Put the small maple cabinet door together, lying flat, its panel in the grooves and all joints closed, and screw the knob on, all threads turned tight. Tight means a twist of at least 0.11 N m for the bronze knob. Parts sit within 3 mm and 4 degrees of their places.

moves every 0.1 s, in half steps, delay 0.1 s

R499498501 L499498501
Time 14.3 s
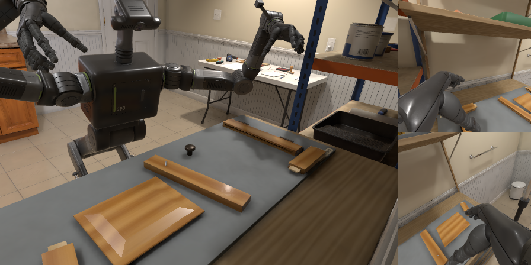C525 R428528403574567493485507401096t515488623i521606624m504606625r487607622l472604602e340547414 L566529481467567433437537568096t515512623i521394624m504394625r487393622l472396602e552577561

hold
R499500501 L499500501
Re494496503 Le496498507
hold
Re487490507 Le491492514
R497502500e486490508 Le491492517
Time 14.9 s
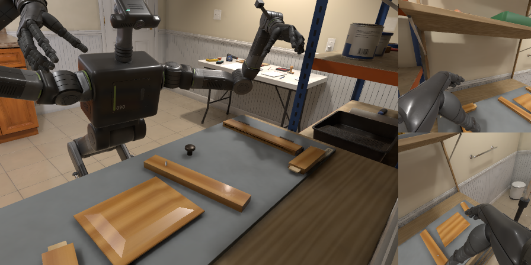C525 R428528403574567493485506401096t515488623i521606624m504606625r487607622l472604602e339546415 L566529481467567433437537568096t515512623i521394624m504394625r487393622l472396602e552577562

Re483484511 Le488488520
Re483484511 L499502499e488490520
R500500500e481480512 Le485486522
Re480480514 L500502500e485484525
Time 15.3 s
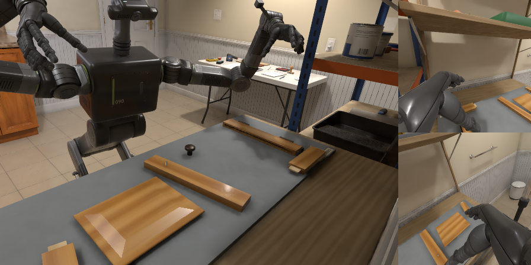C525 R428528403574567493485506401096t515488623i521606624m504606625r487607622l472604602e335542417 L566529481467567433437537568096t515512623i521394624m504394625r487393622l472396602e549574566

Re480478514 Le484482526
Re478476515 Le482482525
Re478472515 Le481478526
Re478472515 Le481478526
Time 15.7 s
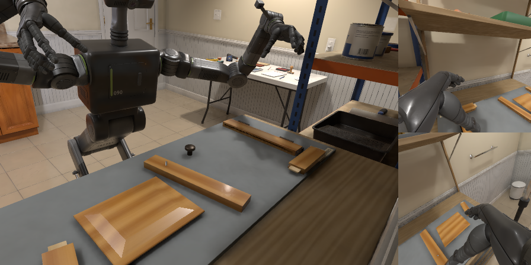C525 R428528403574567493485506401096t515488623i521606624m504606625r487607622l472604602e331537420 L566529481467567433437537568096t515512623i521394624m504394625r487393622l472396602e546570571

Re478472515 Le481478524
Re480470516 Le481476524
Re481470515 Le482476522
Re483472514 Le483478519
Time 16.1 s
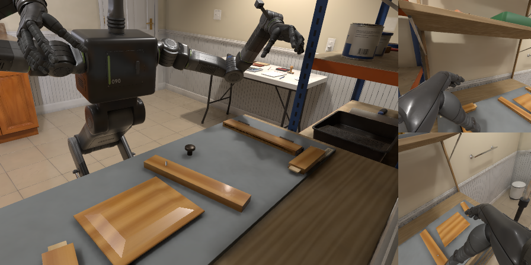C525 R428528403574567493485507401096t515488623i521606624m504606625r487607622l472604602e327531423 L566530481467567433437537568096t515512623i521394624m504394625r487393622l472396602e542565576

Re484472512 L499498501e484476518
Re484472512 Le483476517
R499498501e484470512 Le483476517
Re486468514 Le483474517
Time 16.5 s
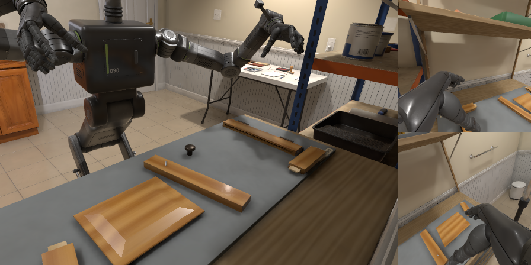C525 R428528403574567493485507401096t515488623i521606624m504606625r487607622l472604602e324526426 L566529482467567433437537568096t515512623i521394624m504394625r487393622l472396602e538561580

Re486468514 Le484474515
Re487468512 Le484476512
Re488468511 Le484476512
Re488468511 L499498499e484474512
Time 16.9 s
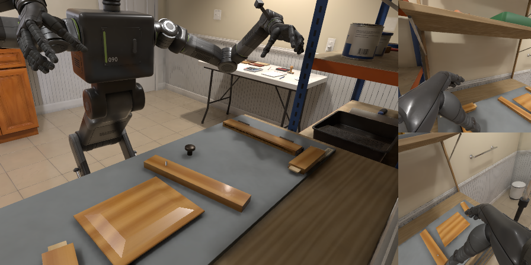C525 R428528404574567493485506401096t515488623i521606624m504606625r487607622l472604602e321519428 L566529482467567433437537568096t515512623i521394624m504394625r487393622l472396602e535556582

Re490466510 Le484474512
Re490464510 Le486474511
Re491466508 Le484476510
R497496500e493472507 Le487480507
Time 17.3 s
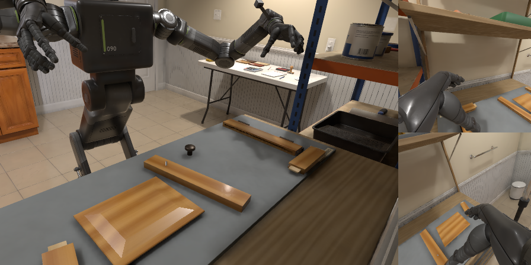C525 R428528403574567493485507401096t515488623i521606624m504606625r487607622l472604602e320512430 L566529481467567433437537568096t515512623i521394624m504394625r487393622l472396602e532551585

Re494476506 L500498500e491484505
R500498500e497482503 Le493488504
Re499484501
hold
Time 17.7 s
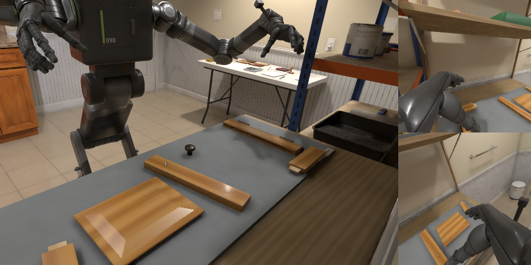C525 R428528404574567493485507401096t515488623i521606624m504606625r487607622l472604602e319508431 L566529482467567433437537568096t515512623i521394624m504394625r487393622l472396602e530548586

Re499492501 Le497494503
hold
hold
hold
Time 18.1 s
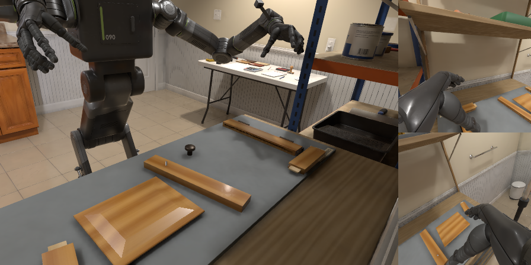C525 R428528403574567493485507401096t515488623i521606624m504606625r487607622l472604602e319507431 L566529482467567433437537568096t515512623i521394624m504394625r487393622l472396602e530547586

hold
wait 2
L497496500 B502499502
L494498497500502500500 B504498505
L493498496500504500500 B505497507
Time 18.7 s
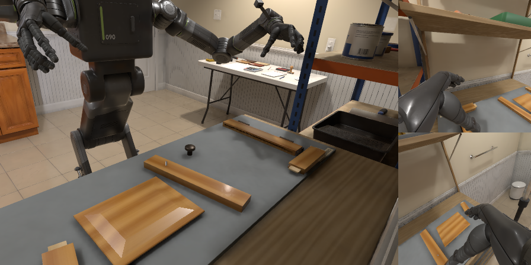C525 R429528403574567493485506401096t515488623i521606624m504606625r487607622l472604602e319507429 L566529482467567433437537568096t515512623i521394624m504394625r487393622l472396602e530547586

L490500493500504500500 B506496508
L489498494500504500500 B508496510
L486498494500506500500 B510495512
L486498494500506500500 B511495514
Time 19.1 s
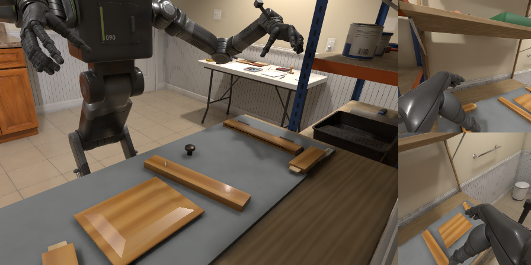C525 R434528400574567496488506401096t515488623i521606624m504606625r487607622l472604602e323507423 L566529482467567433437537568096t515512623i521394624m504394625r487393622l472396602e529547585

L486500491500506500500 B511494515
L483500491500506500500 B512494516
L480498494500508500500 B513493517
L480498494500508500500 B514493517
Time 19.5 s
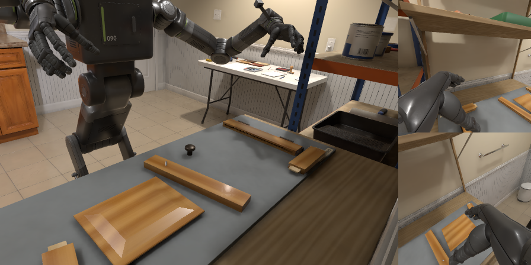C525 R441528395575567499493507400096t515488623i521606624m504606625r487607622l472604602e330507413 L566529482467567433437537568096t515512623i521394624m504394625r487393622l472396602e527548584

L482498492500508500500 B514492518
L480498491500508500500 B515492518
L480498491500508500500 B514493518
L479500492500508500500 B514493518
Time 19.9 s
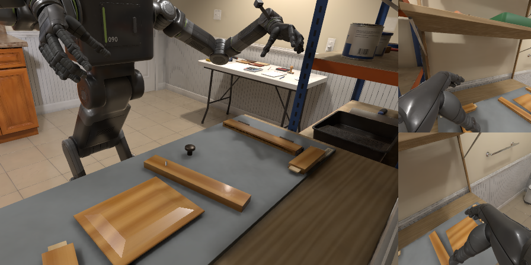C525 R450528389574567503499507400096t515488623i521606624m504606625r487607622l472604602e338507401 L566529481467567433437537568096t515512623i521394624m504394625r487393622l472396602e526549582

L482500495500508500500 B514493518
L482498495500508500500 B513493517
L483498494500506500500 B512494515
L483498494500506500500 B511494514
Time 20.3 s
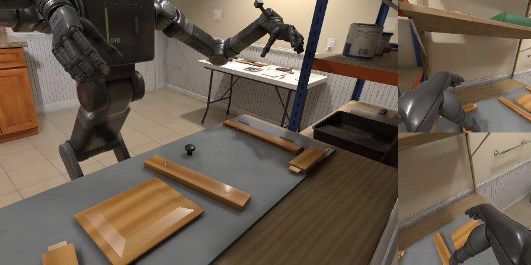C525 R459528385574567507504507400096t515488623i521606624m504606625r487607622l472604602e346507391 L566529482467567433437537568096t515512623i521394624m504394625r487393622l472396602e524549580

L486498497500506500500 B510495513
L486498497500506500500 B509496512
L487498498500504500500 B508496510
L493500498500504500500 B506496508
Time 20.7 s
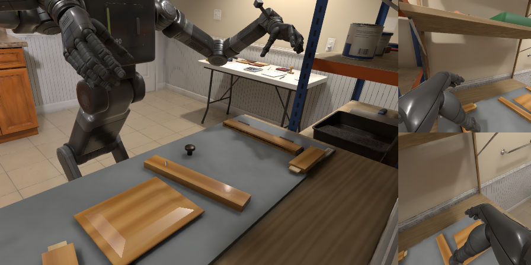C525 R465528382574567510507507400096t515488623i521606624m504606625r487607622l472604602e352507384 L566529482467567433437537568096t515512623i521394624m504394625r487393622l472396602e524549580

L493498498 B505497506
B503499504
hold
hold
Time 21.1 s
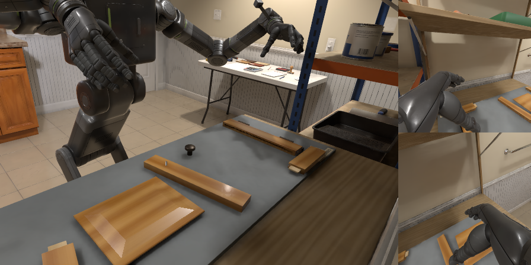C525 R468528381574567511509507401096t515488623i521606624m504606625r487607622l472604602e355507382 L566529482467567433437537568096t515512623i521394624m504394625r487393622l472396602e523550579

hold
hold
hold
L503508492t500499500i500501500m500501500r500501500l500501500
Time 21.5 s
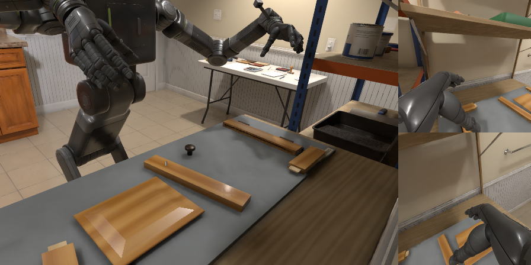C525 R467528381574567511509507401096t515488623i521606624m504606625r487607622l472604602e354507382 L565529482467567433437537568096t515512623i521394624m504394625r487393622l472396602e523550579

L506518480503498500500t500494501i500506501m500507500r500507500l500505503
L511536465504498502500t500489501i500511501m500512500r500512500l500508504
L517550451507498502500t500485501i500514501m500512500r500512500
L521568435507496502500t500488500i500512500m500512500r500512500l501507503
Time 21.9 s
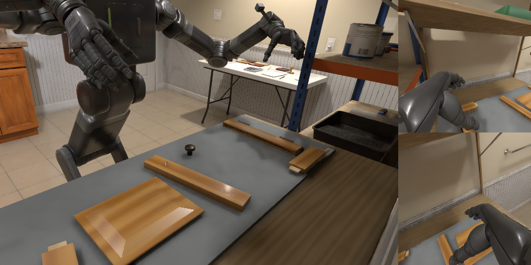C525 R467528381574567511509507401096t515488623i521606624m504606625r487607622l472604602e354507382 L568536476467568435436535568081t515501624i521406626m504405625r488404622l472403606e524552575

L526576426510496502500t500495500i500502500m500501500r500506500l501506502
L527582421510494502500t500484500i500507500m500505500r500505500l500506502
L527582421510494502500t500499500i500502500
L526582423510494502500t500490500i500505500m500504500
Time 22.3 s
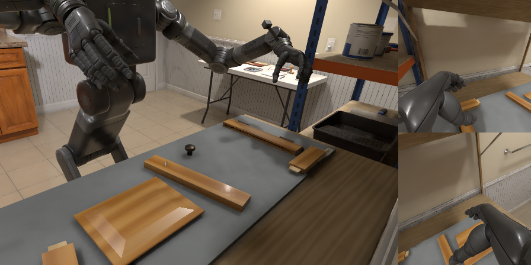C525 R467528381574567511509507401096t515488623i521606624m504606625r487607622l472604602e355507382 L573552461468572438433529568061t515488625i521414626m504411625r488412622l472410608e526556562

L526582423511496500500t500506500i500499500
L527582421510496499500
L526582423508496500500
L527582424510494502500
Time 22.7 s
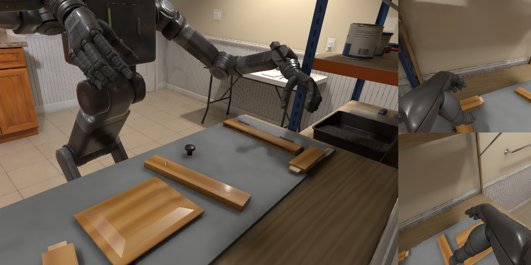C525 R467528381574567511509507401096t515488623i521606624m504606625r487607622l472604602e355507382 L578569445469576443431524569065t515493625i521413626m504412625r488412622l472410608e527559546

L526580426510494502500
L526572431508494500500
L521562441507496502500
L517542459506496500500
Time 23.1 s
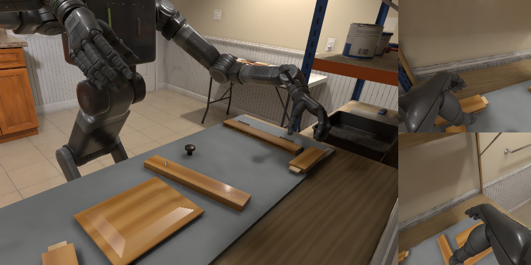C525 R467528381574567511509507401096t515488623i521606624m504606625r487607622l472604602e355507382 L583584430469579447429518568066t515494625i521413626m504412625r488412622l472410608e527557528

L510526476
L504512490501498499500
hold
hold
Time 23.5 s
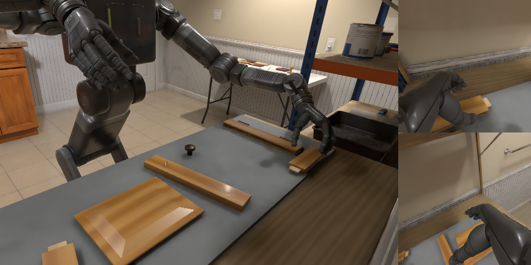C525 R467528381574567511509507401096t515488623i521606624m504606625r487607622l472604602e354507382 L585588427470580448428517568066t515494625i521413626m504412625r488412622l472410608e527555523

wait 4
L500496506
hold
hold
hold
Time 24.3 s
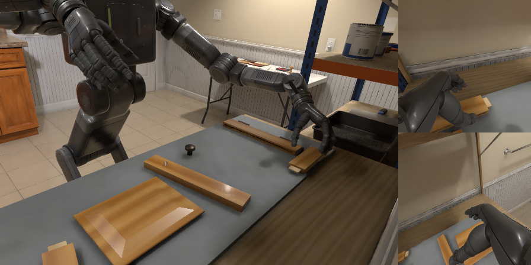C525 R467528381574567511509507401096t515488623i521606624m504606625r487607622l472604602e354507382 L585588427470580448428517567066t515494625i521413626m504412625r488412622l472410608e527555523

L498508504
L498520504
L497534503
L499540501
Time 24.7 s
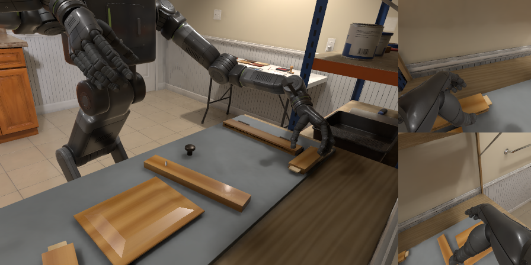C525 R467528381574567511509507401096t515488623i521606624m504606625r487607622l472604602e354507382 L585592427470580448428517568066t515494625i521413626m504412625r488412622l472410608e526556523

L500536503
L500524503
hold
L500502503
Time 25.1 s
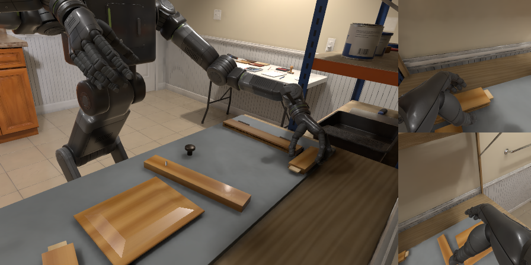C525 R467528381574567511509507401096t515488623i521606624m504606625r487607622l472604602e354507382 L584598427470580448428517568066t515494625i521413626m504412625r488412622l472410608e525557521

L500498503
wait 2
L500500503t500496500i500505500m500506500r500506500l500508501
Lt500490500i500510500m500511500r500511500l500514501
Lt500489500i500511500m500512500r500512500l500513500
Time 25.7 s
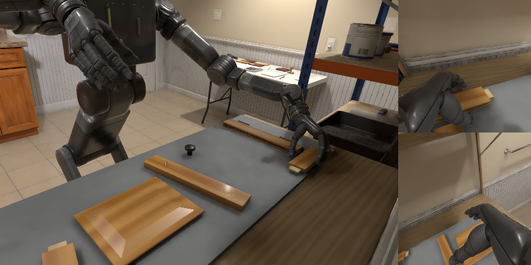C525 R467528381574567511509507401096t515488623i521606624m504606625r487607622l472604602e354507382 L584598427470580448428517567058t515490625i521418626m504418625r488418622l472418609e525557521

Lt500490500i500512500m500512500r500512500l500510500
Lt500490500i500506500m500498500r500505500l500504500
Lt500502500i500506500r500499500l501499500
Lt500490498i500505499m500504499r500502499l501500500
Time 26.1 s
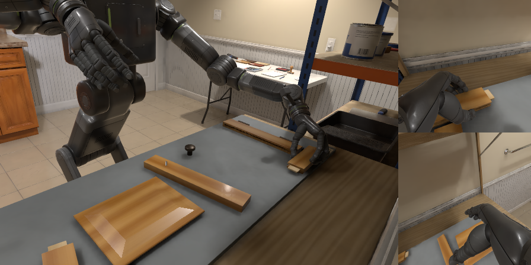C525 R467528381574567511509507401096t515488623i521606624m504606625r487607622l472604602e354507382 L585598427470580448428517568045t516484625i521428626m504421626r487425622l472425609e525557521

Lt501478495i500510497m500510498r500504499l501501500
L500492503t502468491i499515495m500513497
L500484503i499511497r501505499
L499472501t500470491m501518496r501506499l500502500
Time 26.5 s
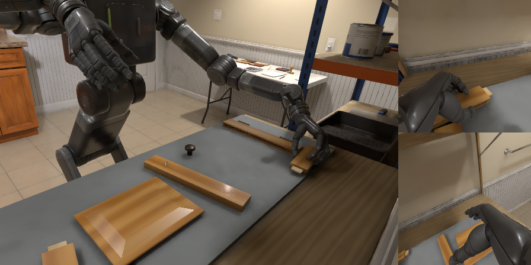C525 R467528381574567511509507401096t515488623i521606624m504606625r487607622l472604602e354507382 L584597427470580448428517567032t519478624i520441622m503421626r487424622l473426609e525557521

L496462501t497473492i500501501m502520495r501507499
L483458500t498481494i500504500m501513498r501504499l500501500
L468462495t499497500m500506500r500501500l500501500
L445468489t499509504i500501501m499501502
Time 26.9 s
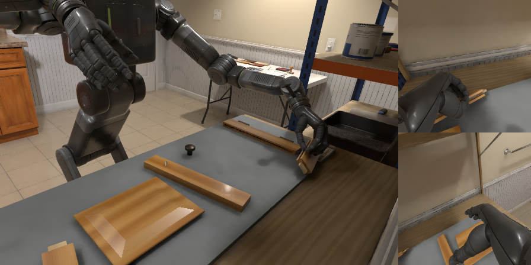C525 R467528381574567511509507401096t515488623i521606624m504606625r487607622l472604602e354507382 L581589427470580448428518567000t517455618i520444623m505439623r488429621l473427609e525558525

L427478484t498519507i501488503m499493503r500503501l500502500
L411488482t498518505i501486503m500491502r500501501l500501500e484530529
L421494484
L455498490
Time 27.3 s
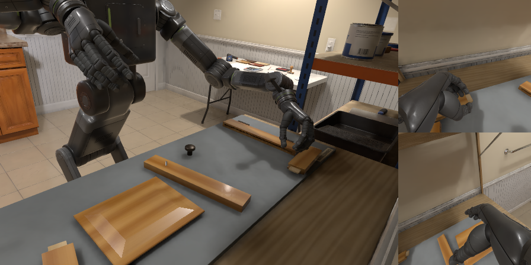C525 R467528381574567511509507401096t515488623i521606624m504606625r487607622l472604602e354507382 L566587423470580448428517567027t515474624i521432626m504431625r488430622l473429609e522564531

Li500499500
hold
L501498501500500500500t500501500l500499500
Lt500506500i500494500m500494500r500494500l500494500
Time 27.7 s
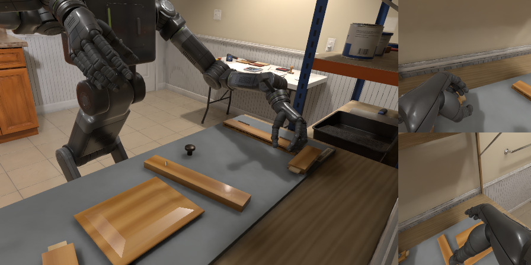C525 R467528381574567511509507401096t515488623i521606624m504606625r487607622l472604602e354507382 L564587422470580448428517567030t515475624i521431626m504430625r488430622l473429609e522564531

L500496503t500512500i500488500m500489500r500489500l500490500
L498496504t501516500i500484500m500485500r500485500l500484500
L500496503t501514500i500487500m500487500r500487500l501490500
L500492503t500508500
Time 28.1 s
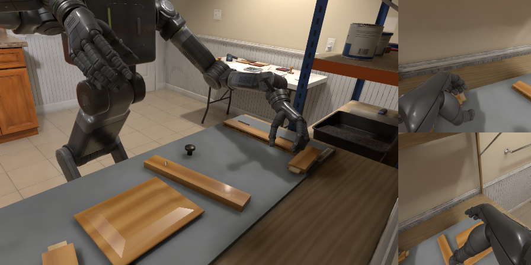C525 R467528381574567511509507401096t515488623i521606624m504606625r487607622l472604602e354507382 L564586422470580448428518567060t515490624i521415626m504416626r488416622l472413610e522564531

L500486503m500497500l500498499
L500470503t500501500
L500456503
L501442501l500499500
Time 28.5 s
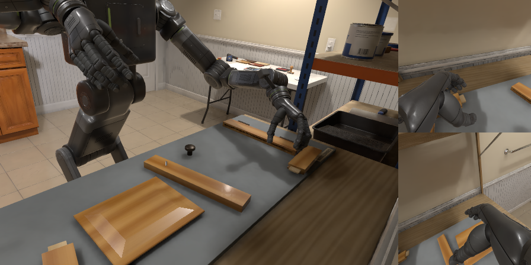C525 R467528381574567511509507401096t515488623i521606624m504606625r487607622l472604602e354507382 L564581422470580448428517567066t515494624i521413626m504413626r488412622l472411609e523563531

L501440504
L500446503
L500458503
L499474501
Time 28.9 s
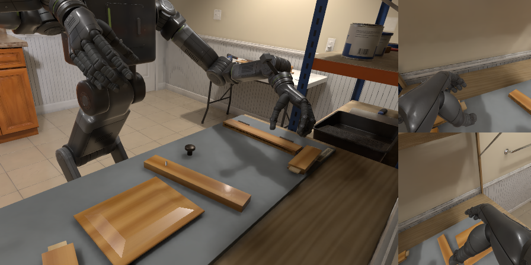C525 R467528381574567511509507401096t515488623i521606624m504606625r487607622l472604602e354507382 L564571422471580448428517567066t515494624i521413626m504413626r488412622l473410609e525560531

L500488503
hold
hold
L507504504
L517512509500498500500
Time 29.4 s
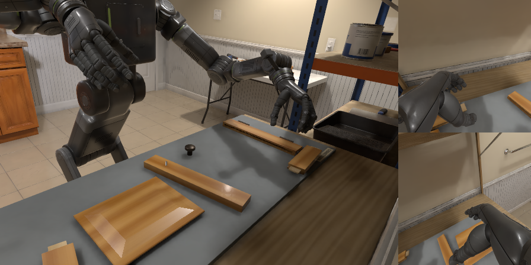C525 R467528381574567511509507401096t515488623i521606624m504606625r487607622l472604602e354507382 L564570422470580448428517567066t515494624i521413626m504413626r488412622l473410609e526559530

L532524514
L545536518499496501500
L557548523499494501500
L563558526500492500500
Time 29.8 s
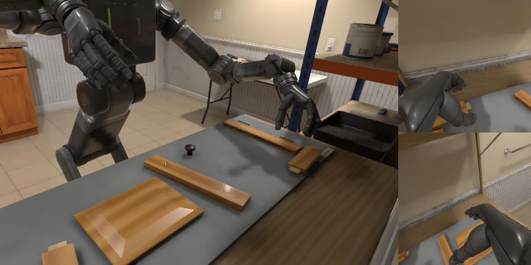C525 R467528381574567511509507401096t515488623i521606624m504606625r487607622l472604602e354507382 L571576425471580447427517566066t515494624i521413626m504413626r488412622l473410609e526559530

L562554524
L553544521499494499500
L538530516
L524520513500496500500
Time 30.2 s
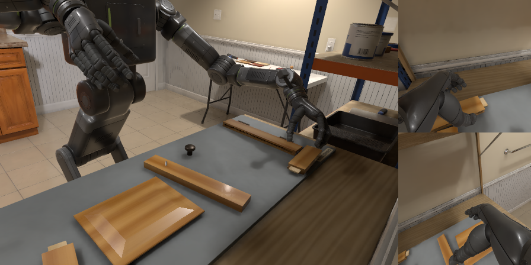C525 R467528381574567511509507401096t515488623i521606624m504606625r487607622l472604602e354507382 L583586429473579446424517563066t515494624i521413626m504413626r488412622l473410609e526558528

L513508507
hold
hold
hold
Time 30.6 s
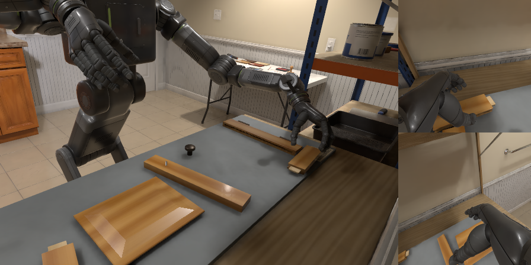C525 R467528381574567511509507401096t515488623i521606624m504606625r487607622l472604602e354507382 L586588430474579445423517562066t515494624i521413626m504413626r488412622l473410609e526558527

L499508501
L497520503
L497534503
L499538501
L499532501
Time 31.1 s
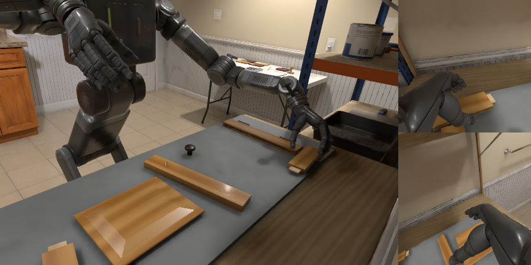C525 R467528381574567511509507401096t515488623i521606624m504606625r487607622l472604602e354507382 L585593430474579445423517562066t515494624i521413626m504413626r488412622l473410609e524559526

L499522501
L499510501
hold
L500498503
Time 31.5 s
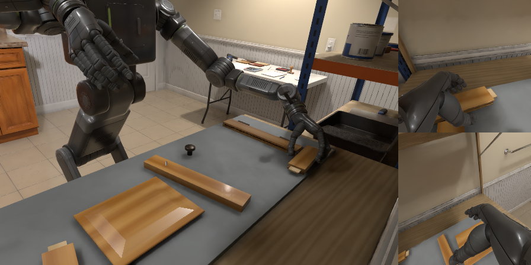C525 R467528381574567511509507401096t515488623i521606624m504606625r487607622l472604602e354507382 L585598430474579445423517562066t515494624i521413626m504413626r488412622l473410609e524560525

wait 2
L500500503t500494500i500504500m500506500r500505500l500506500
Lt500488500i500509500m500511500r500511500l500512500
Lt500488500i500510500m500512500r500511500l500512500
Lt500489500i500511500m500512500r500512500l500511500
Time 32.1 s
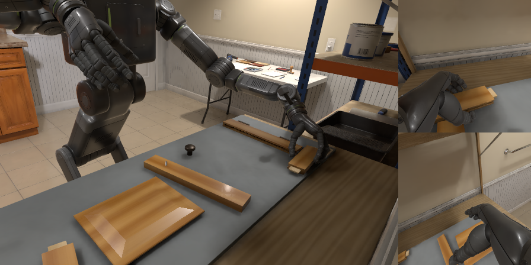C525 R467528381574567511509507401096t515488623i521606624m504606625r487607622l472604602e354507382 L585598430474580445423517562049t515484624i521420626m504422626r488421622l473421609e524560525

Lt500498500i500504500m500501500r500505500l500503500
Lt500489498i500504499m500502498r500502499
Lt501476495i499508498m500505498r500504499
Lt502467491i499513497m500509497l500501500
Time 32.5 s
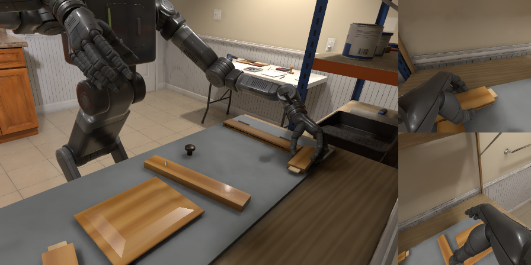C525 R467528381574567511509507401096t515488623i521606624m504606625r487607622l472604602e354507382 L585598430474580445423517562042t516482624i521428625m504422625r487424622l472424609e524560525

L500490503t501471492m500511497
L500482503t501469491i500510498m501517496r501507498l501503500
L497466503500500500500t500471491i500506499m501520496
L490454501i500504499
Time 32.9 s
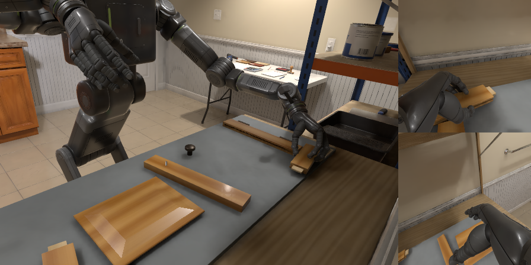C525 R468528381574567511509507401096t515488623i521606624m504606625r487607622l472604602e354507382 L585595430473579445424517562034t518478624i521439623m503420626r487423622l472424609e524560526

L473452495500502500500t498473491i500499500m501520495l501503500
L454458489500504500500t495476493i500496501m502517496r501506499l500503500
L428472483500506500500t494479494i500495501m502515496
L409486479500506500500t493480494i500496501m502516496r501505499l501502500e484526526
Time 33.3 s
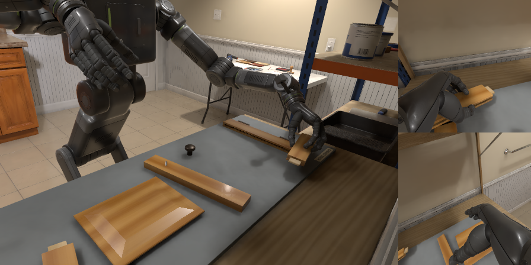C525 R467528381574567511509507401096t515488623i521606624m504606625r487607622l472604602e354507382 L576587427473580446425517564034t519477624i521436623m503420626r487423621l472426609e524562530

L404498478500506500500t493482495i500501500
L414508480500506500500m501517496r501504500
L437520486499506501500t494481495m501516496l501501500
L459530492
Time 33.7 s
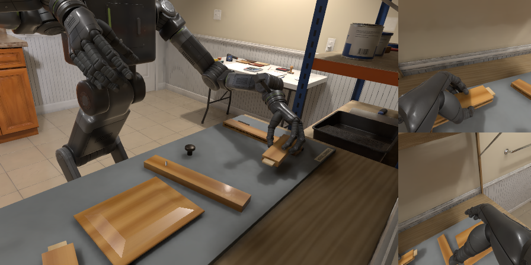C525 R467528381574567511509507401096t515488623i521606624m504606625r487607622l472604602e354507382 L559589423471580447428517567036t516480624i521437623m503421626r488423622l473425609e519567533

L482534498
L494532500500502500500
L500524503
L500516503
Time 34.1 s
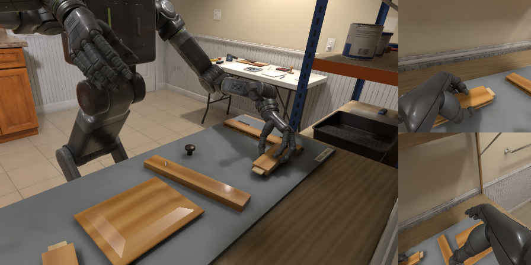C525 R467528381574567511509507401096t515488623i521606624m504606625r487607622l472604602e354507382 L557596422470580448428517568036t516480624i521437623m503421626r488423622l473425609e517569533

hold
Ll500501500
hold
hold
L503498503500502500500
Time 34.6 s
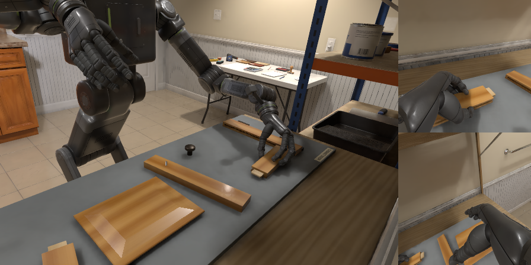C525 R467528381574567511509507401096t515488623i521606624m504606625r487607622l472604602e354507382 L557597422470580448429517568036t515480624i521437623m503421626r488423622l473424609e517570533

L503498503497504500500
L503500506496508501500
L503502506494510503500
L505502509496508501500
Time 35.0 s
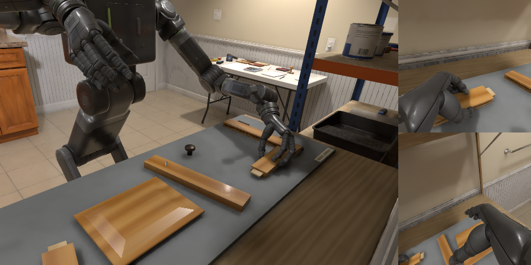C525 R467528381574567511509507401096t515488623i521606624m504606625r487607622l472604602e354507382 L557597423466578448432518571036t515480624i521437623m503421626r488423622l473424609e517569533

L505502509496504501500
L508500512
L508500512500502500500
L507500510
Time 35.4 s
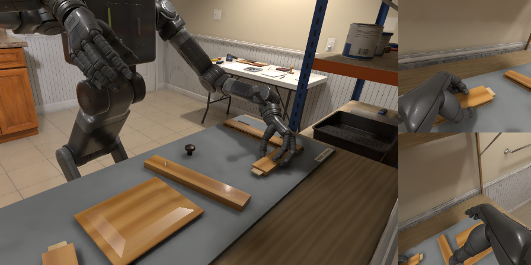C525 R467528381574567511509507401096t515488623i521606624m504606625r487607622l472604602e354507382 L558598424465577447433519572036t515480624i521437623m503421626r488423622l473424609e518569533

L505500509t495479495m502515496
hold
hold
hold
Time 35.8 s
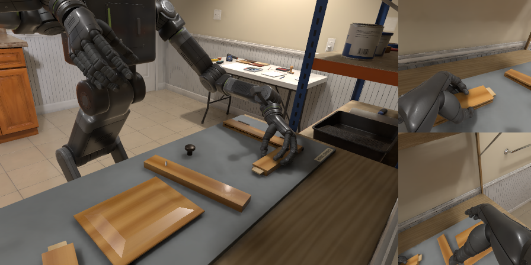C525 R467528381574567511509507401096t515488623i521606624m504606625r487607622l472604602e354507382 L559598425465577447433519572036t515480624i521437623m504422626r488423622l473424609e518568534

L504498504
L507498507
L508498512
L510498513500498500500
L510500513
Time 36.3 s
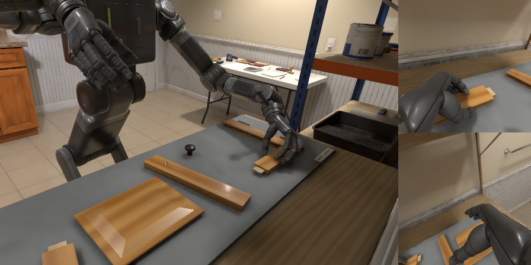C525 R467528381574567511509507401096t515488623i521606624m504606625r487607622l472604602e354507382 L560598426465577447433519572036t515480624i521437623m504422626r488423622l473424609e518568534

L510498510
hold
hold
hold
hold
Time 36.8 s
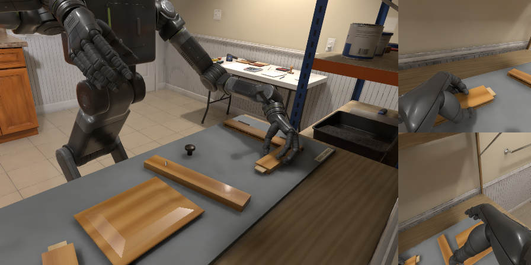C525 R467528381574567511509507401096t515488623i521606624m504606625r487607622l472604602e354507382 L562598427465577447433519572036t515480624i521437623m505422626r488423622l473424609e519568535

R502504496500502503500t500505501i500495501m500494500r500495500l500496502 Lt498489498m500508498r500502500l500501500
R500510486500506506500t500511501i500489501m500489500r500489500l500492504 Lt500499500m500501500r500501500l499500500
R499524470498514510500t500511501i500488501m500488500r500488500l500492504 L500496503t500501500i500499500m500499500r500499500l500499500
R500534459497520514500t500512500i500488500m500488500r500488500 Lt500501500i500498500m500498500r500498500l500498500
R497546448498524518500t500504501i500499500m500499500r500494500l501495502 L500490503t499501500i500497500m500498500r500497500l500497500
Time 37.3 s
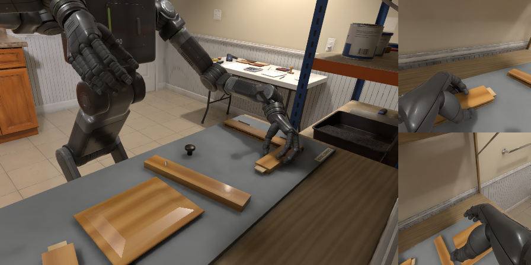C525 R467532376571570506502507400081t515499624i521594626m504595625r488595622l472597606e357506380 L562598427465578447433519572039t515482625i521437623m504420626r488422622l473424609e519568535

R494552442498528521500t500515501i500493501m500496500r500494500l501494503 L500484503t499502500i500496501m500497500r500497500l500497500
R490556443499530523500t500504500i500497500m500496500r500497500 L501470504t500508499i500486501m500493499r500492500l500492500
R487556446501530524500t500509500i500495500m500496500 L500460508499498501500t500511500i500481502m500490499r500489500l500489500
R486556450502530523500t500495499i500503499 L499454523498494504500i500483501m500493499r500492499
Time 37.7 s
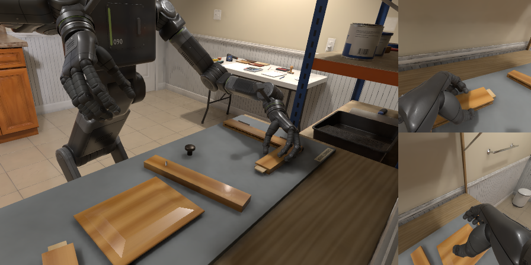C525 R465543364560580493482505402064t515509625i521587626m504589625r488588622l473589609e365504377 L562594428465577447433519572051t515487624i521427624m504415626r488416622l473417609e520567536

R486556450505530523500t500500499i500500499m500499500 L499456540498488507500i500490501m500498500r500498499
R484556449505530523500t500496500 L497460561497480508500i500496500m500502500
R486556447505532523500t500498500i500499500e550490486 L497468578495476513500
R487558446507532521500t500498500e557488487 L495472590494472514500i500499500
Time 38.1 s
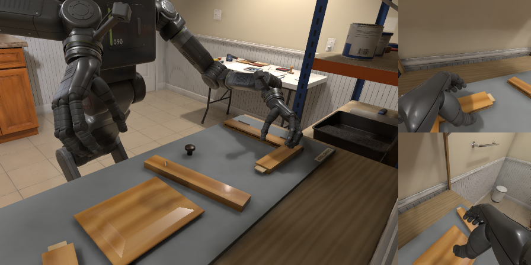C525 R462556353544589486462504408065t515507625i521587625m504588625r488588622l473588609e374503374 L562586436468575443425516564067t515494625i521414626m504411625r488412621l473410609e519568548

R489556442509532521500e560498487 L496476595494470514500
R489556442509530521500e557502490 L495478596494468514500
R487558440511530520500e561504492 L496476598493468515500
R487560437512532519500e562512493 L495478599491468514500
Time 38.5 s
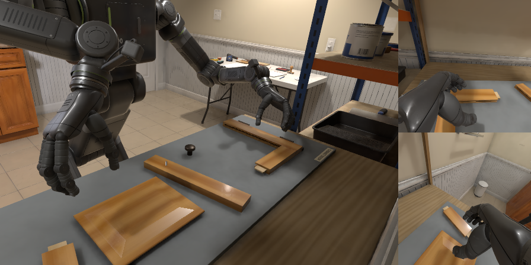C525 R459568340527595484442503418067t515506624i521588625m504588625r488588622l473588609e386503372 L561581455474570433412511545067t515494625i521413626m504412625r488412621l473410609e512571566

R490556438514532520500 L496472598490468512500
R490560438515530519500 L495478596490468512500
R490558438514530517500 L496478595490468512500
R489552442514528514500 L496480586488470511500
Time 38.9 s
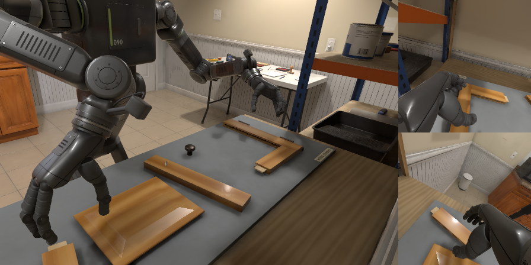C525 R456581328511599490426502433067t515506624i521588625m504588625r488588622l473588609e401508371 L561576474485563424403505524067t515494625i521413626m504412625r488412621l473410609e501571581

R490542452511524512500 L495484573490474510500
R491530464508518509500 L496488554493482507500
R495520477504512504500 L498492535497488503500
R497508489501506501500 L500496517
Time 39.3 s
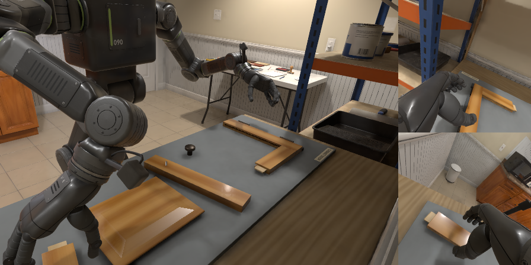C525 R454589319502600497416500445067t515506624i521588625m504588625r488588622l473588609e412513373 L561573487494558419400500507067t515494625i521413626m504412625r488412621l473410609e493572588

L500498506499498501500
hold
hold
hold
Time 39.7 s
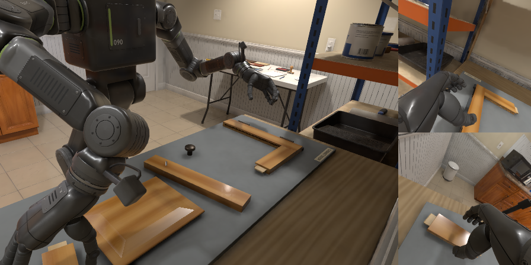C525 R454590318502600497415500447067t515506624i521588625m504588625r488588622l473588609e413514373 L561573488495557418400500506067t515494625i521413626m504412625r488412621l473410609e493572588

hold
R497494500 L497500500
hold
R499496501
hold
L500498500
hold
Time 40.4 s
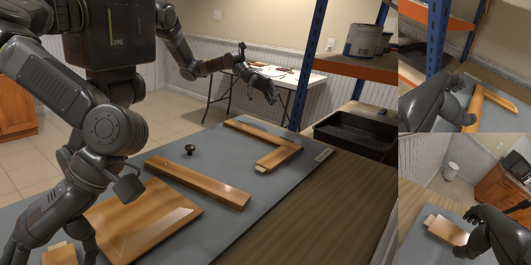C525 R454589318502600497415500447067t515506624i521588625m504588625r488588622l473588609e412514373 L561573488495557418400500506067t515494625i521413626m504412625r488412621l473410609e492572588

R499504501
R499514501
R500528500
R501538501
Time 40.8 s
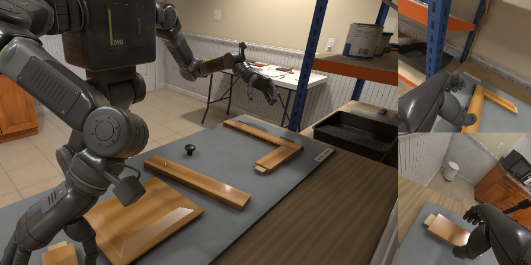C525 R454592318502600497415500447067t515506624i521588625m504588625r488588622l473588609e413515373 L561573487495557418400500506067t515494625i521413626m504412625r488412621l473410609e493572587

R501540501
R499530501
R499518501
hold
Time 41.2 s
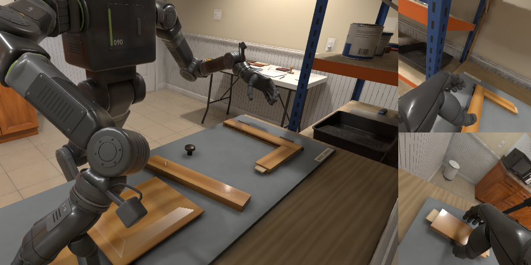C525 R454599318502600497415500447067t515506624i521588625m504588625r488588622l473588609e415519374 L561573487495557418400500506067t515494625i521413626m504412625r488412621l473410609e493572587

hold
hold
Rt500505500i500494500m500494500r500495500l499497500
R500500500t500511500i500489500m500489500r500489500l499491500
Rt500512500i500488500m500488500r500488500
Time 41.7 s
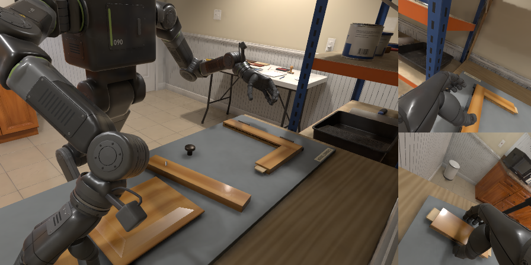C525 R454599318502600497415500447061t515508624i521585625m504585625r488586622l473585610e415519374 L561573487495557418400500506067t515494625i521413626m504412625r488412621l473410609e493572587

Rt500511500i500488500m500488500r500488500
Rt500501500i500499500m500495500r500495500l500494499
Rt501510498i500496499m500498499r500499500l500495500
Rt501525495i500491498m500497498r500498499
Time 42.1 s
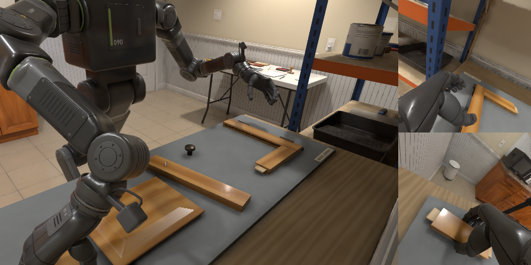C525 R454600318502600497415500447047t515513625i521576626m504575626r488575622l472576609e416520374 L561573487495557418400500506067t515494625i521413626m504412625r488412621l473410609e493572587

R499496501t502535491i499485497m500494498r500496499
R499490501t501531492i499484497m500492498
R499480501t501532491i500480496m500489497l500497500
R501466504i500480496m501488497
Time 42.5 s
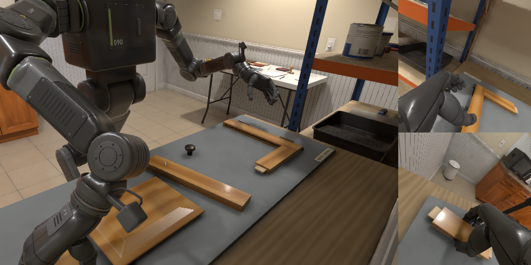C525 R454599318502600497415500447044t516518624i520577625m504576625r487576622l472574610e415519374 L561573487495557418400500506067t515494625i521413626m504412625r488412621l473410609e493572587

R503456509500502500500
R509452524500506500500m501489497
R514458544500512500500
R525470570500518500500
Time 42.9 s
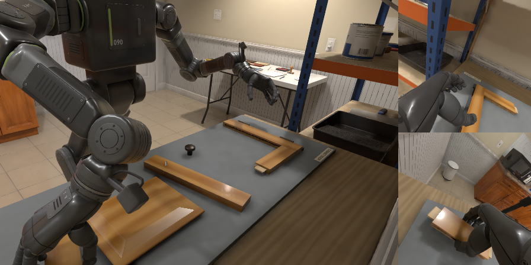C525 R456591321502600497414500449043t516518624i521576625m504576625r487576622l472571610e413514373 L561573487495557418400500506067t515494625i521413626m504412625r488412621l473410609e493572587

R535482589500522500500
R541490604501526501500
R543496609501528501500
R543498611501528501500
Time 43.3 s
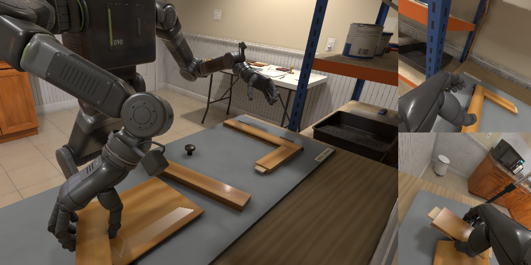C525 R463588339501600497407500463043t516518624i521576625m504576625r487576622l472571610e417513374 L561573487495557418400500506067t515494625i521413626m504412625r488412621l473410609e493572587

R543498611500528500500e544500514
R543498611500528500500e550486518
R544498613501528499500t500532491r501495499e552490520
R543498611501528499500e555488523
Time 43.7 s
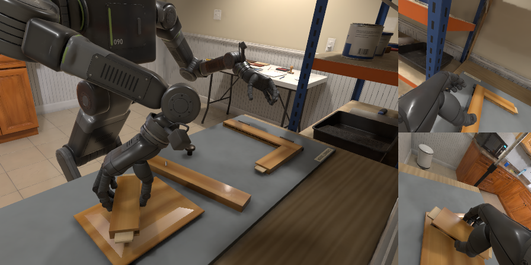C525 R471588361500600496402500482043t516518624i521576625m504576625r487576622l472571610e427512377 L561573487495557418400500506067t515494625i521413626m504412625r488412621l473410609e492572587

R543500611503530500500e555496525
R543498611500530500500e554498528
R543498611500528500500
R541496610501528499500
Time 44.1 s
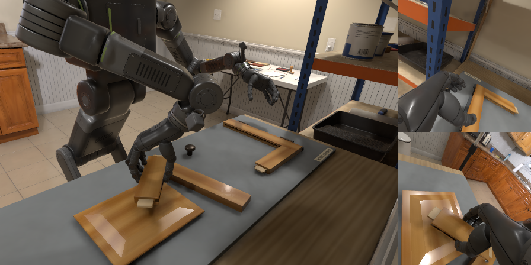C525 R480588383500600496400500502043t516518624i521576625m504576625r488576622l472571610e437512383 L561573488495557418400500506067t515494625i521413626m504412625r488412621l473410609e492572587

R541498610503528500500
R540498608501528499500
R541498607501528499500
R541498607501528499500
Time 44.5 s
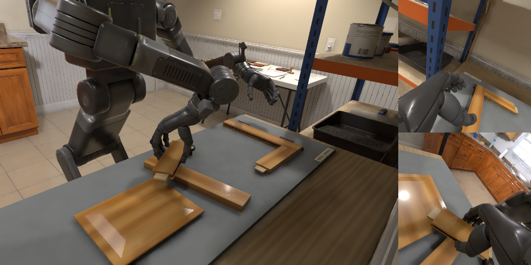C525 R489588405499600496402500522043t516518624i521576625m504576625r488576622l472571610e447515390 L561573488495557418400500506067t515494625i521413626m504412625r488412621l473410609e492572587

R541498610500528500500
R541498610500528500500
R541498610501528499500
R540498606501528499500t499532491
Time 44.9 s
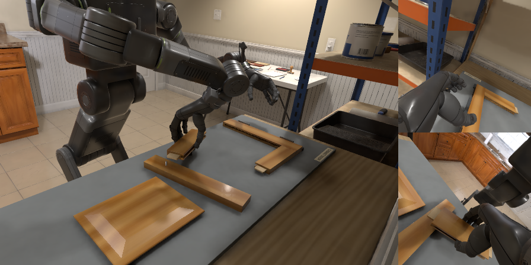C525 R498588428498600496408499540043t516518624i521576625m504576625r488576622l472571610e456518399 L561573488495557418400500506067t515494625i521413626m504412625r488412621l473410609e492572587

R540496608501528499500
R540498608501528499500
R540498606501528499500e537526559
R534502594500526500500e526542556
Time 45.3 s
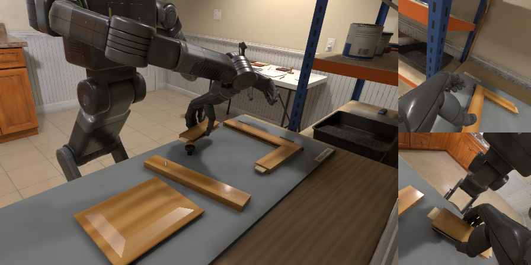C525 R506588450497600497418500557043t515518624i521576625m504576625r488576622l472571610e464522411 L561573488495557418400500506067t515494625i521413626m504412625r488412621l473410609e492572587

R528510578500522500500e521540551
R520520556500514497500e515530541
R512530536500508497500e511522531
R504532516e504520521
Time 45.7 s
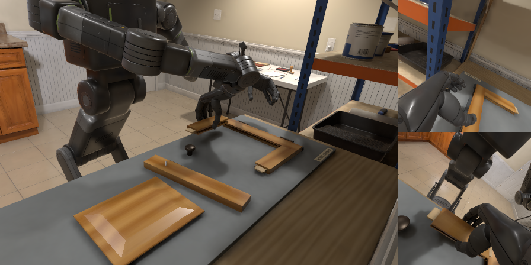C525 R512591464497600497426500568043t514518624i521576625m504576625r488576622l472571610e468529419 L561573488495557418400500506067t515494625i521413626m504412625r488412621l473410609e492572587

R498532504500502500500e500526514
R499524499e496524510
R497516500e497522508
hold
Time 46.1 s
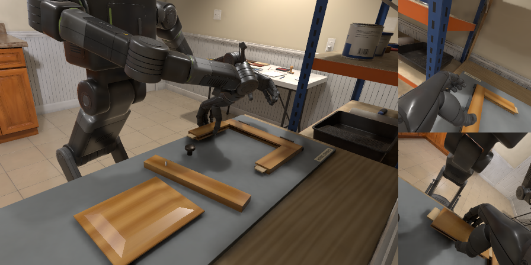C525 R513597466497600497428500569043t514518624i521576625m504576625r488576622l472571610e467534422 L561573488495557418400500506067t515494625i521413626m504412625r488412621l473410609e492572587

R497500500
L497498500
hold
Rt501532491
hold
hold
R497498497
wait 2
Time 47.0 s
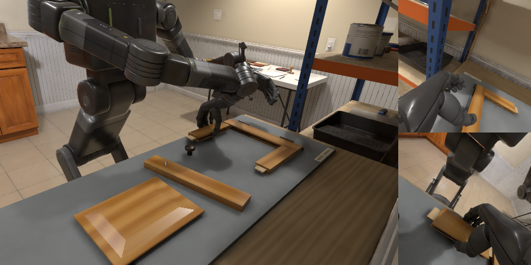C525 R513598466497600497428500569043t515518624i521576625m504576625r488576622l472571610e467534421 L561573488495557418400500506067t515494625i521413626m504412625r488412621l473410609e492572587

hold
R497500500
R499502499501498499500
R500504500503498500500
R501504501501498501500
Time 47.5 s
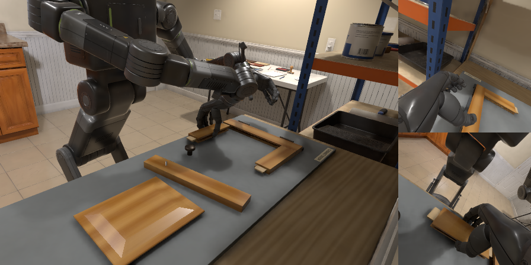C525 R513599465497600498427499568043t515518624i521576625m504576625r488576622l472571610e467534422 L561573488495557418400500506067t515494625i521413626m504412625r488412621l473410609e492572587

R501504504501498501500
R504504504
R507504507
R507502510t502532491r500495499
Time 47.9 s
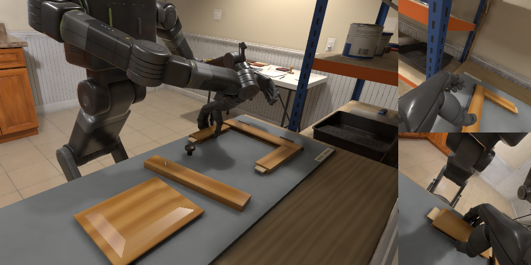C525 R514600466496600499426498568043t515518624i521576625m504576625r488576622l472571610e468535425 L561573488495557418400500506067t515494625i521413626m504412625r488412621l473410609e492572587

R505500509
R503500506
hold
hold
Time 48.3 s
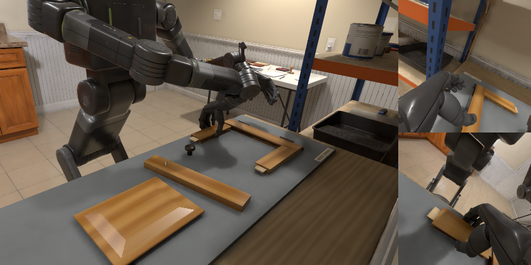C525 R515600468496600499426498568043t515518624i521576625m504576625r488576622l472571610e469535427 L561573488495557418400500506067t515494625i521413626m504412625r488412621l473410609e492572587

hold
R503500503
R506500506
R507500510
R508500512
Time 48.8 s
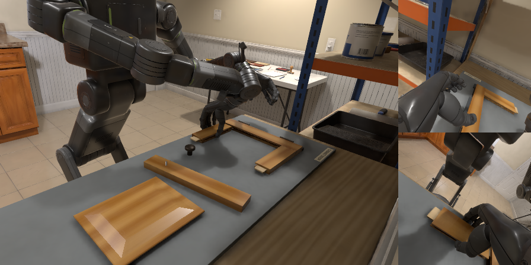C525 R516600469496600499426498568043t515518624i521576625m504576625r488576622l472571610e470535430 L561573488495557418400500506067t515494625i521413626m504412625r488412621l473410609e492572587

R508500512
R507500507
hold
hold
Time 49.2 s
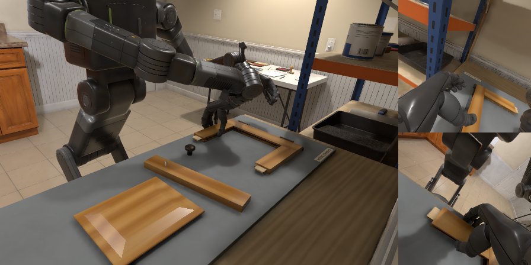C525 R518600470496600499426498568043t515518624i521576625m505576625r488576622l473571610e471535433 L561573488495557418400500506067t515494625i521413626m504412625r488412621l473410609e492572587

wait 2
Rt500517497i500490499m500495499r500498500
R501498501t499500500i500499500m500499500r500499500
Rt500499500i500501500m500501500r500501500l500501500
R500496500t500499500i500502500m500502500r500502500l500502500
R499490499t500499500i500502500m500502500r500503500l500503500
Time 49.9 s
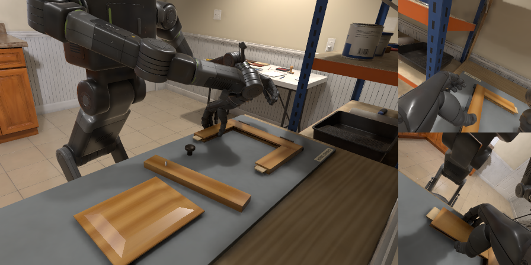C525 R518600471496600499426498568047t516515625i521577626m505577626r488577622l473571610e471535433 L561573488495557418400500506067t515494625i521413626m504412625r488412621l473410609e492572587

R497480497t500498500i500503500m500503500r500503500l500504500
R496466496t499492500i500507500m500508500r500508500l500513500
R492454491500502500500t499491500i500509500m500509500r500509500l500513500
R485444478500510500500i500506500l500510500
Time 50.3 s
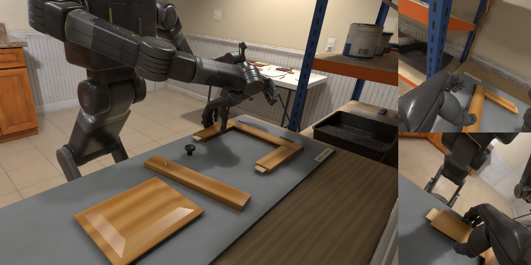C525 R518595470497600499426498568058t515510625i521583626m505583626r487583622l473581610e471532429 L561573488495557418400500506067t515494625i521413626m504412625r488412621l473410609e492572587

R478442460501518499500t500497500
R468446440501528499500l500503499
R459454425501536499500
R454466417501540499500t500501500
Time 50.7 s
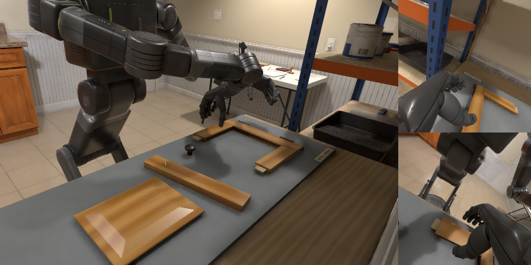C525 R513585461497600499437499578067t515505625i522587626m505588626r487588622l473588610e463528410 L561573488495557418400500506067t515494625i521413626m504412625r488412621l473410609e492572587

R454480417501540499500
R454496417499540499500
R454508417499540499500
R458516424501538499500
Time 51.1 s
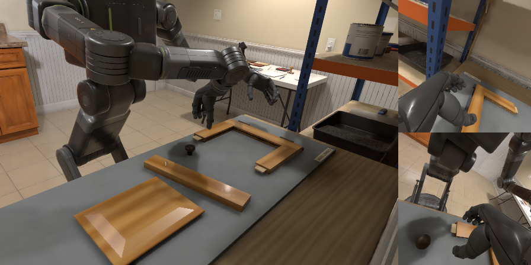C525 R504582445499600500461500592066t515506625i522587626m505588626r487588622l473587610e446528391 L561573488495557418400500506067t515494625i521413626m504412625r488412621l473410609e492572587

R463518435501532499500
R471516453500522500500
R481512468499514499500
R490508484
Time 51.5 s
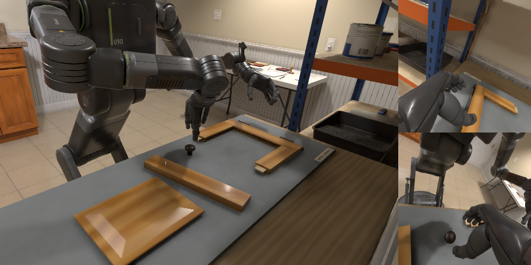C525 R498585433500600500480500598066t515506625i522587626m505588626r487588622l474587610e435529384 L561573488495557418400500506067t515494625i521413626m504412625r488412621l473410609e492572587

R496502496500502500500
hold
hold
Rt500499500i500501500
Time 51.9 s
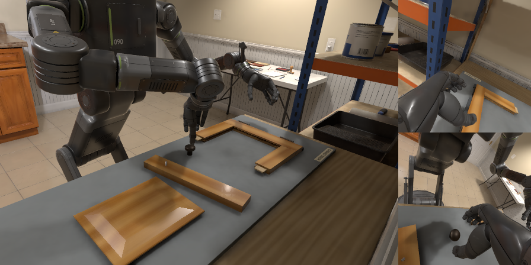C525 R497586432500600500482500598066t515506625i522587626m505588626r487588622l474587610e434529383 L561573488495557418400500506067t515494625i521413626m504412625r488412621l473410609e492572587

Rt500496500i500506500m500503500r500493499l499503499
Rt500489500i501513500m500509500r501472490l501484501
Rt500485499i502513500m501515500r502455466l505459487
Rt500486498i502512498m502515499r502462450l506452462
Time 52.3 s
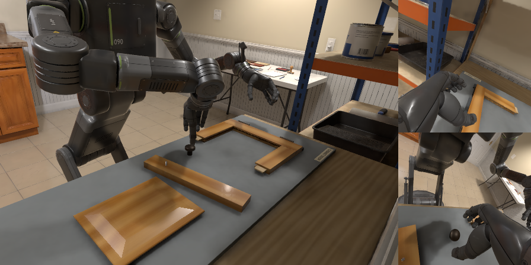C525 R497586432500600500482500598087t515496625i522599626m505596626r488559610l475567610e434529383 L561573488495557418400500506067t515494625i521413626m504412625r488412621l473410609e492572587

Rl503472451
Rm501505500r501496481l500493465
Rl499502485
Rr500500498l500501496
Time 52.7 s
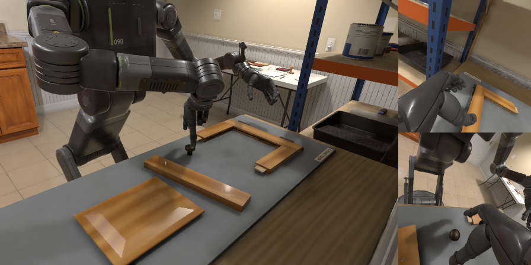C525 R498586432500600500482500598096t515488623i523601626m506607625r490539571l478539562e434529383 L561573488495557418400500506067t515494625i521413626m504412625r488412621l473410609e492572587

Rr500501495l501500498
Rr500501496
Rr500500498
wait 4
R499504499t500506502i500501500m500498500
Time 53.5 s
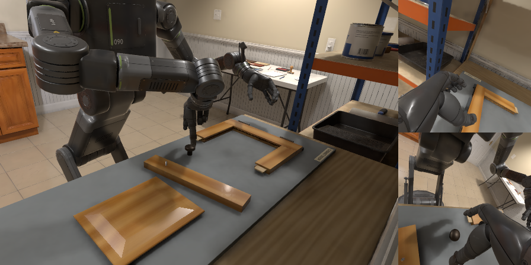C525 R497586432500600500482500598096t515488623i523601626m506607626r490540567l479539560e434529383 L561573488495557418400500506067t515494625i521413626m504412625r488412621l473410609e492572587

R499508499t500513502i500496500m500492500
R499514499t500516502i500491500m500488500
R499518499t500512500i500491500m500489500
R499522499t500508499i501491499m500489500
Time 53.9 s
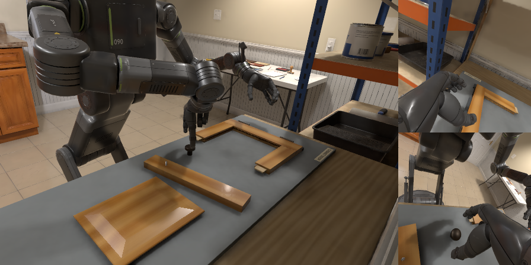C525 R498589432500600500482500598076t515503625i523593626m506596625r490540567l479539560e434531384 L561573488495557418400500506067t515494625i521413626m504412625r488412621l473410609e492572587

R499522499t500508499i501491499m500488500
R499522501t500505500i500490500m500488500
R499524501t500506500i500495500m500494500
R497520500t500504500i500495500m500495500
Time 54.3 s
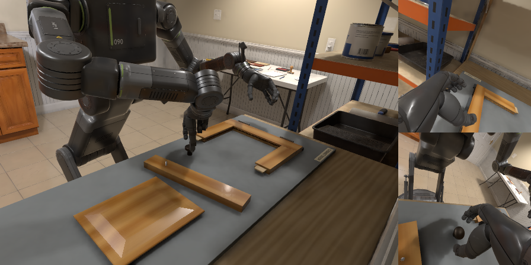C525 R498594432500600500482500598057t515511624i524582626m506583626r490540567l479539560e434533385 L561573488495557418400500506067t515494625i521413626m504412625r488412621l473410609e492572587

R497514497t500504500i500498500m500498500r500500499l500500499
Rt501512499i499494500m500493499r500500497l500500498
R497502500t500501500i500499500m500499500r500500499l500501500
Rl500500501
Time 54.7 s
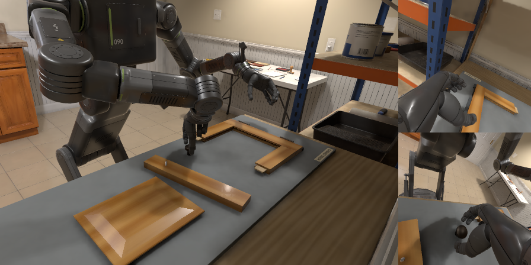C525 R498596432500600500482500598044t516519624i523578625m506578625r490540565l479539559e434534385 L561573488495557418400500506067t515494625i521413626m504412625r488412621l473410609e492572587

Rm500502500
hold
Rt500506500i500494500m500494500
R499500499t500512500i500488500m500488500
Rt500512500i500488500m500488500
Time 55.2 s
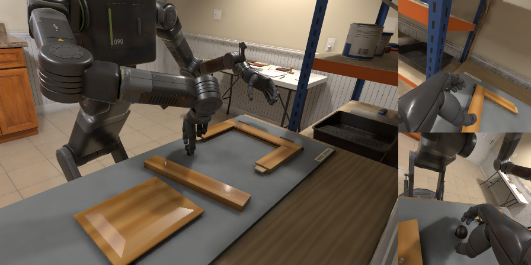C525 R498596432500600500482500598044t515517624i524576625m506577625r490540566l478539560e434534385 L561573488495557418400500506067t515494625i521413626m504412625r488412621l473410609e492572587

Rt500511500i500492500m500489500
Rt500503499i500498499m500498499l501500499
Rt501508498i499497499m500498499r500501498l501501498
R499496499t501514496i499494498m500495497r500500497l501500497
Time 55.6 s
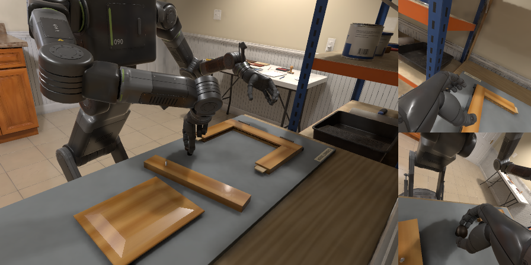C525 R498596432500600500482500598027t515525625i524567625m506568625r490540566l479539560e434534385 L561573488495557418400500506067t515494625i521413626m504412625r488412621l473410609e492572587

R499490499r500500497l501500497
R497478500t501514496i499491498m500492497r500500497l501500497
R494466500r500500497
R486458500r500500497l500500498
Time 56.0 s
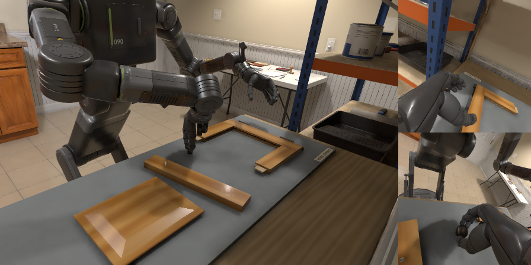C525 R498594432500600500482500598025t515528624i524567625m506567625r490540562l479539556e434533384 L561573488495557418400500506067t515494625i521413626m504412625r488412621l473410609e492572587

R472454499r500500497l500500498
R449460502
R425470502r500501498l500501498
R412486501
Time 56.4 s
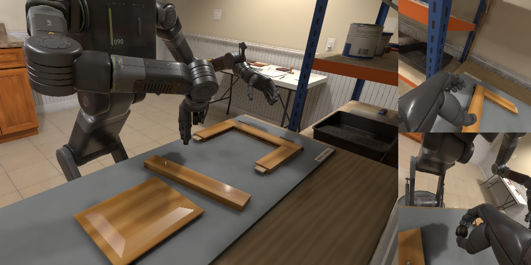C525 R491586432500600500482500598025t515527624i524566625m507567625r490540559l479539554e426529379 L561573488495557418400500506067t515494625i521413626m504412625r488412621l473410609e492572587

R409502501
R424520501r500501499l500501499
R443532501
R467538501
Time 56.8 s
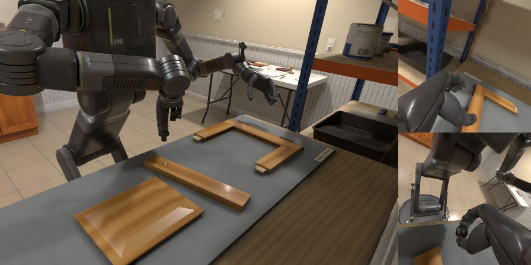C525 R474588432500600500482500598024t515527624i524566625m507567625r490541557l478541552e414530375 L561573488495557418400500506067t515494625i521413626m504412625r488412621l473410609e492572587

R484538501r499501499l500501499
R496532501
R500522500
R500514500r500501499
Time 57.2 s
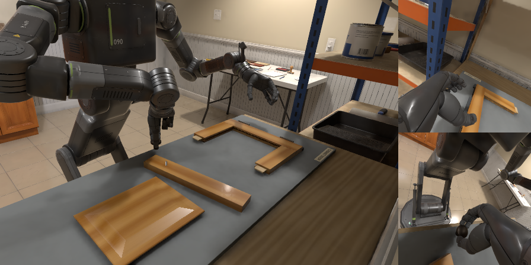C525 R472595432500600500482500598024t515527624i524566625m507567625r490542556l478542551e412533376 L561573488495557418400500506067t515494625i521413626m504412625r488412621l473410609e492572587

R499508499
hold
R499500499
hold
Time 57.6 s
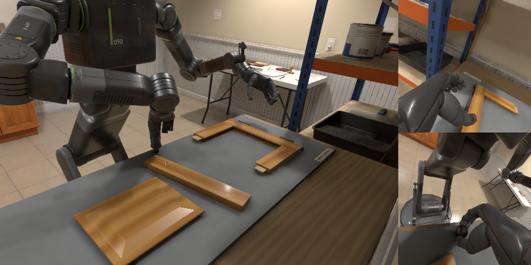C525 R472596432500600500482500598025t515527624i524566625m507567625r490543556l478542551e412533376 L561573488495557418400500506067t515494625i521413626m504412625r488412621l473410609e492572587

hold
hold
hold
R500500500
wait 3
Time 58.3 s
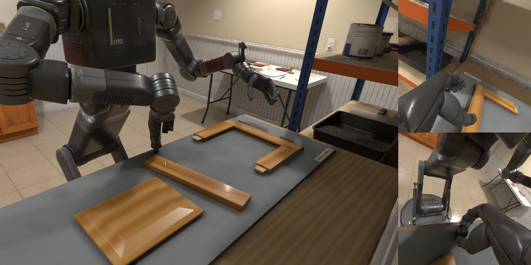C525 R472596432500600500482500598025t515527624i524566625m507567625r490543556l478542551e413533376 L561573488495557418400500506067t515494625i521413626m504412625r488412621l473410609e492572587

Rt501507498i499496499m500496499 L496500493501504499500
R500498500t500501500i500500501m500499500 L492500486503508500500
Rt500499500i500501500m500501500 L485502476506516500500
R500496500t500499500i500502500m500502500 L478502463509524497500
R499492499t500498500i500502500m500503500 L473504451511530497500
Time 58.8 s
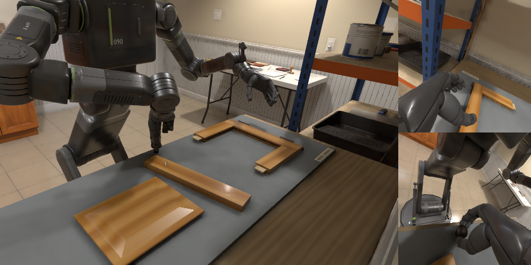C525 R472596433500600500482500598028t515525624i524567626m507568625r490543556l478542551e413533376 L558574484489559420401500513067t515494625i521413626m504412625r488412621l473410609e497570587

R499484499t500498500i500503500m500503500 L469506444511534497500
R497472497500502500500t500492500i500509500m500508500r500500503l501498502 L466506441513536496500
R497462494t500490500i500511500m500510500r500499503l500499502 L463506441514538495500
R493458484500508503500t500491500r500498507l501498506 L463506441513538493500
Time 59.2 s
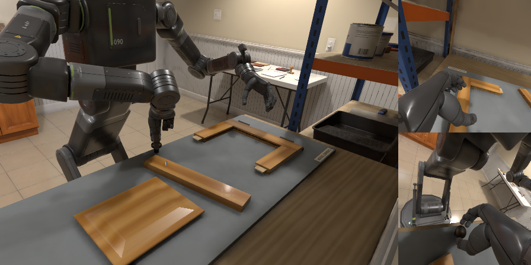C525 R472593432500600500483500599038t515521624i524574625m507574625r490542557l478541552e412531375 L552575473473566430407500536067t515494625i521413626m504412625r488412621l473410609e507567582

R489458474498514507500r500499504l500500504 L465508440511538495500
R481466457500522511500l500499502 L463506438510538493500
R477474447500528514500r500500502l500500502 L463506438512538492500
R475482436501532516500 L462506440510536490500
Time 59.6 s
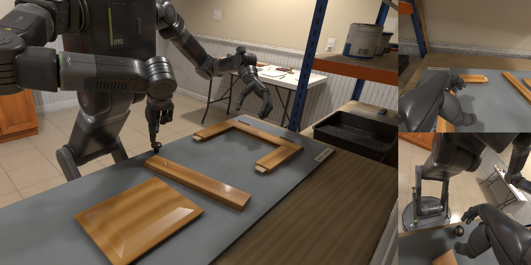C525 R469585426494600500494500600051t515514624i524580626m507580625r490541562l478540556e405527373 L544578462459573445420500560067t515494625i521413626m504412625r488412621l473410609e515566571

R473484434500534517500r500500502 L462506440510536490500
R472486433500536517500r500500502l500500502 L462506440509538489500
R473486434502536517500r500500502 L463506441507538490500
R473486431504534516500 L463508441507536490500
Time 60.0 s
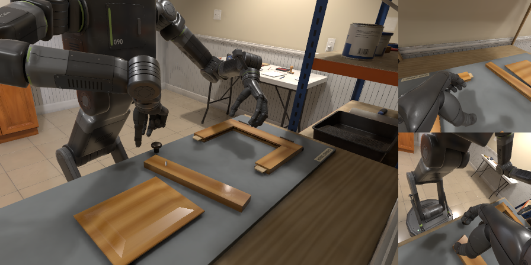C525 R464582413483599503518500598052t515514624i524580626m507580625r490541565l478540559e395524372 L536580450452579462438500579067t515494625i521413626m504412625r488412621l473410609e520565557

R473486431504534516500l501499501 L463508441507536487500
R472486433505534517500 L460506441506536486500
R471486431507536516500 L460506441505538487500
R472486433507536516500 L459506442505538487500
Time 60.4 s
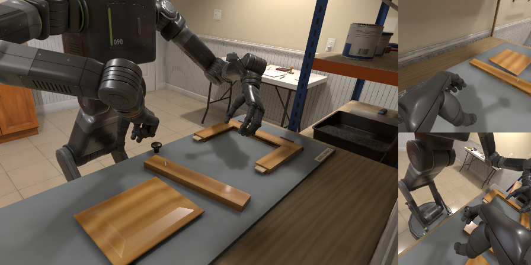C525 R458580399474596512541500591052t515514624i524580626m507580625r490541566l479539560e387522372 L529582438451585479461500592067t515494625i521413626m504412625r488412621l473410609e523564541

R472486433508536514500 L460506444503536486500
R472486433508534514500e474488502 L462508442502536487500
R471486431510534513500e477488502 L462508442502536487500
R472486433510534513500e484490501 L460506444500536486500
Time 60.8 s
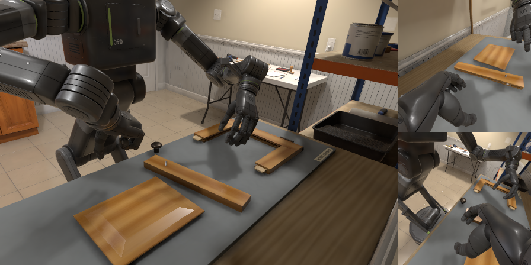C525 R452577385469592525563500578052t515514624i524580626m507580625r490541566l479539560e382520373 L521584427455589494486500599067t515494625i521413626m504412625r488412621l473410609e524560526

R472486433511536512500 L460506444500536486500
R472486433511536512500 L460508444499538487500
R470486434512534510500 L460508444498538486500
R475488441511530509500 L460508444498536486500
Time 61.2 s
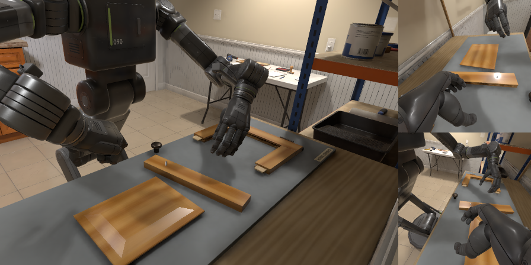C525 R447575371470587540580500560052t515514624i524580626m507580625r490541566l479539560e379519373 L514586415463593505512500599067t515494625i521413626m504412625r488412621l473410609e521556510

R479488451510526507500 L459506445496536487500
R484490466507518504500 L459506445495536489500e471462423
R489494480504512504500 L460508447493536487500e474452426
R494496494 L466506452495532489500e473448431
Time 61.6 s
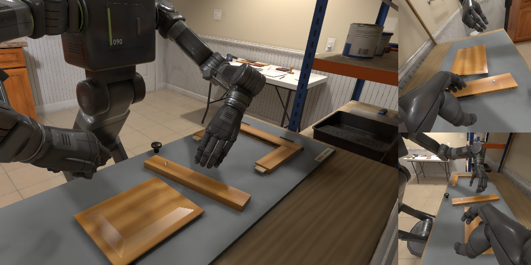C525 R443573362474582551589499546052t515514624i524580626m507580625r490541566l479539560e378519373 L506588404474596510537500593067t515494625i521413626m504412625r488412621l473410609e515548494

R499496501 L471504461496528490500e470450440
R500496503 L479502473496520493500e473464454
L485500484496512496500e481476471
L492498494497506497500
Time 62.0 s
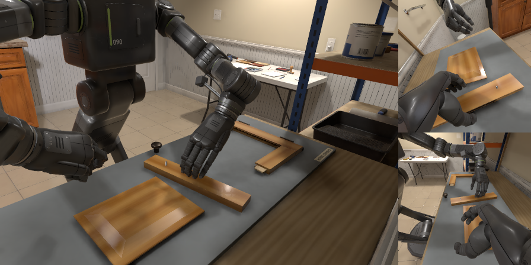C525 R442573361474582551589500545052t515514624i524580626m507580625r490541566l479539560e379519373 L501590396482598512553500585067t515494625i521413626m504412625r488412621l473410609e511541485

hold
hold
hold
hold
hold
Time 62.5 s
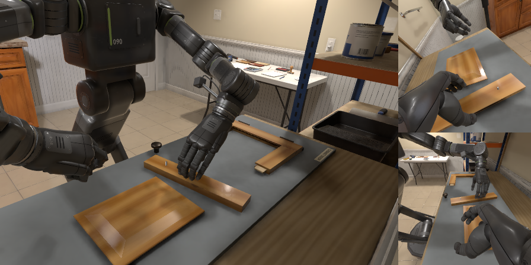C525 R442573361474582551589500545052t515514624i524580626m507580625r490541566l479539560e379519373 L500590395483598511554500584067t515494625i521413626m504412625r488412621l473410609e510540485

R500496506 L500498506
hold
R500496506
L500496503
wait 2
L497508503
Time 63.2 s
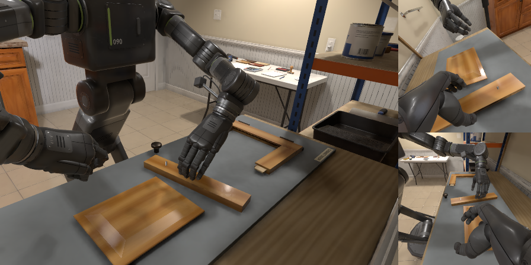C525 R443573362474582551589500545052t515514624i524580626m507580625r490541566l479539560e378519373 L501590396483598511554500584067t515494625i521413626m504412625r488412621l473410609e510540485

L497520503
L497532506e494502494
L498536504e494498494
L501530504e494498494
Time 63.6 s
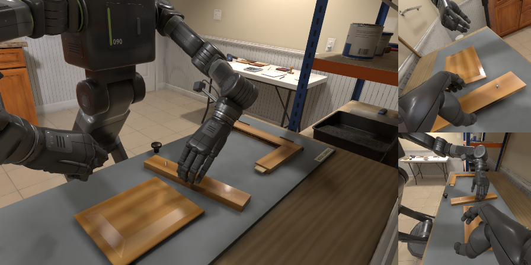C525 R442573362474582551589500545052t515514624i524580626m507580625r490541566l479539560e378519373 L500595396483598512554500584067t515494625i521413626m504412625r488412621l473410609e510541485

L500522503e492498491
hold
hold
L498498504
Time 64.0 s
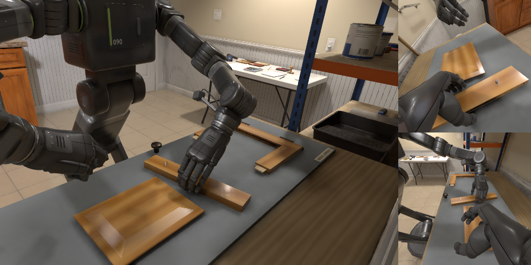C525 R442573362474582551589500545052t515514624i524580626m507580625r490541566l479539560e378519373 L500599395483598511554500584067t515494625i521413626m504412625r488412621l473410609e509541484

L498498504
hold
Lt500496500i500504500m500506500r500506500l500505500
L498500504t500490500i500510500m500511500r500512500l500510500
Lt500490500i500511500m500512500r500512500l500511500
Lt500490500i500511500m500512500r500512500l500510500
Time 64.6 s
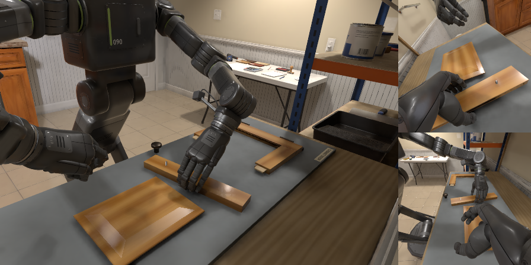C525 R442573362474582551589500545052t515514624i524580626m507580625r490541566l479539560e378519373 L500599396483598511554500584054t515488625i521419626m504420626r488420621l473418609e509541484

Lt500490500i500505500m500505500r500505500l500504500
Lt500500499i500501500m500500499r499500500l500505500
L500498503t501487498i500506499m500502499r500501500
Lt502475494i500512497m500506498r500503500
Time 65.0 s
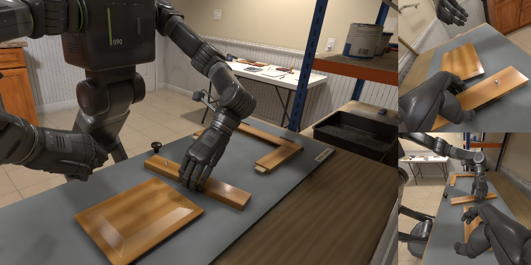C525 R442573362474582551589500545052t515514624i524580626m507580625r490541566l479539560e378519373 L500599396483598511554500584048t515487625i521424626m504424625r487424622l473426609e509541484

L500494503t502466492i500517496m500509498r501504499l500501500
L500486503t502468492r500504499e506486497
L500474503t502467491i500519496m500511498r500505499e514478500
L500460506t501467491r500504499l500502500e518476505
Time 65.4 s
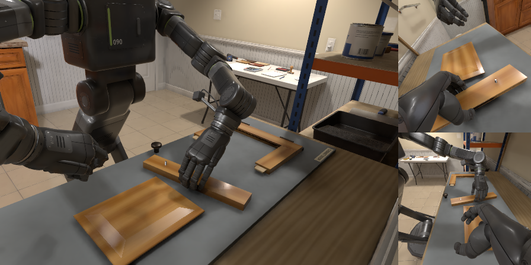C525 R443573362474582551589500545052t515514624i524580626m507580625r490541566l479539560e378519373 L500598396483598512554500584044t516484624i521425625m504425625r487425621l473426609e511539484

L505452514e527480513
L515450527m500511497e536482526
L531458545
L545468562
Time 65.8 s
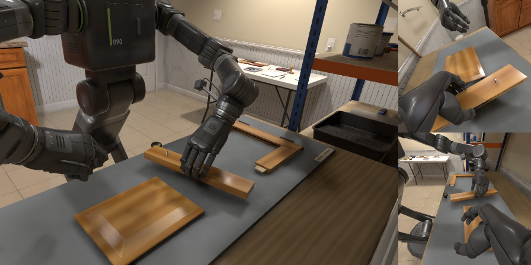C525 R442573362474582551589500545052t515514624i524580626m507580625r490541566l479539560e378519373 L502590399483598511554500584044t516484624i521425625m504425626r487425621l473427609e518536490

L558478578
L563484589
L564488591e549500583
L563490592e543498580
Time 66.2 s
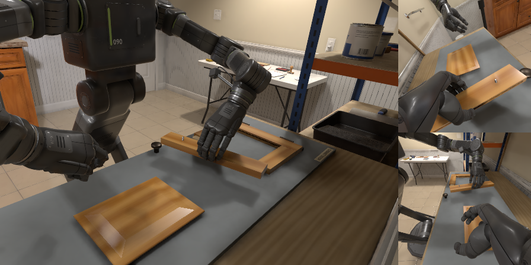C525 R443573362474582551589500545052t515514624i524580626m507580625r490541566l479539560e378519373 L514586414483598511554500584044t516484624i521425625m504425626r487426621l473427609e530537507

L566490592t500466491e536496579
L567490594e531498579
L567490594e525496576
L566490592t499467491i499519496m501510497l501501500e521494571
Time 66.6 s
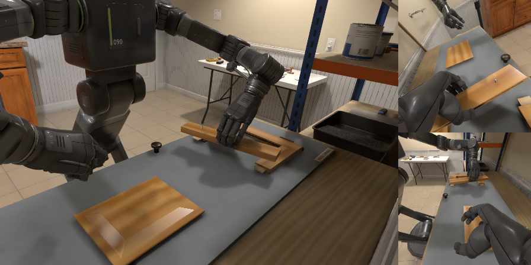C525 R442573362474582551589500545052t515514624i524580626m507580625r490541566l479539560e378519373 L527585432483598511554500584044t516484625i521425625m504425626r487425621l473427609e536536524

L567488591e517492570
L567488591e512492568
L562490588e508492561
L553492576e506490550
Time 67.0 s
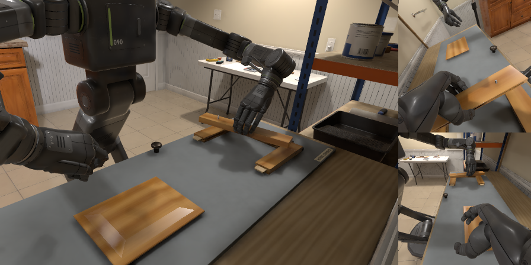C525 R443573362474582551589500545052t515514624i524580626m507580625r490541566l479539560e378519373 L541583450483598511554500584044t515484624i521425626m504425626r487425621l473426609e539535538

L541494558t500468492i500518496l500501500
L529494542
L515494524
hold
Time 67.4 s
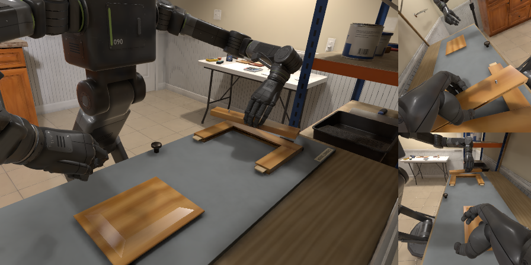C525 R443573362474582551589500545052t515514624i524580626m507580625r490541566l479539560e378519373 L548582461483598511554500584044t515484625i521425626m504425626r487425621l473426609e539534544

L501498504
hold
Lt500469492i499517496
R500496503
R503496503500500497500
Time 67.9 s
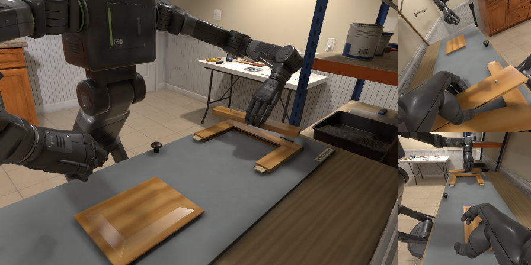C525 R443573362474582551589500545052t515514624i524580626m507580625r490541566l479539560e378519373 L549582461483598511554500584044t515485625i521425626m504425626r487425621l473426609e539534544

R513496505502502490500
R527496508502504482500
R541492511502506473500
R554488510501510463500
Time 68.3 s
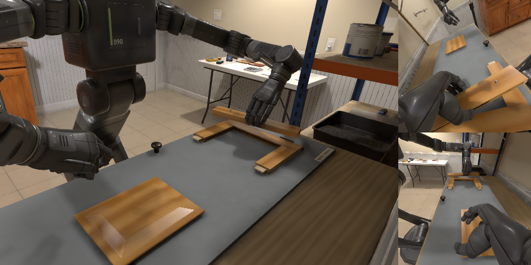C525 R448572363484584553590490543052t515514624i524580626m507580625r490541566l479539560e378520373 L549582461483598511554500584044t515485625i521425626m504425626r487425621l473426609e539534544

R566482509501514455500
R575474503503520448500
R581464498501526443500e491528505
R582456485501534441500
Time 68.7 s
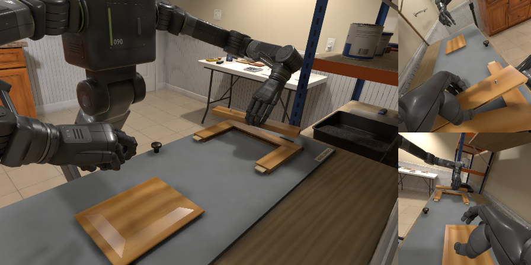C525 R466566363526581553584454529052t515514624i524580626m507580625r490541566l479539560e377524374 L549582461483598511554500584044t515485625i521425626m504425626r487425621l473426609e539534544

R578448472501542441500 Lr501504499l499501500
R573442455500550442500
R561440436501558446500
R543446418503566453500e476532515
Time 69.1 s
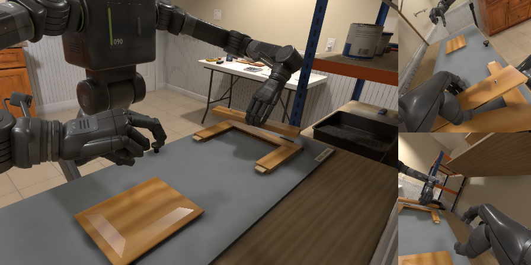C525 R481556354565565540569428506052t515514624i524580626m507580625r490541566l479539560e374528376 L549582461483598511554500584044t515485625i521425626m504425626r488425621l472426609e539534544

R522456402507574463500e474536516
R500472392510576476500
R479492388513576488500
R459516393518574502500
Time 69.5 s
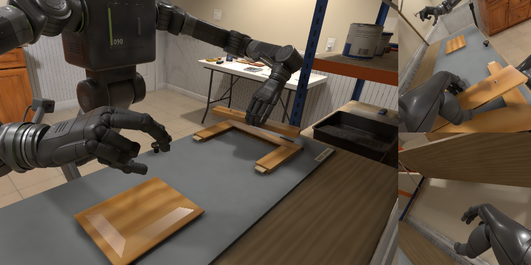C525 R483550331587549504548417471052t515514624i524580626m507580625r490541566l479539560e368535379 L549582461483598511554500584044t515485625i521425626m504425626r488425621l472426609e539534544

R443540405524568513500e464516520
R430558423529560525500
R425572447533548532500
R434570474536536535500e476516518
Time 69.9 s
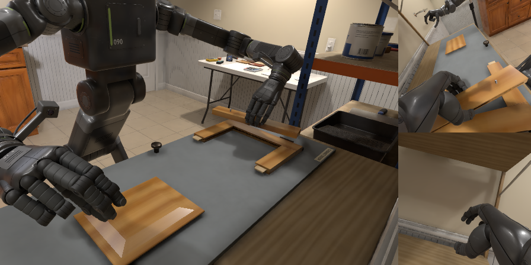C525 R470562314575563480540433437052t515514624i524580626m507580625r490541566l479539560e361537383 L549582461483598511554500584044t515485625i521425626m504425626r488425621l472426609e539534544

R449560499536524535500e484518515
R460554524536510535500e487516512
R465548542536500532500e488512511
R469540554533490529500e488508511
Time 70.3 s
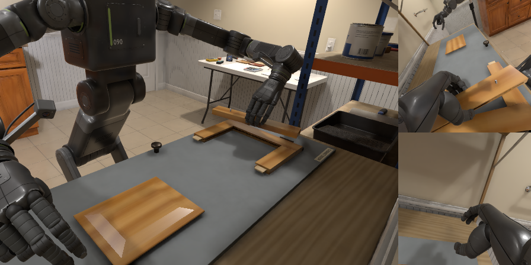C525 R460574317556582492546461420052t515514624i524580626m507580625r490541566l479539560e358540386 L549582461483598511554500584044t515485625i521425626m504425626r488425621l472426609e539534544

R472530563532484525500e490508510
R474522569529480522500e488504508
R477514569526478519500e491506508
R480504563524476513500e493506507
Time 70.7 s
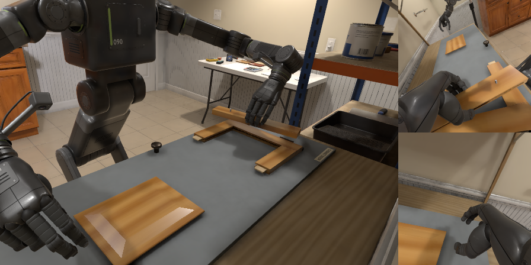C525 R454580332541589519562488422052t515514624i524580626m507580625r490541566l479539560e356541388 L549582461483598511554500584044t515485625i521425626m504425626r488425621l472426609e539534543

R483500558520478509500e494506506
R486496549515480507500e494504506 Lt501469492r500503500l501502500
R488494539511484506500e496502504
R491494528508488503500
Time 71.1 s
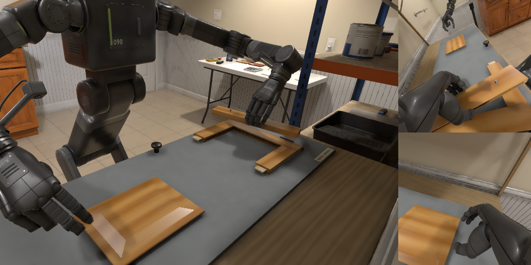C525 R451580341534589532571498429052t515514624i524580626m507580625r490541566l479539560e354542389 L549582461483598511554500584044t515485625i521425626m504425626r488425622l473427609e539534543

R495498515
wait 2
Rt500499500i499501500
Rt500495501i498506501m499492497
Rt500487501i496515501m498478485 Lr501504499l499500500
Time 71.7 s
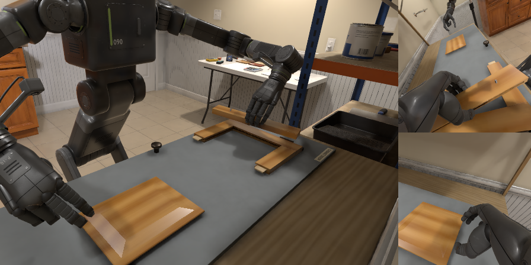C525 R450580342532588534573500431052t515513624i523580626m507580625r490541566l479539560e354542389 L549582461483598511554500584044t515485625i521425626m504425626r488425622l473427609e539534543

Rt500480500i494521499m499468466
Rt500480498i494519497m501473455
Ri495511497m501486470
hold
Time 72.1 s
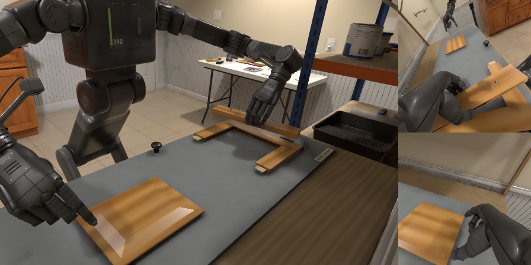C525 R450580342533588534572500431068t515492624i517603625m506545584r490541566l479539560e354542389 L549582461483598511554500584044t515485625i521425626m504425626r488425622l473427609e539534543

Rm500499494
hold
hold
hold
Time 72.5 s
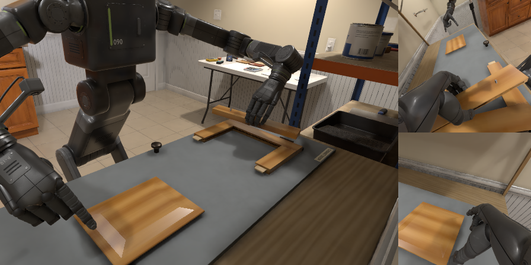C525 R450580342533588534572500431071t515488623i515606624m506544575r490541566l479539560e354542389 L549582461483598511554500584044t515485625i521425626m504425626r488425622l473427609e539534543

hold
hold
Lr500504499l501501500
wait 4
R498508504
R498522504
R500544503
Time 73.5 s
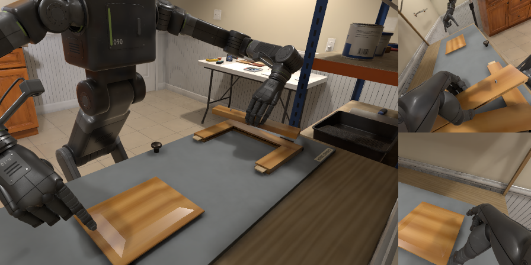C525 R450582343532588534572500431071t515488623i515606624m506544574r490541566l479539560e354543390 L549582461483598511554500584044t515485625i521425626m504425626r488425621l474427609e539534543

R500558503
R500564503
R500560503
R501548504
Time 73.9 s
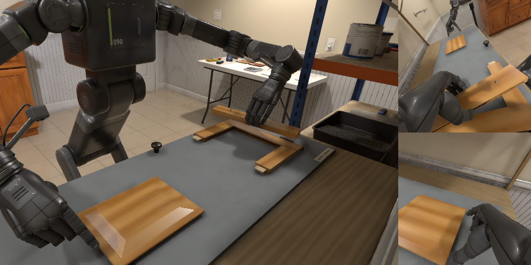C525 R451595343533588534573500431071t515488623i515606624m506544574r490541566l479539560e357550392 L549582461483598511554500584044t515485625i521425626m504425626r488425621l474427609e539534543

R503534509 Ll499500500
R505518517500504500500
R508508526503510497500
R512500538507518493500
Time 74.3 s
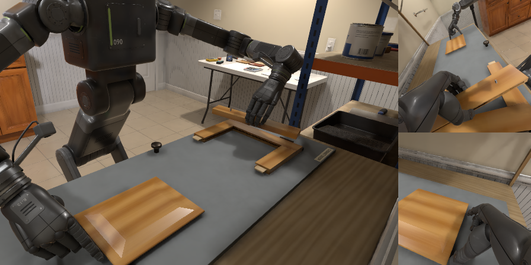C525 R452600345534588534571500429072t514488623i515606624m506544574r490541566l479539560e357553394 L549582461483598511554500584044t515485625i521425626m504425626r488425621l473427609e539534543

R514500550509524489500
R518500560509528486500t502500500
R521498563509532486500t503500500i501500500
R525498561510532485500
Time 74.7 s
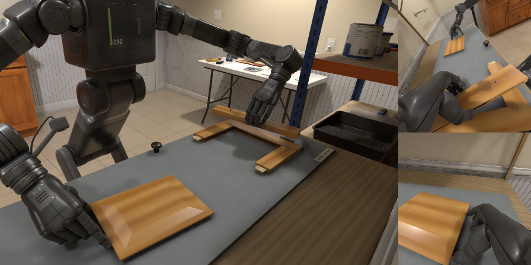C525 R455601355547582532556500417072t514488623i515606623m506544574r490541566l479539560e351556400 L549582461483598511554500584044t515485625i521425626m504425626r488425621l473427609e539534543

R527498560510532485500
R530500557509532483500t502500500
R531500553507532485500t502500500
R529498542506526486500
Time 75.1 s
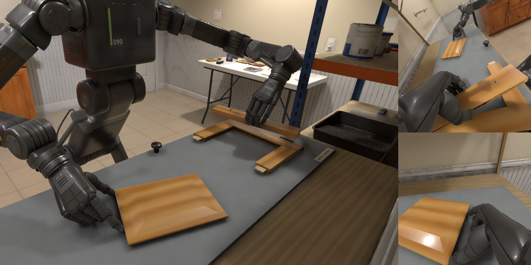C525 R462600366562574525537500407072t515488623i515606623m506544574r490541566l479539560e353570414 L549582461483598511554500584044t515485625i521425626m504425626r488425621l473427609e539534543

R525498535503522489500
R518500524502516493500i501499500
R512500516500510494500
R507498507500504497500t500501499
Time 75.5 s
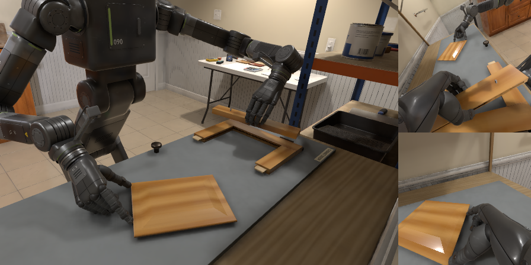C525 R466600371569570518525500403072t516487622i515605623m506544574r490541566l479539560e358578425 L549582462483598511554500584044t515485625i521425626m504425626r488425621l473427609e539534543

Rt500502500
Rt501504501i500498501
Rt500501501i500496501
Ri500495502
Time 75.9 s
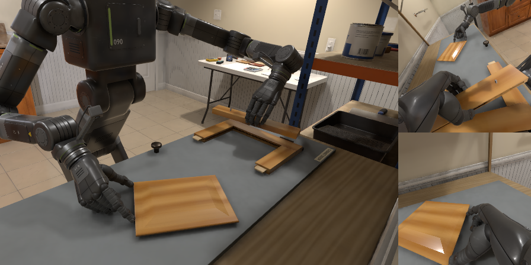C525 R466600371570570518525500403069t516490623i516604624m506544574r490541566l479539560e359579426 L549582461483598511554500584044t515485625i521425626m504425626r488425621l473427609e539534543

Rt500499500i500495501
Rt499499500i500495501
R500500500i500496501
Rt499499500i500497501
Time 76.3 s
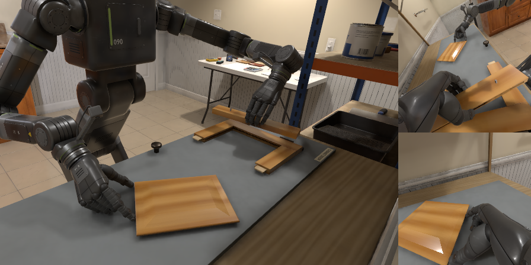C525 R466600371570570518525500403068t516488623i516598625m506544574r490541566l479539560e359579426 L549582461483598511554500584044t515485625i521425626m504425626r488425621l473427609e539534543

Ri500501500
Ri500503499
Ri500506498
Ri499506498
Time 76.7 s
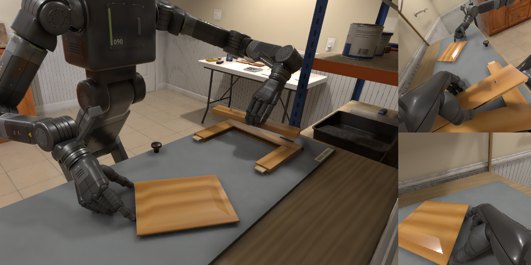C525 R466600371570570518525500403069t515488623i516600625m506544574r490541566l479539560e359579426 L549582461483598511554500584044t515485625i521425626m504425626r488425621l473427609e539534543

R499500501i500505499 Lt502469492r499504499l501501500
hold
Ri500501500
hold
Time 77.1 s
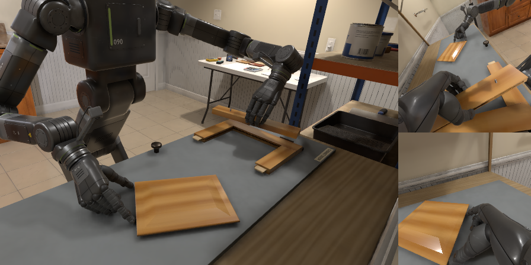C525 R466601371570570518525500403072t515488623i515605624m506544574r490541566l479539560e359579426 L549582461483598511554500584044t515485625i520425626m504425626r487426621l473427609e539534543

hold
hold
hold
hold
Lt501468492l499500500
hold
hold
hold
hold
hold
hold
hold
Lt500469492i500517496r501504499l500501500
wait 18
R497494500
R494490500
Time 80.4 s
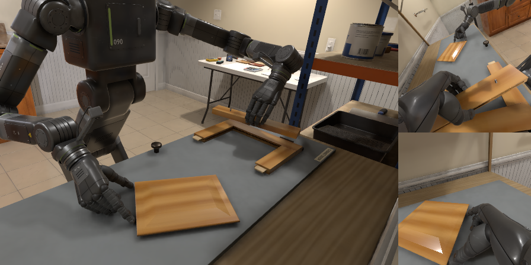C525 R466601371570570518525500403072t515488623i515605624m506544574r490541566l479539560e359579426 L549582461483598511554500584044t515485625i521426626m504425626r488426621l473427609e539534543

R494478500
R494466500
R496452498500498500500
R500444497500492503500
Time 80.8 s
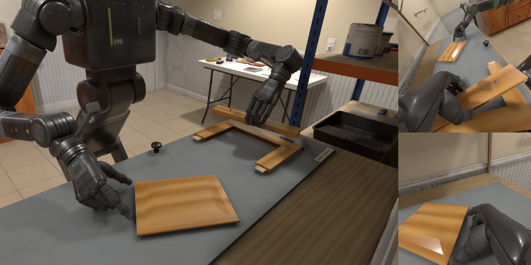C525 R465596371569570518525500403072t515488623i515605624m506544574r490541566l479539560e357577424 L549582461483598511554500584044t515485625i521426626m504425626r488426621l473427609e539534543

R509446492497486506500
R516454488497478508500
R522468482497470511500
R525476479494466514500
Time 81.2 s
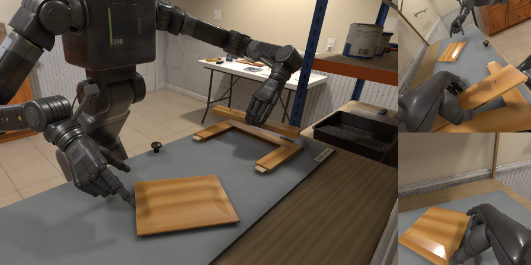C525 R467586369564573524536500407072t515488623i515605624m506544574r490541566l479539560e358570410 L549582462483598511554500584044t515485625i521426626m504425626r488426621l473427609e539534543

R525480479493464513500
R526482481491462514500
R526482481490462512500
R526484481490462512500
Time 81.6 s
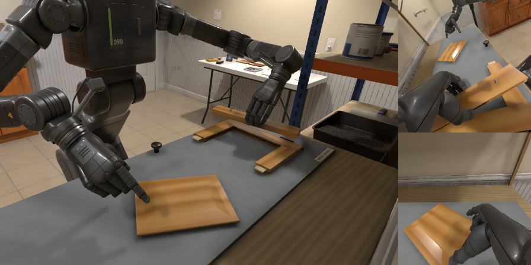C525 R472583365549580535558500419072t515488623i515605624m506544574r490541566l479539560e363560396 L549582461483598511554500584044t515485625i521426626m504425626r488426621l473427609e539534543

R524488482490462512500
R527488482488462511500
R526490484487462510500
R526492484486462508500
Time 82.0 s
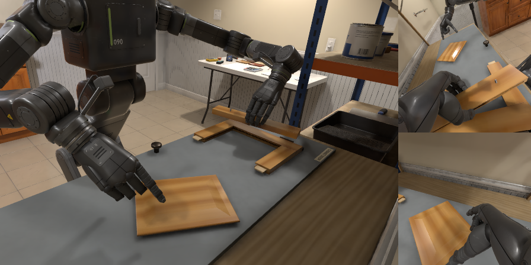C525 R477581361532586540578500437072t515488623i515605624m506544574r490541566l479539560e373556388 L549582461483598511554500584044t515485625i521426626m504425626r488426621l473427609e539534543

R526496484486462508500 Lt499468492r500503500
R527496485487462507500
R527498485486462505500
R527500485483462505500
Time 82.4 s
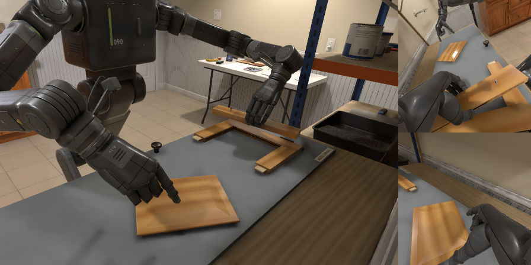C525 R482581357516591538592500460072t515488623i515605624m506544574r490541566l479539560e386554384 L549582461483598511554500584044t514484624i521426626m504425626r488425622l473427609e539534544

R524502485483464505500
R524502485484462504500
R523504486484462501500
R526506486484462501500 Lt502469492r500505499
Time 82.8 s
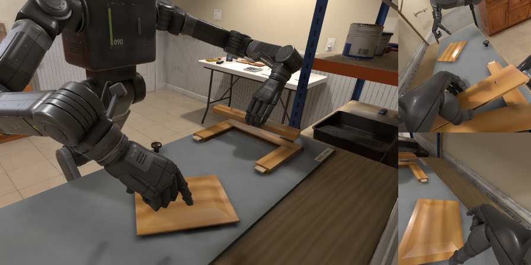C525 R487582354504595531599500485072t515488623i515605624m506544574r490541566l479539560e398551382 L549582461483598511554500584044t513484624i521426626m504425626r488425622l473427609e539534544

R523510486483464500500
R523510486483464500500
R522510488484466498500
R519508491487470498500
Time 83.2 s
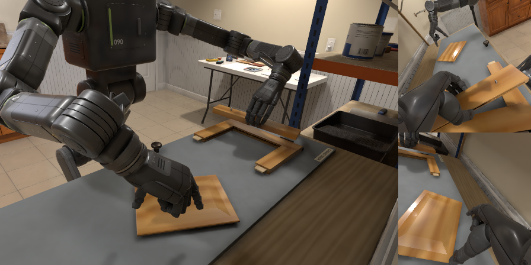C525 R491585350498598520599500511072t515488623i515605624m506544574r490541566l479539560e409548381 L549582461483598511554500584044t514485624i521426626m504425626r487425622l473427609e539534544

R512506492490480498500
R506504497493486498500
R501500499
hold
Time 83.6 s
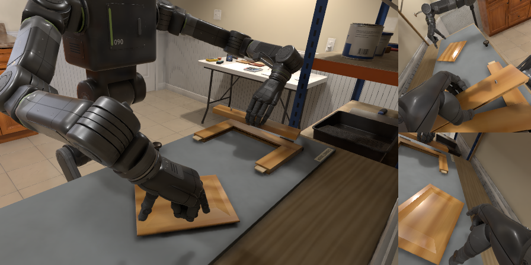C525 R494587348497599514597500525072t515488623i515605624m506544574r490541566l479539560e414546381 L549582461483598511554500584044t514485624i521426626m504425626r487425622l473427609e539534544

R499496501
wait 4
R497496503
hold
Lt503468492m500510497r501505499l499501500
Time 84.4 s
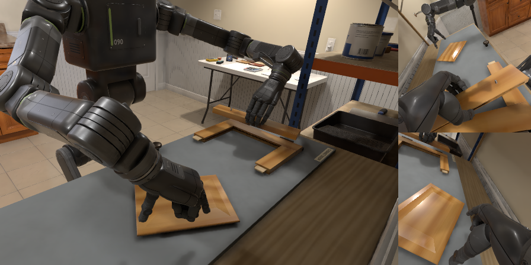C525 R494586348497599514597500525072t515488623i515605624m506544574r490541566l479539560e414546381 L549582461483598511554500584044t514485624i521426626m504425626r487425622l473427609e539534544

hold
hold
hold
hold
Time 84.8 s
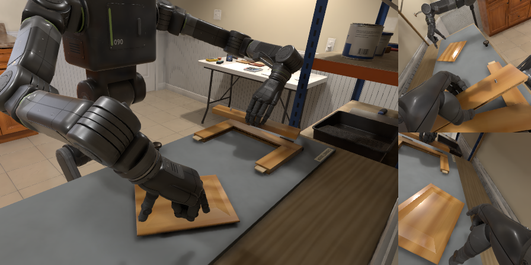C525 R494586348497599514597500525072t515488623i515605624m506544574r490541566l479539560e414546381 L549582461483598511554500584044t515485625i521426626m504425625r488426622l472428609e540534544

Lt501468492l500502500
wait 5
R499498501
R499508501
R499520501
R499538501
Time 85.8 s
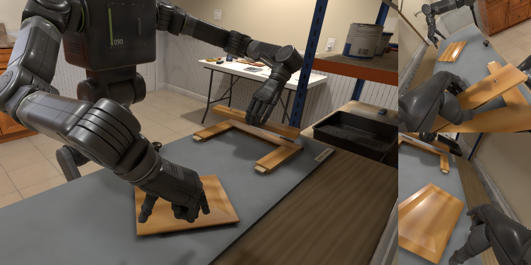C525 R494588348497599514597500525072t515488623i515605624m506544574r490541566l479539560e414547382 L549582461483598511554500584044t515485625i521426626m504425625r488426622l472428609e540534544

R500550500 Lt500468492l501501500
R500550503
R498540504
R494524511500502500500
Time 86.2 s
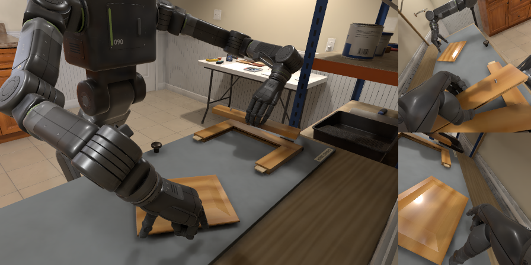C525 R494598348497599514597500525072t515488623i515605624m506544574r490541566l479539560e415549384 L549582461483598511554500584044t515485625i521426626m504425625r488426622l473428609e540534544

R488512520501506501500
R480504528504514502500
R472500532507522502500
R468500542510526502500
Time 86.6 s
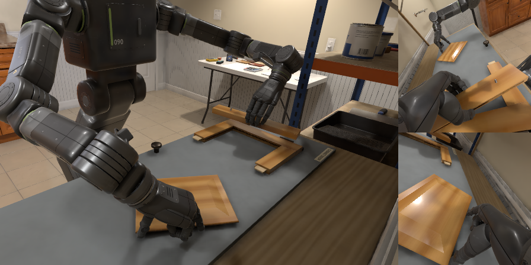C525 R491600353497599517599500516072t514488623i515606624m506544574r490541566l479539560e407554385 L549582461483598511554500584044t515485625i521426626m504425625r488426622l473428609e539534544

R468498547511528500500t502500500
R469498554514528500500
R472498554514530500500i501500500
R473498556513532499500
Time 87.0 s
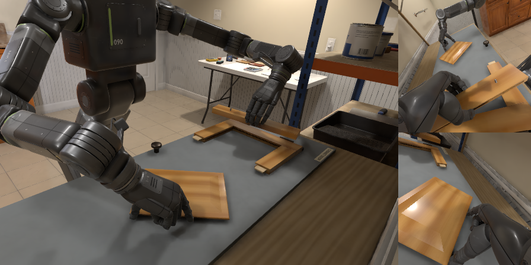C525 R485600363501597525600500496072t515488623i514606623m506544574r490541566l479539560e393559387 L549582461483598511554500584044t515485625i521426626m504425625r488426622l473428609e539534544

R475498555513532499500i502500500e433508514
R476498556514534498500
R479498556513534496500
R483498558511534497500
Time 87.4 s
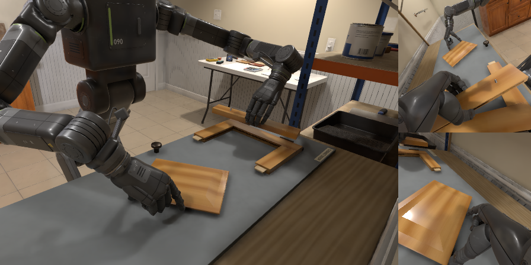C525 R480600373509594532596500473072t515488623i516606623m506544574r490541566l479539560e379561390 L549582461483598511554500584044t515485625i521426626m504425625r488426622l473428609e539534544

R484498559511534497500i501499500
R490498559511534495500
R493500559510536493500i500497501
R497498558510534493500i500496501
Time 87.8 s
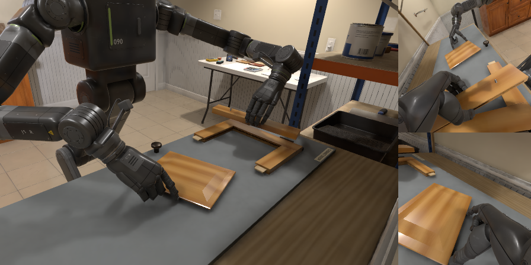C525 R478600385521591536587500450072t515487623i516605623m506544574r490541566l479539560e371564396 L549582461483598511554500584044t515485625i521426626m504425625r488426622l473428609e539534543

R499498557509530495500i500494502
R502498548509526495500t500501500i500494502
R502500540507522496500i501494502
R502500528504516496500i501494501
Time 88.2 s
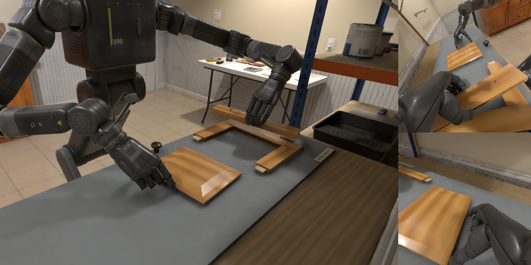C525 R479600394531588536576500435068t515488623i515599625m506544574r490541566l479539560e368570404 L549582461483598511554500584044t515485625i521426626m504425625r488426622l473428609e539534543

R501498518503510497500i501495501
R500498511t501500500
R500498506500502500500
hold
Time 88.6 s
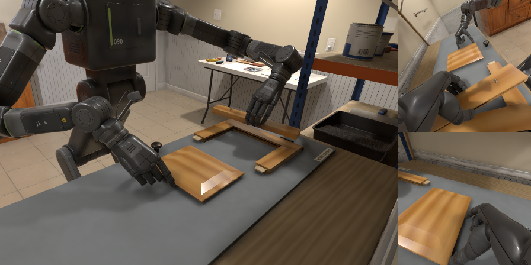C525 R479600397534587535572500431066t515488623i516595626m506544574r490541566l479539560e368572407 L549582461483598511554500584044t515485625i521426626m504425625r488426622l473428609e539534543

hold
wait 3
Ri500501500
Ri500508498
Ri499510498
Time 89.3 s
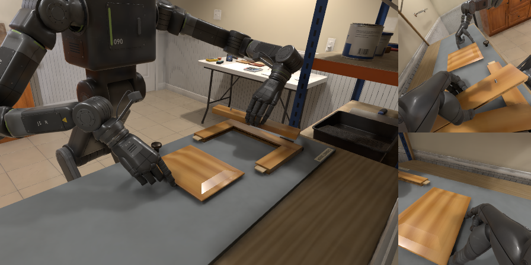C525 R479600397534587535572500431066t515488623i516595626m506544574r490541566l479539560e368573407 L549582461483598511554500584044t515485625i521426626m504425625r488426622l473428609e539534543

Ri499509498
hold
hold
R500498503
R504498507
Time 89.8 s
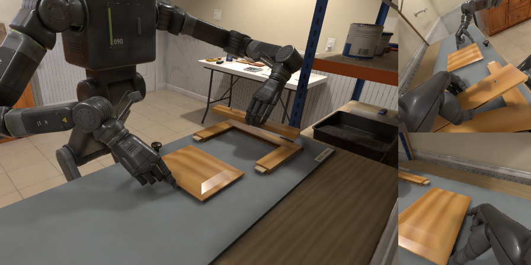C525 R479600397534587535572500431071t515488623i515606624m506544574r490541566l479539560e368573407 L549582461483598511554500584044t515485625i521426626m504425625r488426622l473428609e539534543

R510498513
R512498516
R515498519500498500500
R516500520i501500500
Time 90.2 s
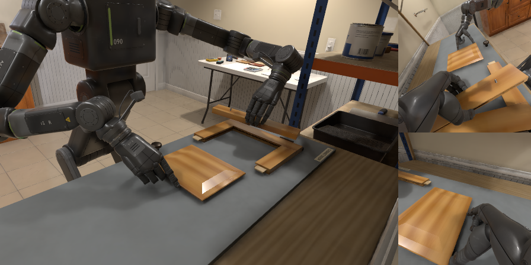C525 R481600399534587535572500431072t515488623i514606624m506544574r490541566l479539560e370574408 L549582461483598511554500584044t515485625i521426626m504425625r488426622l473428609e539534543

R516500520
R515500519i502500500
R515498519
R515498519
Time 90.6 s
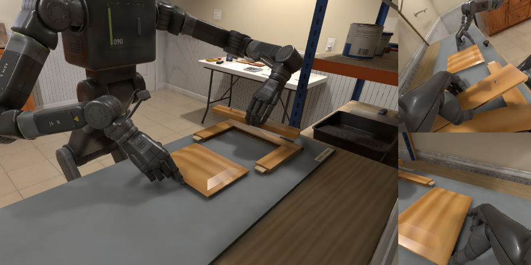C525 R485600402533587535573500432071t515488623i515603624m506544574r490541566l479539560e374577409 L549582461483598511554500584044t515485625i521426626m504425625r488426622l473428609e539534543

R511498517i502503499
R510498516i502504499
R508498512
R505498509i501504498
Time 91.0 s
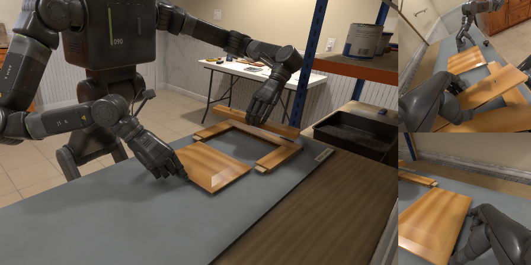C525 R487600405533587536573500431071t515488623i516604624m506544574r490541566l479539560e377578411 L549582461483598511554500584044t515485625i521426626m504425625r488426622l473428609e539534543

Ri501503499
R500498503
hold
Ri500501499
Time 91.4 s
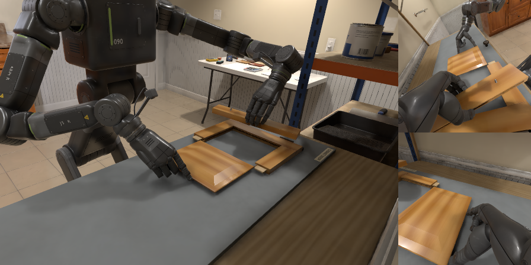C525 R488600406533587536573500432072t515488623i516607623m506544574r490541566l479539560e377578411 L549582461483598511554500584044t515485625i521426626m504425625r488426622l473428609e539534543

hold
Ri499499500
Ri499501500
hold
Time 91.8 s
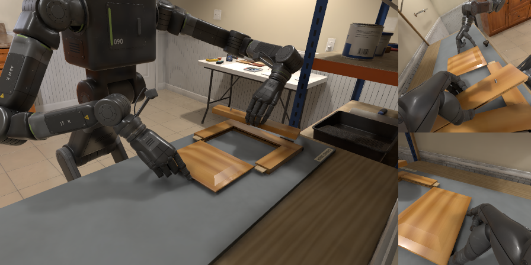C525 R488600406533587536573500432071t515488623i516604624m506544574r490541566l479539560e377578411 L549582461483598511554500584044t515485625i521426626m504425625r488426622l473428609e539534543

Ri500502499
hold
hold
hold
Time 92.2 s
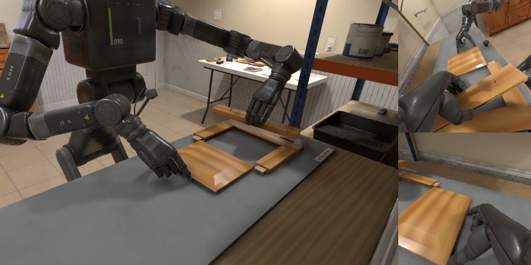C525 R488600406533587536573500432072t515488623i515606623m506544574r490541566l479539560e377578411 L549582461483598511554500584044t515485625i521426626m504425625r488426622l473428609e539534543

hold
R500498503
R501498504
R503498506
R504498507
R504498507
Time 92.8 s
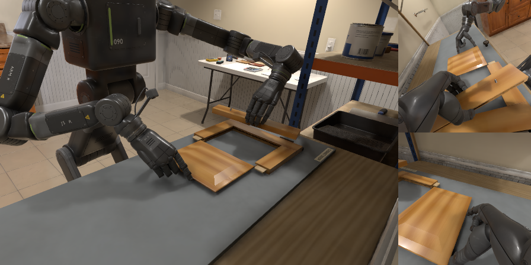C525 R488600406533587536573500432072t515488623i515606623m506544574r490541566l479539560e378579411 L549582461483598511554500584044t515485625i521426626m504425625r488426622l473428609e539534543

R504498507
hold
hold
hold
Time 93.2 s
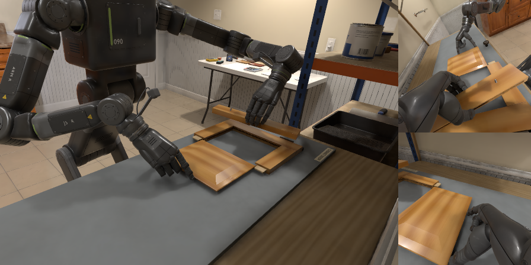C525 R489600407533587536573500432072t515488623i515606623m506544574r490541566l479539560e379579411 L549582461483598511554500584044t515485625i521426626m504425625r488426622l473428609e539534543

Lt499468492r499505499
hold
hold
hold
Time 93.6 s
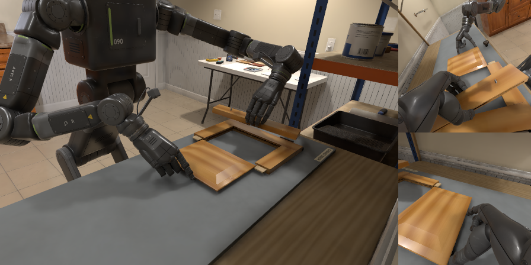C525 R489600407533587536573500432072t515488623i515606623m506544574r490541566l479539560e379579411 L549582461483598511554500584044t514485625i521426626m504425625r487426622l473429609e539534543

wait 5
R500498503 Lt500469492l499501500
R501498504
R504498507
R507498510
R507498510
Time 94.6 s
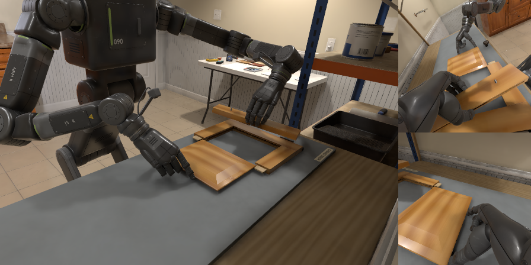C525 R490600408533587535573500432072t515488623i515606623m506544574r490541566l479539560e380580412 L549582461483598511554500584044t514485625i521426626m504425625r487426622l472429609e539534543

R504498510
hold
hold
R499498501
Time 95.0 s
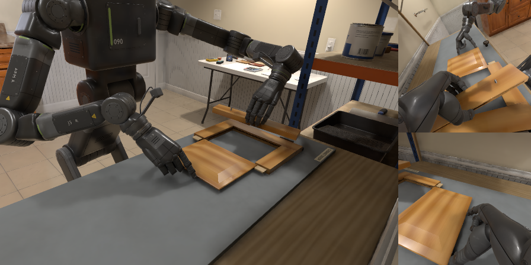C525 R491600409533587536573500432072t515488623i515606623m506544574r490541566l479539560e380580412 L549582461483598511554500584044t514485625i521426626m504425625r487426622l472429609e539534543

Ri501499500
hold
Ri501498501
Ri500497501
Ri500495501
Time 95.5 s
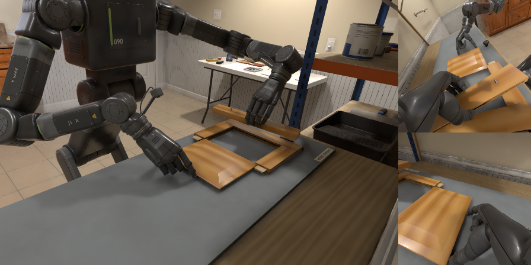C525 R491600409533587536573500432071t515488623i516604624m506544574r490541566l479539560e380580412 L549582461483598511554500584044t514485625i521426626m504425625r487426622l472429609e539534543

Ri500495501
Ri500501500
Ri500505499
hold
hold
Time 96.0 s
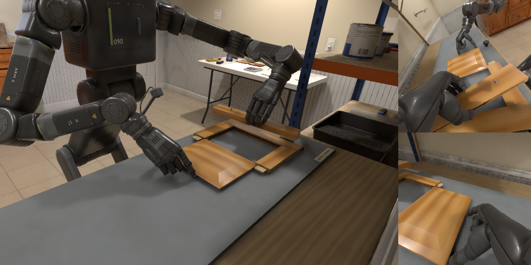C525 R491600409533587536573500432071t515488623i515605624m506544574r490541566l479539560e380580412 L549582462483598511554500584044t514485625i521426626m504425625r487426622l472429609e539534543

R501498504
R507498510 Lt501469492r501506498l500502500
R515498516
R521498522
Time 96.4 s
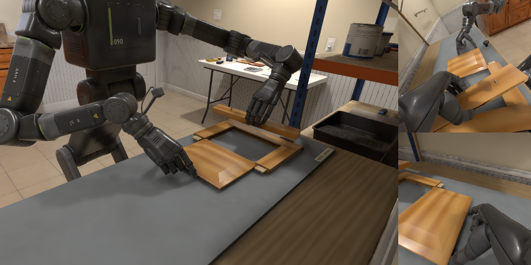C525 R492600410533587535573500432072t515488623i515605623m506544574r490541566l479539560e382581413 L549582461483598511554500584044t514485625i521426626m504425625r487426621l473429609e539534543

R525498529503498497500
R528498532504498496500
R533498538510500490500
R536500540513500488500
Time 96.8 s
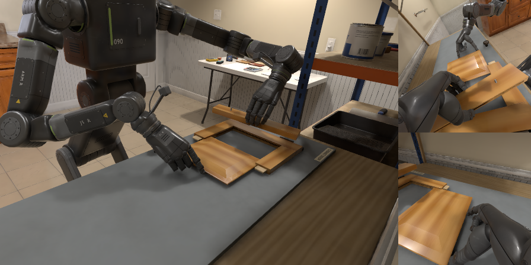C525 R498600416536585539573500432072t515488623i515606623m506544574r490541566l479539560e387584417 L549582461483598511554500584044t514485625i521426625m504426625r487426621l473429609e539534543

R536500543516500485500 Lt501468492r501504499
R539500543517500483500
R539500543517500483500i501498500
R536502540516500485500i501497501
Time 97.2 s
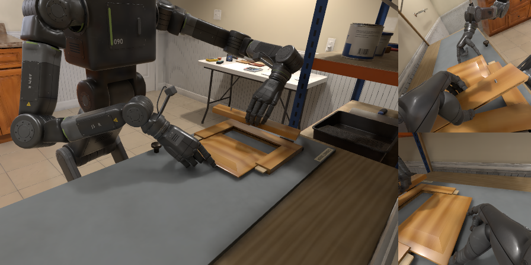C525 R507600425544576548573500432072t515488623i515605623m506544574r490541566l479539560e391587423 L549582462483598511554500584044t514485625i521426625m504425625r488426621l473430609e539534543

R526500533513500488500i501496501
R518500524509500492500i501495502
R508498512i501494502
Ri502494502
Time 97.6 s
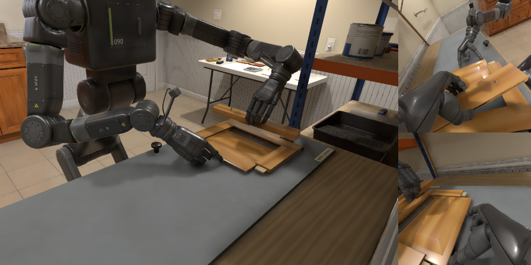C525 R511601430549570553573501432069t515488623i515601625m506544574r490541566l479539560e393588427 L549582462483598511554500584044t514485625i521426625m504425625r488426621l473430609e539534543

Ri502494501
Ri501496501
hold
R499498501i500498501
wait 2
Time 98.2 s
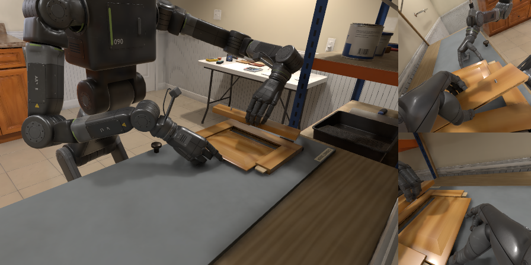C525 R511601430549570553573500432066t515488623i516595627m506544574r490541566l479539560e393588427 L549582462483598511554500584044t514485625i521426625m504425625r488426621l473430609e539534543

hold
Ri499500500
Ri499507498
Ri499510497
Ri500510497
hold
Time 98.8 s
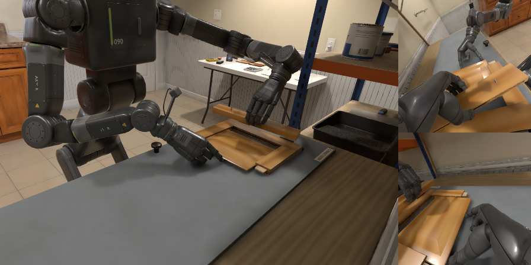C525 R512601430549570553573501432070t515488623i515602624m506544574r490541566l479539560e394588427 L549582462483598511554500584044t514485625i521426625m504425625r488426621l473430609e539534543

hold
R500498503
R506498506
R512498510
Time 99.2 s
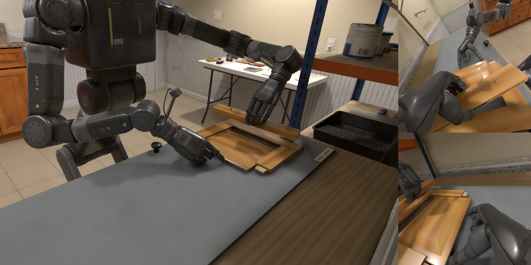C525 R512601431549570553573500432071t515488623i515606623m506544574r490541566l479539560e394588428 L549582462483598511554500584044t514485625i521426625m504425625r488426621l473430609e539534543

R517498515
R519498520
R519498520499498499500
R517496517
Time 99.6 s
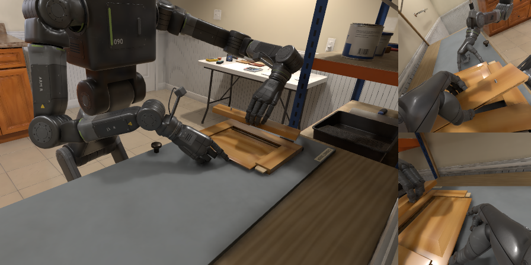C525 R516601434548570553574500432072t515488623i515606623m506544574r490541566l479539560e398589430 L549582462483598511554500584044t514485625i521426625m504425625r488426621l473430609e539534543

R514496514
R508498512i501499500
R505498509
Ri501498501
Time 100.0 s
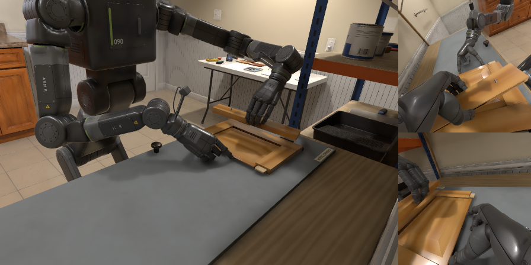C525 R518601436549570553574500432072t515488623i515606623m506544574r490541566l479539560e400589431 L549582462483598511554500584044t514485625i521426625m504425625r488426621l473430609e539534543

Rt500500499i501497501
Rt500499500i501495502
Ri501494502
Rt500500501i501494502
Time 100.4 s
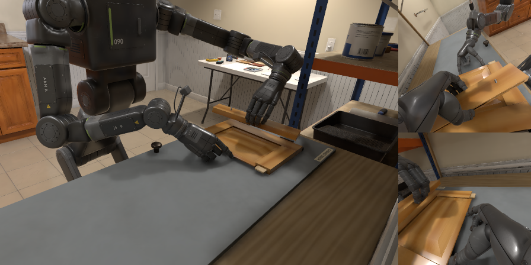C525 R519600436549570553574500432071t515487622i516602625m506544574r490541566l479539560e401589431 L549582462483598511554500584044t514485625i521426625m504425625r488426621l473430609e539534543

Ri500495502
Ri500496501
R497500500
R496500498
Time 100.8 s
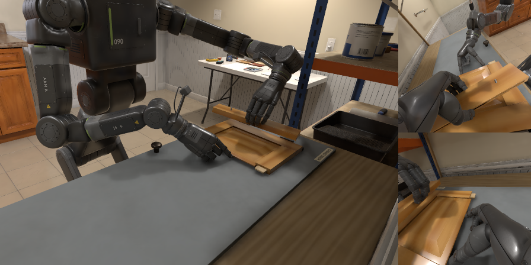C525 R519601436549570553574500432067t515488623i516596626m506544574r490541566l479539560e400589431 L549582462483598511554500584044t514485625i521426625m504425625r488426621l473430609e539534543

Ri500503499
Ri500508498
Ri499509498
Lt502468492r499504499l501501499
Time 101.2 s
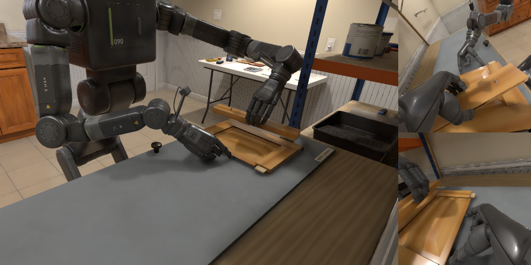C525 R518601436549570553574500433071t515488623i515603624m506544574r490541566l479539560e400589431 L549582462483598511554500584044t514485625i521426625m504425625r488426621l473430609e539534543

hold
hold
R496496498
R494490497
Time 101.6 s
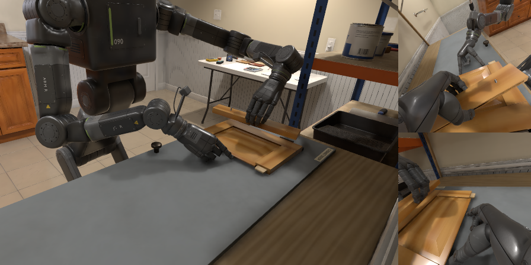C525 R518601436549570553574500433071t515488623i515604624m506544574r490541566l479539560e400589431 L549582462483598511554500584044t515485625i521426626m504425625r487426621l474431608e539534543

R493478496
R492466494 L496496498
R488452490501502499500 L490496493500502500500
R481444483501504499500e499494479 L482498484
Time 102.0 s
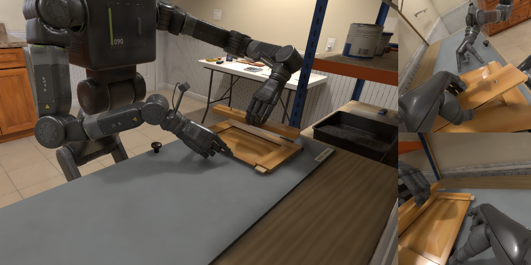C525 R517595435549569553573500432071t515488623i515604624m506544574r490541566l479539560e400589430 L549582461483598511554500584044t515485625i521426626m504425625r487426621l474431608e539534543

R465446467501508499500 L470500468500504500500t501468492m501510497r501504499l499499500
R449454452501514499500 L456502454500506500500
R429468437503518497500 L441502438500510500500
R418476426504520496500 L431502428500512500500e493504438
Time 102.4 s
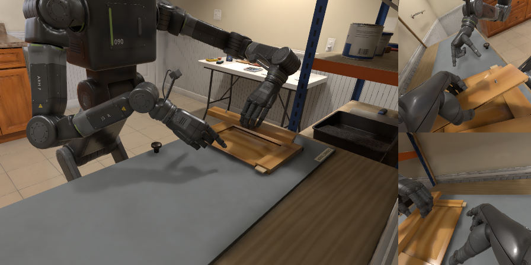C525 R508586426554568549567500426071t515488623i515604624m506544574r490541566l479539560e394588426 L541583453483598512558500582044t515485625i521426626m505425625r488425621l473430608e539535536

R413482420504522496500 L427504420499512499500e489502430
R414482416504522496500 L428504419499510499500
R419482415502522496500 L430504423500510500500
R424482412502522496500 L434506428500510500500
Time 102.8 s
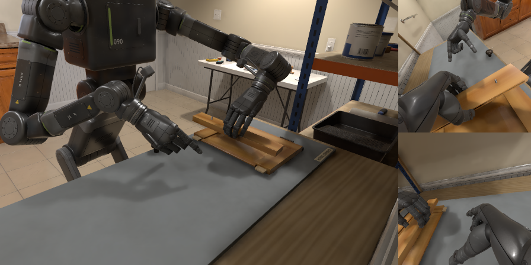C525 R491582409563565542555500417071t515488623i515604624m506544574r490541566l479539560e377585424 L527585437484598514564500577044t515485625i521426626m505425625r488425621l473430608e536536521

R427482412502522496500 L442512439499510499500
R426482413502522496500 L454518452499508499500
R421482415502522496500 L470526471
R417482419502522496500 L483530485500502500500
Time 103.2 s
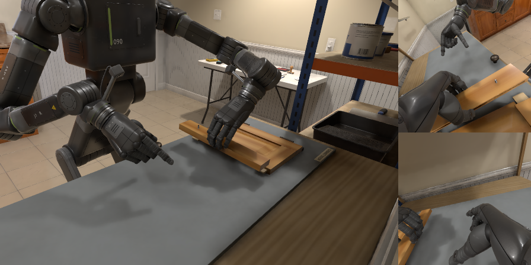C525 R477579390571563532542500409071t515488623i515604624m506544574r490541566l479539560e363580422 L517589426485598514568499573044t515485625i521426626m505425625r488425621l473430608e531538510

R413482423502524496500 L493530496
R410482428502524496500 L499526501e496508496
R408482433502524496500 L500518503e499504499
R408482436502524496500 L500512503e500502500
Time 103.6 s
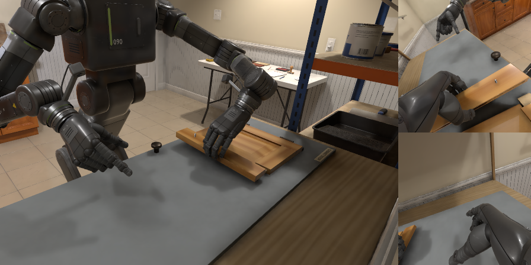C525 R459576374577560521526500404071t515488623i515604624m506544574r490541566l479539560e351574426 L516595425485598515569499573044t515485625i521426626m505425625r488425621l473430608e529541509

R415482443500522494500 L500504503
R426484452499520496500
R446488466500514497500
R467492479501510499500
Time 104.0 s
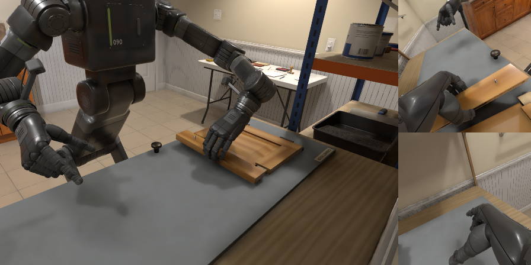C525 R444573363581558511513500401071t515488623i515604624m506544574r490541566l479539560e344571431 L516596425485598515569499573044t515485625i521426626m505425625r488425621l473430608e529541509

R485496493
hold
hold
R501498501
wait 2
L499500501499502499500
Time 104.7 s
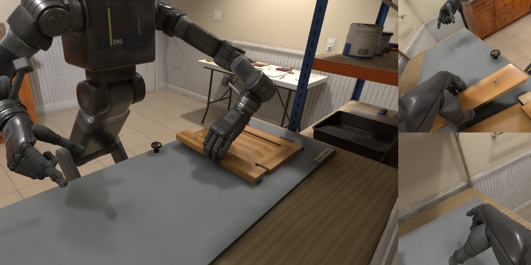C525 R442573362581557510511501401071t515488623i515604624m506544574r490541566l479539560e343570431 L516595425485598515569500573044t515485625i521426626m505425625r488425621l473430608e529541509

L499504501497502497500
L500508503494502497500
L500510503494502497500
L500510503497502497500
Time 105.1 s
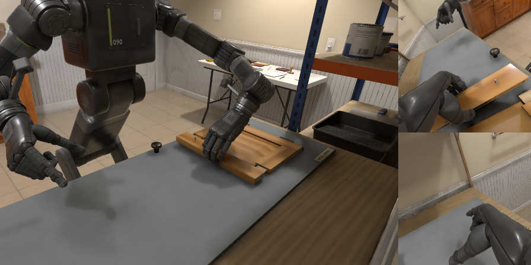C525 R442573362581557510511501401071t515488623i515604624m506544574r490541566l479539560e343570431 L516597425487598512570500572044t515485625i521426626m505425625r488425621l473430608e529542510

L500508503499502499500
L500504503499502499500
L501502501
L501500501
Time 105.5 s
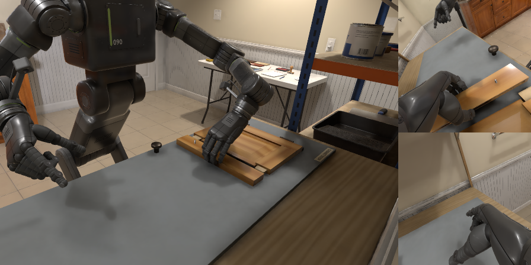C525 R442572362581557510511501401071t515488623i515604624m506544574r490541566l479539560e343570431 L516599425489599511571500571044t515485625i521426626m505425625r488425621l473430608e529543510

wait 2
L500500503t501475495i500513497m500507498r500503500
Lt500491499i500504499m500503499r500501500
Lt500501500i500499500m500499500r500499500
Lt500501500i500499500m500499500r500499500l500498500
Lt500502500i500498500m500498500r500498500l500497500
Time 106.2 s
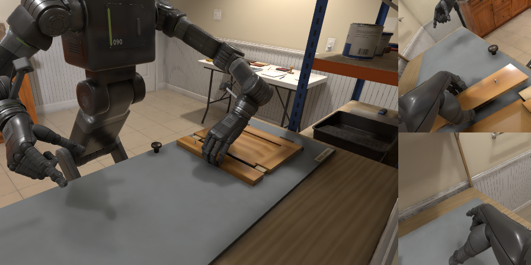C525 R442572362581557510511501401071t515488623i515604624m506544574r490541566l479539560e343570431 L516599425489599511571500571048t515487625i521424625m505424626r488424621l473430608e529543510

Lt500502500i500498500m500498500r500497500l500496500
Lt500504500i500495500m500495500r500494500l500493500
Lt500506500i500492500m500492500r500491500l500486501
L500498500t500504500
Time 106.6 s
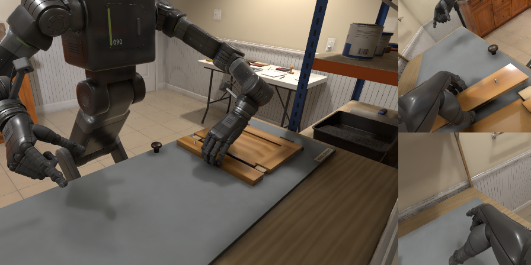C525 R442572362581557510511501401071t515488623i515604624m506544574r490541566l479539560e343570431 L516599426489599511571500571057t515491625i521419626m505419626r488418621l473420609e529543510

hold
Lt500499500l500498500
Lt500499500
hold
L500496503504500496500
L497494503510500490500
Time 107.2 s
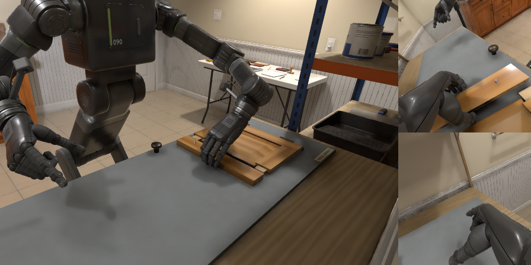C525 R442572362581557510511501401071t515488623i515604624m506544574r490541566l479539560e343570431 L516599425490599512571499571062t515492625i521415625m505415626r488414621l473412609e529542510

L494490503517500483500
L494490506520500481500
L500490508516500482500
L504494510509500489500
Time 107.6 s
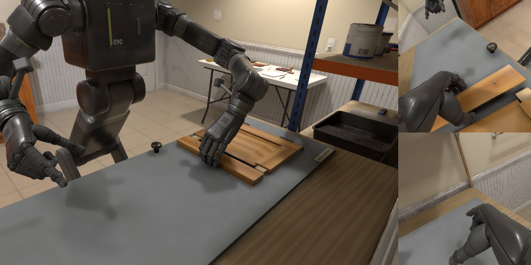C525 R442573362581557510511501401071t515488623i515604624m506544574r490541566l479539560e343570431 L516598426501597524569482570062t515492625i521415625m505415626r488414621l473412609e529538506

L511496514504500496500
L514498517
L514498517m499500500
L512498516
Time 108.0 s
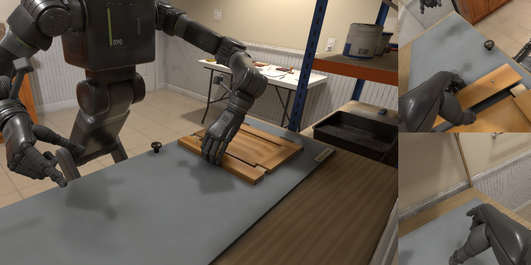C525 R442572362581557510511501401071t515488623i515604624m506544574r490541566l479539560e343570431 L518597429503597526569479569063t515492625i521415625m504414626r488414621l473412609e530537508

L512498513
L510500510
hold
Lm500501499
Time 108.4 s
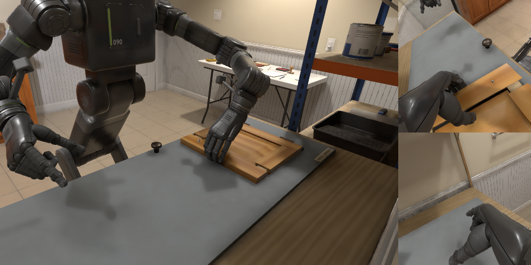C525 R442572362581557510511501401071t515488623i515604624m506544574r490541566l479539560e343570431 L520597431503597526569479569063t515492625i521414625m504414626r488414621l473412609e531537509

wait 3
L501498501m500500501
hold
hold
L503498503
L504498504
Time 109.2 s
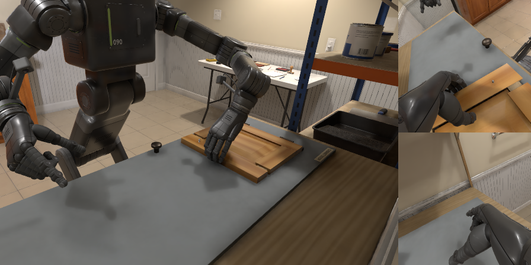C525 R442572362581557510511501401071t515488623i515604624m506544574r490541566l479539560e343570431 L520597431503597526569479569062t515492625i521415625m504415626r488414621l473412609e531537509

L507498507
L508500512
L510500513
L511500512m501501499
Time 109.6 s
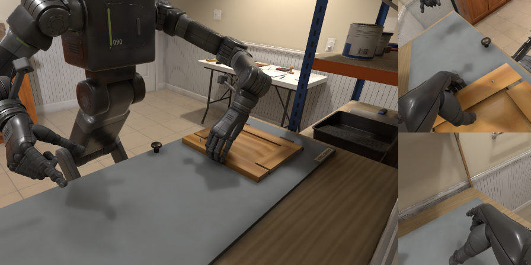C525 R442573362581557510511501401071t515488623i515604624m506544574r490541566l479539560e343570431 L521597432503597526569479569063t515492625i521414625m504414626r488414621l473412609e531537511

L508498509
L506498506
L503498506
Li500501500
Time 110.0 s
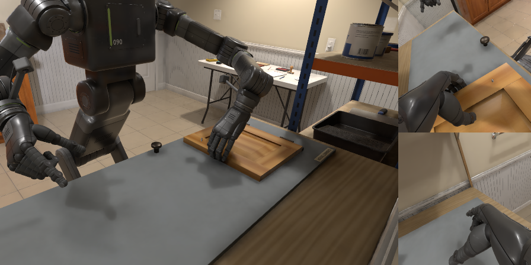C525 R442573362581557510511501401071t515488623i515604624m506544574r490541566l479539560e343570431 L522597433503597526569479569063t515492625i521414625m504414625r488414621l473412609e532537511

Lm500502500
Li500502500
hold
R503498506499498501500 L501498501
R505498509497494503500 L500496500m499503500
R508500517498488507500 L499486499
R512502524498482510500 L497474497i500502500
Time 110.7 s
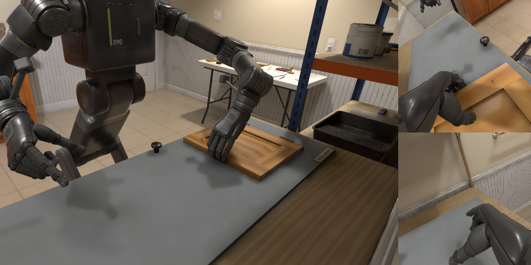C525 R442573363580558511514500401071t515488623i515604624m506544574r490541566l479539560e342569430 L522597433503597526569479569063t515492625i521414625m504414625r488414621l473412609e532537511

R516502532498474513500 L497460497500498500500i500502500e507476499
R520504539497468514500 L499450501501494501500i500501500e510472502
R522504543494466517500 L505450509501488504500i500499500m500499500e514474512
R523506544492464518500 L511458514503482506500
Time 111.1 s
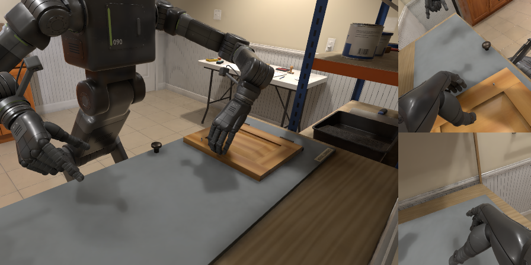C525 R445574370571566524532500405071t515488623i515604624m506544574r490541566l479539560e339562423 L521589433502596527567479571061t515492625i521416625m503416625r488414621l473412609e534532512

R524504546491464517500e493454449 L519470523503474509500
R526504544493464515500e497456448 L522482526504468510500
R526504544491464514500 L526490530503464511500
R524506543490464515500 L526492530504462513500
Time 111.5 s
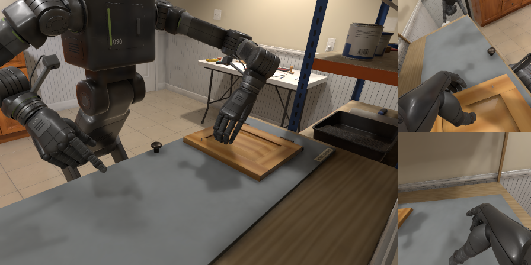C525 R449576379556575536554500416071t515488623i515604624m506544574r490541566l479539560e338554412 L525584437491596528554481582062t515492625i521415625m503415625r488414621l473412609e537531520

R524506543488464514500 L526492533504462513500
R526504542488464514500 L525492532501462513500
R526504542487464512500 L525492532500462511500
R529504542486464511500 L526492533500462514500
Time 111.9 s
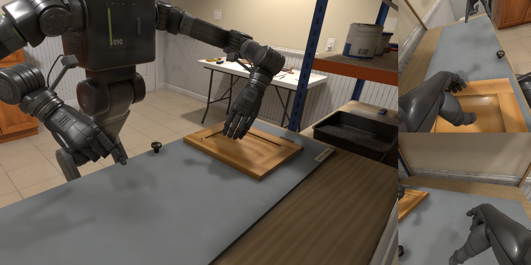C525 R454578387538583541574500432071t515488623i515604624m506544574r490541566l479539560e342546402 L529582443476594525532483593062t515492625i521415625m503415625r488414621l473412609e539532530

R529506542486464511500 L525494535500462514500
R529506542484466510500 L525494535498462513500
R527506543483466508500 L525492535498462513500
R527504543484464507500 L525492535497462514500
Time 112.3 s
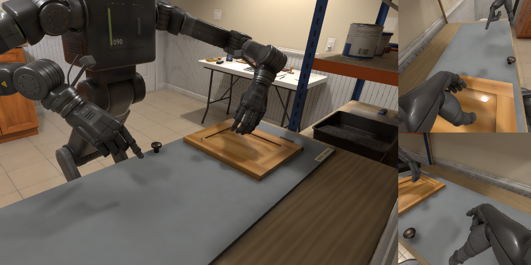C525 R459580396521589539588500452071t515488623i515604624m506544574r490541566l479539560e349541392 L534581449462591516507486599062t515492625i521415625m503415625r488414621l473412609e540533542

R527504543484464507500 L525492535495462513500e498494562
R529506545483464505500 L523494536495462513500
R527506549482464504500 L523492536494464511500
R526506553482466504500 L522494537494464511500
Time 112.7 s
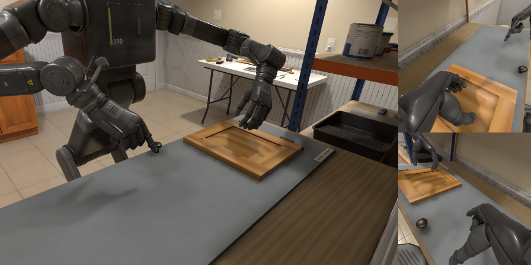C525 R464581404508594532597500476071t515488623i515604624m506544574r490541566l479539560e360547389 L538580455451587502482488598062t515492625i521415625m503415625r488414621l473412609e539533555

R523506556483466502500 L522492537494462511500
R518506557482464501500 L523492536493462510500
R516506557483464500500 L522492534491462511500
R514506558482464498500 L520494536490462510500
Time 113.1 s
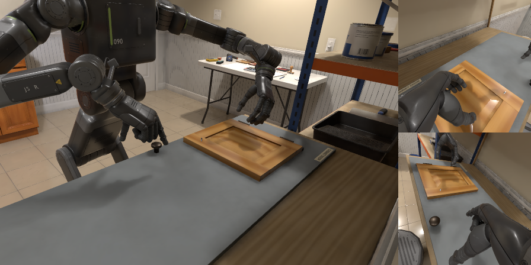C525 R468583414500598520600500501071t515488623i515604624m506544574r490541566l479539560e370554388 L543578462447583484458490590062t515492625i521415625m503415625r488414621l473412609e536532568

R514508558482464498500 L520494536490462510500
R511508561483464497500 L520492536488462508500
R509506555485468495500 L519492534490464507500
R506504550485472495500 L519492534490464507500
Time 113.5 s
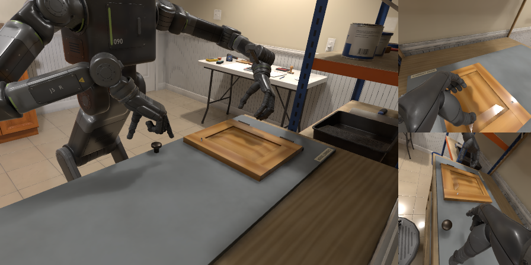C525 R471585426498600508597500525071t515488623i515604624m506544574r490541566l479539560e379559389 L547577468448578464436493577062t515492625i521415625m503415625r488414621l473412609e532530580

R505504540489476497500 L519492534488462508500
R502504526493484498500 L519494534487462507500
R500502514497490497500 L519494534487462504500
L518494533487462504500
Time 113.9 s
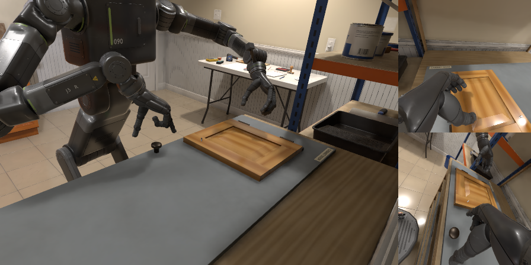C525 R472586432499600500592501539071t515488623i515604624m506544574r490541566l479539560e383562390 L552576474457572445419495558062t515492625i521415625m503415625r488414621l473412609e527527589

R499498501 L516492534487462504500
L515492533487462504500
L516494532487462501500
L516494532487462501500
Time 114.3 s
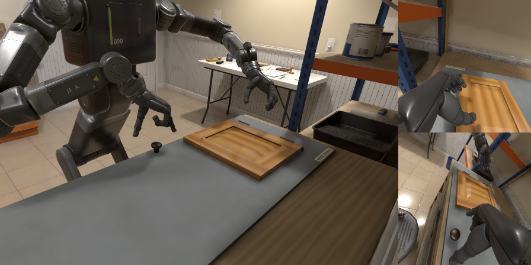C525 R472586433500600500592500540071t515488623i515604624m506544574r490541566l479539560e383562390 L556574481472566430406497535062t515492625i521415625m503415625r488414621l473412609e521526596

L518494530487464501500
L515492524489468500500
L512494519490474498500
L508494512493482498500
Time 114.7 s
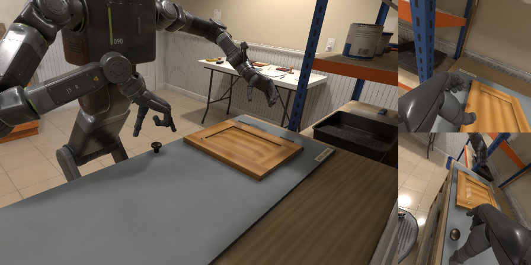C525 R472586433500600500592500540071t515488623i515604624m506544574r490541566l479539560e383562390 L560573486490560420401499512062t515492625i521415625m503415625r488414621l473412609e517527600

L505496509494490500500
hold
hold
hold
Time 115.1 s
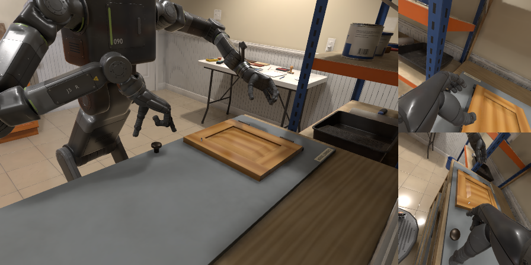C525 R472586433500600500592500540071t515488623i515604624m506544574r490541566l479539560e383562390 L561573488495557418400500506062t515492625i521415625m503415625r488414621l473412609e516527601

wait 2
R500500497 L499500496
L497500494
L499500496
R501500499
hold
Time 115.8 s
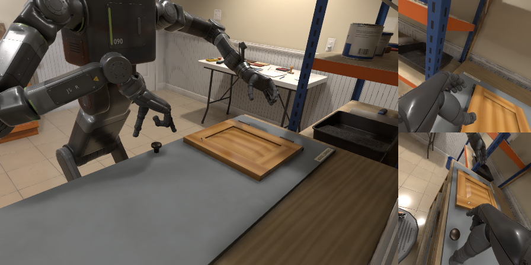C525 R472586433500600500592500540071t515488623i515604624m506544574r490541566l479539560e383562390 L561573487495557418400500506062t515492625i521415625m503415625r488414621l473412609e517527601

hold
R499498499i501501500m500500501
Ri503502500m500501511
Ri506502500m499510532
Ri507501500m499539546
Ri506501500m501559538
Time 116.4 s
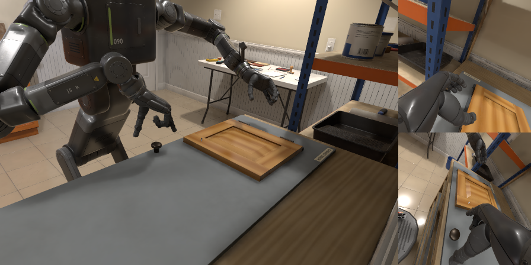C525 R472586433500600500592500540073t515488623i519605624m505547597r490541566l479539560e383562390 L561573487495557418400500506062t515492625i521415625m503415625r488414621l473412609e517527601

Rm501545519
Rm501526502
Rm500511499
hold
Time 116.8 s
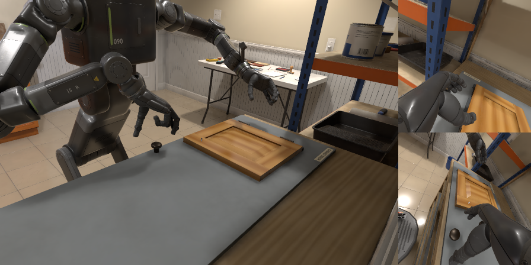C525 R472586433500600500592500540096t515488623i524606624m506600625r490541566l479539560e383562390 L561573487495557418400500506062t515492625i521415625m503415625r488414621l473412609e517527601

R499502499t500505501i500495501m500492500
R499504499t500511501i500489501m500488500
R499508499t500513501i500488501m500488500
R500512497t500513500i500488500m500489500
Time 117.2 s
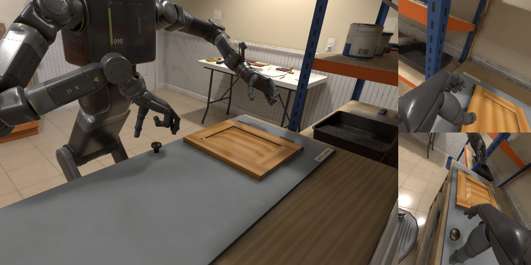C525 R472587433500600500592500540086t515496624i524597626m506595625r490541566l479539560e383562390 L561573487495557418400500506062t515492625i521415625m503415625r488414621l473412609e517527601

R500516497t500512500i500489500m500488500
R499518499t500513500i500489500m500488500
R499518499t500506500i500495500m500495500
R499518499t500504500i500495500m500497500
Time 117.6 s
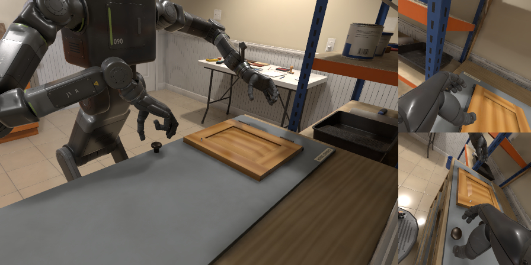C525 R472590433500600500592500540057t515511624i524584626m506581625r490541566l479539560e382563391 L561573487495557418400500506062t515492625i521415625m503415625r488414621l473412609e517527601

R499518499i500499500
R499520499t500506500i500497500m500496500r500500499l500501498
R499520499t500499500i500499500m501500500r500499500l500500499
R500516497t500505500i500496500m500497500l500500499
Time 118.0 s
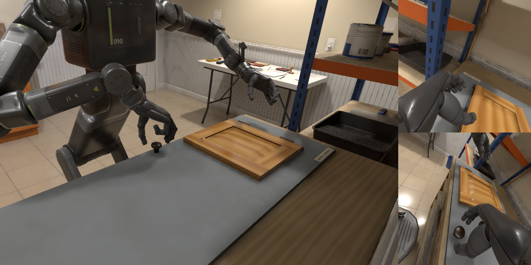C525 R472594433500600500592500540050t515515624i524581626m506579625r490541565l479539559e380563392 L561573487495557418400500506062t515492625i521415625m503415625r488414621l473412609e517527601

R501508499t500499500i500499500m500501500r500500501l500500501
hold
hold
hold
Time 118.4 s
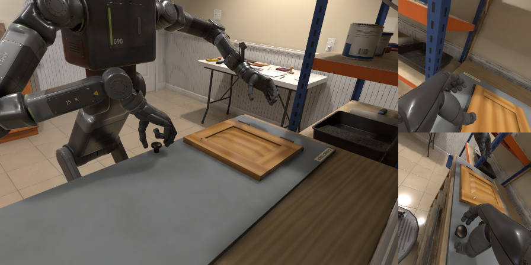C525 R472596433500600500592500540050t515514624i524579626m506579625r490540566l479539560e380564393 L561573487495557418400500506062t515492625i521415625m503415625r488414621l473412609e517527601

hold
R499500499t500506500i500494500m500494500 L497500491501504499500t500496500i500505500m501505500r500505500l500504500
Rt500511500i500489500m500489500 L495500483502508496500
R499502499t500512500i500488500m500488500 L489500469502516493500t500496500i500505500m500505500r500505500l499504500
Rt500511500i500492500m500489500 L484502457502522490500t500496500i500505500m500505500r500505500l499503500
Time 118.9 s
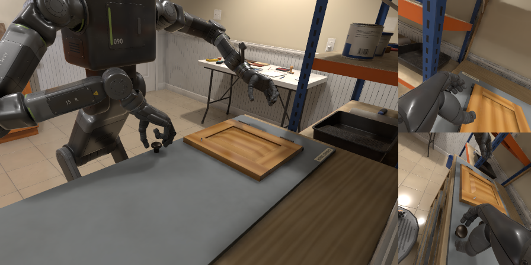C525 R472596433500600500592500540032t515523624i524570626m506570625r490540566l479539560e380564393 L560573484492558419401502512054t515488625i521420625m504420625r488419621l473416610e518529599

Rt500503500i500494500m500495500 L482504446502530487500t500496500i500505500m500505500r500505500l500503500e523516469
R499498499i500498499m500499499 L479504437502534487500t500496500i500505500m500505500r500505500l500503500
R500494497t500507498i499496499m500497498r500500498l500500499 L480504433500536486500t500496500i500505500m500505500r500504500l500503500
R500486497t501514496i499494498m500495498r500500497l501500497 L479504434500536486500t500496500i500505500m500505500r500504500l500503500
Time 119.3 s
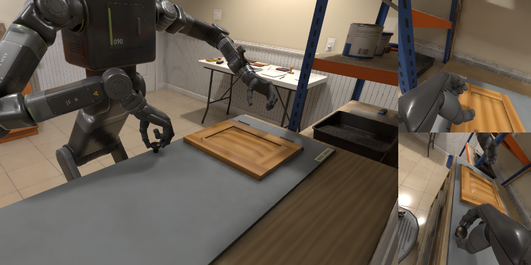C525 R472596433500600500592500540027t515525625i524566625m506566625r490540566l479539560e380564392 L555574473479560422406511533043t515484625i521426625m504426625r488424621l473420610e523532592

R500474500t501516495i499493498m500494498 L476504434499536484500t500495500i500505500m500505500r500504500l500503500
R501464501t501516496i499491498m500492498r500500497 L476504434498536486500t500495500i500505500m500505500r500504500l500503500
R508458503500494500500r500500497l501500498 L476504434498536486500t500495500i500505500m500505500r500504500l500503500
R517458506500488500500t501514496l500500498 L479504434495536486500t500495500i500505500m500505500r500504500l500504500
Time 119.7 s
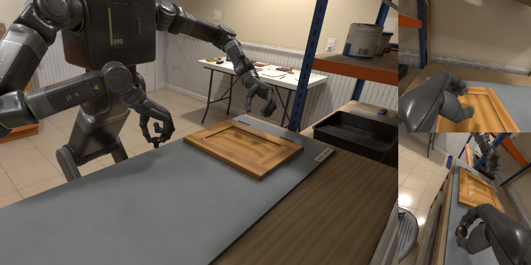C525 R472590433500600500591500541024t515527624i524566625m506566625r490540562l479539556e383563391 L550576460466561429419520555031t515478625i521432625m504432625r488429621l473424610e531530581

R529464511500482500500r500500497l500500498 L479504434495536486500t500495500i500505500m500505500r500504500
R539474515500476500500l500500498 L478506436495534486500t500494500i500505500m500505500r500504500l500504500
R549482520500468500500t502515496r500500497l500501498 L478504436493534487500t500494500i500505500m500505500r500504500l500504500
R553486521500464500500 L476506437495534489500t500494500i500505500m500505500r500504500l500504500
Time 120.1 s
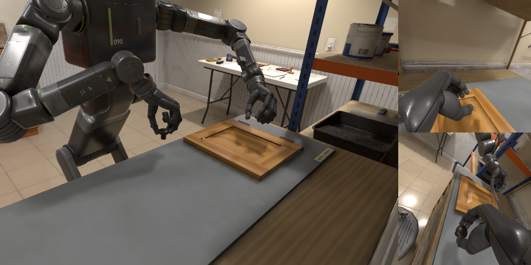C525 R480585436500600500583500555024t515527624i524566626m506566625r490540559l479540554e395563390 L546577447455562435437530572019t515472625i521438626m504439625r488434621l473429610e539524565

R557490523500462500500r500501498l500501498 L476504437492534488500t500495500i500506500m500505500r500504500l500505500
R556494524500462500500 L476504437492534488500t500494500i500506500m500505500r500504500l500505500
R556496524501462499500 L475504436490534490500t500494500i500506500m500505500r500504500l500505500
R555498523501462499500r499501499l500501499 L475502436490534490500t500494500i500506500m500505500r500504500l500506500
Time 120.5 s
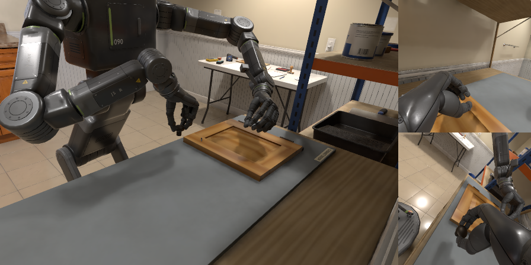C525 R492583440499600500565500576024t516526624i524566626m506565625r491541557l479541552e412562391 L541578434445562444459539583006t515465625i521445626m504445625r488439621l473434610e542522546

R555500523501464499500 L473502437489534491500t500494500i500505500m500505500r500504500l500506500
R553502524499464499500 L475504439489532491500t500494500r500504500l500506500
R545506521499470499500t501515496r500501499 L477504444490530493500t500496499i500503499m500501500r500506500l500508500
R538508516500476500500 L483504453492524494500t500492497i500505498m500502499r500506500l500507500
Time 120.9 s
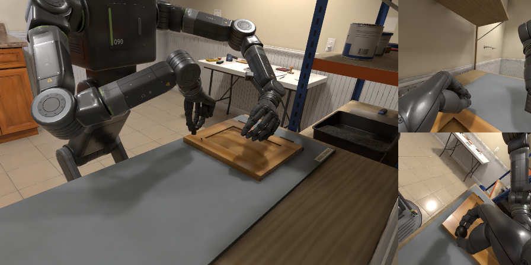C525 R503584445500600500545500589024t516526624i524566626m506565625r490542556l478542551e426560396 L536579422437562453481547586000t515460625i521448626m504449625r488444621l473442610e540524528

R525512512500482500500 L487506469494516497500t501489496i499506498m500503499
R515512507501488499500 L491510481496510498500t500494498i500504498m500502499
R504510504 L495522491t501496499i500504499m500501500
R500506503 L494536494499502499500t500498499i500503499
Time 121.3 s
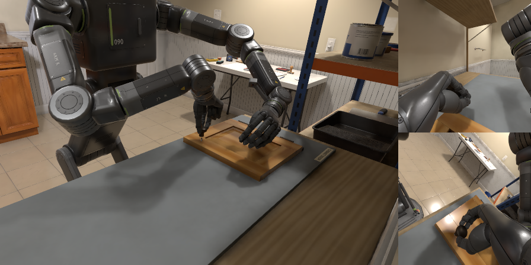C525 R507587446500600501537499593024t515526624i524566626m506565625r490542556l478542551e431560398 L534582417434561457490550586000t515459624i521450626m504450625r488449621l473447610e537528519

R497502500499500499500 L496544498
L497546500
L499538501
L499532501t501495499
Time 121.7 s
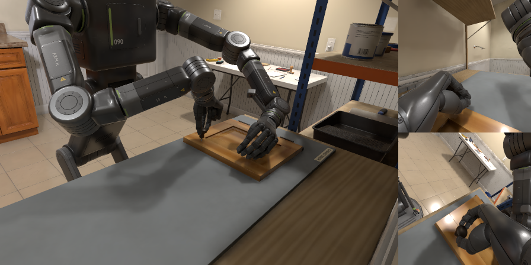C525 R507588446500600500537500593024t516526624i524566626m506565625r490542556l478542551e431560398 L534591417434561457490550586000t514460624i521450625m504451625r488449621l473447610e534535515

R499498501 L499522501
L500516503
L500510503500500500500t500497499i500500499r500499500
L500512503
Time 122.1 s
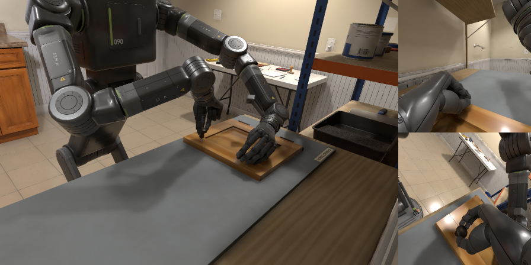C525 R507588446500600500537500593024t515526624i524566626m506565625r490542556l478542551e431560398 L534594417434561456490551586000t514459625i521450625m504451625r488448621l473447610e532538513

L500512503
Lr499499500
hold
Lr499499501
Lr500499501
hold
Li500499500
hold
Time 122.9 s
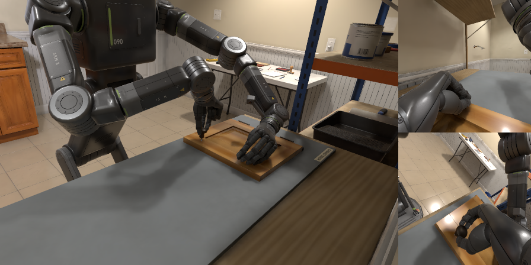C525 R507588446500600500537500593024t515526624i524566626m506565625r490542556l478542551e431560398 L535594417434561456490551585000t514460624i521451625m504451625r488447621l475446610e532539513

hold
hold
hold
hold
Lt500497499
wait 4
Lt500496498
R500500500
hold
R500502500 Lt501495499
R500504500
R499506501
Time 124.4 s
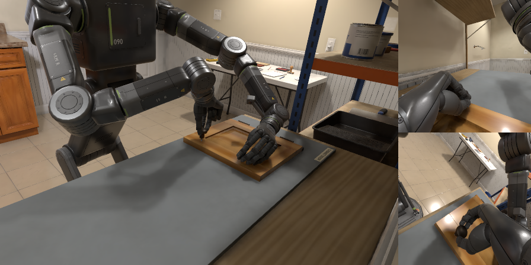C525 R507588446500600500537500593024t516526624i524566626m506565625r490542556l478542551e431560398 L535594417434561456490551585000t514460624i521451625m504451625r488447621l475446610e532539513

R499506501 Li501499500
Lt500496499
R499502499 Lt500497499i501498500
Li500498500
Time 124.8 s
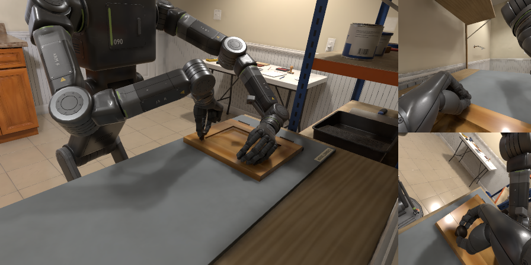C525 R507590446500600500537500593024t516526624i524566626m506565625r490542556l478542551e431561399 L535594417434561456490551585000t514460624i522451625m504451625r488447621l475446610e532539513

hold
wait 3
R499496501
hold
hold
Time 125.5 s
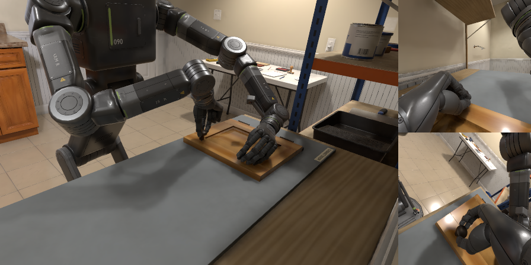C525 R507589446500600500537500593024t516526624i524566626m506565625r490542556l478542551e431561399 L535594417434561456490551585000t514460624i521451625m504451625r488447621l475446610e532539513

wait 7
Rm500492497r500501500
hold
hold
hold
hold
R499502501
R499504499t501518495i499491497m499490496
R499506499t501519495i499490497
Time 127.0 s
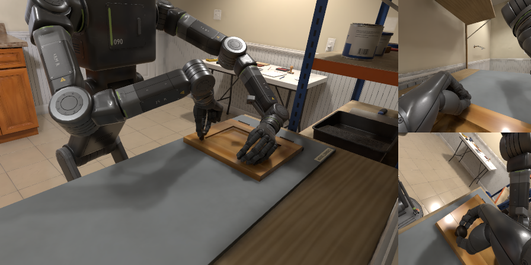C525 R507590446500600500537500593024t515526624i524565625m506565625r490543556l478542551e431561399 L535594417434561456490551585000t514460624i521451625m504451625r488447621l475446610e532539513

R499504499500508500500
R500504500499544501500
R500502500499584501500e452534504
R499500499500608500500
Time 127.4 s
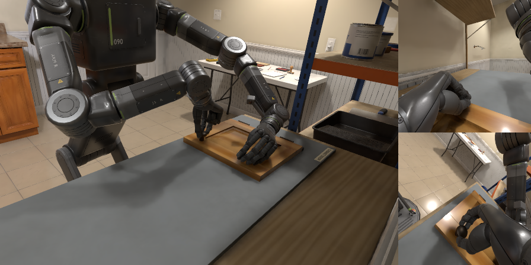C525 R507591446499600500561501580024t515526624i525565625m506565625r490543556l478542551e426564399 L535594417434561456490551585000t514460624i521451625m504451625r488447621l475446610e532539513

R499500499500616500500
R500502500499616499500
R499502501499616499500e496552565
R499500501499616499500
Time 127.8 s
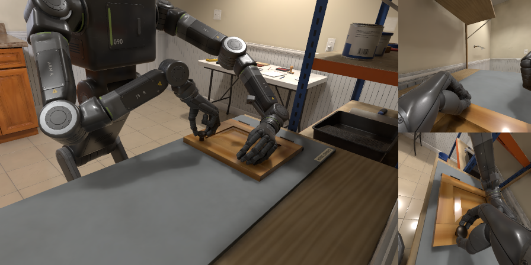C525 R507591446500600500599500513023t515527624i525565625m506565625r490543556l478542551e421573406 L535594417434561456490551585000t514460624i521451625m504451625r488446621l475446610e532539513

R500500500500616500500
R500500500499616501500
R499500501499610501500t502518495i498492498m500491496
R499500501499572501500
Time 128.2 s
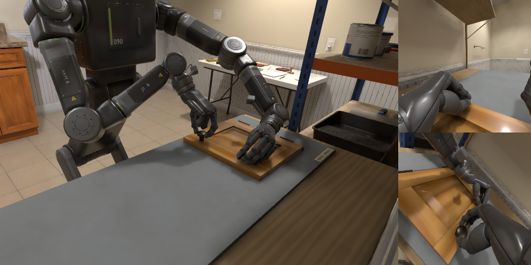C525 R507591446500600501579500439024t514526624i524565625m506565625r490543556l478542551e428580425 L535594417434561456490551585000t514460624i521451625m504451625r488446621l475446610e532539513

R499500501499532501500
R497500500
hold
hold
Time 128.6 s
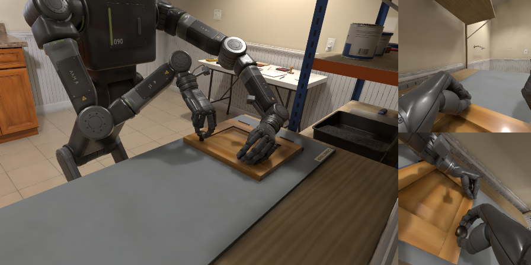C525 R507591446500600500570500428024t514527624i524565625m506565625r490543556l478542551e430581429 L535594417434561456490551585000t514460624i521451625m504451625r488446621l475446610e532539513

R497500500500496500500t502510498i499495499m500495498
R497500500500494500500t500501500i500499500m500499500
R497500500500492500500t500499500i500501500m500501500
R497500500500484500500t499498500i500501500m500501500
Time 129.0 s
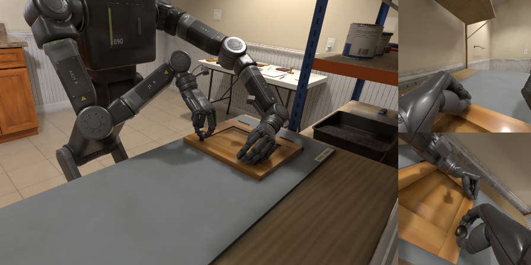C525 R507591446500600500572500431026t515526624i524567626m506567625r490543556l478542551e429581428 L535594417434561456490551585000t514460624i521451625m504451625r488446621l475446610e532539513

R497500500500450500500t499498500i500502500m500502500e476492451
R499500499501412501500t500497500i500502500m500502500
R499498499501390501500t500493500i500508500m500508500r500499502l500499502
R499498499501384499500i499508499m500509499r500500504l500499503
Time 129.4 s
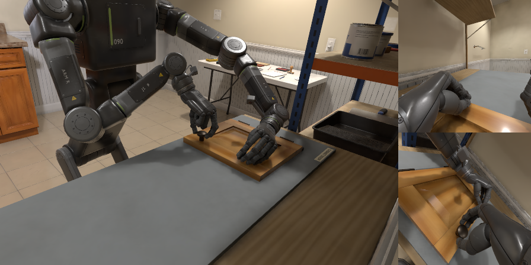C525 R506591446499600499597501474033t514522624i524570626m506571625r490543556l478541551e423578415 L535594417434561456490551585000t514460624i521451625m504451625r488446621l475446610e532539513

R499498499501382499500i499505500m500505500r500499504l501497504
R499498499501384499500t501499500r500498506l501499505
R500496497503384500500r500498505
R501496499503384500500r500499504l500500503
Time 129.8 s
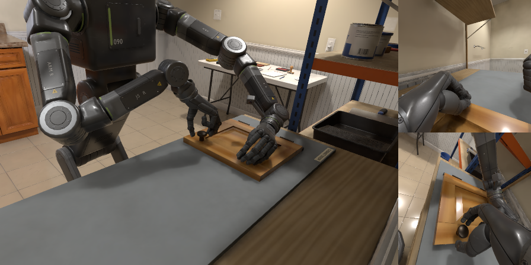C525 R506591446499600499585502552043t515518624i523575626m506576625r490541563l479539557e421568400 L535594417434561456490551585000t514460624i521451625m504451625r488446621l475446610e532539513

R501496499503382500500
R500498500503384500500r500500502l500500502e565460502
R500498500503384500500
R501498501503384500500
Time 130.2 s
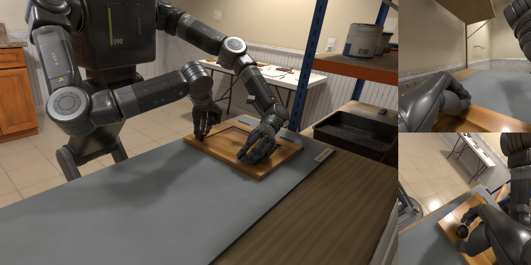C525 R506591446499600499522501598042t515518624i523575626m506576625r490540566l478539559e433559399 L535594417434561456490551585000t514460624i521451625m504451625r488447621l475446610e532539513

R501496501501382499500e593438525
R500496503501382499500e594416521
R500498500500382500500e593398525
R499498499500384500500e587398536
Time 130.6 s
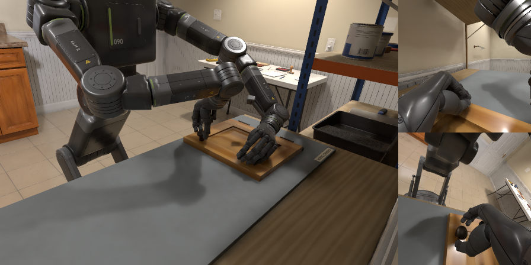C525 R506591447500600500443500582042t515518624i523575626m506576625r490541566l478539560e452543404 L535594417434561456490551585000t514460624i521451625m504451625r488446621l475446610e532539513

R499498499500386500500e577410549
R499498499500386500500e558436555
R499498499500384500500
R499498499500390500500
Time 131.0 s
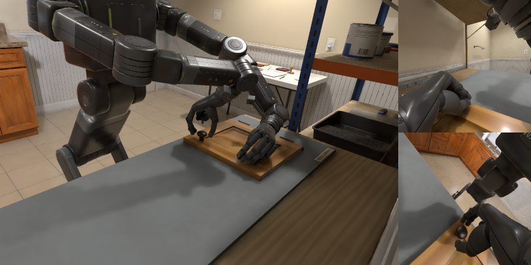C525 R507591446500600500401500517042t515518624i523575626m506576625r490541566l478539560e465530414 L535594417434561456490551585000t514460624i521451625m504451625r488446621l475446610e532539513

R497498500501428501500
R497498500500470500500
hold
R499500499500500500500
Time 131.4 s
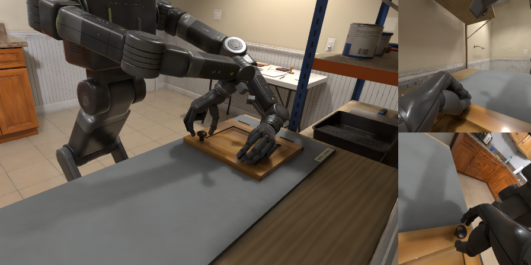C525 R506591446500600500401500485042t515518624i523575626m506576625r490541566l478539560e467528417 L535594417434561456490551585000t514460624i521451625m504451625r488446621l475446610e532539513

hold
hold
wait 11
R499500499500502500500t500503500i500496500m500497500
R500502500500506500500t500508500i500490500m500491500
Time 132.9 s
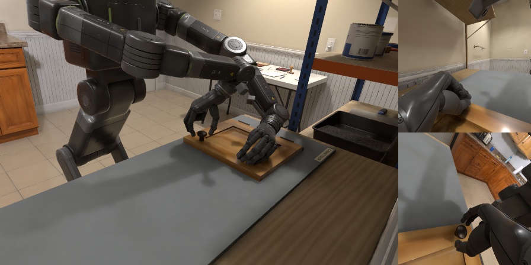C525 R507591446500600500401500485042t515518624i523575626m506576625r490541566l478539560e467529417 L535594417434561456490551585000t514460624i521451625m504451625r488446621l475446610e532539513

R499500501501508499500t500506500i500494500m501494500e501496499
R497500500501508499500t500506499i500496499m500497499r500500499l500500499
R499498499500508500500t501513497i499494498m500495498r500500497l500500498
R500498500500514500500t501514497i499493498l501500497
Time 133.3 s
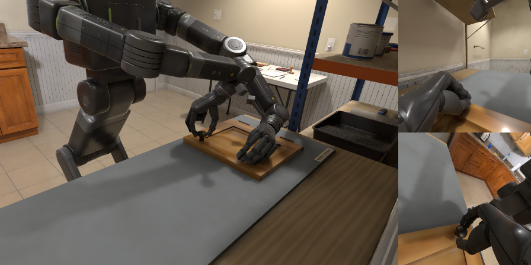C525 R507591446500600500400500491029t515525624i523568625m506569625r490541566l478539559e467528417 L535594417434561456490551585000t514460624i521451625m504451625r488446621l475446610e532539513

R499498501500548500500r500500497
R497498500500588500500t501513497i499492498m500495499r500500497l501501498
R496498498500610500500t501514497i499491498r500500497l501501498e462522445
R496498498500616500500t502516496i499490498m500494499r500500497l500500498
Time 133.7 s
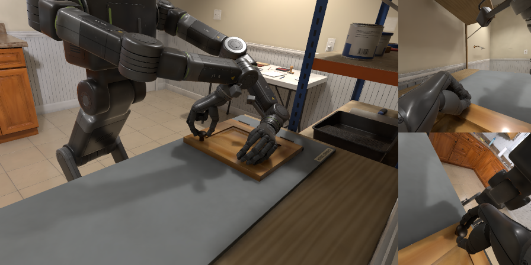C525 R507591446500600500405500531025t515527624i524567625m506566624r490541562l479540556e462532411 L535594417434561456490551585000t514460624i521451625m504451625r488446621l475446610e532539513

R497498500500616500500t502518495i499490498m500494498r500500497l500500498
R497500500501616499500t503520494i499490497l500500498e426522422
R497500500501616499500r500501497l500501498
R497500500501616499500t504520494l500501498
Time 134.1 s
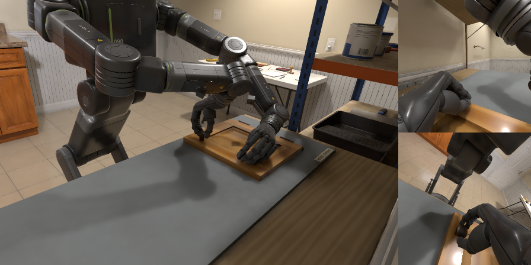C525 R507591446500600499456501590024t514527624i524566625m506565624r490540559l479540553e449536396 L535594417434561456490551585000t514460624i521451625m504451625r488446621l475446610e532539513

R497498500500614500500e414508436
R497498500500614500500r499501499l500501499
R497498503501606499500
R497498503501596499500
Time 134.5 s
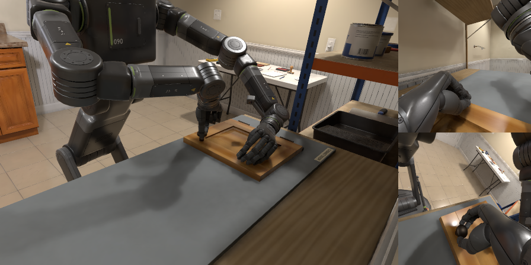C525 R507591446499600499533501594024t514527624i524566625m506566624r490542557l478542552e433537385 L535594417434561456490551585000t514460624i521451625m504451625r488447621l475446610e532539513

R497498503500588497500t505519494r500501499l500500499
R497500503499586499500e472514491
R496500504499586499500
R498498504500592500500
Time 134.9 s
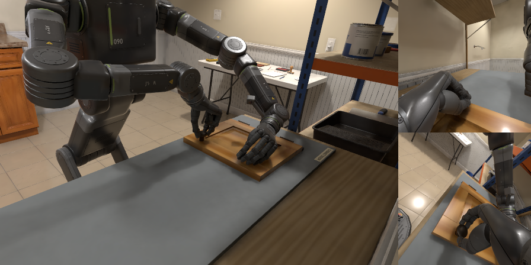C525 R507591446499600500582501557024t514527624i524567625m506566624r490543556l478542551e427539383 L535594417434561456490551585000t514460624i521451625m504451625r488447621l475446610e532539513

R498498504499598499500
R498498504499604499500
R498498504499610499500
R501498504499614499500e559554571
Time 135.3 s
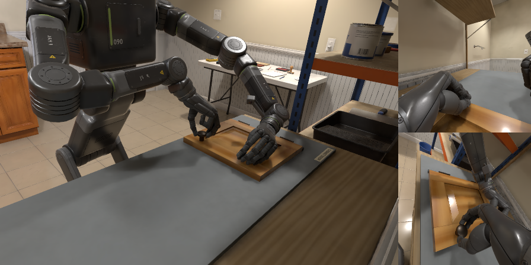C525 R506591446499600501600501492024t514528624i524567625m506566624r490543556l478542551e430549390 L535594417434561456490551585000t514460624i521451625m504451625r488447621l475446610e532539513

R501498504497616500500
R501498504497594500500t506519494i498489497m500493497
R500496503497552500500
R500496503
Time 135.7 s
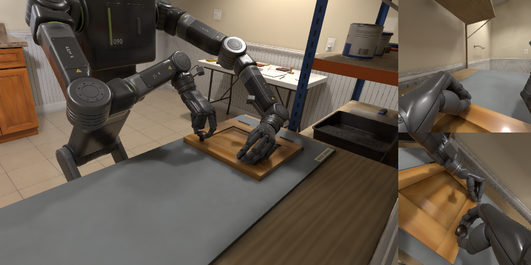C525 R506591446500600501572500430024t514527624i524567625m506566624r490543556l478542551e440557403 L535594417434561456490551585000t514460624i521451625m504451625r488446621l475446610e532539513

hold
hold
R500498503500496500500t503510498i499494499m500496499
R499498501500492500500t500501500i500499500m500499500 Lt500497498
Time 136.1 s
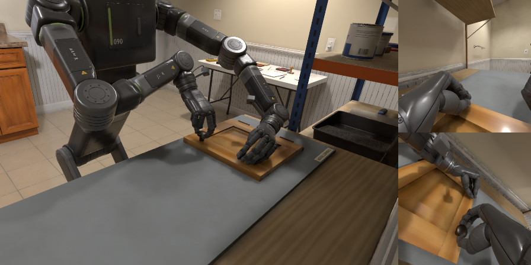C525 R506591446500600500570500428024t515527624i524567625m506566624r490543556l478542551e440557403 L535594417434561456490551585000t514460624i521451625m504451625r488447621l475446610e532539513

R499498501500490500500t500499500i500501500m500501500
R499498501500484500500t500499500i500501500m500502500
R499500501500450500500t500498500i500502500m500502500e477474458 Lt500496499
R500500500500412500500t500498500i500502500m500503500
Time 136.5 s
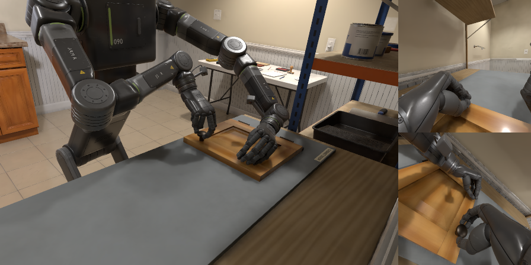C525 R506591446500600501576500436028t515525624i524569626m506568624r490543556l478542551e438555399 L535594417434561456490551585000t514461624i521451625m504451625r488446621l475446610e532539513

R499498499500390500500t500493500i500507500m500507500r500498502l500499501
R497496500500384500500i499505500m500508500r500498506l501498505
R499496499501388499500m500505501r500499505l500499504e458438444
R499498499501394499500r500499503l501498504e478424454
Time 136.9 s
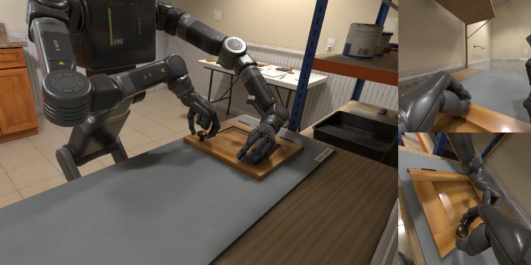C525 R506592446499600500600501504041t515519624i524575626m506576625r490541559l478540553e428545386 L535594417434561456490551585000t514460624i521451625m504451625r488446621l475446610e532539513

R500498497501404499500m500499500r500500502l501499505
R500498497501410499500m500499500r500500502 Ll498501499
R501498499501414499500r500500502
R501496499501416499500r500500502 Lt501496499
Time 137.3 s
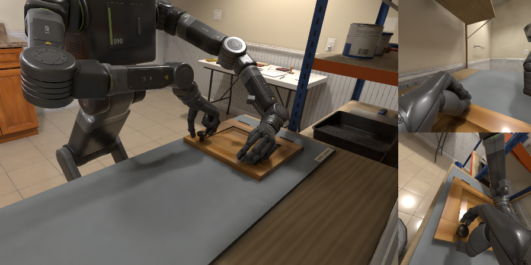C525 R506592446499600499576501565042t515518624i524575626m506576625r490541563l479539559e429534382 L535594417434561456490551585000t514460624i521451625m504451625r488446621l475446609e532539513

R501496501501412499500r500500502 Ll498500500
R501496501501406499500r500500502
R499498501501396501500r500500502
R499498501501388501500
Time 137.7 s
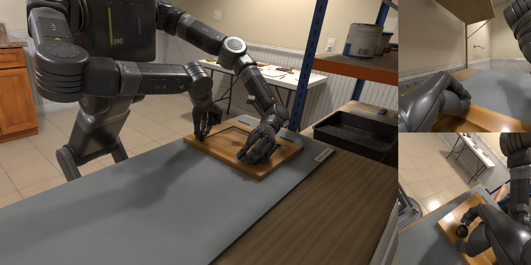C525 R507591446500600499525501597042t515518624i524575626m506575625r490540565l479539559e438535387 L535594417434561456490551585000t514460624i521451625m504451625r488446621l474446609e532539513

R500498503501384499500
R499498501501384499500e586484570
R499498501500382500500e586468576
R497498500497382500500
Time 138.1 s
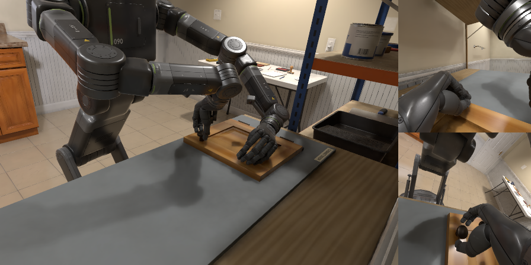C525 R506591446500600501448499585042t515518624i524575626m506575625r490540566l479539559e455532401 L535594417434561456490551585000t514460624i521451625m504451625r488446621l474446609e532539513

R499498499497382500500
R499500499497384500500
R499500499499384499500
R497498497499400499500
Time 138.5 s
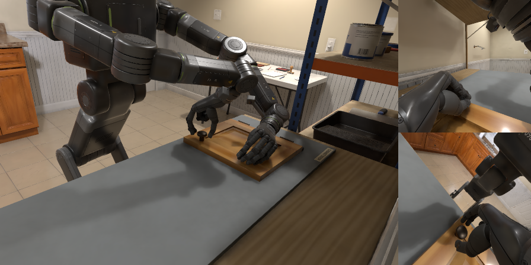C525 R506591447500600501402500521042t515518624i524575626m506575625r490540566l479539559e465529415 L535594417434561456490551585000t514460624i521451625m504451625r488446621l474446609e532539513

R497498497497442500500
hold
hold
R499498499500500500500
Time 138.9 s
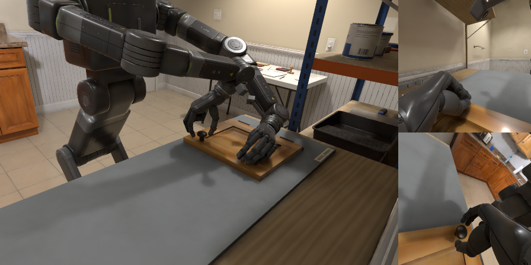C525 R506591446500600500401500485042t515518624i524575626m506575625r490540566l479539559e467528417 L535594417434561456490551585000t514460624i521451625m504451625r488446621l474446609e532539513

hold
R499498499t500504500i500494500m500496500
R500498497500504500500t500510500i500489500m500490500
R501498499500506500500t500508500i500495500m500491500
R500498500500508500500t500505499i500497499m500498499
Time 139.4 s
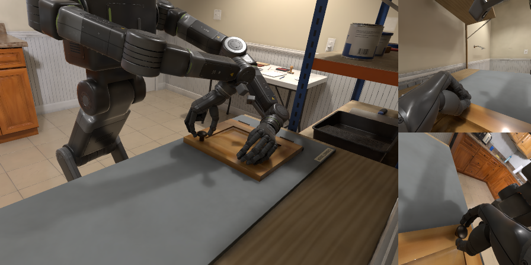C525 R507591446500600500401500487028t515525624i524567626m506568625r490540566l479539559e467528417 L535594417434561456490551585000t514460624i521451625m504451625r488446621l474446609e532539513

R499498499500508500500t501511497i499495498m500497498r500500497l500500498
R499498499500508500500t501517495i499490497m500493497
R499498499500524500500t502517495r500500497l501500497e496498493
R497498500500562497500t502517496i499490498m500492498r500500497l501501497
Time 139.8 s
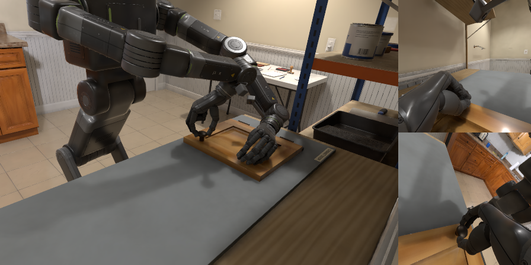C525 R507591446499600500400499496025t515527623i524567625m506567624r490540563l479539557e467528417 L535594417434561456490551585000t514460624i521451625m504451625r488446621l474446609e532539513

R499498499500596497500r500500497
R499498499500612500500i498490497r500500497l500500498e458524444
R499500499501614501500t502518495i498489497m499492497r500500497l500500498
R497500500500616500500l500500498e435518423
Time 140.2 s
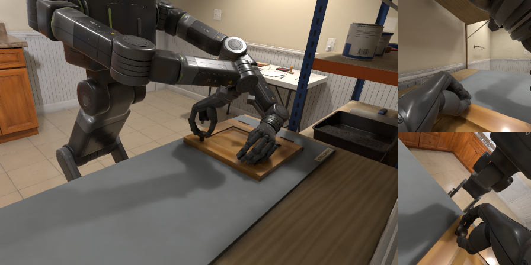C525 R507591446500600500422500562024t515527624i524566625m506566625r490540560l479540554e459532407 L535594417434561456490551585000t514460624i521451625m504451625r488446621l474446609e532539513

R497500500500616500500r500501497l500501498
R497500500500616500500
R499500499501616499500e413512429
R500500500501616499500t503518495r499501499l500501499
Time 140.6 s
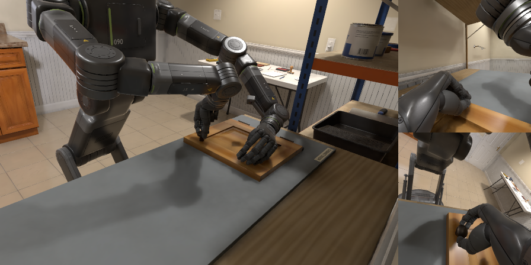C525 R507591446500600499491501600024t515527624i524566625m506566624r490541557l479541552e443535391 L535594417434561456490551585000t514460624i521451625m504451625r488446621l474446609e532539513

R499498501501610499500
R499498501500600500500
R499498501500592500500r500502499l500501499
R499500501500586500500 Li501498500
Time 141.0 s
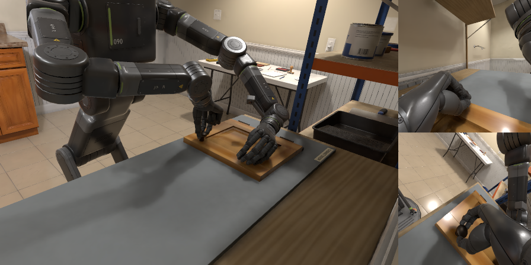C525 R507591446500600499558501582024t515527624i524566625m506566624r490542556l478542551e431534383 L535594417434561456490551585000t514460624i521451625m504451625r488446621l474446609e532539513

R499500501500584500500e476512492
R499500501500582500500
R499500501500590500500
R500498500500598500500 Li500498500
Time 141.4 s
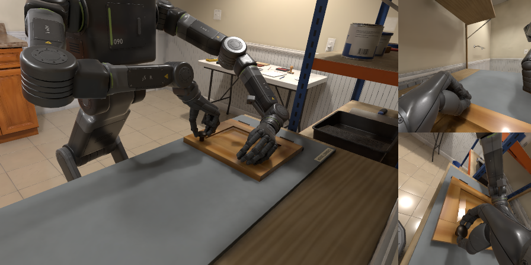C525 R507591446499600500593501536024t515527624i524566625m506566624r490543556l478542551e427538383 L535594417434561456490551585000t514460624i522451625m504451625r488446621l474446609e532539513

R501498501500608500500 Li500498500
R501498501500614500500 Li500498500
R501498501499618499500e563554569
R500498500497616500500
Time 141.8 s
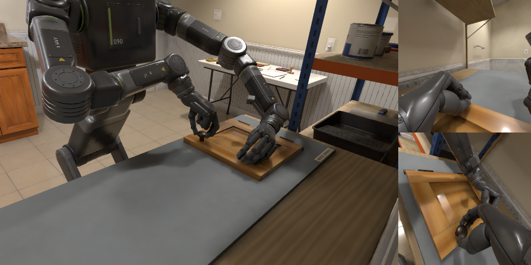C525 R507591446500600501592500462024t514527624i524566625m506566624r490543556l478542551e435549393 L535594417434561456490551585000t514460624i522451625m504451625r488446621l474446609e532539513

R500498500499588501500
R500498500499548501500
hold
hold
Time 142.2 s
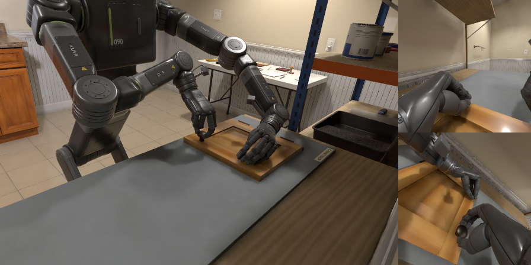C525 R507591446501600501570500429024t514527624i523566625m505566624r490543556l478542551e441555401 L535594417434561456490551585000t514460624i522451625m504451625r488446621l474446609e532539513

Ri499491498m500493498
R499498499499496501500t501509498i499495499m500497499
R499500499499494501500t499500500i499500500m500500499
R497500497500494500500t500499500i500501500m500501500
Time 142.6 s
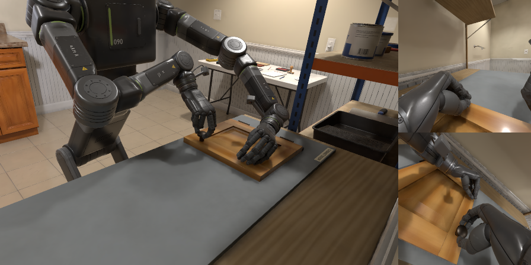C525 R507591446500600500572500430025t514526624i523567626m505566624r490543556l478542551e441554401 L535594417434561456490551585000t514460624i522451625m504451625r488446621l474446609e532539513

R497500497501486501500t500499500i500502500m500502500
R499500499501450501500t500498500i500502500m500503501e473476460
R499500499500412500500t500497500i500503500m500504500 Lt500497498
R496500498500390500500t500493500i500507500m500507501r500499502l500499501
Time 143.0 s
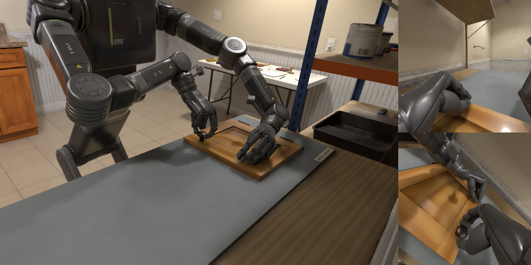C525 R507591446500600500590500456031t514523624i523569626m505569625r490543556l478542551e436550394 L535594417434561456490551585000t514460624i522451625m504451625r488446621l474445609e532539513

R496498498500384500500r500498506l501497503e442442434
R497498500501388499500t501496500r500498504l501498506
R499498501501394499500m501501500r500498507l500499504e478426457 Lt500496499
R499498501503404500500m501501500l500500502
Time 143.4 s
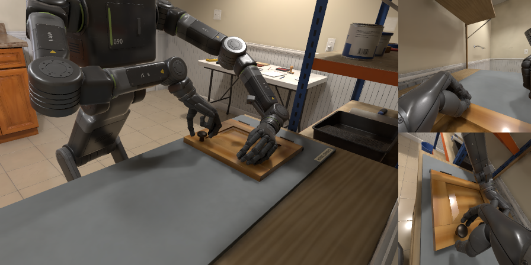C525 R506592446499600499595501531042t515518624i523575626m506575625r490541561l478540556e428538383 L535594417434561456490551585000t514461623i522451625m504451625r488446621l474446609e532539513

R501496499503412500500r500499505l500500502
R501498499503416500500r500500502
R501498499501418499500
R500498500501416499500l500500502
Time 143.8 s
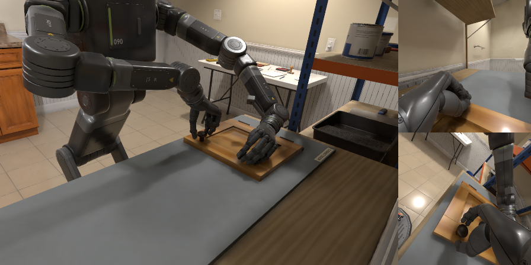C525 R507592446499600499562501579043t515518624i523575626m506575625r490540566l478540557e431530382 L535594417434561456490551585000t514461623i522451625m504451625r488446621l474446609e532539513

R499496501501412499500e539524529
R499498501500400500500
R499500501500390500500
R500498503500384500500l501499501
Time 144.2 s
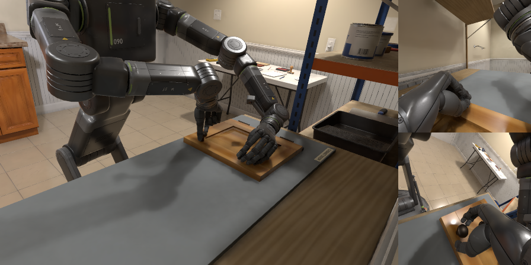C525 R507591445500600499499501600043t515518624i523575626m506575625r490540566l478540559e441534390 L535594417434561456490551585000t514461623i522451625m504451625r488446621l474446609e532539513

R500498503500384500500e587490571
R499498501500382500500 Li500498500
R497498500500382500500 Lt501496499
R497498500500382500500e566476578
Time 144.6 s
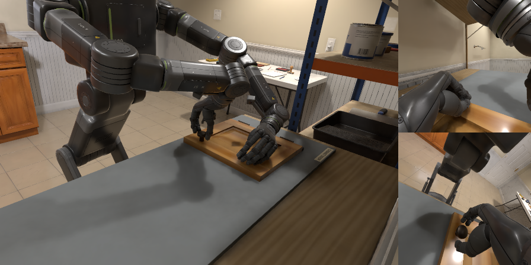C525 R507591446500600501427499569043t515518624i523575626m506575625r490540566l479539560e457532404 L535594417434561456490551585000t514461623i521451625m504451625r488446621l474446609e532539513

R499498499497382500500
R500498497497382500500
R500500497497394500500e530478546
R499500496499434499500
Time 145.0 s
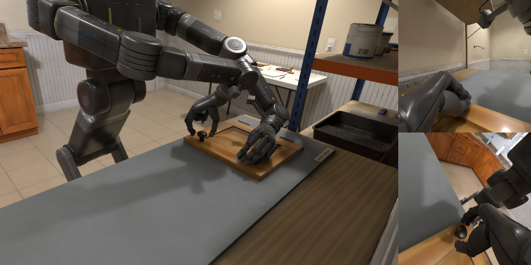C525 R507591446499600501400500497043t515518624i523575626m506575625r490540566l479539560e466528416 L535594417434561456490551585000t514460623i521451625m504451625r488446621l474445609e532539513

R497498497499472499500
hold
hold
Ri500499500m500499500
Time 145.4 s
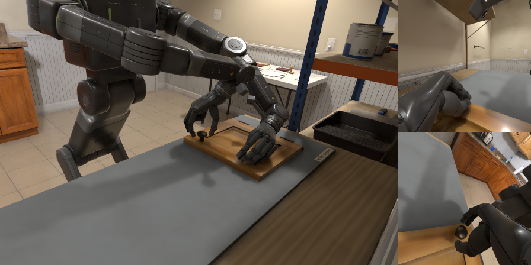C525 R507591446500600500401500485043t515518624i523575626m506575625r490540566l479539560e467527417 L535594417434561456490551585000t514460623i521451625m504451625r488446621l474446609e532539513

R500500500500504500500t500506500i500493500m500494500
R500500500500506500500t500512500i500488500m500488500
R500500500500508500500i500494500
R499500499500508500500t500504500i500494500m500494500
R499500499500508500500t500503499i500496499m500498499
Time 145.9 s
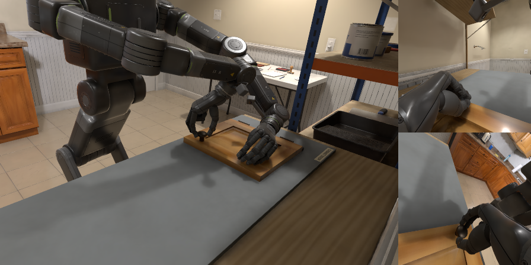C525 R507591446500600500401500489027t515525625i524568626m507567626r490540566l479539560e467527417 L535594417434561456490551585000t514460623i521451625m504451625r488446621l474445609e532539513

R499500499500514500500t501510497i499492498m499495497r500500498l500500498
R500500500499550499500t502518495i499490497m499491496r500500497l501500497
R500500500499588499500t503519494i498490496e478514466
R499498499501610499500t502516496i498490497m500492497r500500497l501501497
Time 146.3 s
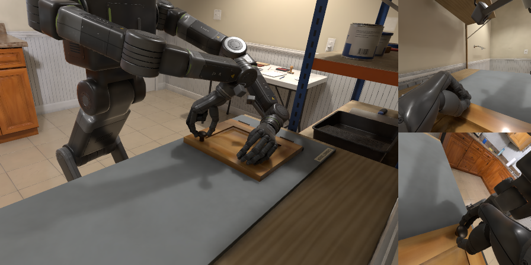C525 R507591446500600499401500513025t515527624i524566626m506566625r490540564l479539558e465529414 L535594417434561456490551585000t514460623i521451625m504451625r488446621l474445609e532539513

R499498499501614499500t502517495i498489497m500491497r500500497
R497498500500614500500l500500498e440520425
R497498500500614500500r500500497l500500498
R499498499500616500500m500492497l500500498e420514422
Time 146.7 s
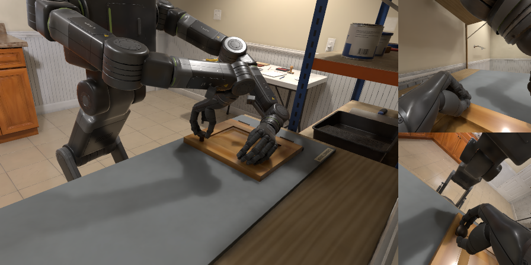C525 R507591446500600499439501579025t515526624i524566625m506566625r490540561l479539555e453533400 L535594417434561456490551585000t514460623i521451625m504451625r488446621l474446609e532539513

R499500499501616499500
R499500499501616499500t502518495r500501498l500501498e415502434
R499498499500612500500
R499498501500602500500
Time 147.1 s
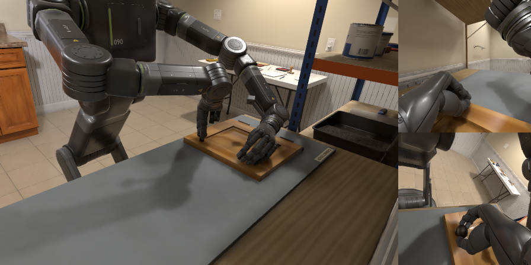C525 R507591446500600500515501599025t515526624i524566625m506566625r491540558l479540553e437534386 L535594417434561456490551585000t514460623i521451625m504451625r488446621l474446609e532539513

R499500501501590499500r499501499l500501499
R499500501500584500500e464496479
R499498501500584500500
R499500501500584500500r500501499
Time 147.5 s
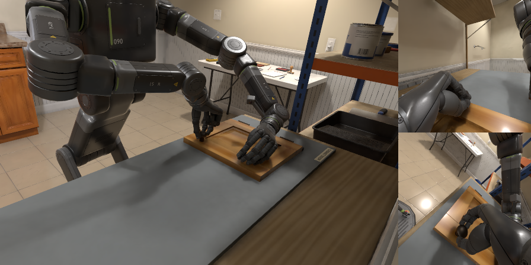C525 R507591446499600500570501572025t515526624i524566625m506566625r490541557l478541552e429533382 L535594417434561456490551585000t514460623i521451625m504451625r488446621l474446609e532539513

R499500501500586500500
R499498501500596500500
R499498501500604500500
R500498500500612500500
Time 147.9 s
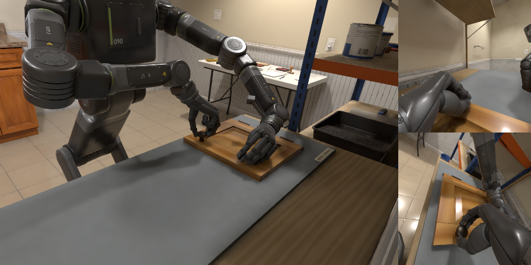C525 R507591446500600500598500517024t514526624i524566625m506566625r490542556l478541551e429541385 L535594417434561456490551585000t514460623i521451625m504451625r488446621l474446609e532539513

R500498500499616501500
R501498501499618501500e570552577
R499498501497604500500
R499498501497562500500
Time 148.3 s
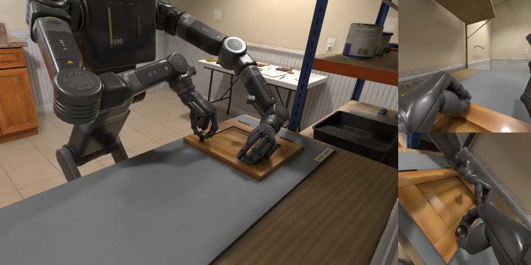C525 R507591446500600501582500443025t514526624i524565625m506566625r490542556l478541551e440552398 L535594417434561456490551585000t514460623i521451625m504451625r488446621l474446609e532539513

R499498501499526501500
hold
Rt505518495r500501499
Rt504516495i498491497m500493497
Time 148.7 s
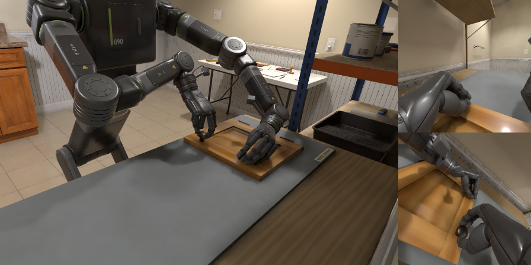C525 R507591446501600501570500428024t514526624i524566625m506566625r490542556l478541551e442553401 L535594417434561456490551585000t514460623i521451625m504451625r488446621l474446609e532539513

R497498500499496501500t502507498i499496499m500497499r500501500
R497498500499494501500t499500500i501500500m500501500r500499500
R496498498500494500500t499499500i500501500m500501500
R496500498500492500500t499498500i500501500m500502500
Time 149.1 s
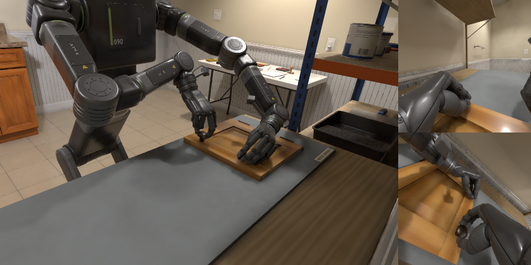C525 R507591446500600500572500430027t515525624i524567626m506567625r490542556l478541551e441553400 L535594417434561456490551585000t514460623i521451625m504451625r488446621l474446609e532539513

R499500499500462500500t499498500i499502500m500502500
R499500499500422500500t500496500i500503500m500504500e458462441
R497498497501394501500t500494500i500508500m500508500r500498503l500500503
R496498498501384501500t501495500i500506500m500506500r500499506l500499503
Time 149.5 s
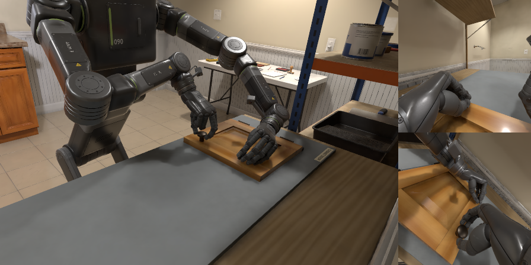C525 R507592446500600500591500459033t514522624i524570626m506570625r490542556l478541551e434547391 L535594417434561456490551585000t514460623i521451625m504451625r488445622l474445609e532539513

R497498500501388499500r500499505l501497504e452440444
R499498501501394499500l501498504
R500496500501404499500r500501504l500500503e492426469
R500496497503412500500r500500504l500500503
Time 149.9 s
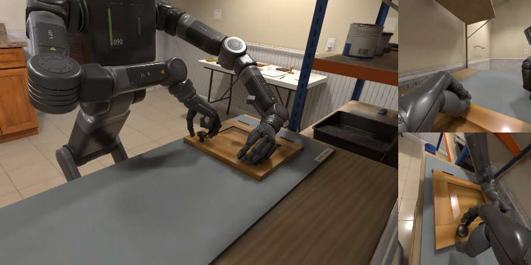C525 R506592446499600499594501533042t515518624i524575626m506575625r490540562l479539556e429534382 L535594417434561456490551585000t514460623i521451625m504451625r488446621l474446609e532539513

R502496496503418500500r500500503
R501498499501418499500r500500502
R501498501501418499500l500500501
R501496501501418499500e531526523
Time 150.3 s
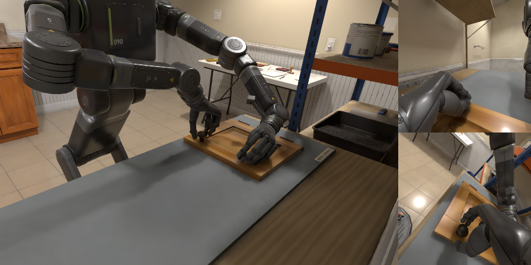C525 R506592446500600499561501579042t515518624i524575626m506575625r490540565l479539559e432529382 L535594417434561456490551585000t514460623i521451625m504451625r488446621l474446609e532539513

R499498501501408501500
R497500500500394500500
R499498501501386499500
R500498503501384499500
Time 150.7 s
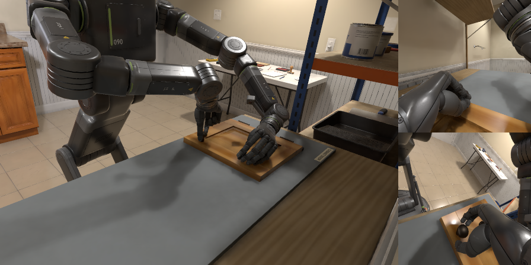C525 R506592445500600500499500600043t515518624i524575626m506575625r490541566l478539559e444534391 L535594417434561456490551585000t514460623i521451625m504451625r488446621l474446609e532539513

R499498501500384500500e586486576
R500498500500382500500
R499498499497382500500
R499498499497382500500e562476576
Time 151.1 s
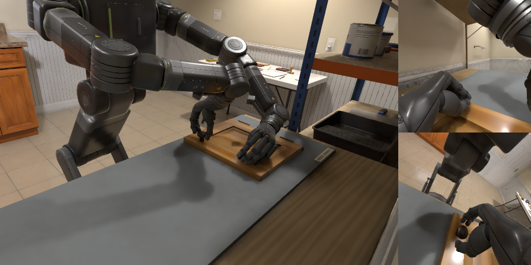C525 R507592446500600501428499569043t515518624i524575626m506575625r490541566l478539559e459531406 L535594417434561456490551585000t514460623i521451625m504451625r488446621l474446609e532539513

R499498499497382500500
R500498497499382499500
R499498499499412499500e523478533
R499498499499456499500
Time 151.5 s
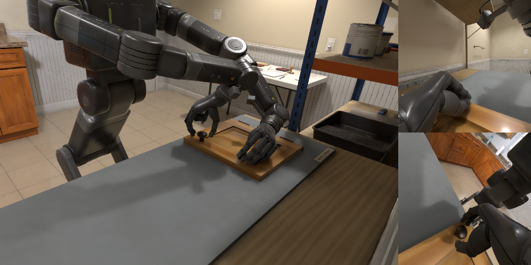C525 R507591446500600501400500496043t515518624i524575626m506575625r490541566l478539559e467527417 L535594417434561456490551585000t514460623i521451625m504451625r488445622l474445609e532539513

hold
hold
hold
hold
R499500499500502500500t500503500i500495499m500497500
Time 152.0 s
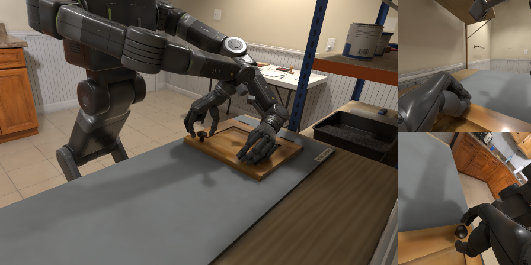C525 R507591446500600500401500486043t515518624i524575626m506575625r490541566l478539559e467526417 L535594417434561456490551585000t514460623i521451625m504451625r488445622l474445609e532539513

R499500499500506500500t500509500i500490499m500491500
R499498499500508500500t500511500i500489500m500488500 Li500499500
R499498499500508500500t500509500i500496500m500495500
R499498499500506500500t500499500m500498500
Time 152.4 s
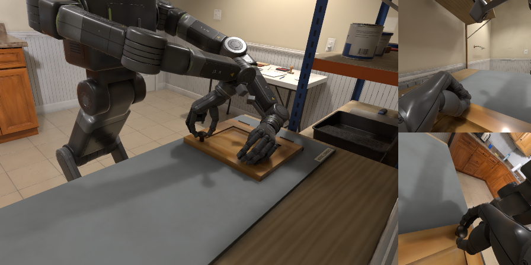C525 R507591446500600500401500490027t514525625i524567626m506567626r490541566l478539559e467526417 L535594417434561456490551585000t514460623i521451625m504451625r488445622l474445609e532539513

R499500499500514500500t501506498i499497498m500497498r500500499
R499500499500550500500t502513496i499492498m500493497r500500497l501500497
R499500499500588500500t503519494i499490497m500491496
R499498499500608500500t502518495i499491498r500500497e463518447
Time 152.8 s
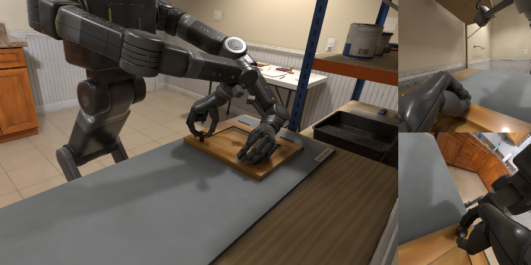C525 R507592446500600500403500522025t515527624i524566625m507567625r490541564l479539557e465529414 L535594417434561456490551585000t514460623i521451625m504451625r488445622l474445609e532539513

R499498499500614500500i498490498m499490497r500500497l501501497
R497498500500616500500
R497498500500616500500r500500497e427516420
R499500499500616497500r500500497l500500498 Li501498500
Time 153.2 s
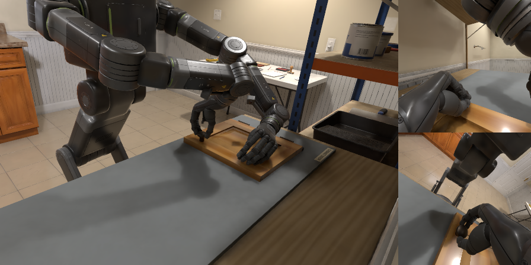C525 R507591446499600500448500585024t514526624i523566625m506566625r490541560l479540554e453532400 L535594417434561456490551585000t514460623i521451625m504451625r488445622l474445609e532539513

R499500499500614497500
R499500499500616500500r499501497l500500498e417502433
R499498499500614500500 Li500498500
R499498499501604499500 Li500498500
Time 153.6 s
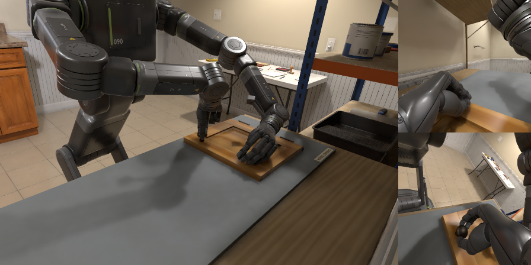C525 R507591446499600499525501597024t514527624i523566625m506566625r490541557l479540552e437533386 L535594417434561456490551585000t514460623i522451625m504451625r488445622l474445609e532539513

R499500499500592497500i499490497r500501499l500501499 Li500498500
R497500500499586499500
R497500500499582501500e476502490
R497500500500580500500r500501499l500501500
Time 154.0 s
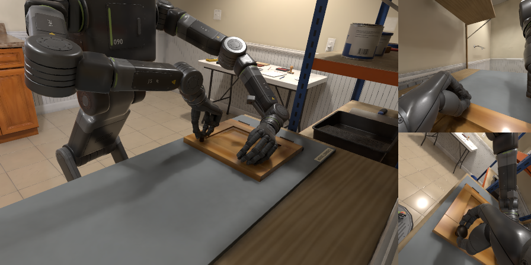C525 R507592446500600500576501565024t514527624i524566625m506566625r490542556l478541551e430531381 L535594417434561456490551585000t514460623i522451625m504451625r488445622l474445609e532539513

R499500501500584500500
R499498501500592500500
R499498501500600500500
R500498500499608501500
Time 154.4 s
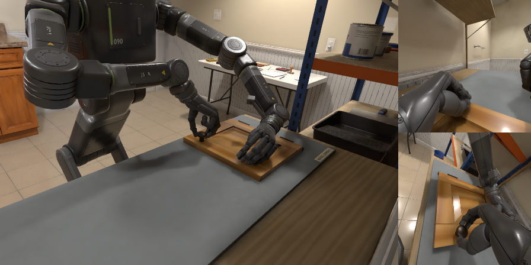C525 R507592446500600501600500510024t514527624i524565625m506566625r490543556l478542551e429540384 L535594417434561456490551585000t514460623i522451625m504451625r488446621l474446609e532539513

R500498500499614501500e557554559
R499498501497616500500
R499498501497608500500e567544577
R499498501499570501500
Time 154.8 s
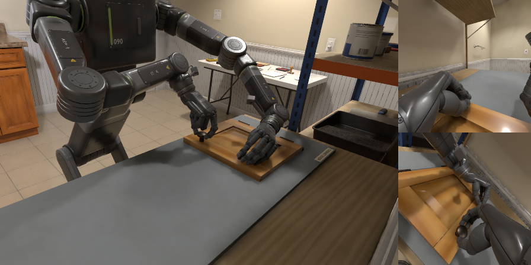C525 R507592446501600501578500438024t514526624i524565625m506566625r490543556l478542551e440550397 L535594417434561456490551585000t514460623i522451625m504451625r488446622l474445609e532539513

hold
Rt504518495m500492497
Rt503512497i499494498m500495498
hold
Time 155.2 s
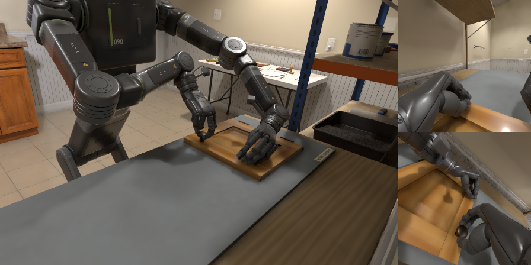C525 R507592446500600500570500429025t515526624i524565625m506566625r490543556l478542551e442551400 L535594417434561456490551585000t514460623i522451625m504451625r488445622l474445609e532539513

R497498500t501506499i499497499m500497499
R496498498500496500500t499500500i500499500m500499500
R496500498500492500500t499499500i500501500m500501500
R496500498500492500500t499499500i500501500m500502500
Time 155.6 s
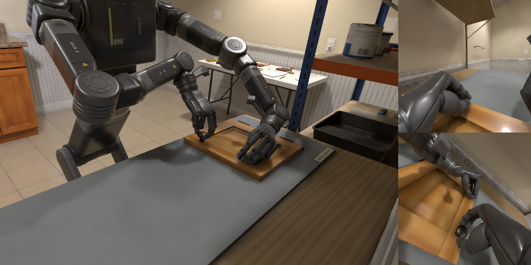C525 R507591446500600500572500431027t514525624i524567625m506567626r490543556l478542551e442551399 L535594417434561456490551585000t514460623i522451625m504451625r488445622l474445609e532539513

R497500500500466500500t500498500i500502500m500502500
R497500500500426500500t500497500i500503500m500503500
R497498500500396500500t500493500i500508500m500507500r500498503l500500502e440450428
R496498498500384500500t501495500i500507500r500498506l500499503
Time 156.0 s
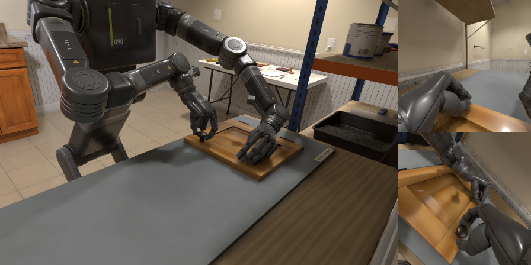C525 R507592446499600500594500467035t514521624i524571625m506571625r490542556l478542551e435546391 L535594417434561456490551585000t514460623i522451625m504451625r488445622l474445609e532539513

R499496499501388499500i500504500r500498506l500499503
R499498499503394500500r500500503l501498505e470434457
R500496500503402500500r500500502e492424469
R500496500501412499500r500500502l501499504
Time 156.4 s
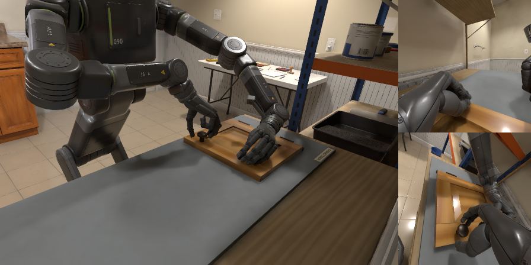C525 R506592446499600499592502539042t515518624i524575625m506575626r490541562l479540557e429533382 L535594417434561456490551585000t514460623i522451625m504451625r488446621l474445609e532539513

R501496499501418499500
R501498499501422499500r500500502
R501496499501422499500r500500502l500500501
R500496503501420499500r500500502e525532520
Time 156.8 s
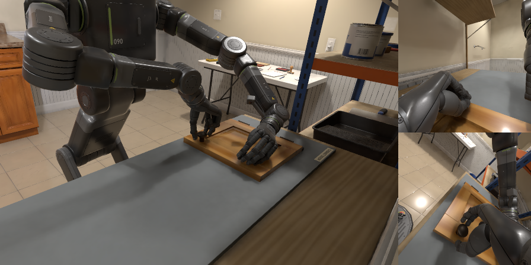C525 R507592445500600499558501581042t515518624i524575625m506575626r490540565l479539559e432527382 L535594417434561456490551585000t514460623i522451625m504451625r488446621l474445609e532539513

R499498501501414501500
R497500503501402501500
R499496501501390499500
R500498503501382499500
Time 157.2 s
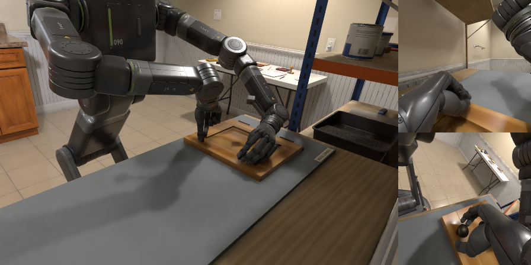C525 R506592445500600500496500600042t515518624i524575625m506575626r490540566l479539559e442533390 L535594417434561456490551585000t514460623i522451625m504451625r488446621l474446609e532539513

R499498501500382500500 Lt500497499
R499498501499382499500e584484580 Li501498500
R499500499499384499500
R499498499497382500500e567474579
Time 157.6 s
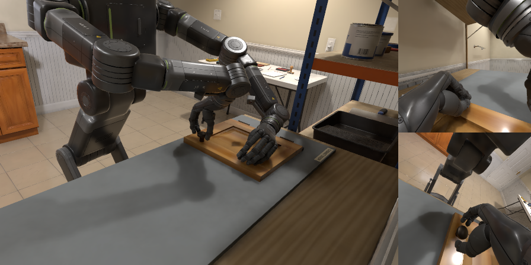C525 R507592446500600501425500566042t515518624i524575625m506575626r490540566l479539559e458531405 L535594417434561456490551585000t514460623i522452625m504451625r488445622l474445609e532539513

R499500499497384500500
R499498499497382500500
R500498497497398500500
R500498497497440500500 Lt501496499i500498500
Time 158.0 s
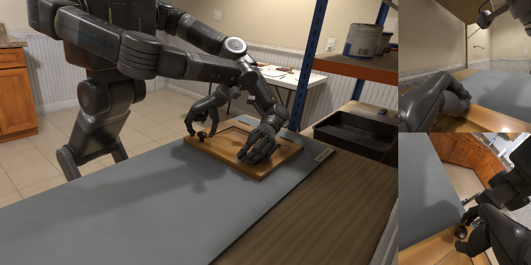C525 R506592446499600501400499494042t515518624i524575625m506575626r490540566l479539559e466528416 L535594417434561456490551585000t514460623i522452625m504451625r488445622l474445609e532539513

R499500496499480499500
R497500497
Li500498500
Rt500501500i500498500m500498500 Li500498500
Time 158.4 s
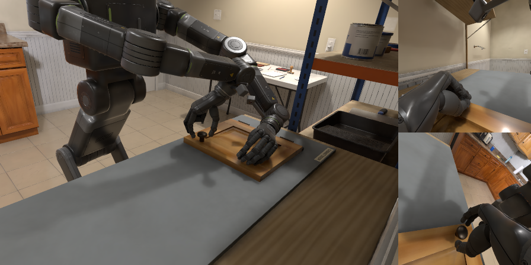C525 R506592446500600500401500485042t515518624i524575625m506575626r490540566l479539559e467527417 L535594417434561456490551585000t514460624i522452625m504451625r488445622l474445609e532539513

R500498500500502500500t500507500i500493500m500492500 Li500498500
R501498501500504500500t500512500i500488500m500489500
R500498503500506500500i500495500m500494500
R499498501500508500500t500503500i499494500m500495500
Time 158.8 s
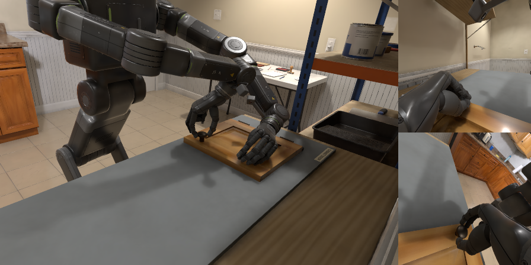C525 R507591446500600500401500488027t515525625i524567626m506567626r490540566l479539559e467527417 L535594417434561456490551585000t514460624i522451625m504451625r488445622l474445609e532539513

R499498499500508500500t500504499i499497499m500497498
R499500499500510500500t501511497i499493498m500493497r500500497l500500498
R499500499499542499500t502519494i498490497m500491496
R499500499499582499500r500500497l501500497
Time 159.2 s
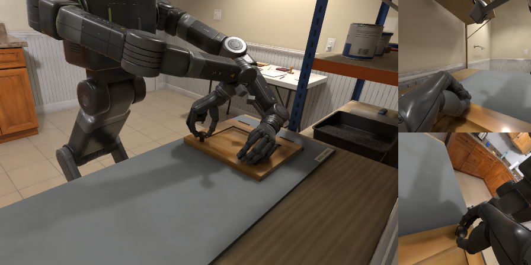C525 R507592446500600500400500501025t515527624i524566625m506566625r490540564l479539558e466528416 L535594417434561456490551585000t514460624i522451625m504451625r488445622l474445609e532539513

R497498500501608499500t502519494i498489497m500489496r500500497e463522447
R497498500501614499500t502518495r500500497l501501498
R497500500500616500500m500490497r500500497l500500498e441518426
R499500499500616500500r500500497l500500498
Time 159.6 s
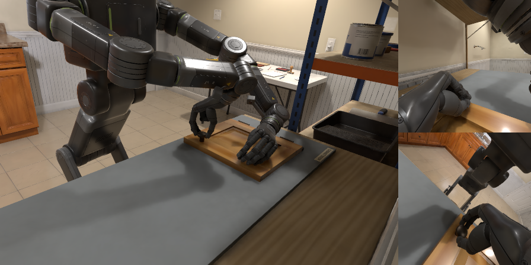C525 R507592446500600499429500570024t515526624i524566625m506565625r490540561l479540555e457533404 L535594417434561456490551585000t514460624i522451625m504451625r488445622l474445609e532539513

R499498499500614500500
R499500499501614499500t502519494r500501497l500501498e416514426
R497500500501616499500
R497500500500616500500 Lt500497499i501498500
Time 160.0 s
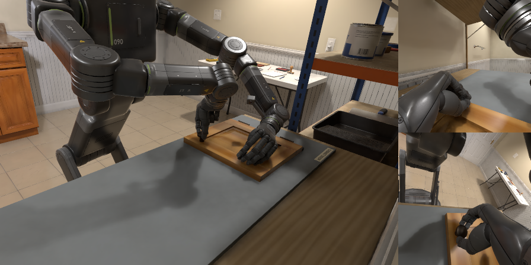C525 R507592446500600499501501600024t515526624i524566625m506565625r490541558l479540553e441535390 L535594417434561456490551585000t514460624i522451625m504451625r488445622l474445609e532539513

R497498500500606500500r499501499l500501498
R497498500501594499500
R497500500500586500500
R499500501500586500500r500501499e472504488
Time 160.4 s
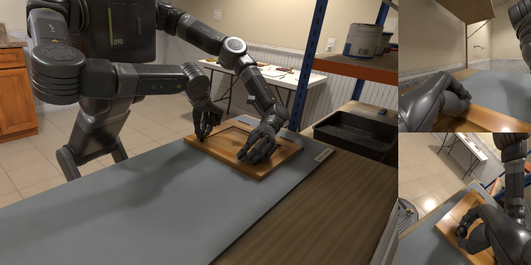C525 R507592446500600500564500577024t514527624i524566625m506565625r490542557l478541551e430534383 L535594417434561456490551585000t514460623i522452625m504451625r488445622l474445609e532539513

R497500503499584501500
R497500503497586500500
R499500501497592500500 Li500498500
R499500501499602499500 Lt501496499
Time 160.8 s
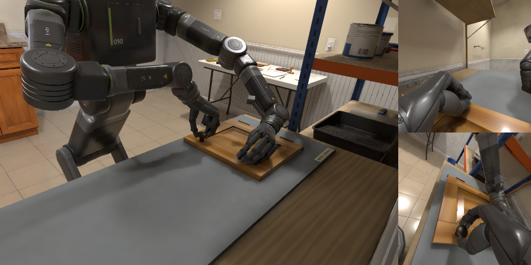C525 R507592446499600500596500528024t514527624i524565625m506565625r490542556l478541551e427540383 L535594417434561456490551585000t514460624i522452625m504451625r488446622l474446609e532539513

R499498501500610500500
R499498501499616501500
R500498503497618503500e570552577 Li500498500
R500498503496606501500
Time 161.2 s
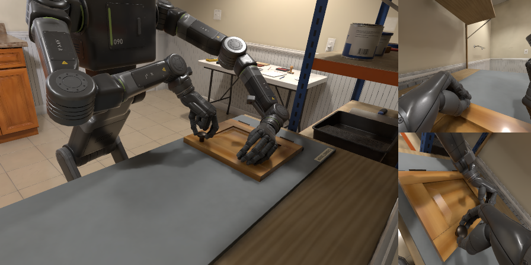C525 R507592446500600502588501453024t514527624i524565625m506565625r490542556l478541551e436551395 L535594417434561456490551585000t514460624i522452625m504451625r488446622l474446609e532539513

R500498503496568501500
R499498501497528500500
R499498501t505519494r500501500
hold
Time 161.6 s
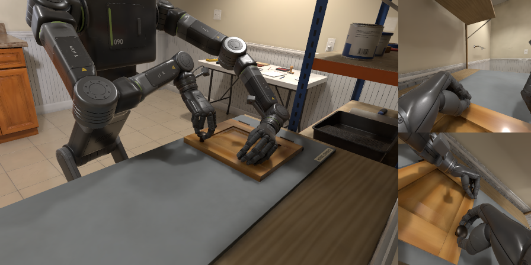C525 R507592446501600500570500428024t514527624i524565625m506565625r490542556l478541551e441555401 L535594417434561456490551585000t514460624i522452625m504451625r488446622l474445609e532539513

Rt504518495i499491497
R499498501499498501500t501509498i499495499m500495498
R497498500499494501500t499500500i499500500m500501500r500499500
R497498500499492501500t499499500i500501500
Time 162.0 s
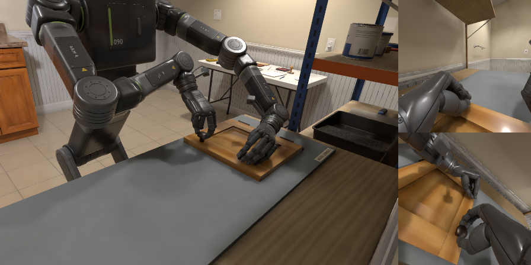C525 R507592446500600500571500430025t515526624i524566626m506566625r490543556l478541551e441555401 L535594417434561456490551585000t514460624i522452625m504451625r488445622l474445609e532539513

R497500500501492501500t499498500i500501500m500502500
R497500500501466501500t500498500i500502500m500502500
R497500500500426500500t500497500i500503500m500503500e459466442
R499498499500396500500t500494500i500508500m500509500r500498502l501498502 Li501498500
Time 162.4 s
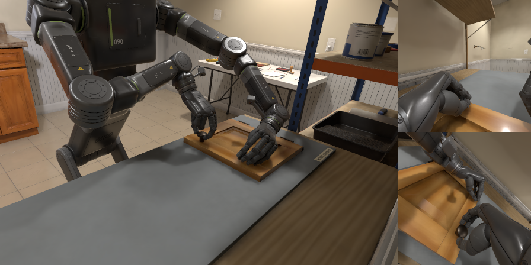C525 R507592446500600500586500449031t514523624i524569626m506569626r490542556l478541551e437552396 L535594417434561456490551585000t514460624i522452625m504451625r488445622l474445609e532539513

R499498499500384500500r500499506l500498505 Lt500497499
R499498499501388499500t501496500i500504499m500505499r500500505l501498505e450440442
R497498500501392499500i500501500r500500504l500499503 Li500497500
R499498499501400499500m500499500l500500502e492424466
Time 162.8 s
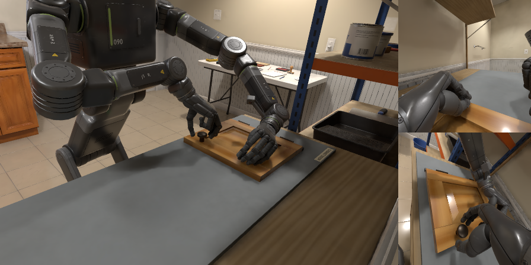C525 R506592446499600499597501524042t515518624i524575625m506576625r490541562l479539556e428540384 L535594417434561456490551585000t513460624i522452625m504451625r488445622l474445609e532539513

R500498497501410499500r500500502l500500502 Lt501497499
R503496497501416499500r500500502 Li500498500
R501496499501418501500r500500502l501500502
R500498500501418501500r500500502
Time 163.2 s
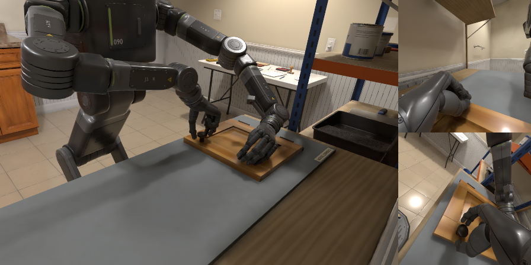C525 R506592445499600499566501575043t515518624i524576626m506576625r490541564l479539558e431530382 L535594417434561456490551585000t514460624i522451625m504451625r488445622l474445609e532539513

R500498503501414499500l500500502e532526525
R499498501501406499500r500500502l500500501
R499498501501394499500
R499498501500386500500
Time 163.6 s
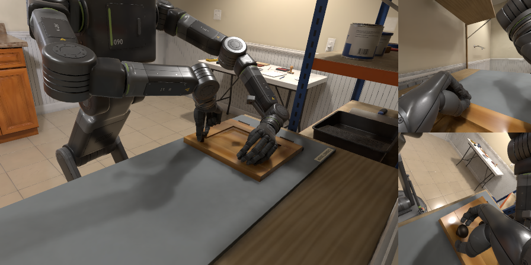C525 R507592445500600500508500600043t515518624i524576626m506575625r490541566l479539560e440534388 L535594417434561456490551585000t514460624i521451625m504451625r488445622l474445609e532539513

R497498503500382500500
R499498501500382500500e586482576
R500498500500384500500
R500498500497382500500
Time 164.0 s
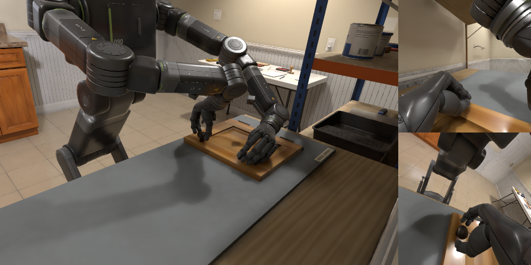C525 R507592446500600501434499575043t515518624i524576626m506575625r490541566l479539560e456532402 L535594417434561456490551585000t514460624i521451625m504451625r488445622l474445609e532539513

R499500499497382500500e562476576
R499498499497382500500
R499498499499384499500
R499498499499416499500
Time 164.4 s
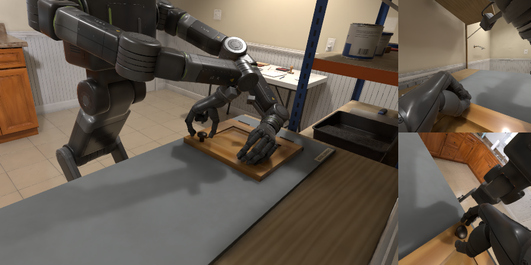C525 R507592446500600501400500503043t515518624i524576626m506575625r490541566l479539560e466528415 L535594417434561456490551585000t514460624i521451625m504451625r488445622l474445609e532539513

R497500497497460500500
hold
hold
R499498499500500500500
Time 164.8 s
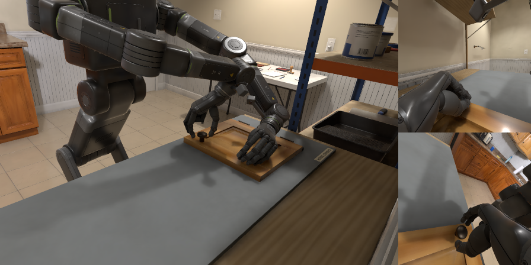C525 R507592446500600500401500485043t515518624i524576626m506575625r490541566l479539560e467528417 L535594417434561456490551585000t514460624i521451625m504451625r488445622l474445609e532539513

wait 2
R500498500500504500500t500503501i500495500m500496500
R500498500500506500500t500509501i500489500m500490500
R500498500500508500500t500512500i500488500m500489500
R499498499501508499500t500506500i500493500m500495500e500494497
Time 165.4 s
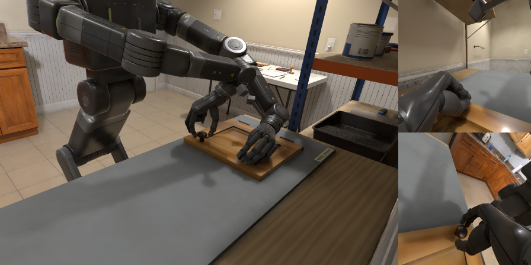C525 R507592446499600500401499489028t515525625i524567626m506567626r490541566l479539560e467528418 L535594417434561456490551585000t514460624i521451625m504451625r488445622l474445609e532539513

R499498499501508499500t500502499
R499500499499514499500t501509498i499494498m500496498r500500499l500500499
R500500500500548500500t502516496i498491497m500492497r500500497l501500497
R500500500500586500500t503520494i498489496m500490496
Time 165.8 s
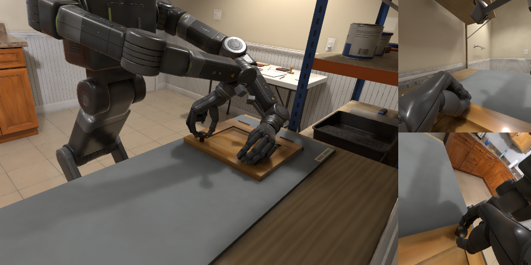C525 R507592446500600500400500504025t515526625i524566626m506566625r490541565l479539559e466528416 L535594417434561456490551585000t514460624i521451625m504451625r488445622l474445609e532539513

R499500499500610500500i498488496r500500497e463522447
R497498500500616500500t502519494i498487496m499490496r500500497l501500497
R497498500500616500500t502520494e438518424
R497498500501614499500r499500497
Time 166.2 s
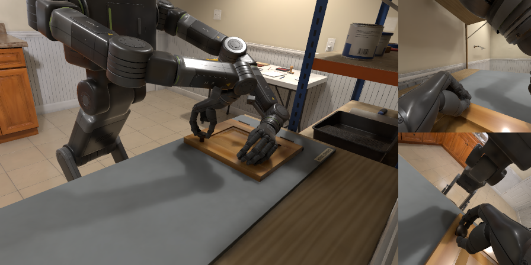C525 R507592446500600499432500573024t515527624i524566625m506565625r491541561l480539555e457532404 L535594417434561456490551585000t514460624i521451625m504451625r488445622l474445609e532539513

R497498500501614499500m500491497r499500497l500500498
R497498500500614500500e417512427
R497500500500616500500r500501497l500501498
R497500500500614500500
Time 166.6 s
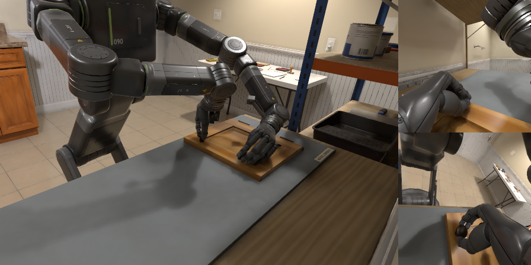C525 R507592446500600499504501600024t515527624i524566625m506565625r490540559l479539553e441535389 L535594417434561456490551585000t514460624i521451625m504451625r488445622l474445609e532539513

R497498500501604499500e435486455
R499498501501590499500t503520494m500492497r500501498l500501499
R499500501500584500500e464496479
R499500501500582500500
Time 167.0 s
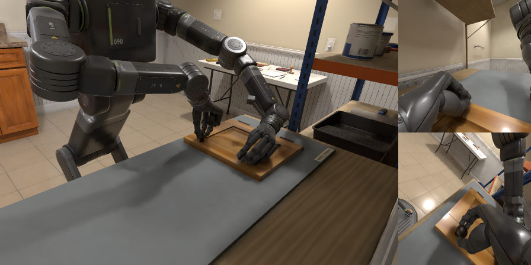C525 R507592446500600500565500576024t514527624i524565625m506565625r490542556l479541551e430533382 L535594417434561456490551585000t514460624i521451625m504451625r488445622l474445609e532539513

R499500501500582500500t504519495i498489497r500502499l500501500
R497500503499586501500
R499500501499594501500
R500500503497604500500
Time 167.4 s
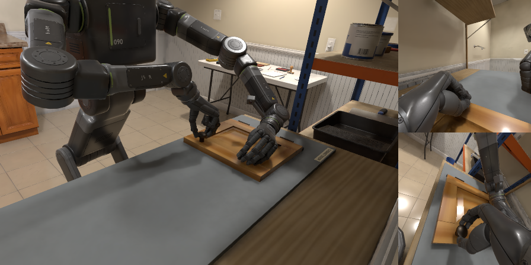C525 R507592446499600501596501526024t513527624i524565626m506566625r490543556l478542551e428539383 L535594417434561456490551585000t514460624i521451625m504451625r488445622l474445609e532539513

R501498501497612500500
R500498500497616500500t507517495i498490497
R500500497497618500500t509517496i498491498e567552577
R499500499497606500500t511516496i498492498
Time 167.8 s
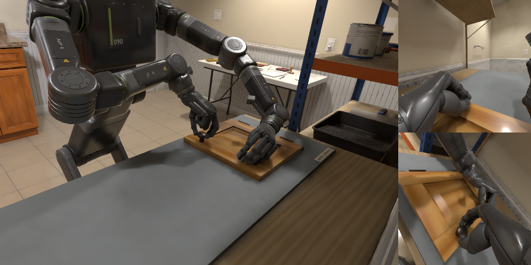C525 R507591446500600502588501452023t510527624i525563625m506566625r490543556l478542551e437550394 L535594417434561456490551585000t514460624i521451625m504451625r488445622l474445609e532539513

R499500499496566501500
Rt509515496i498494498 Lt501496499
Rt504514496
Rt502513497
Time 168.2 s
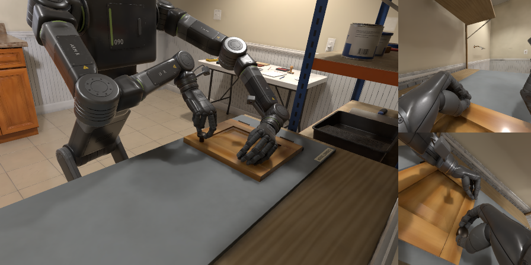C525 R508591446501600501570500429021t518528624i524562625m506567625r490543556l478542551e442554401 L535594417434561456490551585000t514460624i522451625m504451625r488445622l474445609e532539513

Rt501512497i499496499m499491497
R494502497499500501500t501505499i499498500m500496499
R493502496499496501500t501500500i500501500m501500500
R492504494499494501500t500499500m500501500
R493504496497492503500t500498500i500501500m500501500
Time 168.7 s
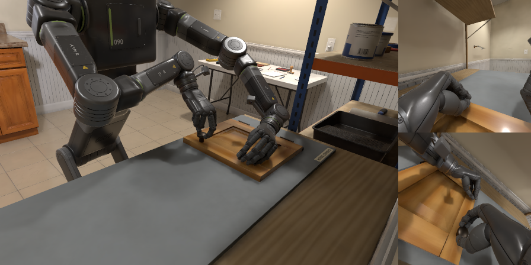C525 R507591446501600501572500430024t518527624i524564625m507568626r490543556l478542551e441553400 L535594417434561456490551585000t514460624i522451625m504451625r488445622l474445609e532539513

R496504496497468503500t499498500i500502500m500502500
R497502497499436501500t499496500i500503500m500504500e464470451
R497500497499414501500t498491500i500511500m500508500r500498504l500499501
R497498497499406501500t498492500i499512500m500505500r500499503l501498505
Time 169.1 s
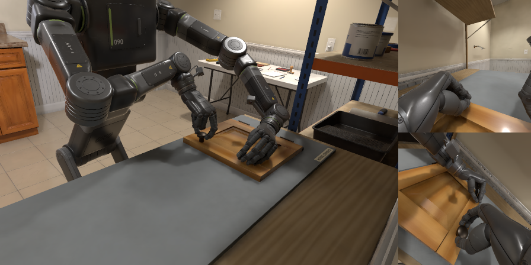C525 R507592446500600501589500453031t518524624i524567626m507571626r490543556l478542551e435549392 L535594417434561456490551585000t514460624i522451625m504451625r488445622l474445609e532539513

R496498498500430500500t498496500i499507500r500498507l500499504
R499498499499466499500r500499504l500499503
R500498500499490499500l500500502
R500500500i500499500r500500502
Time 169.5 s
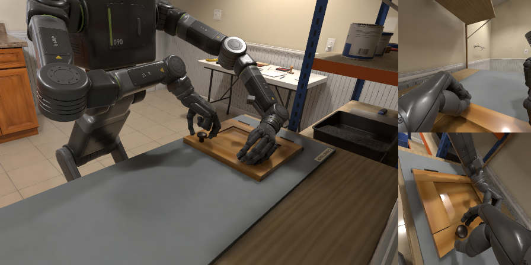C525 R507591446500600500600500491043t516518624i523576626m507575626r490541562l478540556e430545387 L535594417434561456490551585000t514460624i522451625m504451625r488445622l474445609e532539513

Rl500500502
Rt499504500i500496500m500495500r500499504l501499503
R499500499500504500500t499510500i500490500m500489500
R497500497500506500500t500502500i500499500m500498499r500499502e503496500
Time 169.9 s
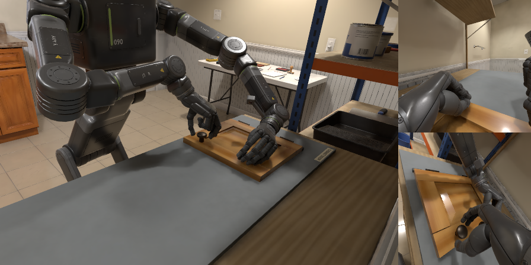C525 R507592446500600500600500491038t515520624i523574626m507573626r490540565l479539558e430545387 L535594417434561456490551585000t514460624i522451625m504451625r488445622l474445609e532539513

R499500499500508500500t501508499i500496499m499496498r500500499l500500499
R499498499500508500500t501514496i499493498m499493497r500500497l500500498
R499500501500508500500t502521494i499488497m499489497l501500497
R500498500500510500500r500500497
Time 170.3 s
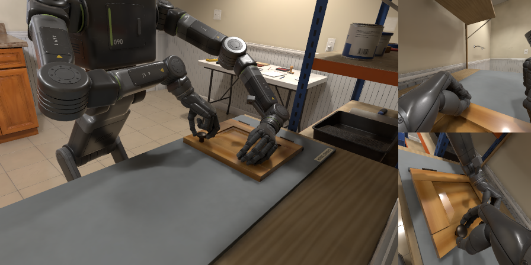C525 R506592445500600500599500486025t515527624i523568625m506566624r491540564l479539558e431545388 L535594417434561456490551585000t514460624i522451625m504451625r488445622l474445609e532539513

R501498501500522500500r500500497l501501497
R503498503500538500500
R503498503500554500500r500500497l500500498
R501500501500564500500t505518495r499500497l500500498e540526545
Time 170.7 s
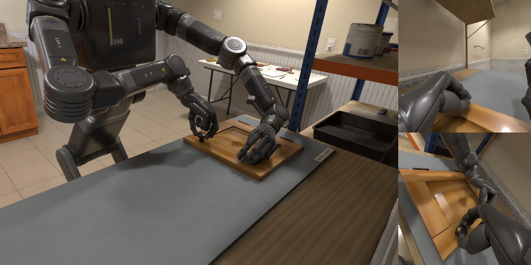C525 R507592446500600500595500468024t512527624i524566625m506566624r491540561l479540555e435549392 L535594417434561456490551585000t514460624i522451625m504451625r488445622l474445609e532539513

R500500500499570501500
R499500501499564501500t509518495r500501497l500501498
R500498503500540500500t512518495r500501498
R501498504500516500500
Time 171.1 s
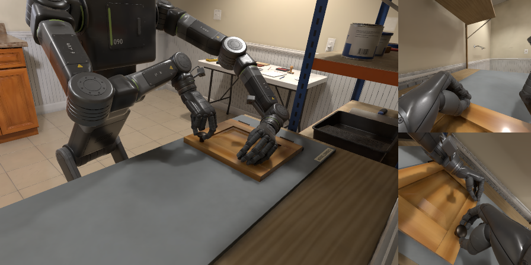C525 R507592445500600500572500431022t508528623i524566624m506564624r490540558l479540552e441554400 L535594417434561456490551585000t514460624i522451625m504451625r488445622l474445609e532539513

hold
Rt514518495i498492498r500501499l500501499
Rt512516496i498493499m500496499
Rt506507498i499497499m500498499 L497504503t501501500i501492502m500496500r499497500l498497501
R503498503t499500500i501500500m500501500r500499501l500499501 L497494503t500513501i502481503m500490501r499489501l497487501
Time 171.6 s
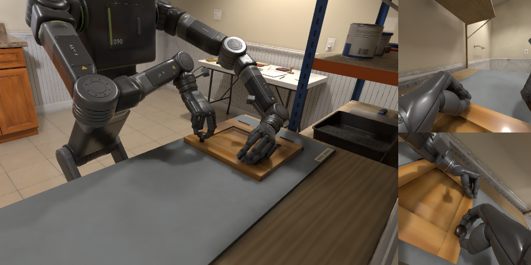C525 R506592445500600500570500429022t509529623i524567625m506564624r490541557l478541551e442554401 L535594417434561456490551585000t514460623i522451625m504450625r488445622l474445609e532539513

R501498501t499499500i500501500 L497478506t500524501i502476502m500478502r499484501l498480501
Rt500499500i500502500m500502500 L500456508500498500500t500523500i500476500m500477500r500482500l499481500
R499492501t501499500i500503500m500502500 L506444524500492500500i499484498m500484499l501489499
R497486503t501497500i500504500m500504500 L514440544500486500500m500491499r500492499l501493499
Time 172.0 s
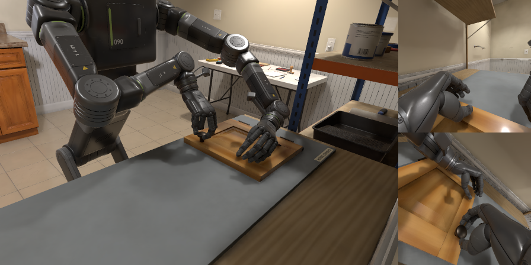C525 R507592445500600500570500429026t507526623i524568625m506566624r490540558l478540552e442554401 L535589418435561456489550586039t514482624i523427627m504428626r487428622l472425610e536533520

R497474500t505489501i500510501m500511501r500500502l500500503 L522444570500480500500i499497499l500496499
R494464497501498499500t505488501i500511501m500512501r500501505 L529450588500474500500i499500499r500498500
R486456488504494496500t505491501i500508500m501510501r500500505l500499503 L533456601499468501500t501500501
R475452477507490493500t503496500r500499503l501498503e467478457 L533458604499466501500t501499501
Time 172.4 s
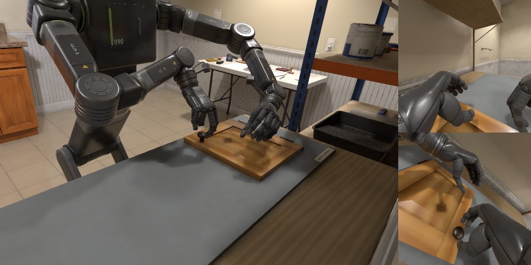C525 R507586445500600501571500429047t512515624i524579626m506577625r490541561l478540555e441552399 L541579432442562446476550583048t514485624i521422626m504422626r487422622l472420609e542525545

R466454458512484489500r500499503l501499503e436476436 L530462598500468500500i500501500
R459460445517478486500m500501500e404478426 L525466587500472500500
R456468434522474485500l500500502e377478423 L518476566500480500500
R458468427523472484500r500500502e360472429 L513482543500486500500
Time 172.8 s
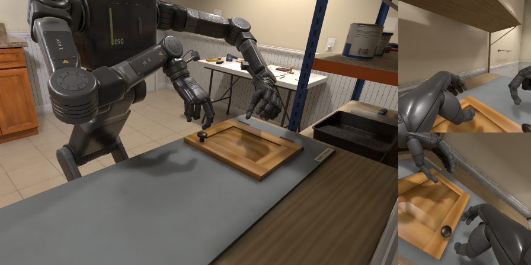C525 R500578437508599510579501438052t514513624i524580625m507580625r491540564l479539558e424547385 L548572451455561435458550576047t515484625i521423626m504422626r487422622l472420609e538522568

R454470425523472484500e350464441 L507490521
R447470429524472485500l500501501e345454457 L503494509500498500500
R441472441524476488500
R437474455520478489500 L497498500
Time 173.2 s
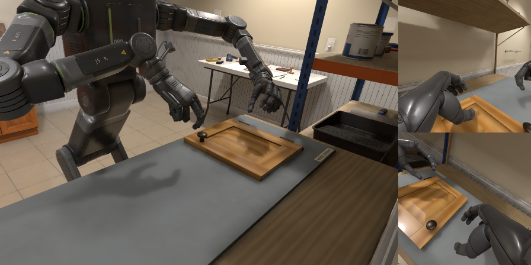C525 R491572423514595528589501455052t515513624i524580625m506580625r491540566l479539559e394538376 L549570455458561433455550574047t515484625i521423626m504422626r487422622l472420609e537521571

R446480472516484493500
R459486483511488495500
R478492494
hold
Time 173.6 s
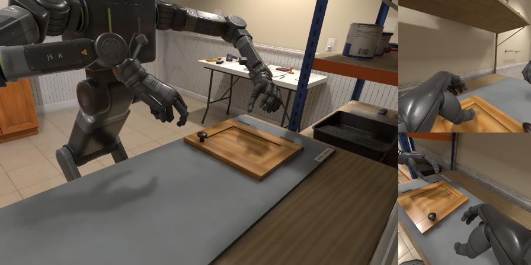C525 R481568418515591539594500465052t515513624i524580625m506580625r491540566l479539560e379532375 L549570455458561433455550574047t515484625i521423626m504422626r487422622l472420609e537521571

hold
hold
hold
hold
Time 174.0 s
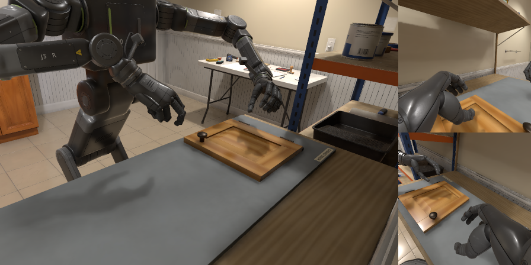C525 R481568418515591539594500465052t515513624i524580625m506580625r491540566l479539560e379532375 L549571455458561433455550574047t515484625i521423626m504422626r487422622l472420609e537521571

L497496503
hold
hold
hold
hold
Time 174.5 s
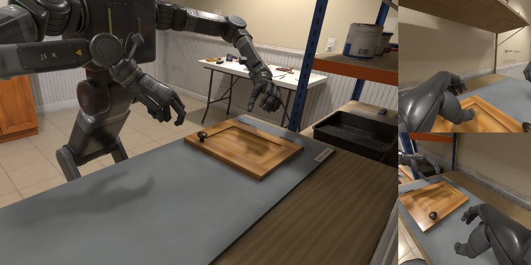C525 R481568418515591539594500465052t515513624i524580625m506580625r491540566l479539560e379532375 L549570455458561433455550574047t515484625i521423626m504422626r487422622l472420609e537521571

hold
hold
hold
hold
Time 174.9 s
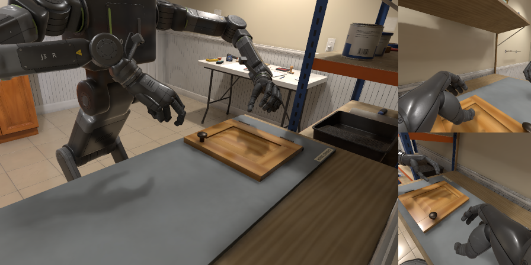C525 R481568418515591539594500465052t515513624i524580625m506580625r491540566l479539560e379532375 L549570455458561433455550574047t515484625i521423626m504422626r487422622l472420609e537521571

hold
hold
hold
hold
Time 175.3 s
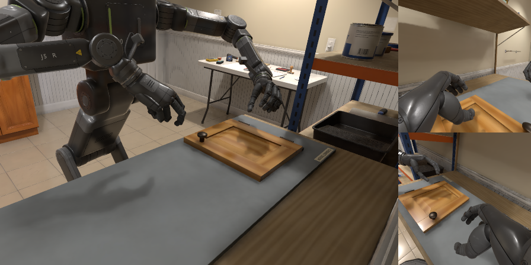C525 R481568418515591539594500465052t515513624i524580625m506580625r491540566l479539560e379532375 L549570455458561433455550574047t515484625i521423626m504422626r487422622l472420609e537521571

done
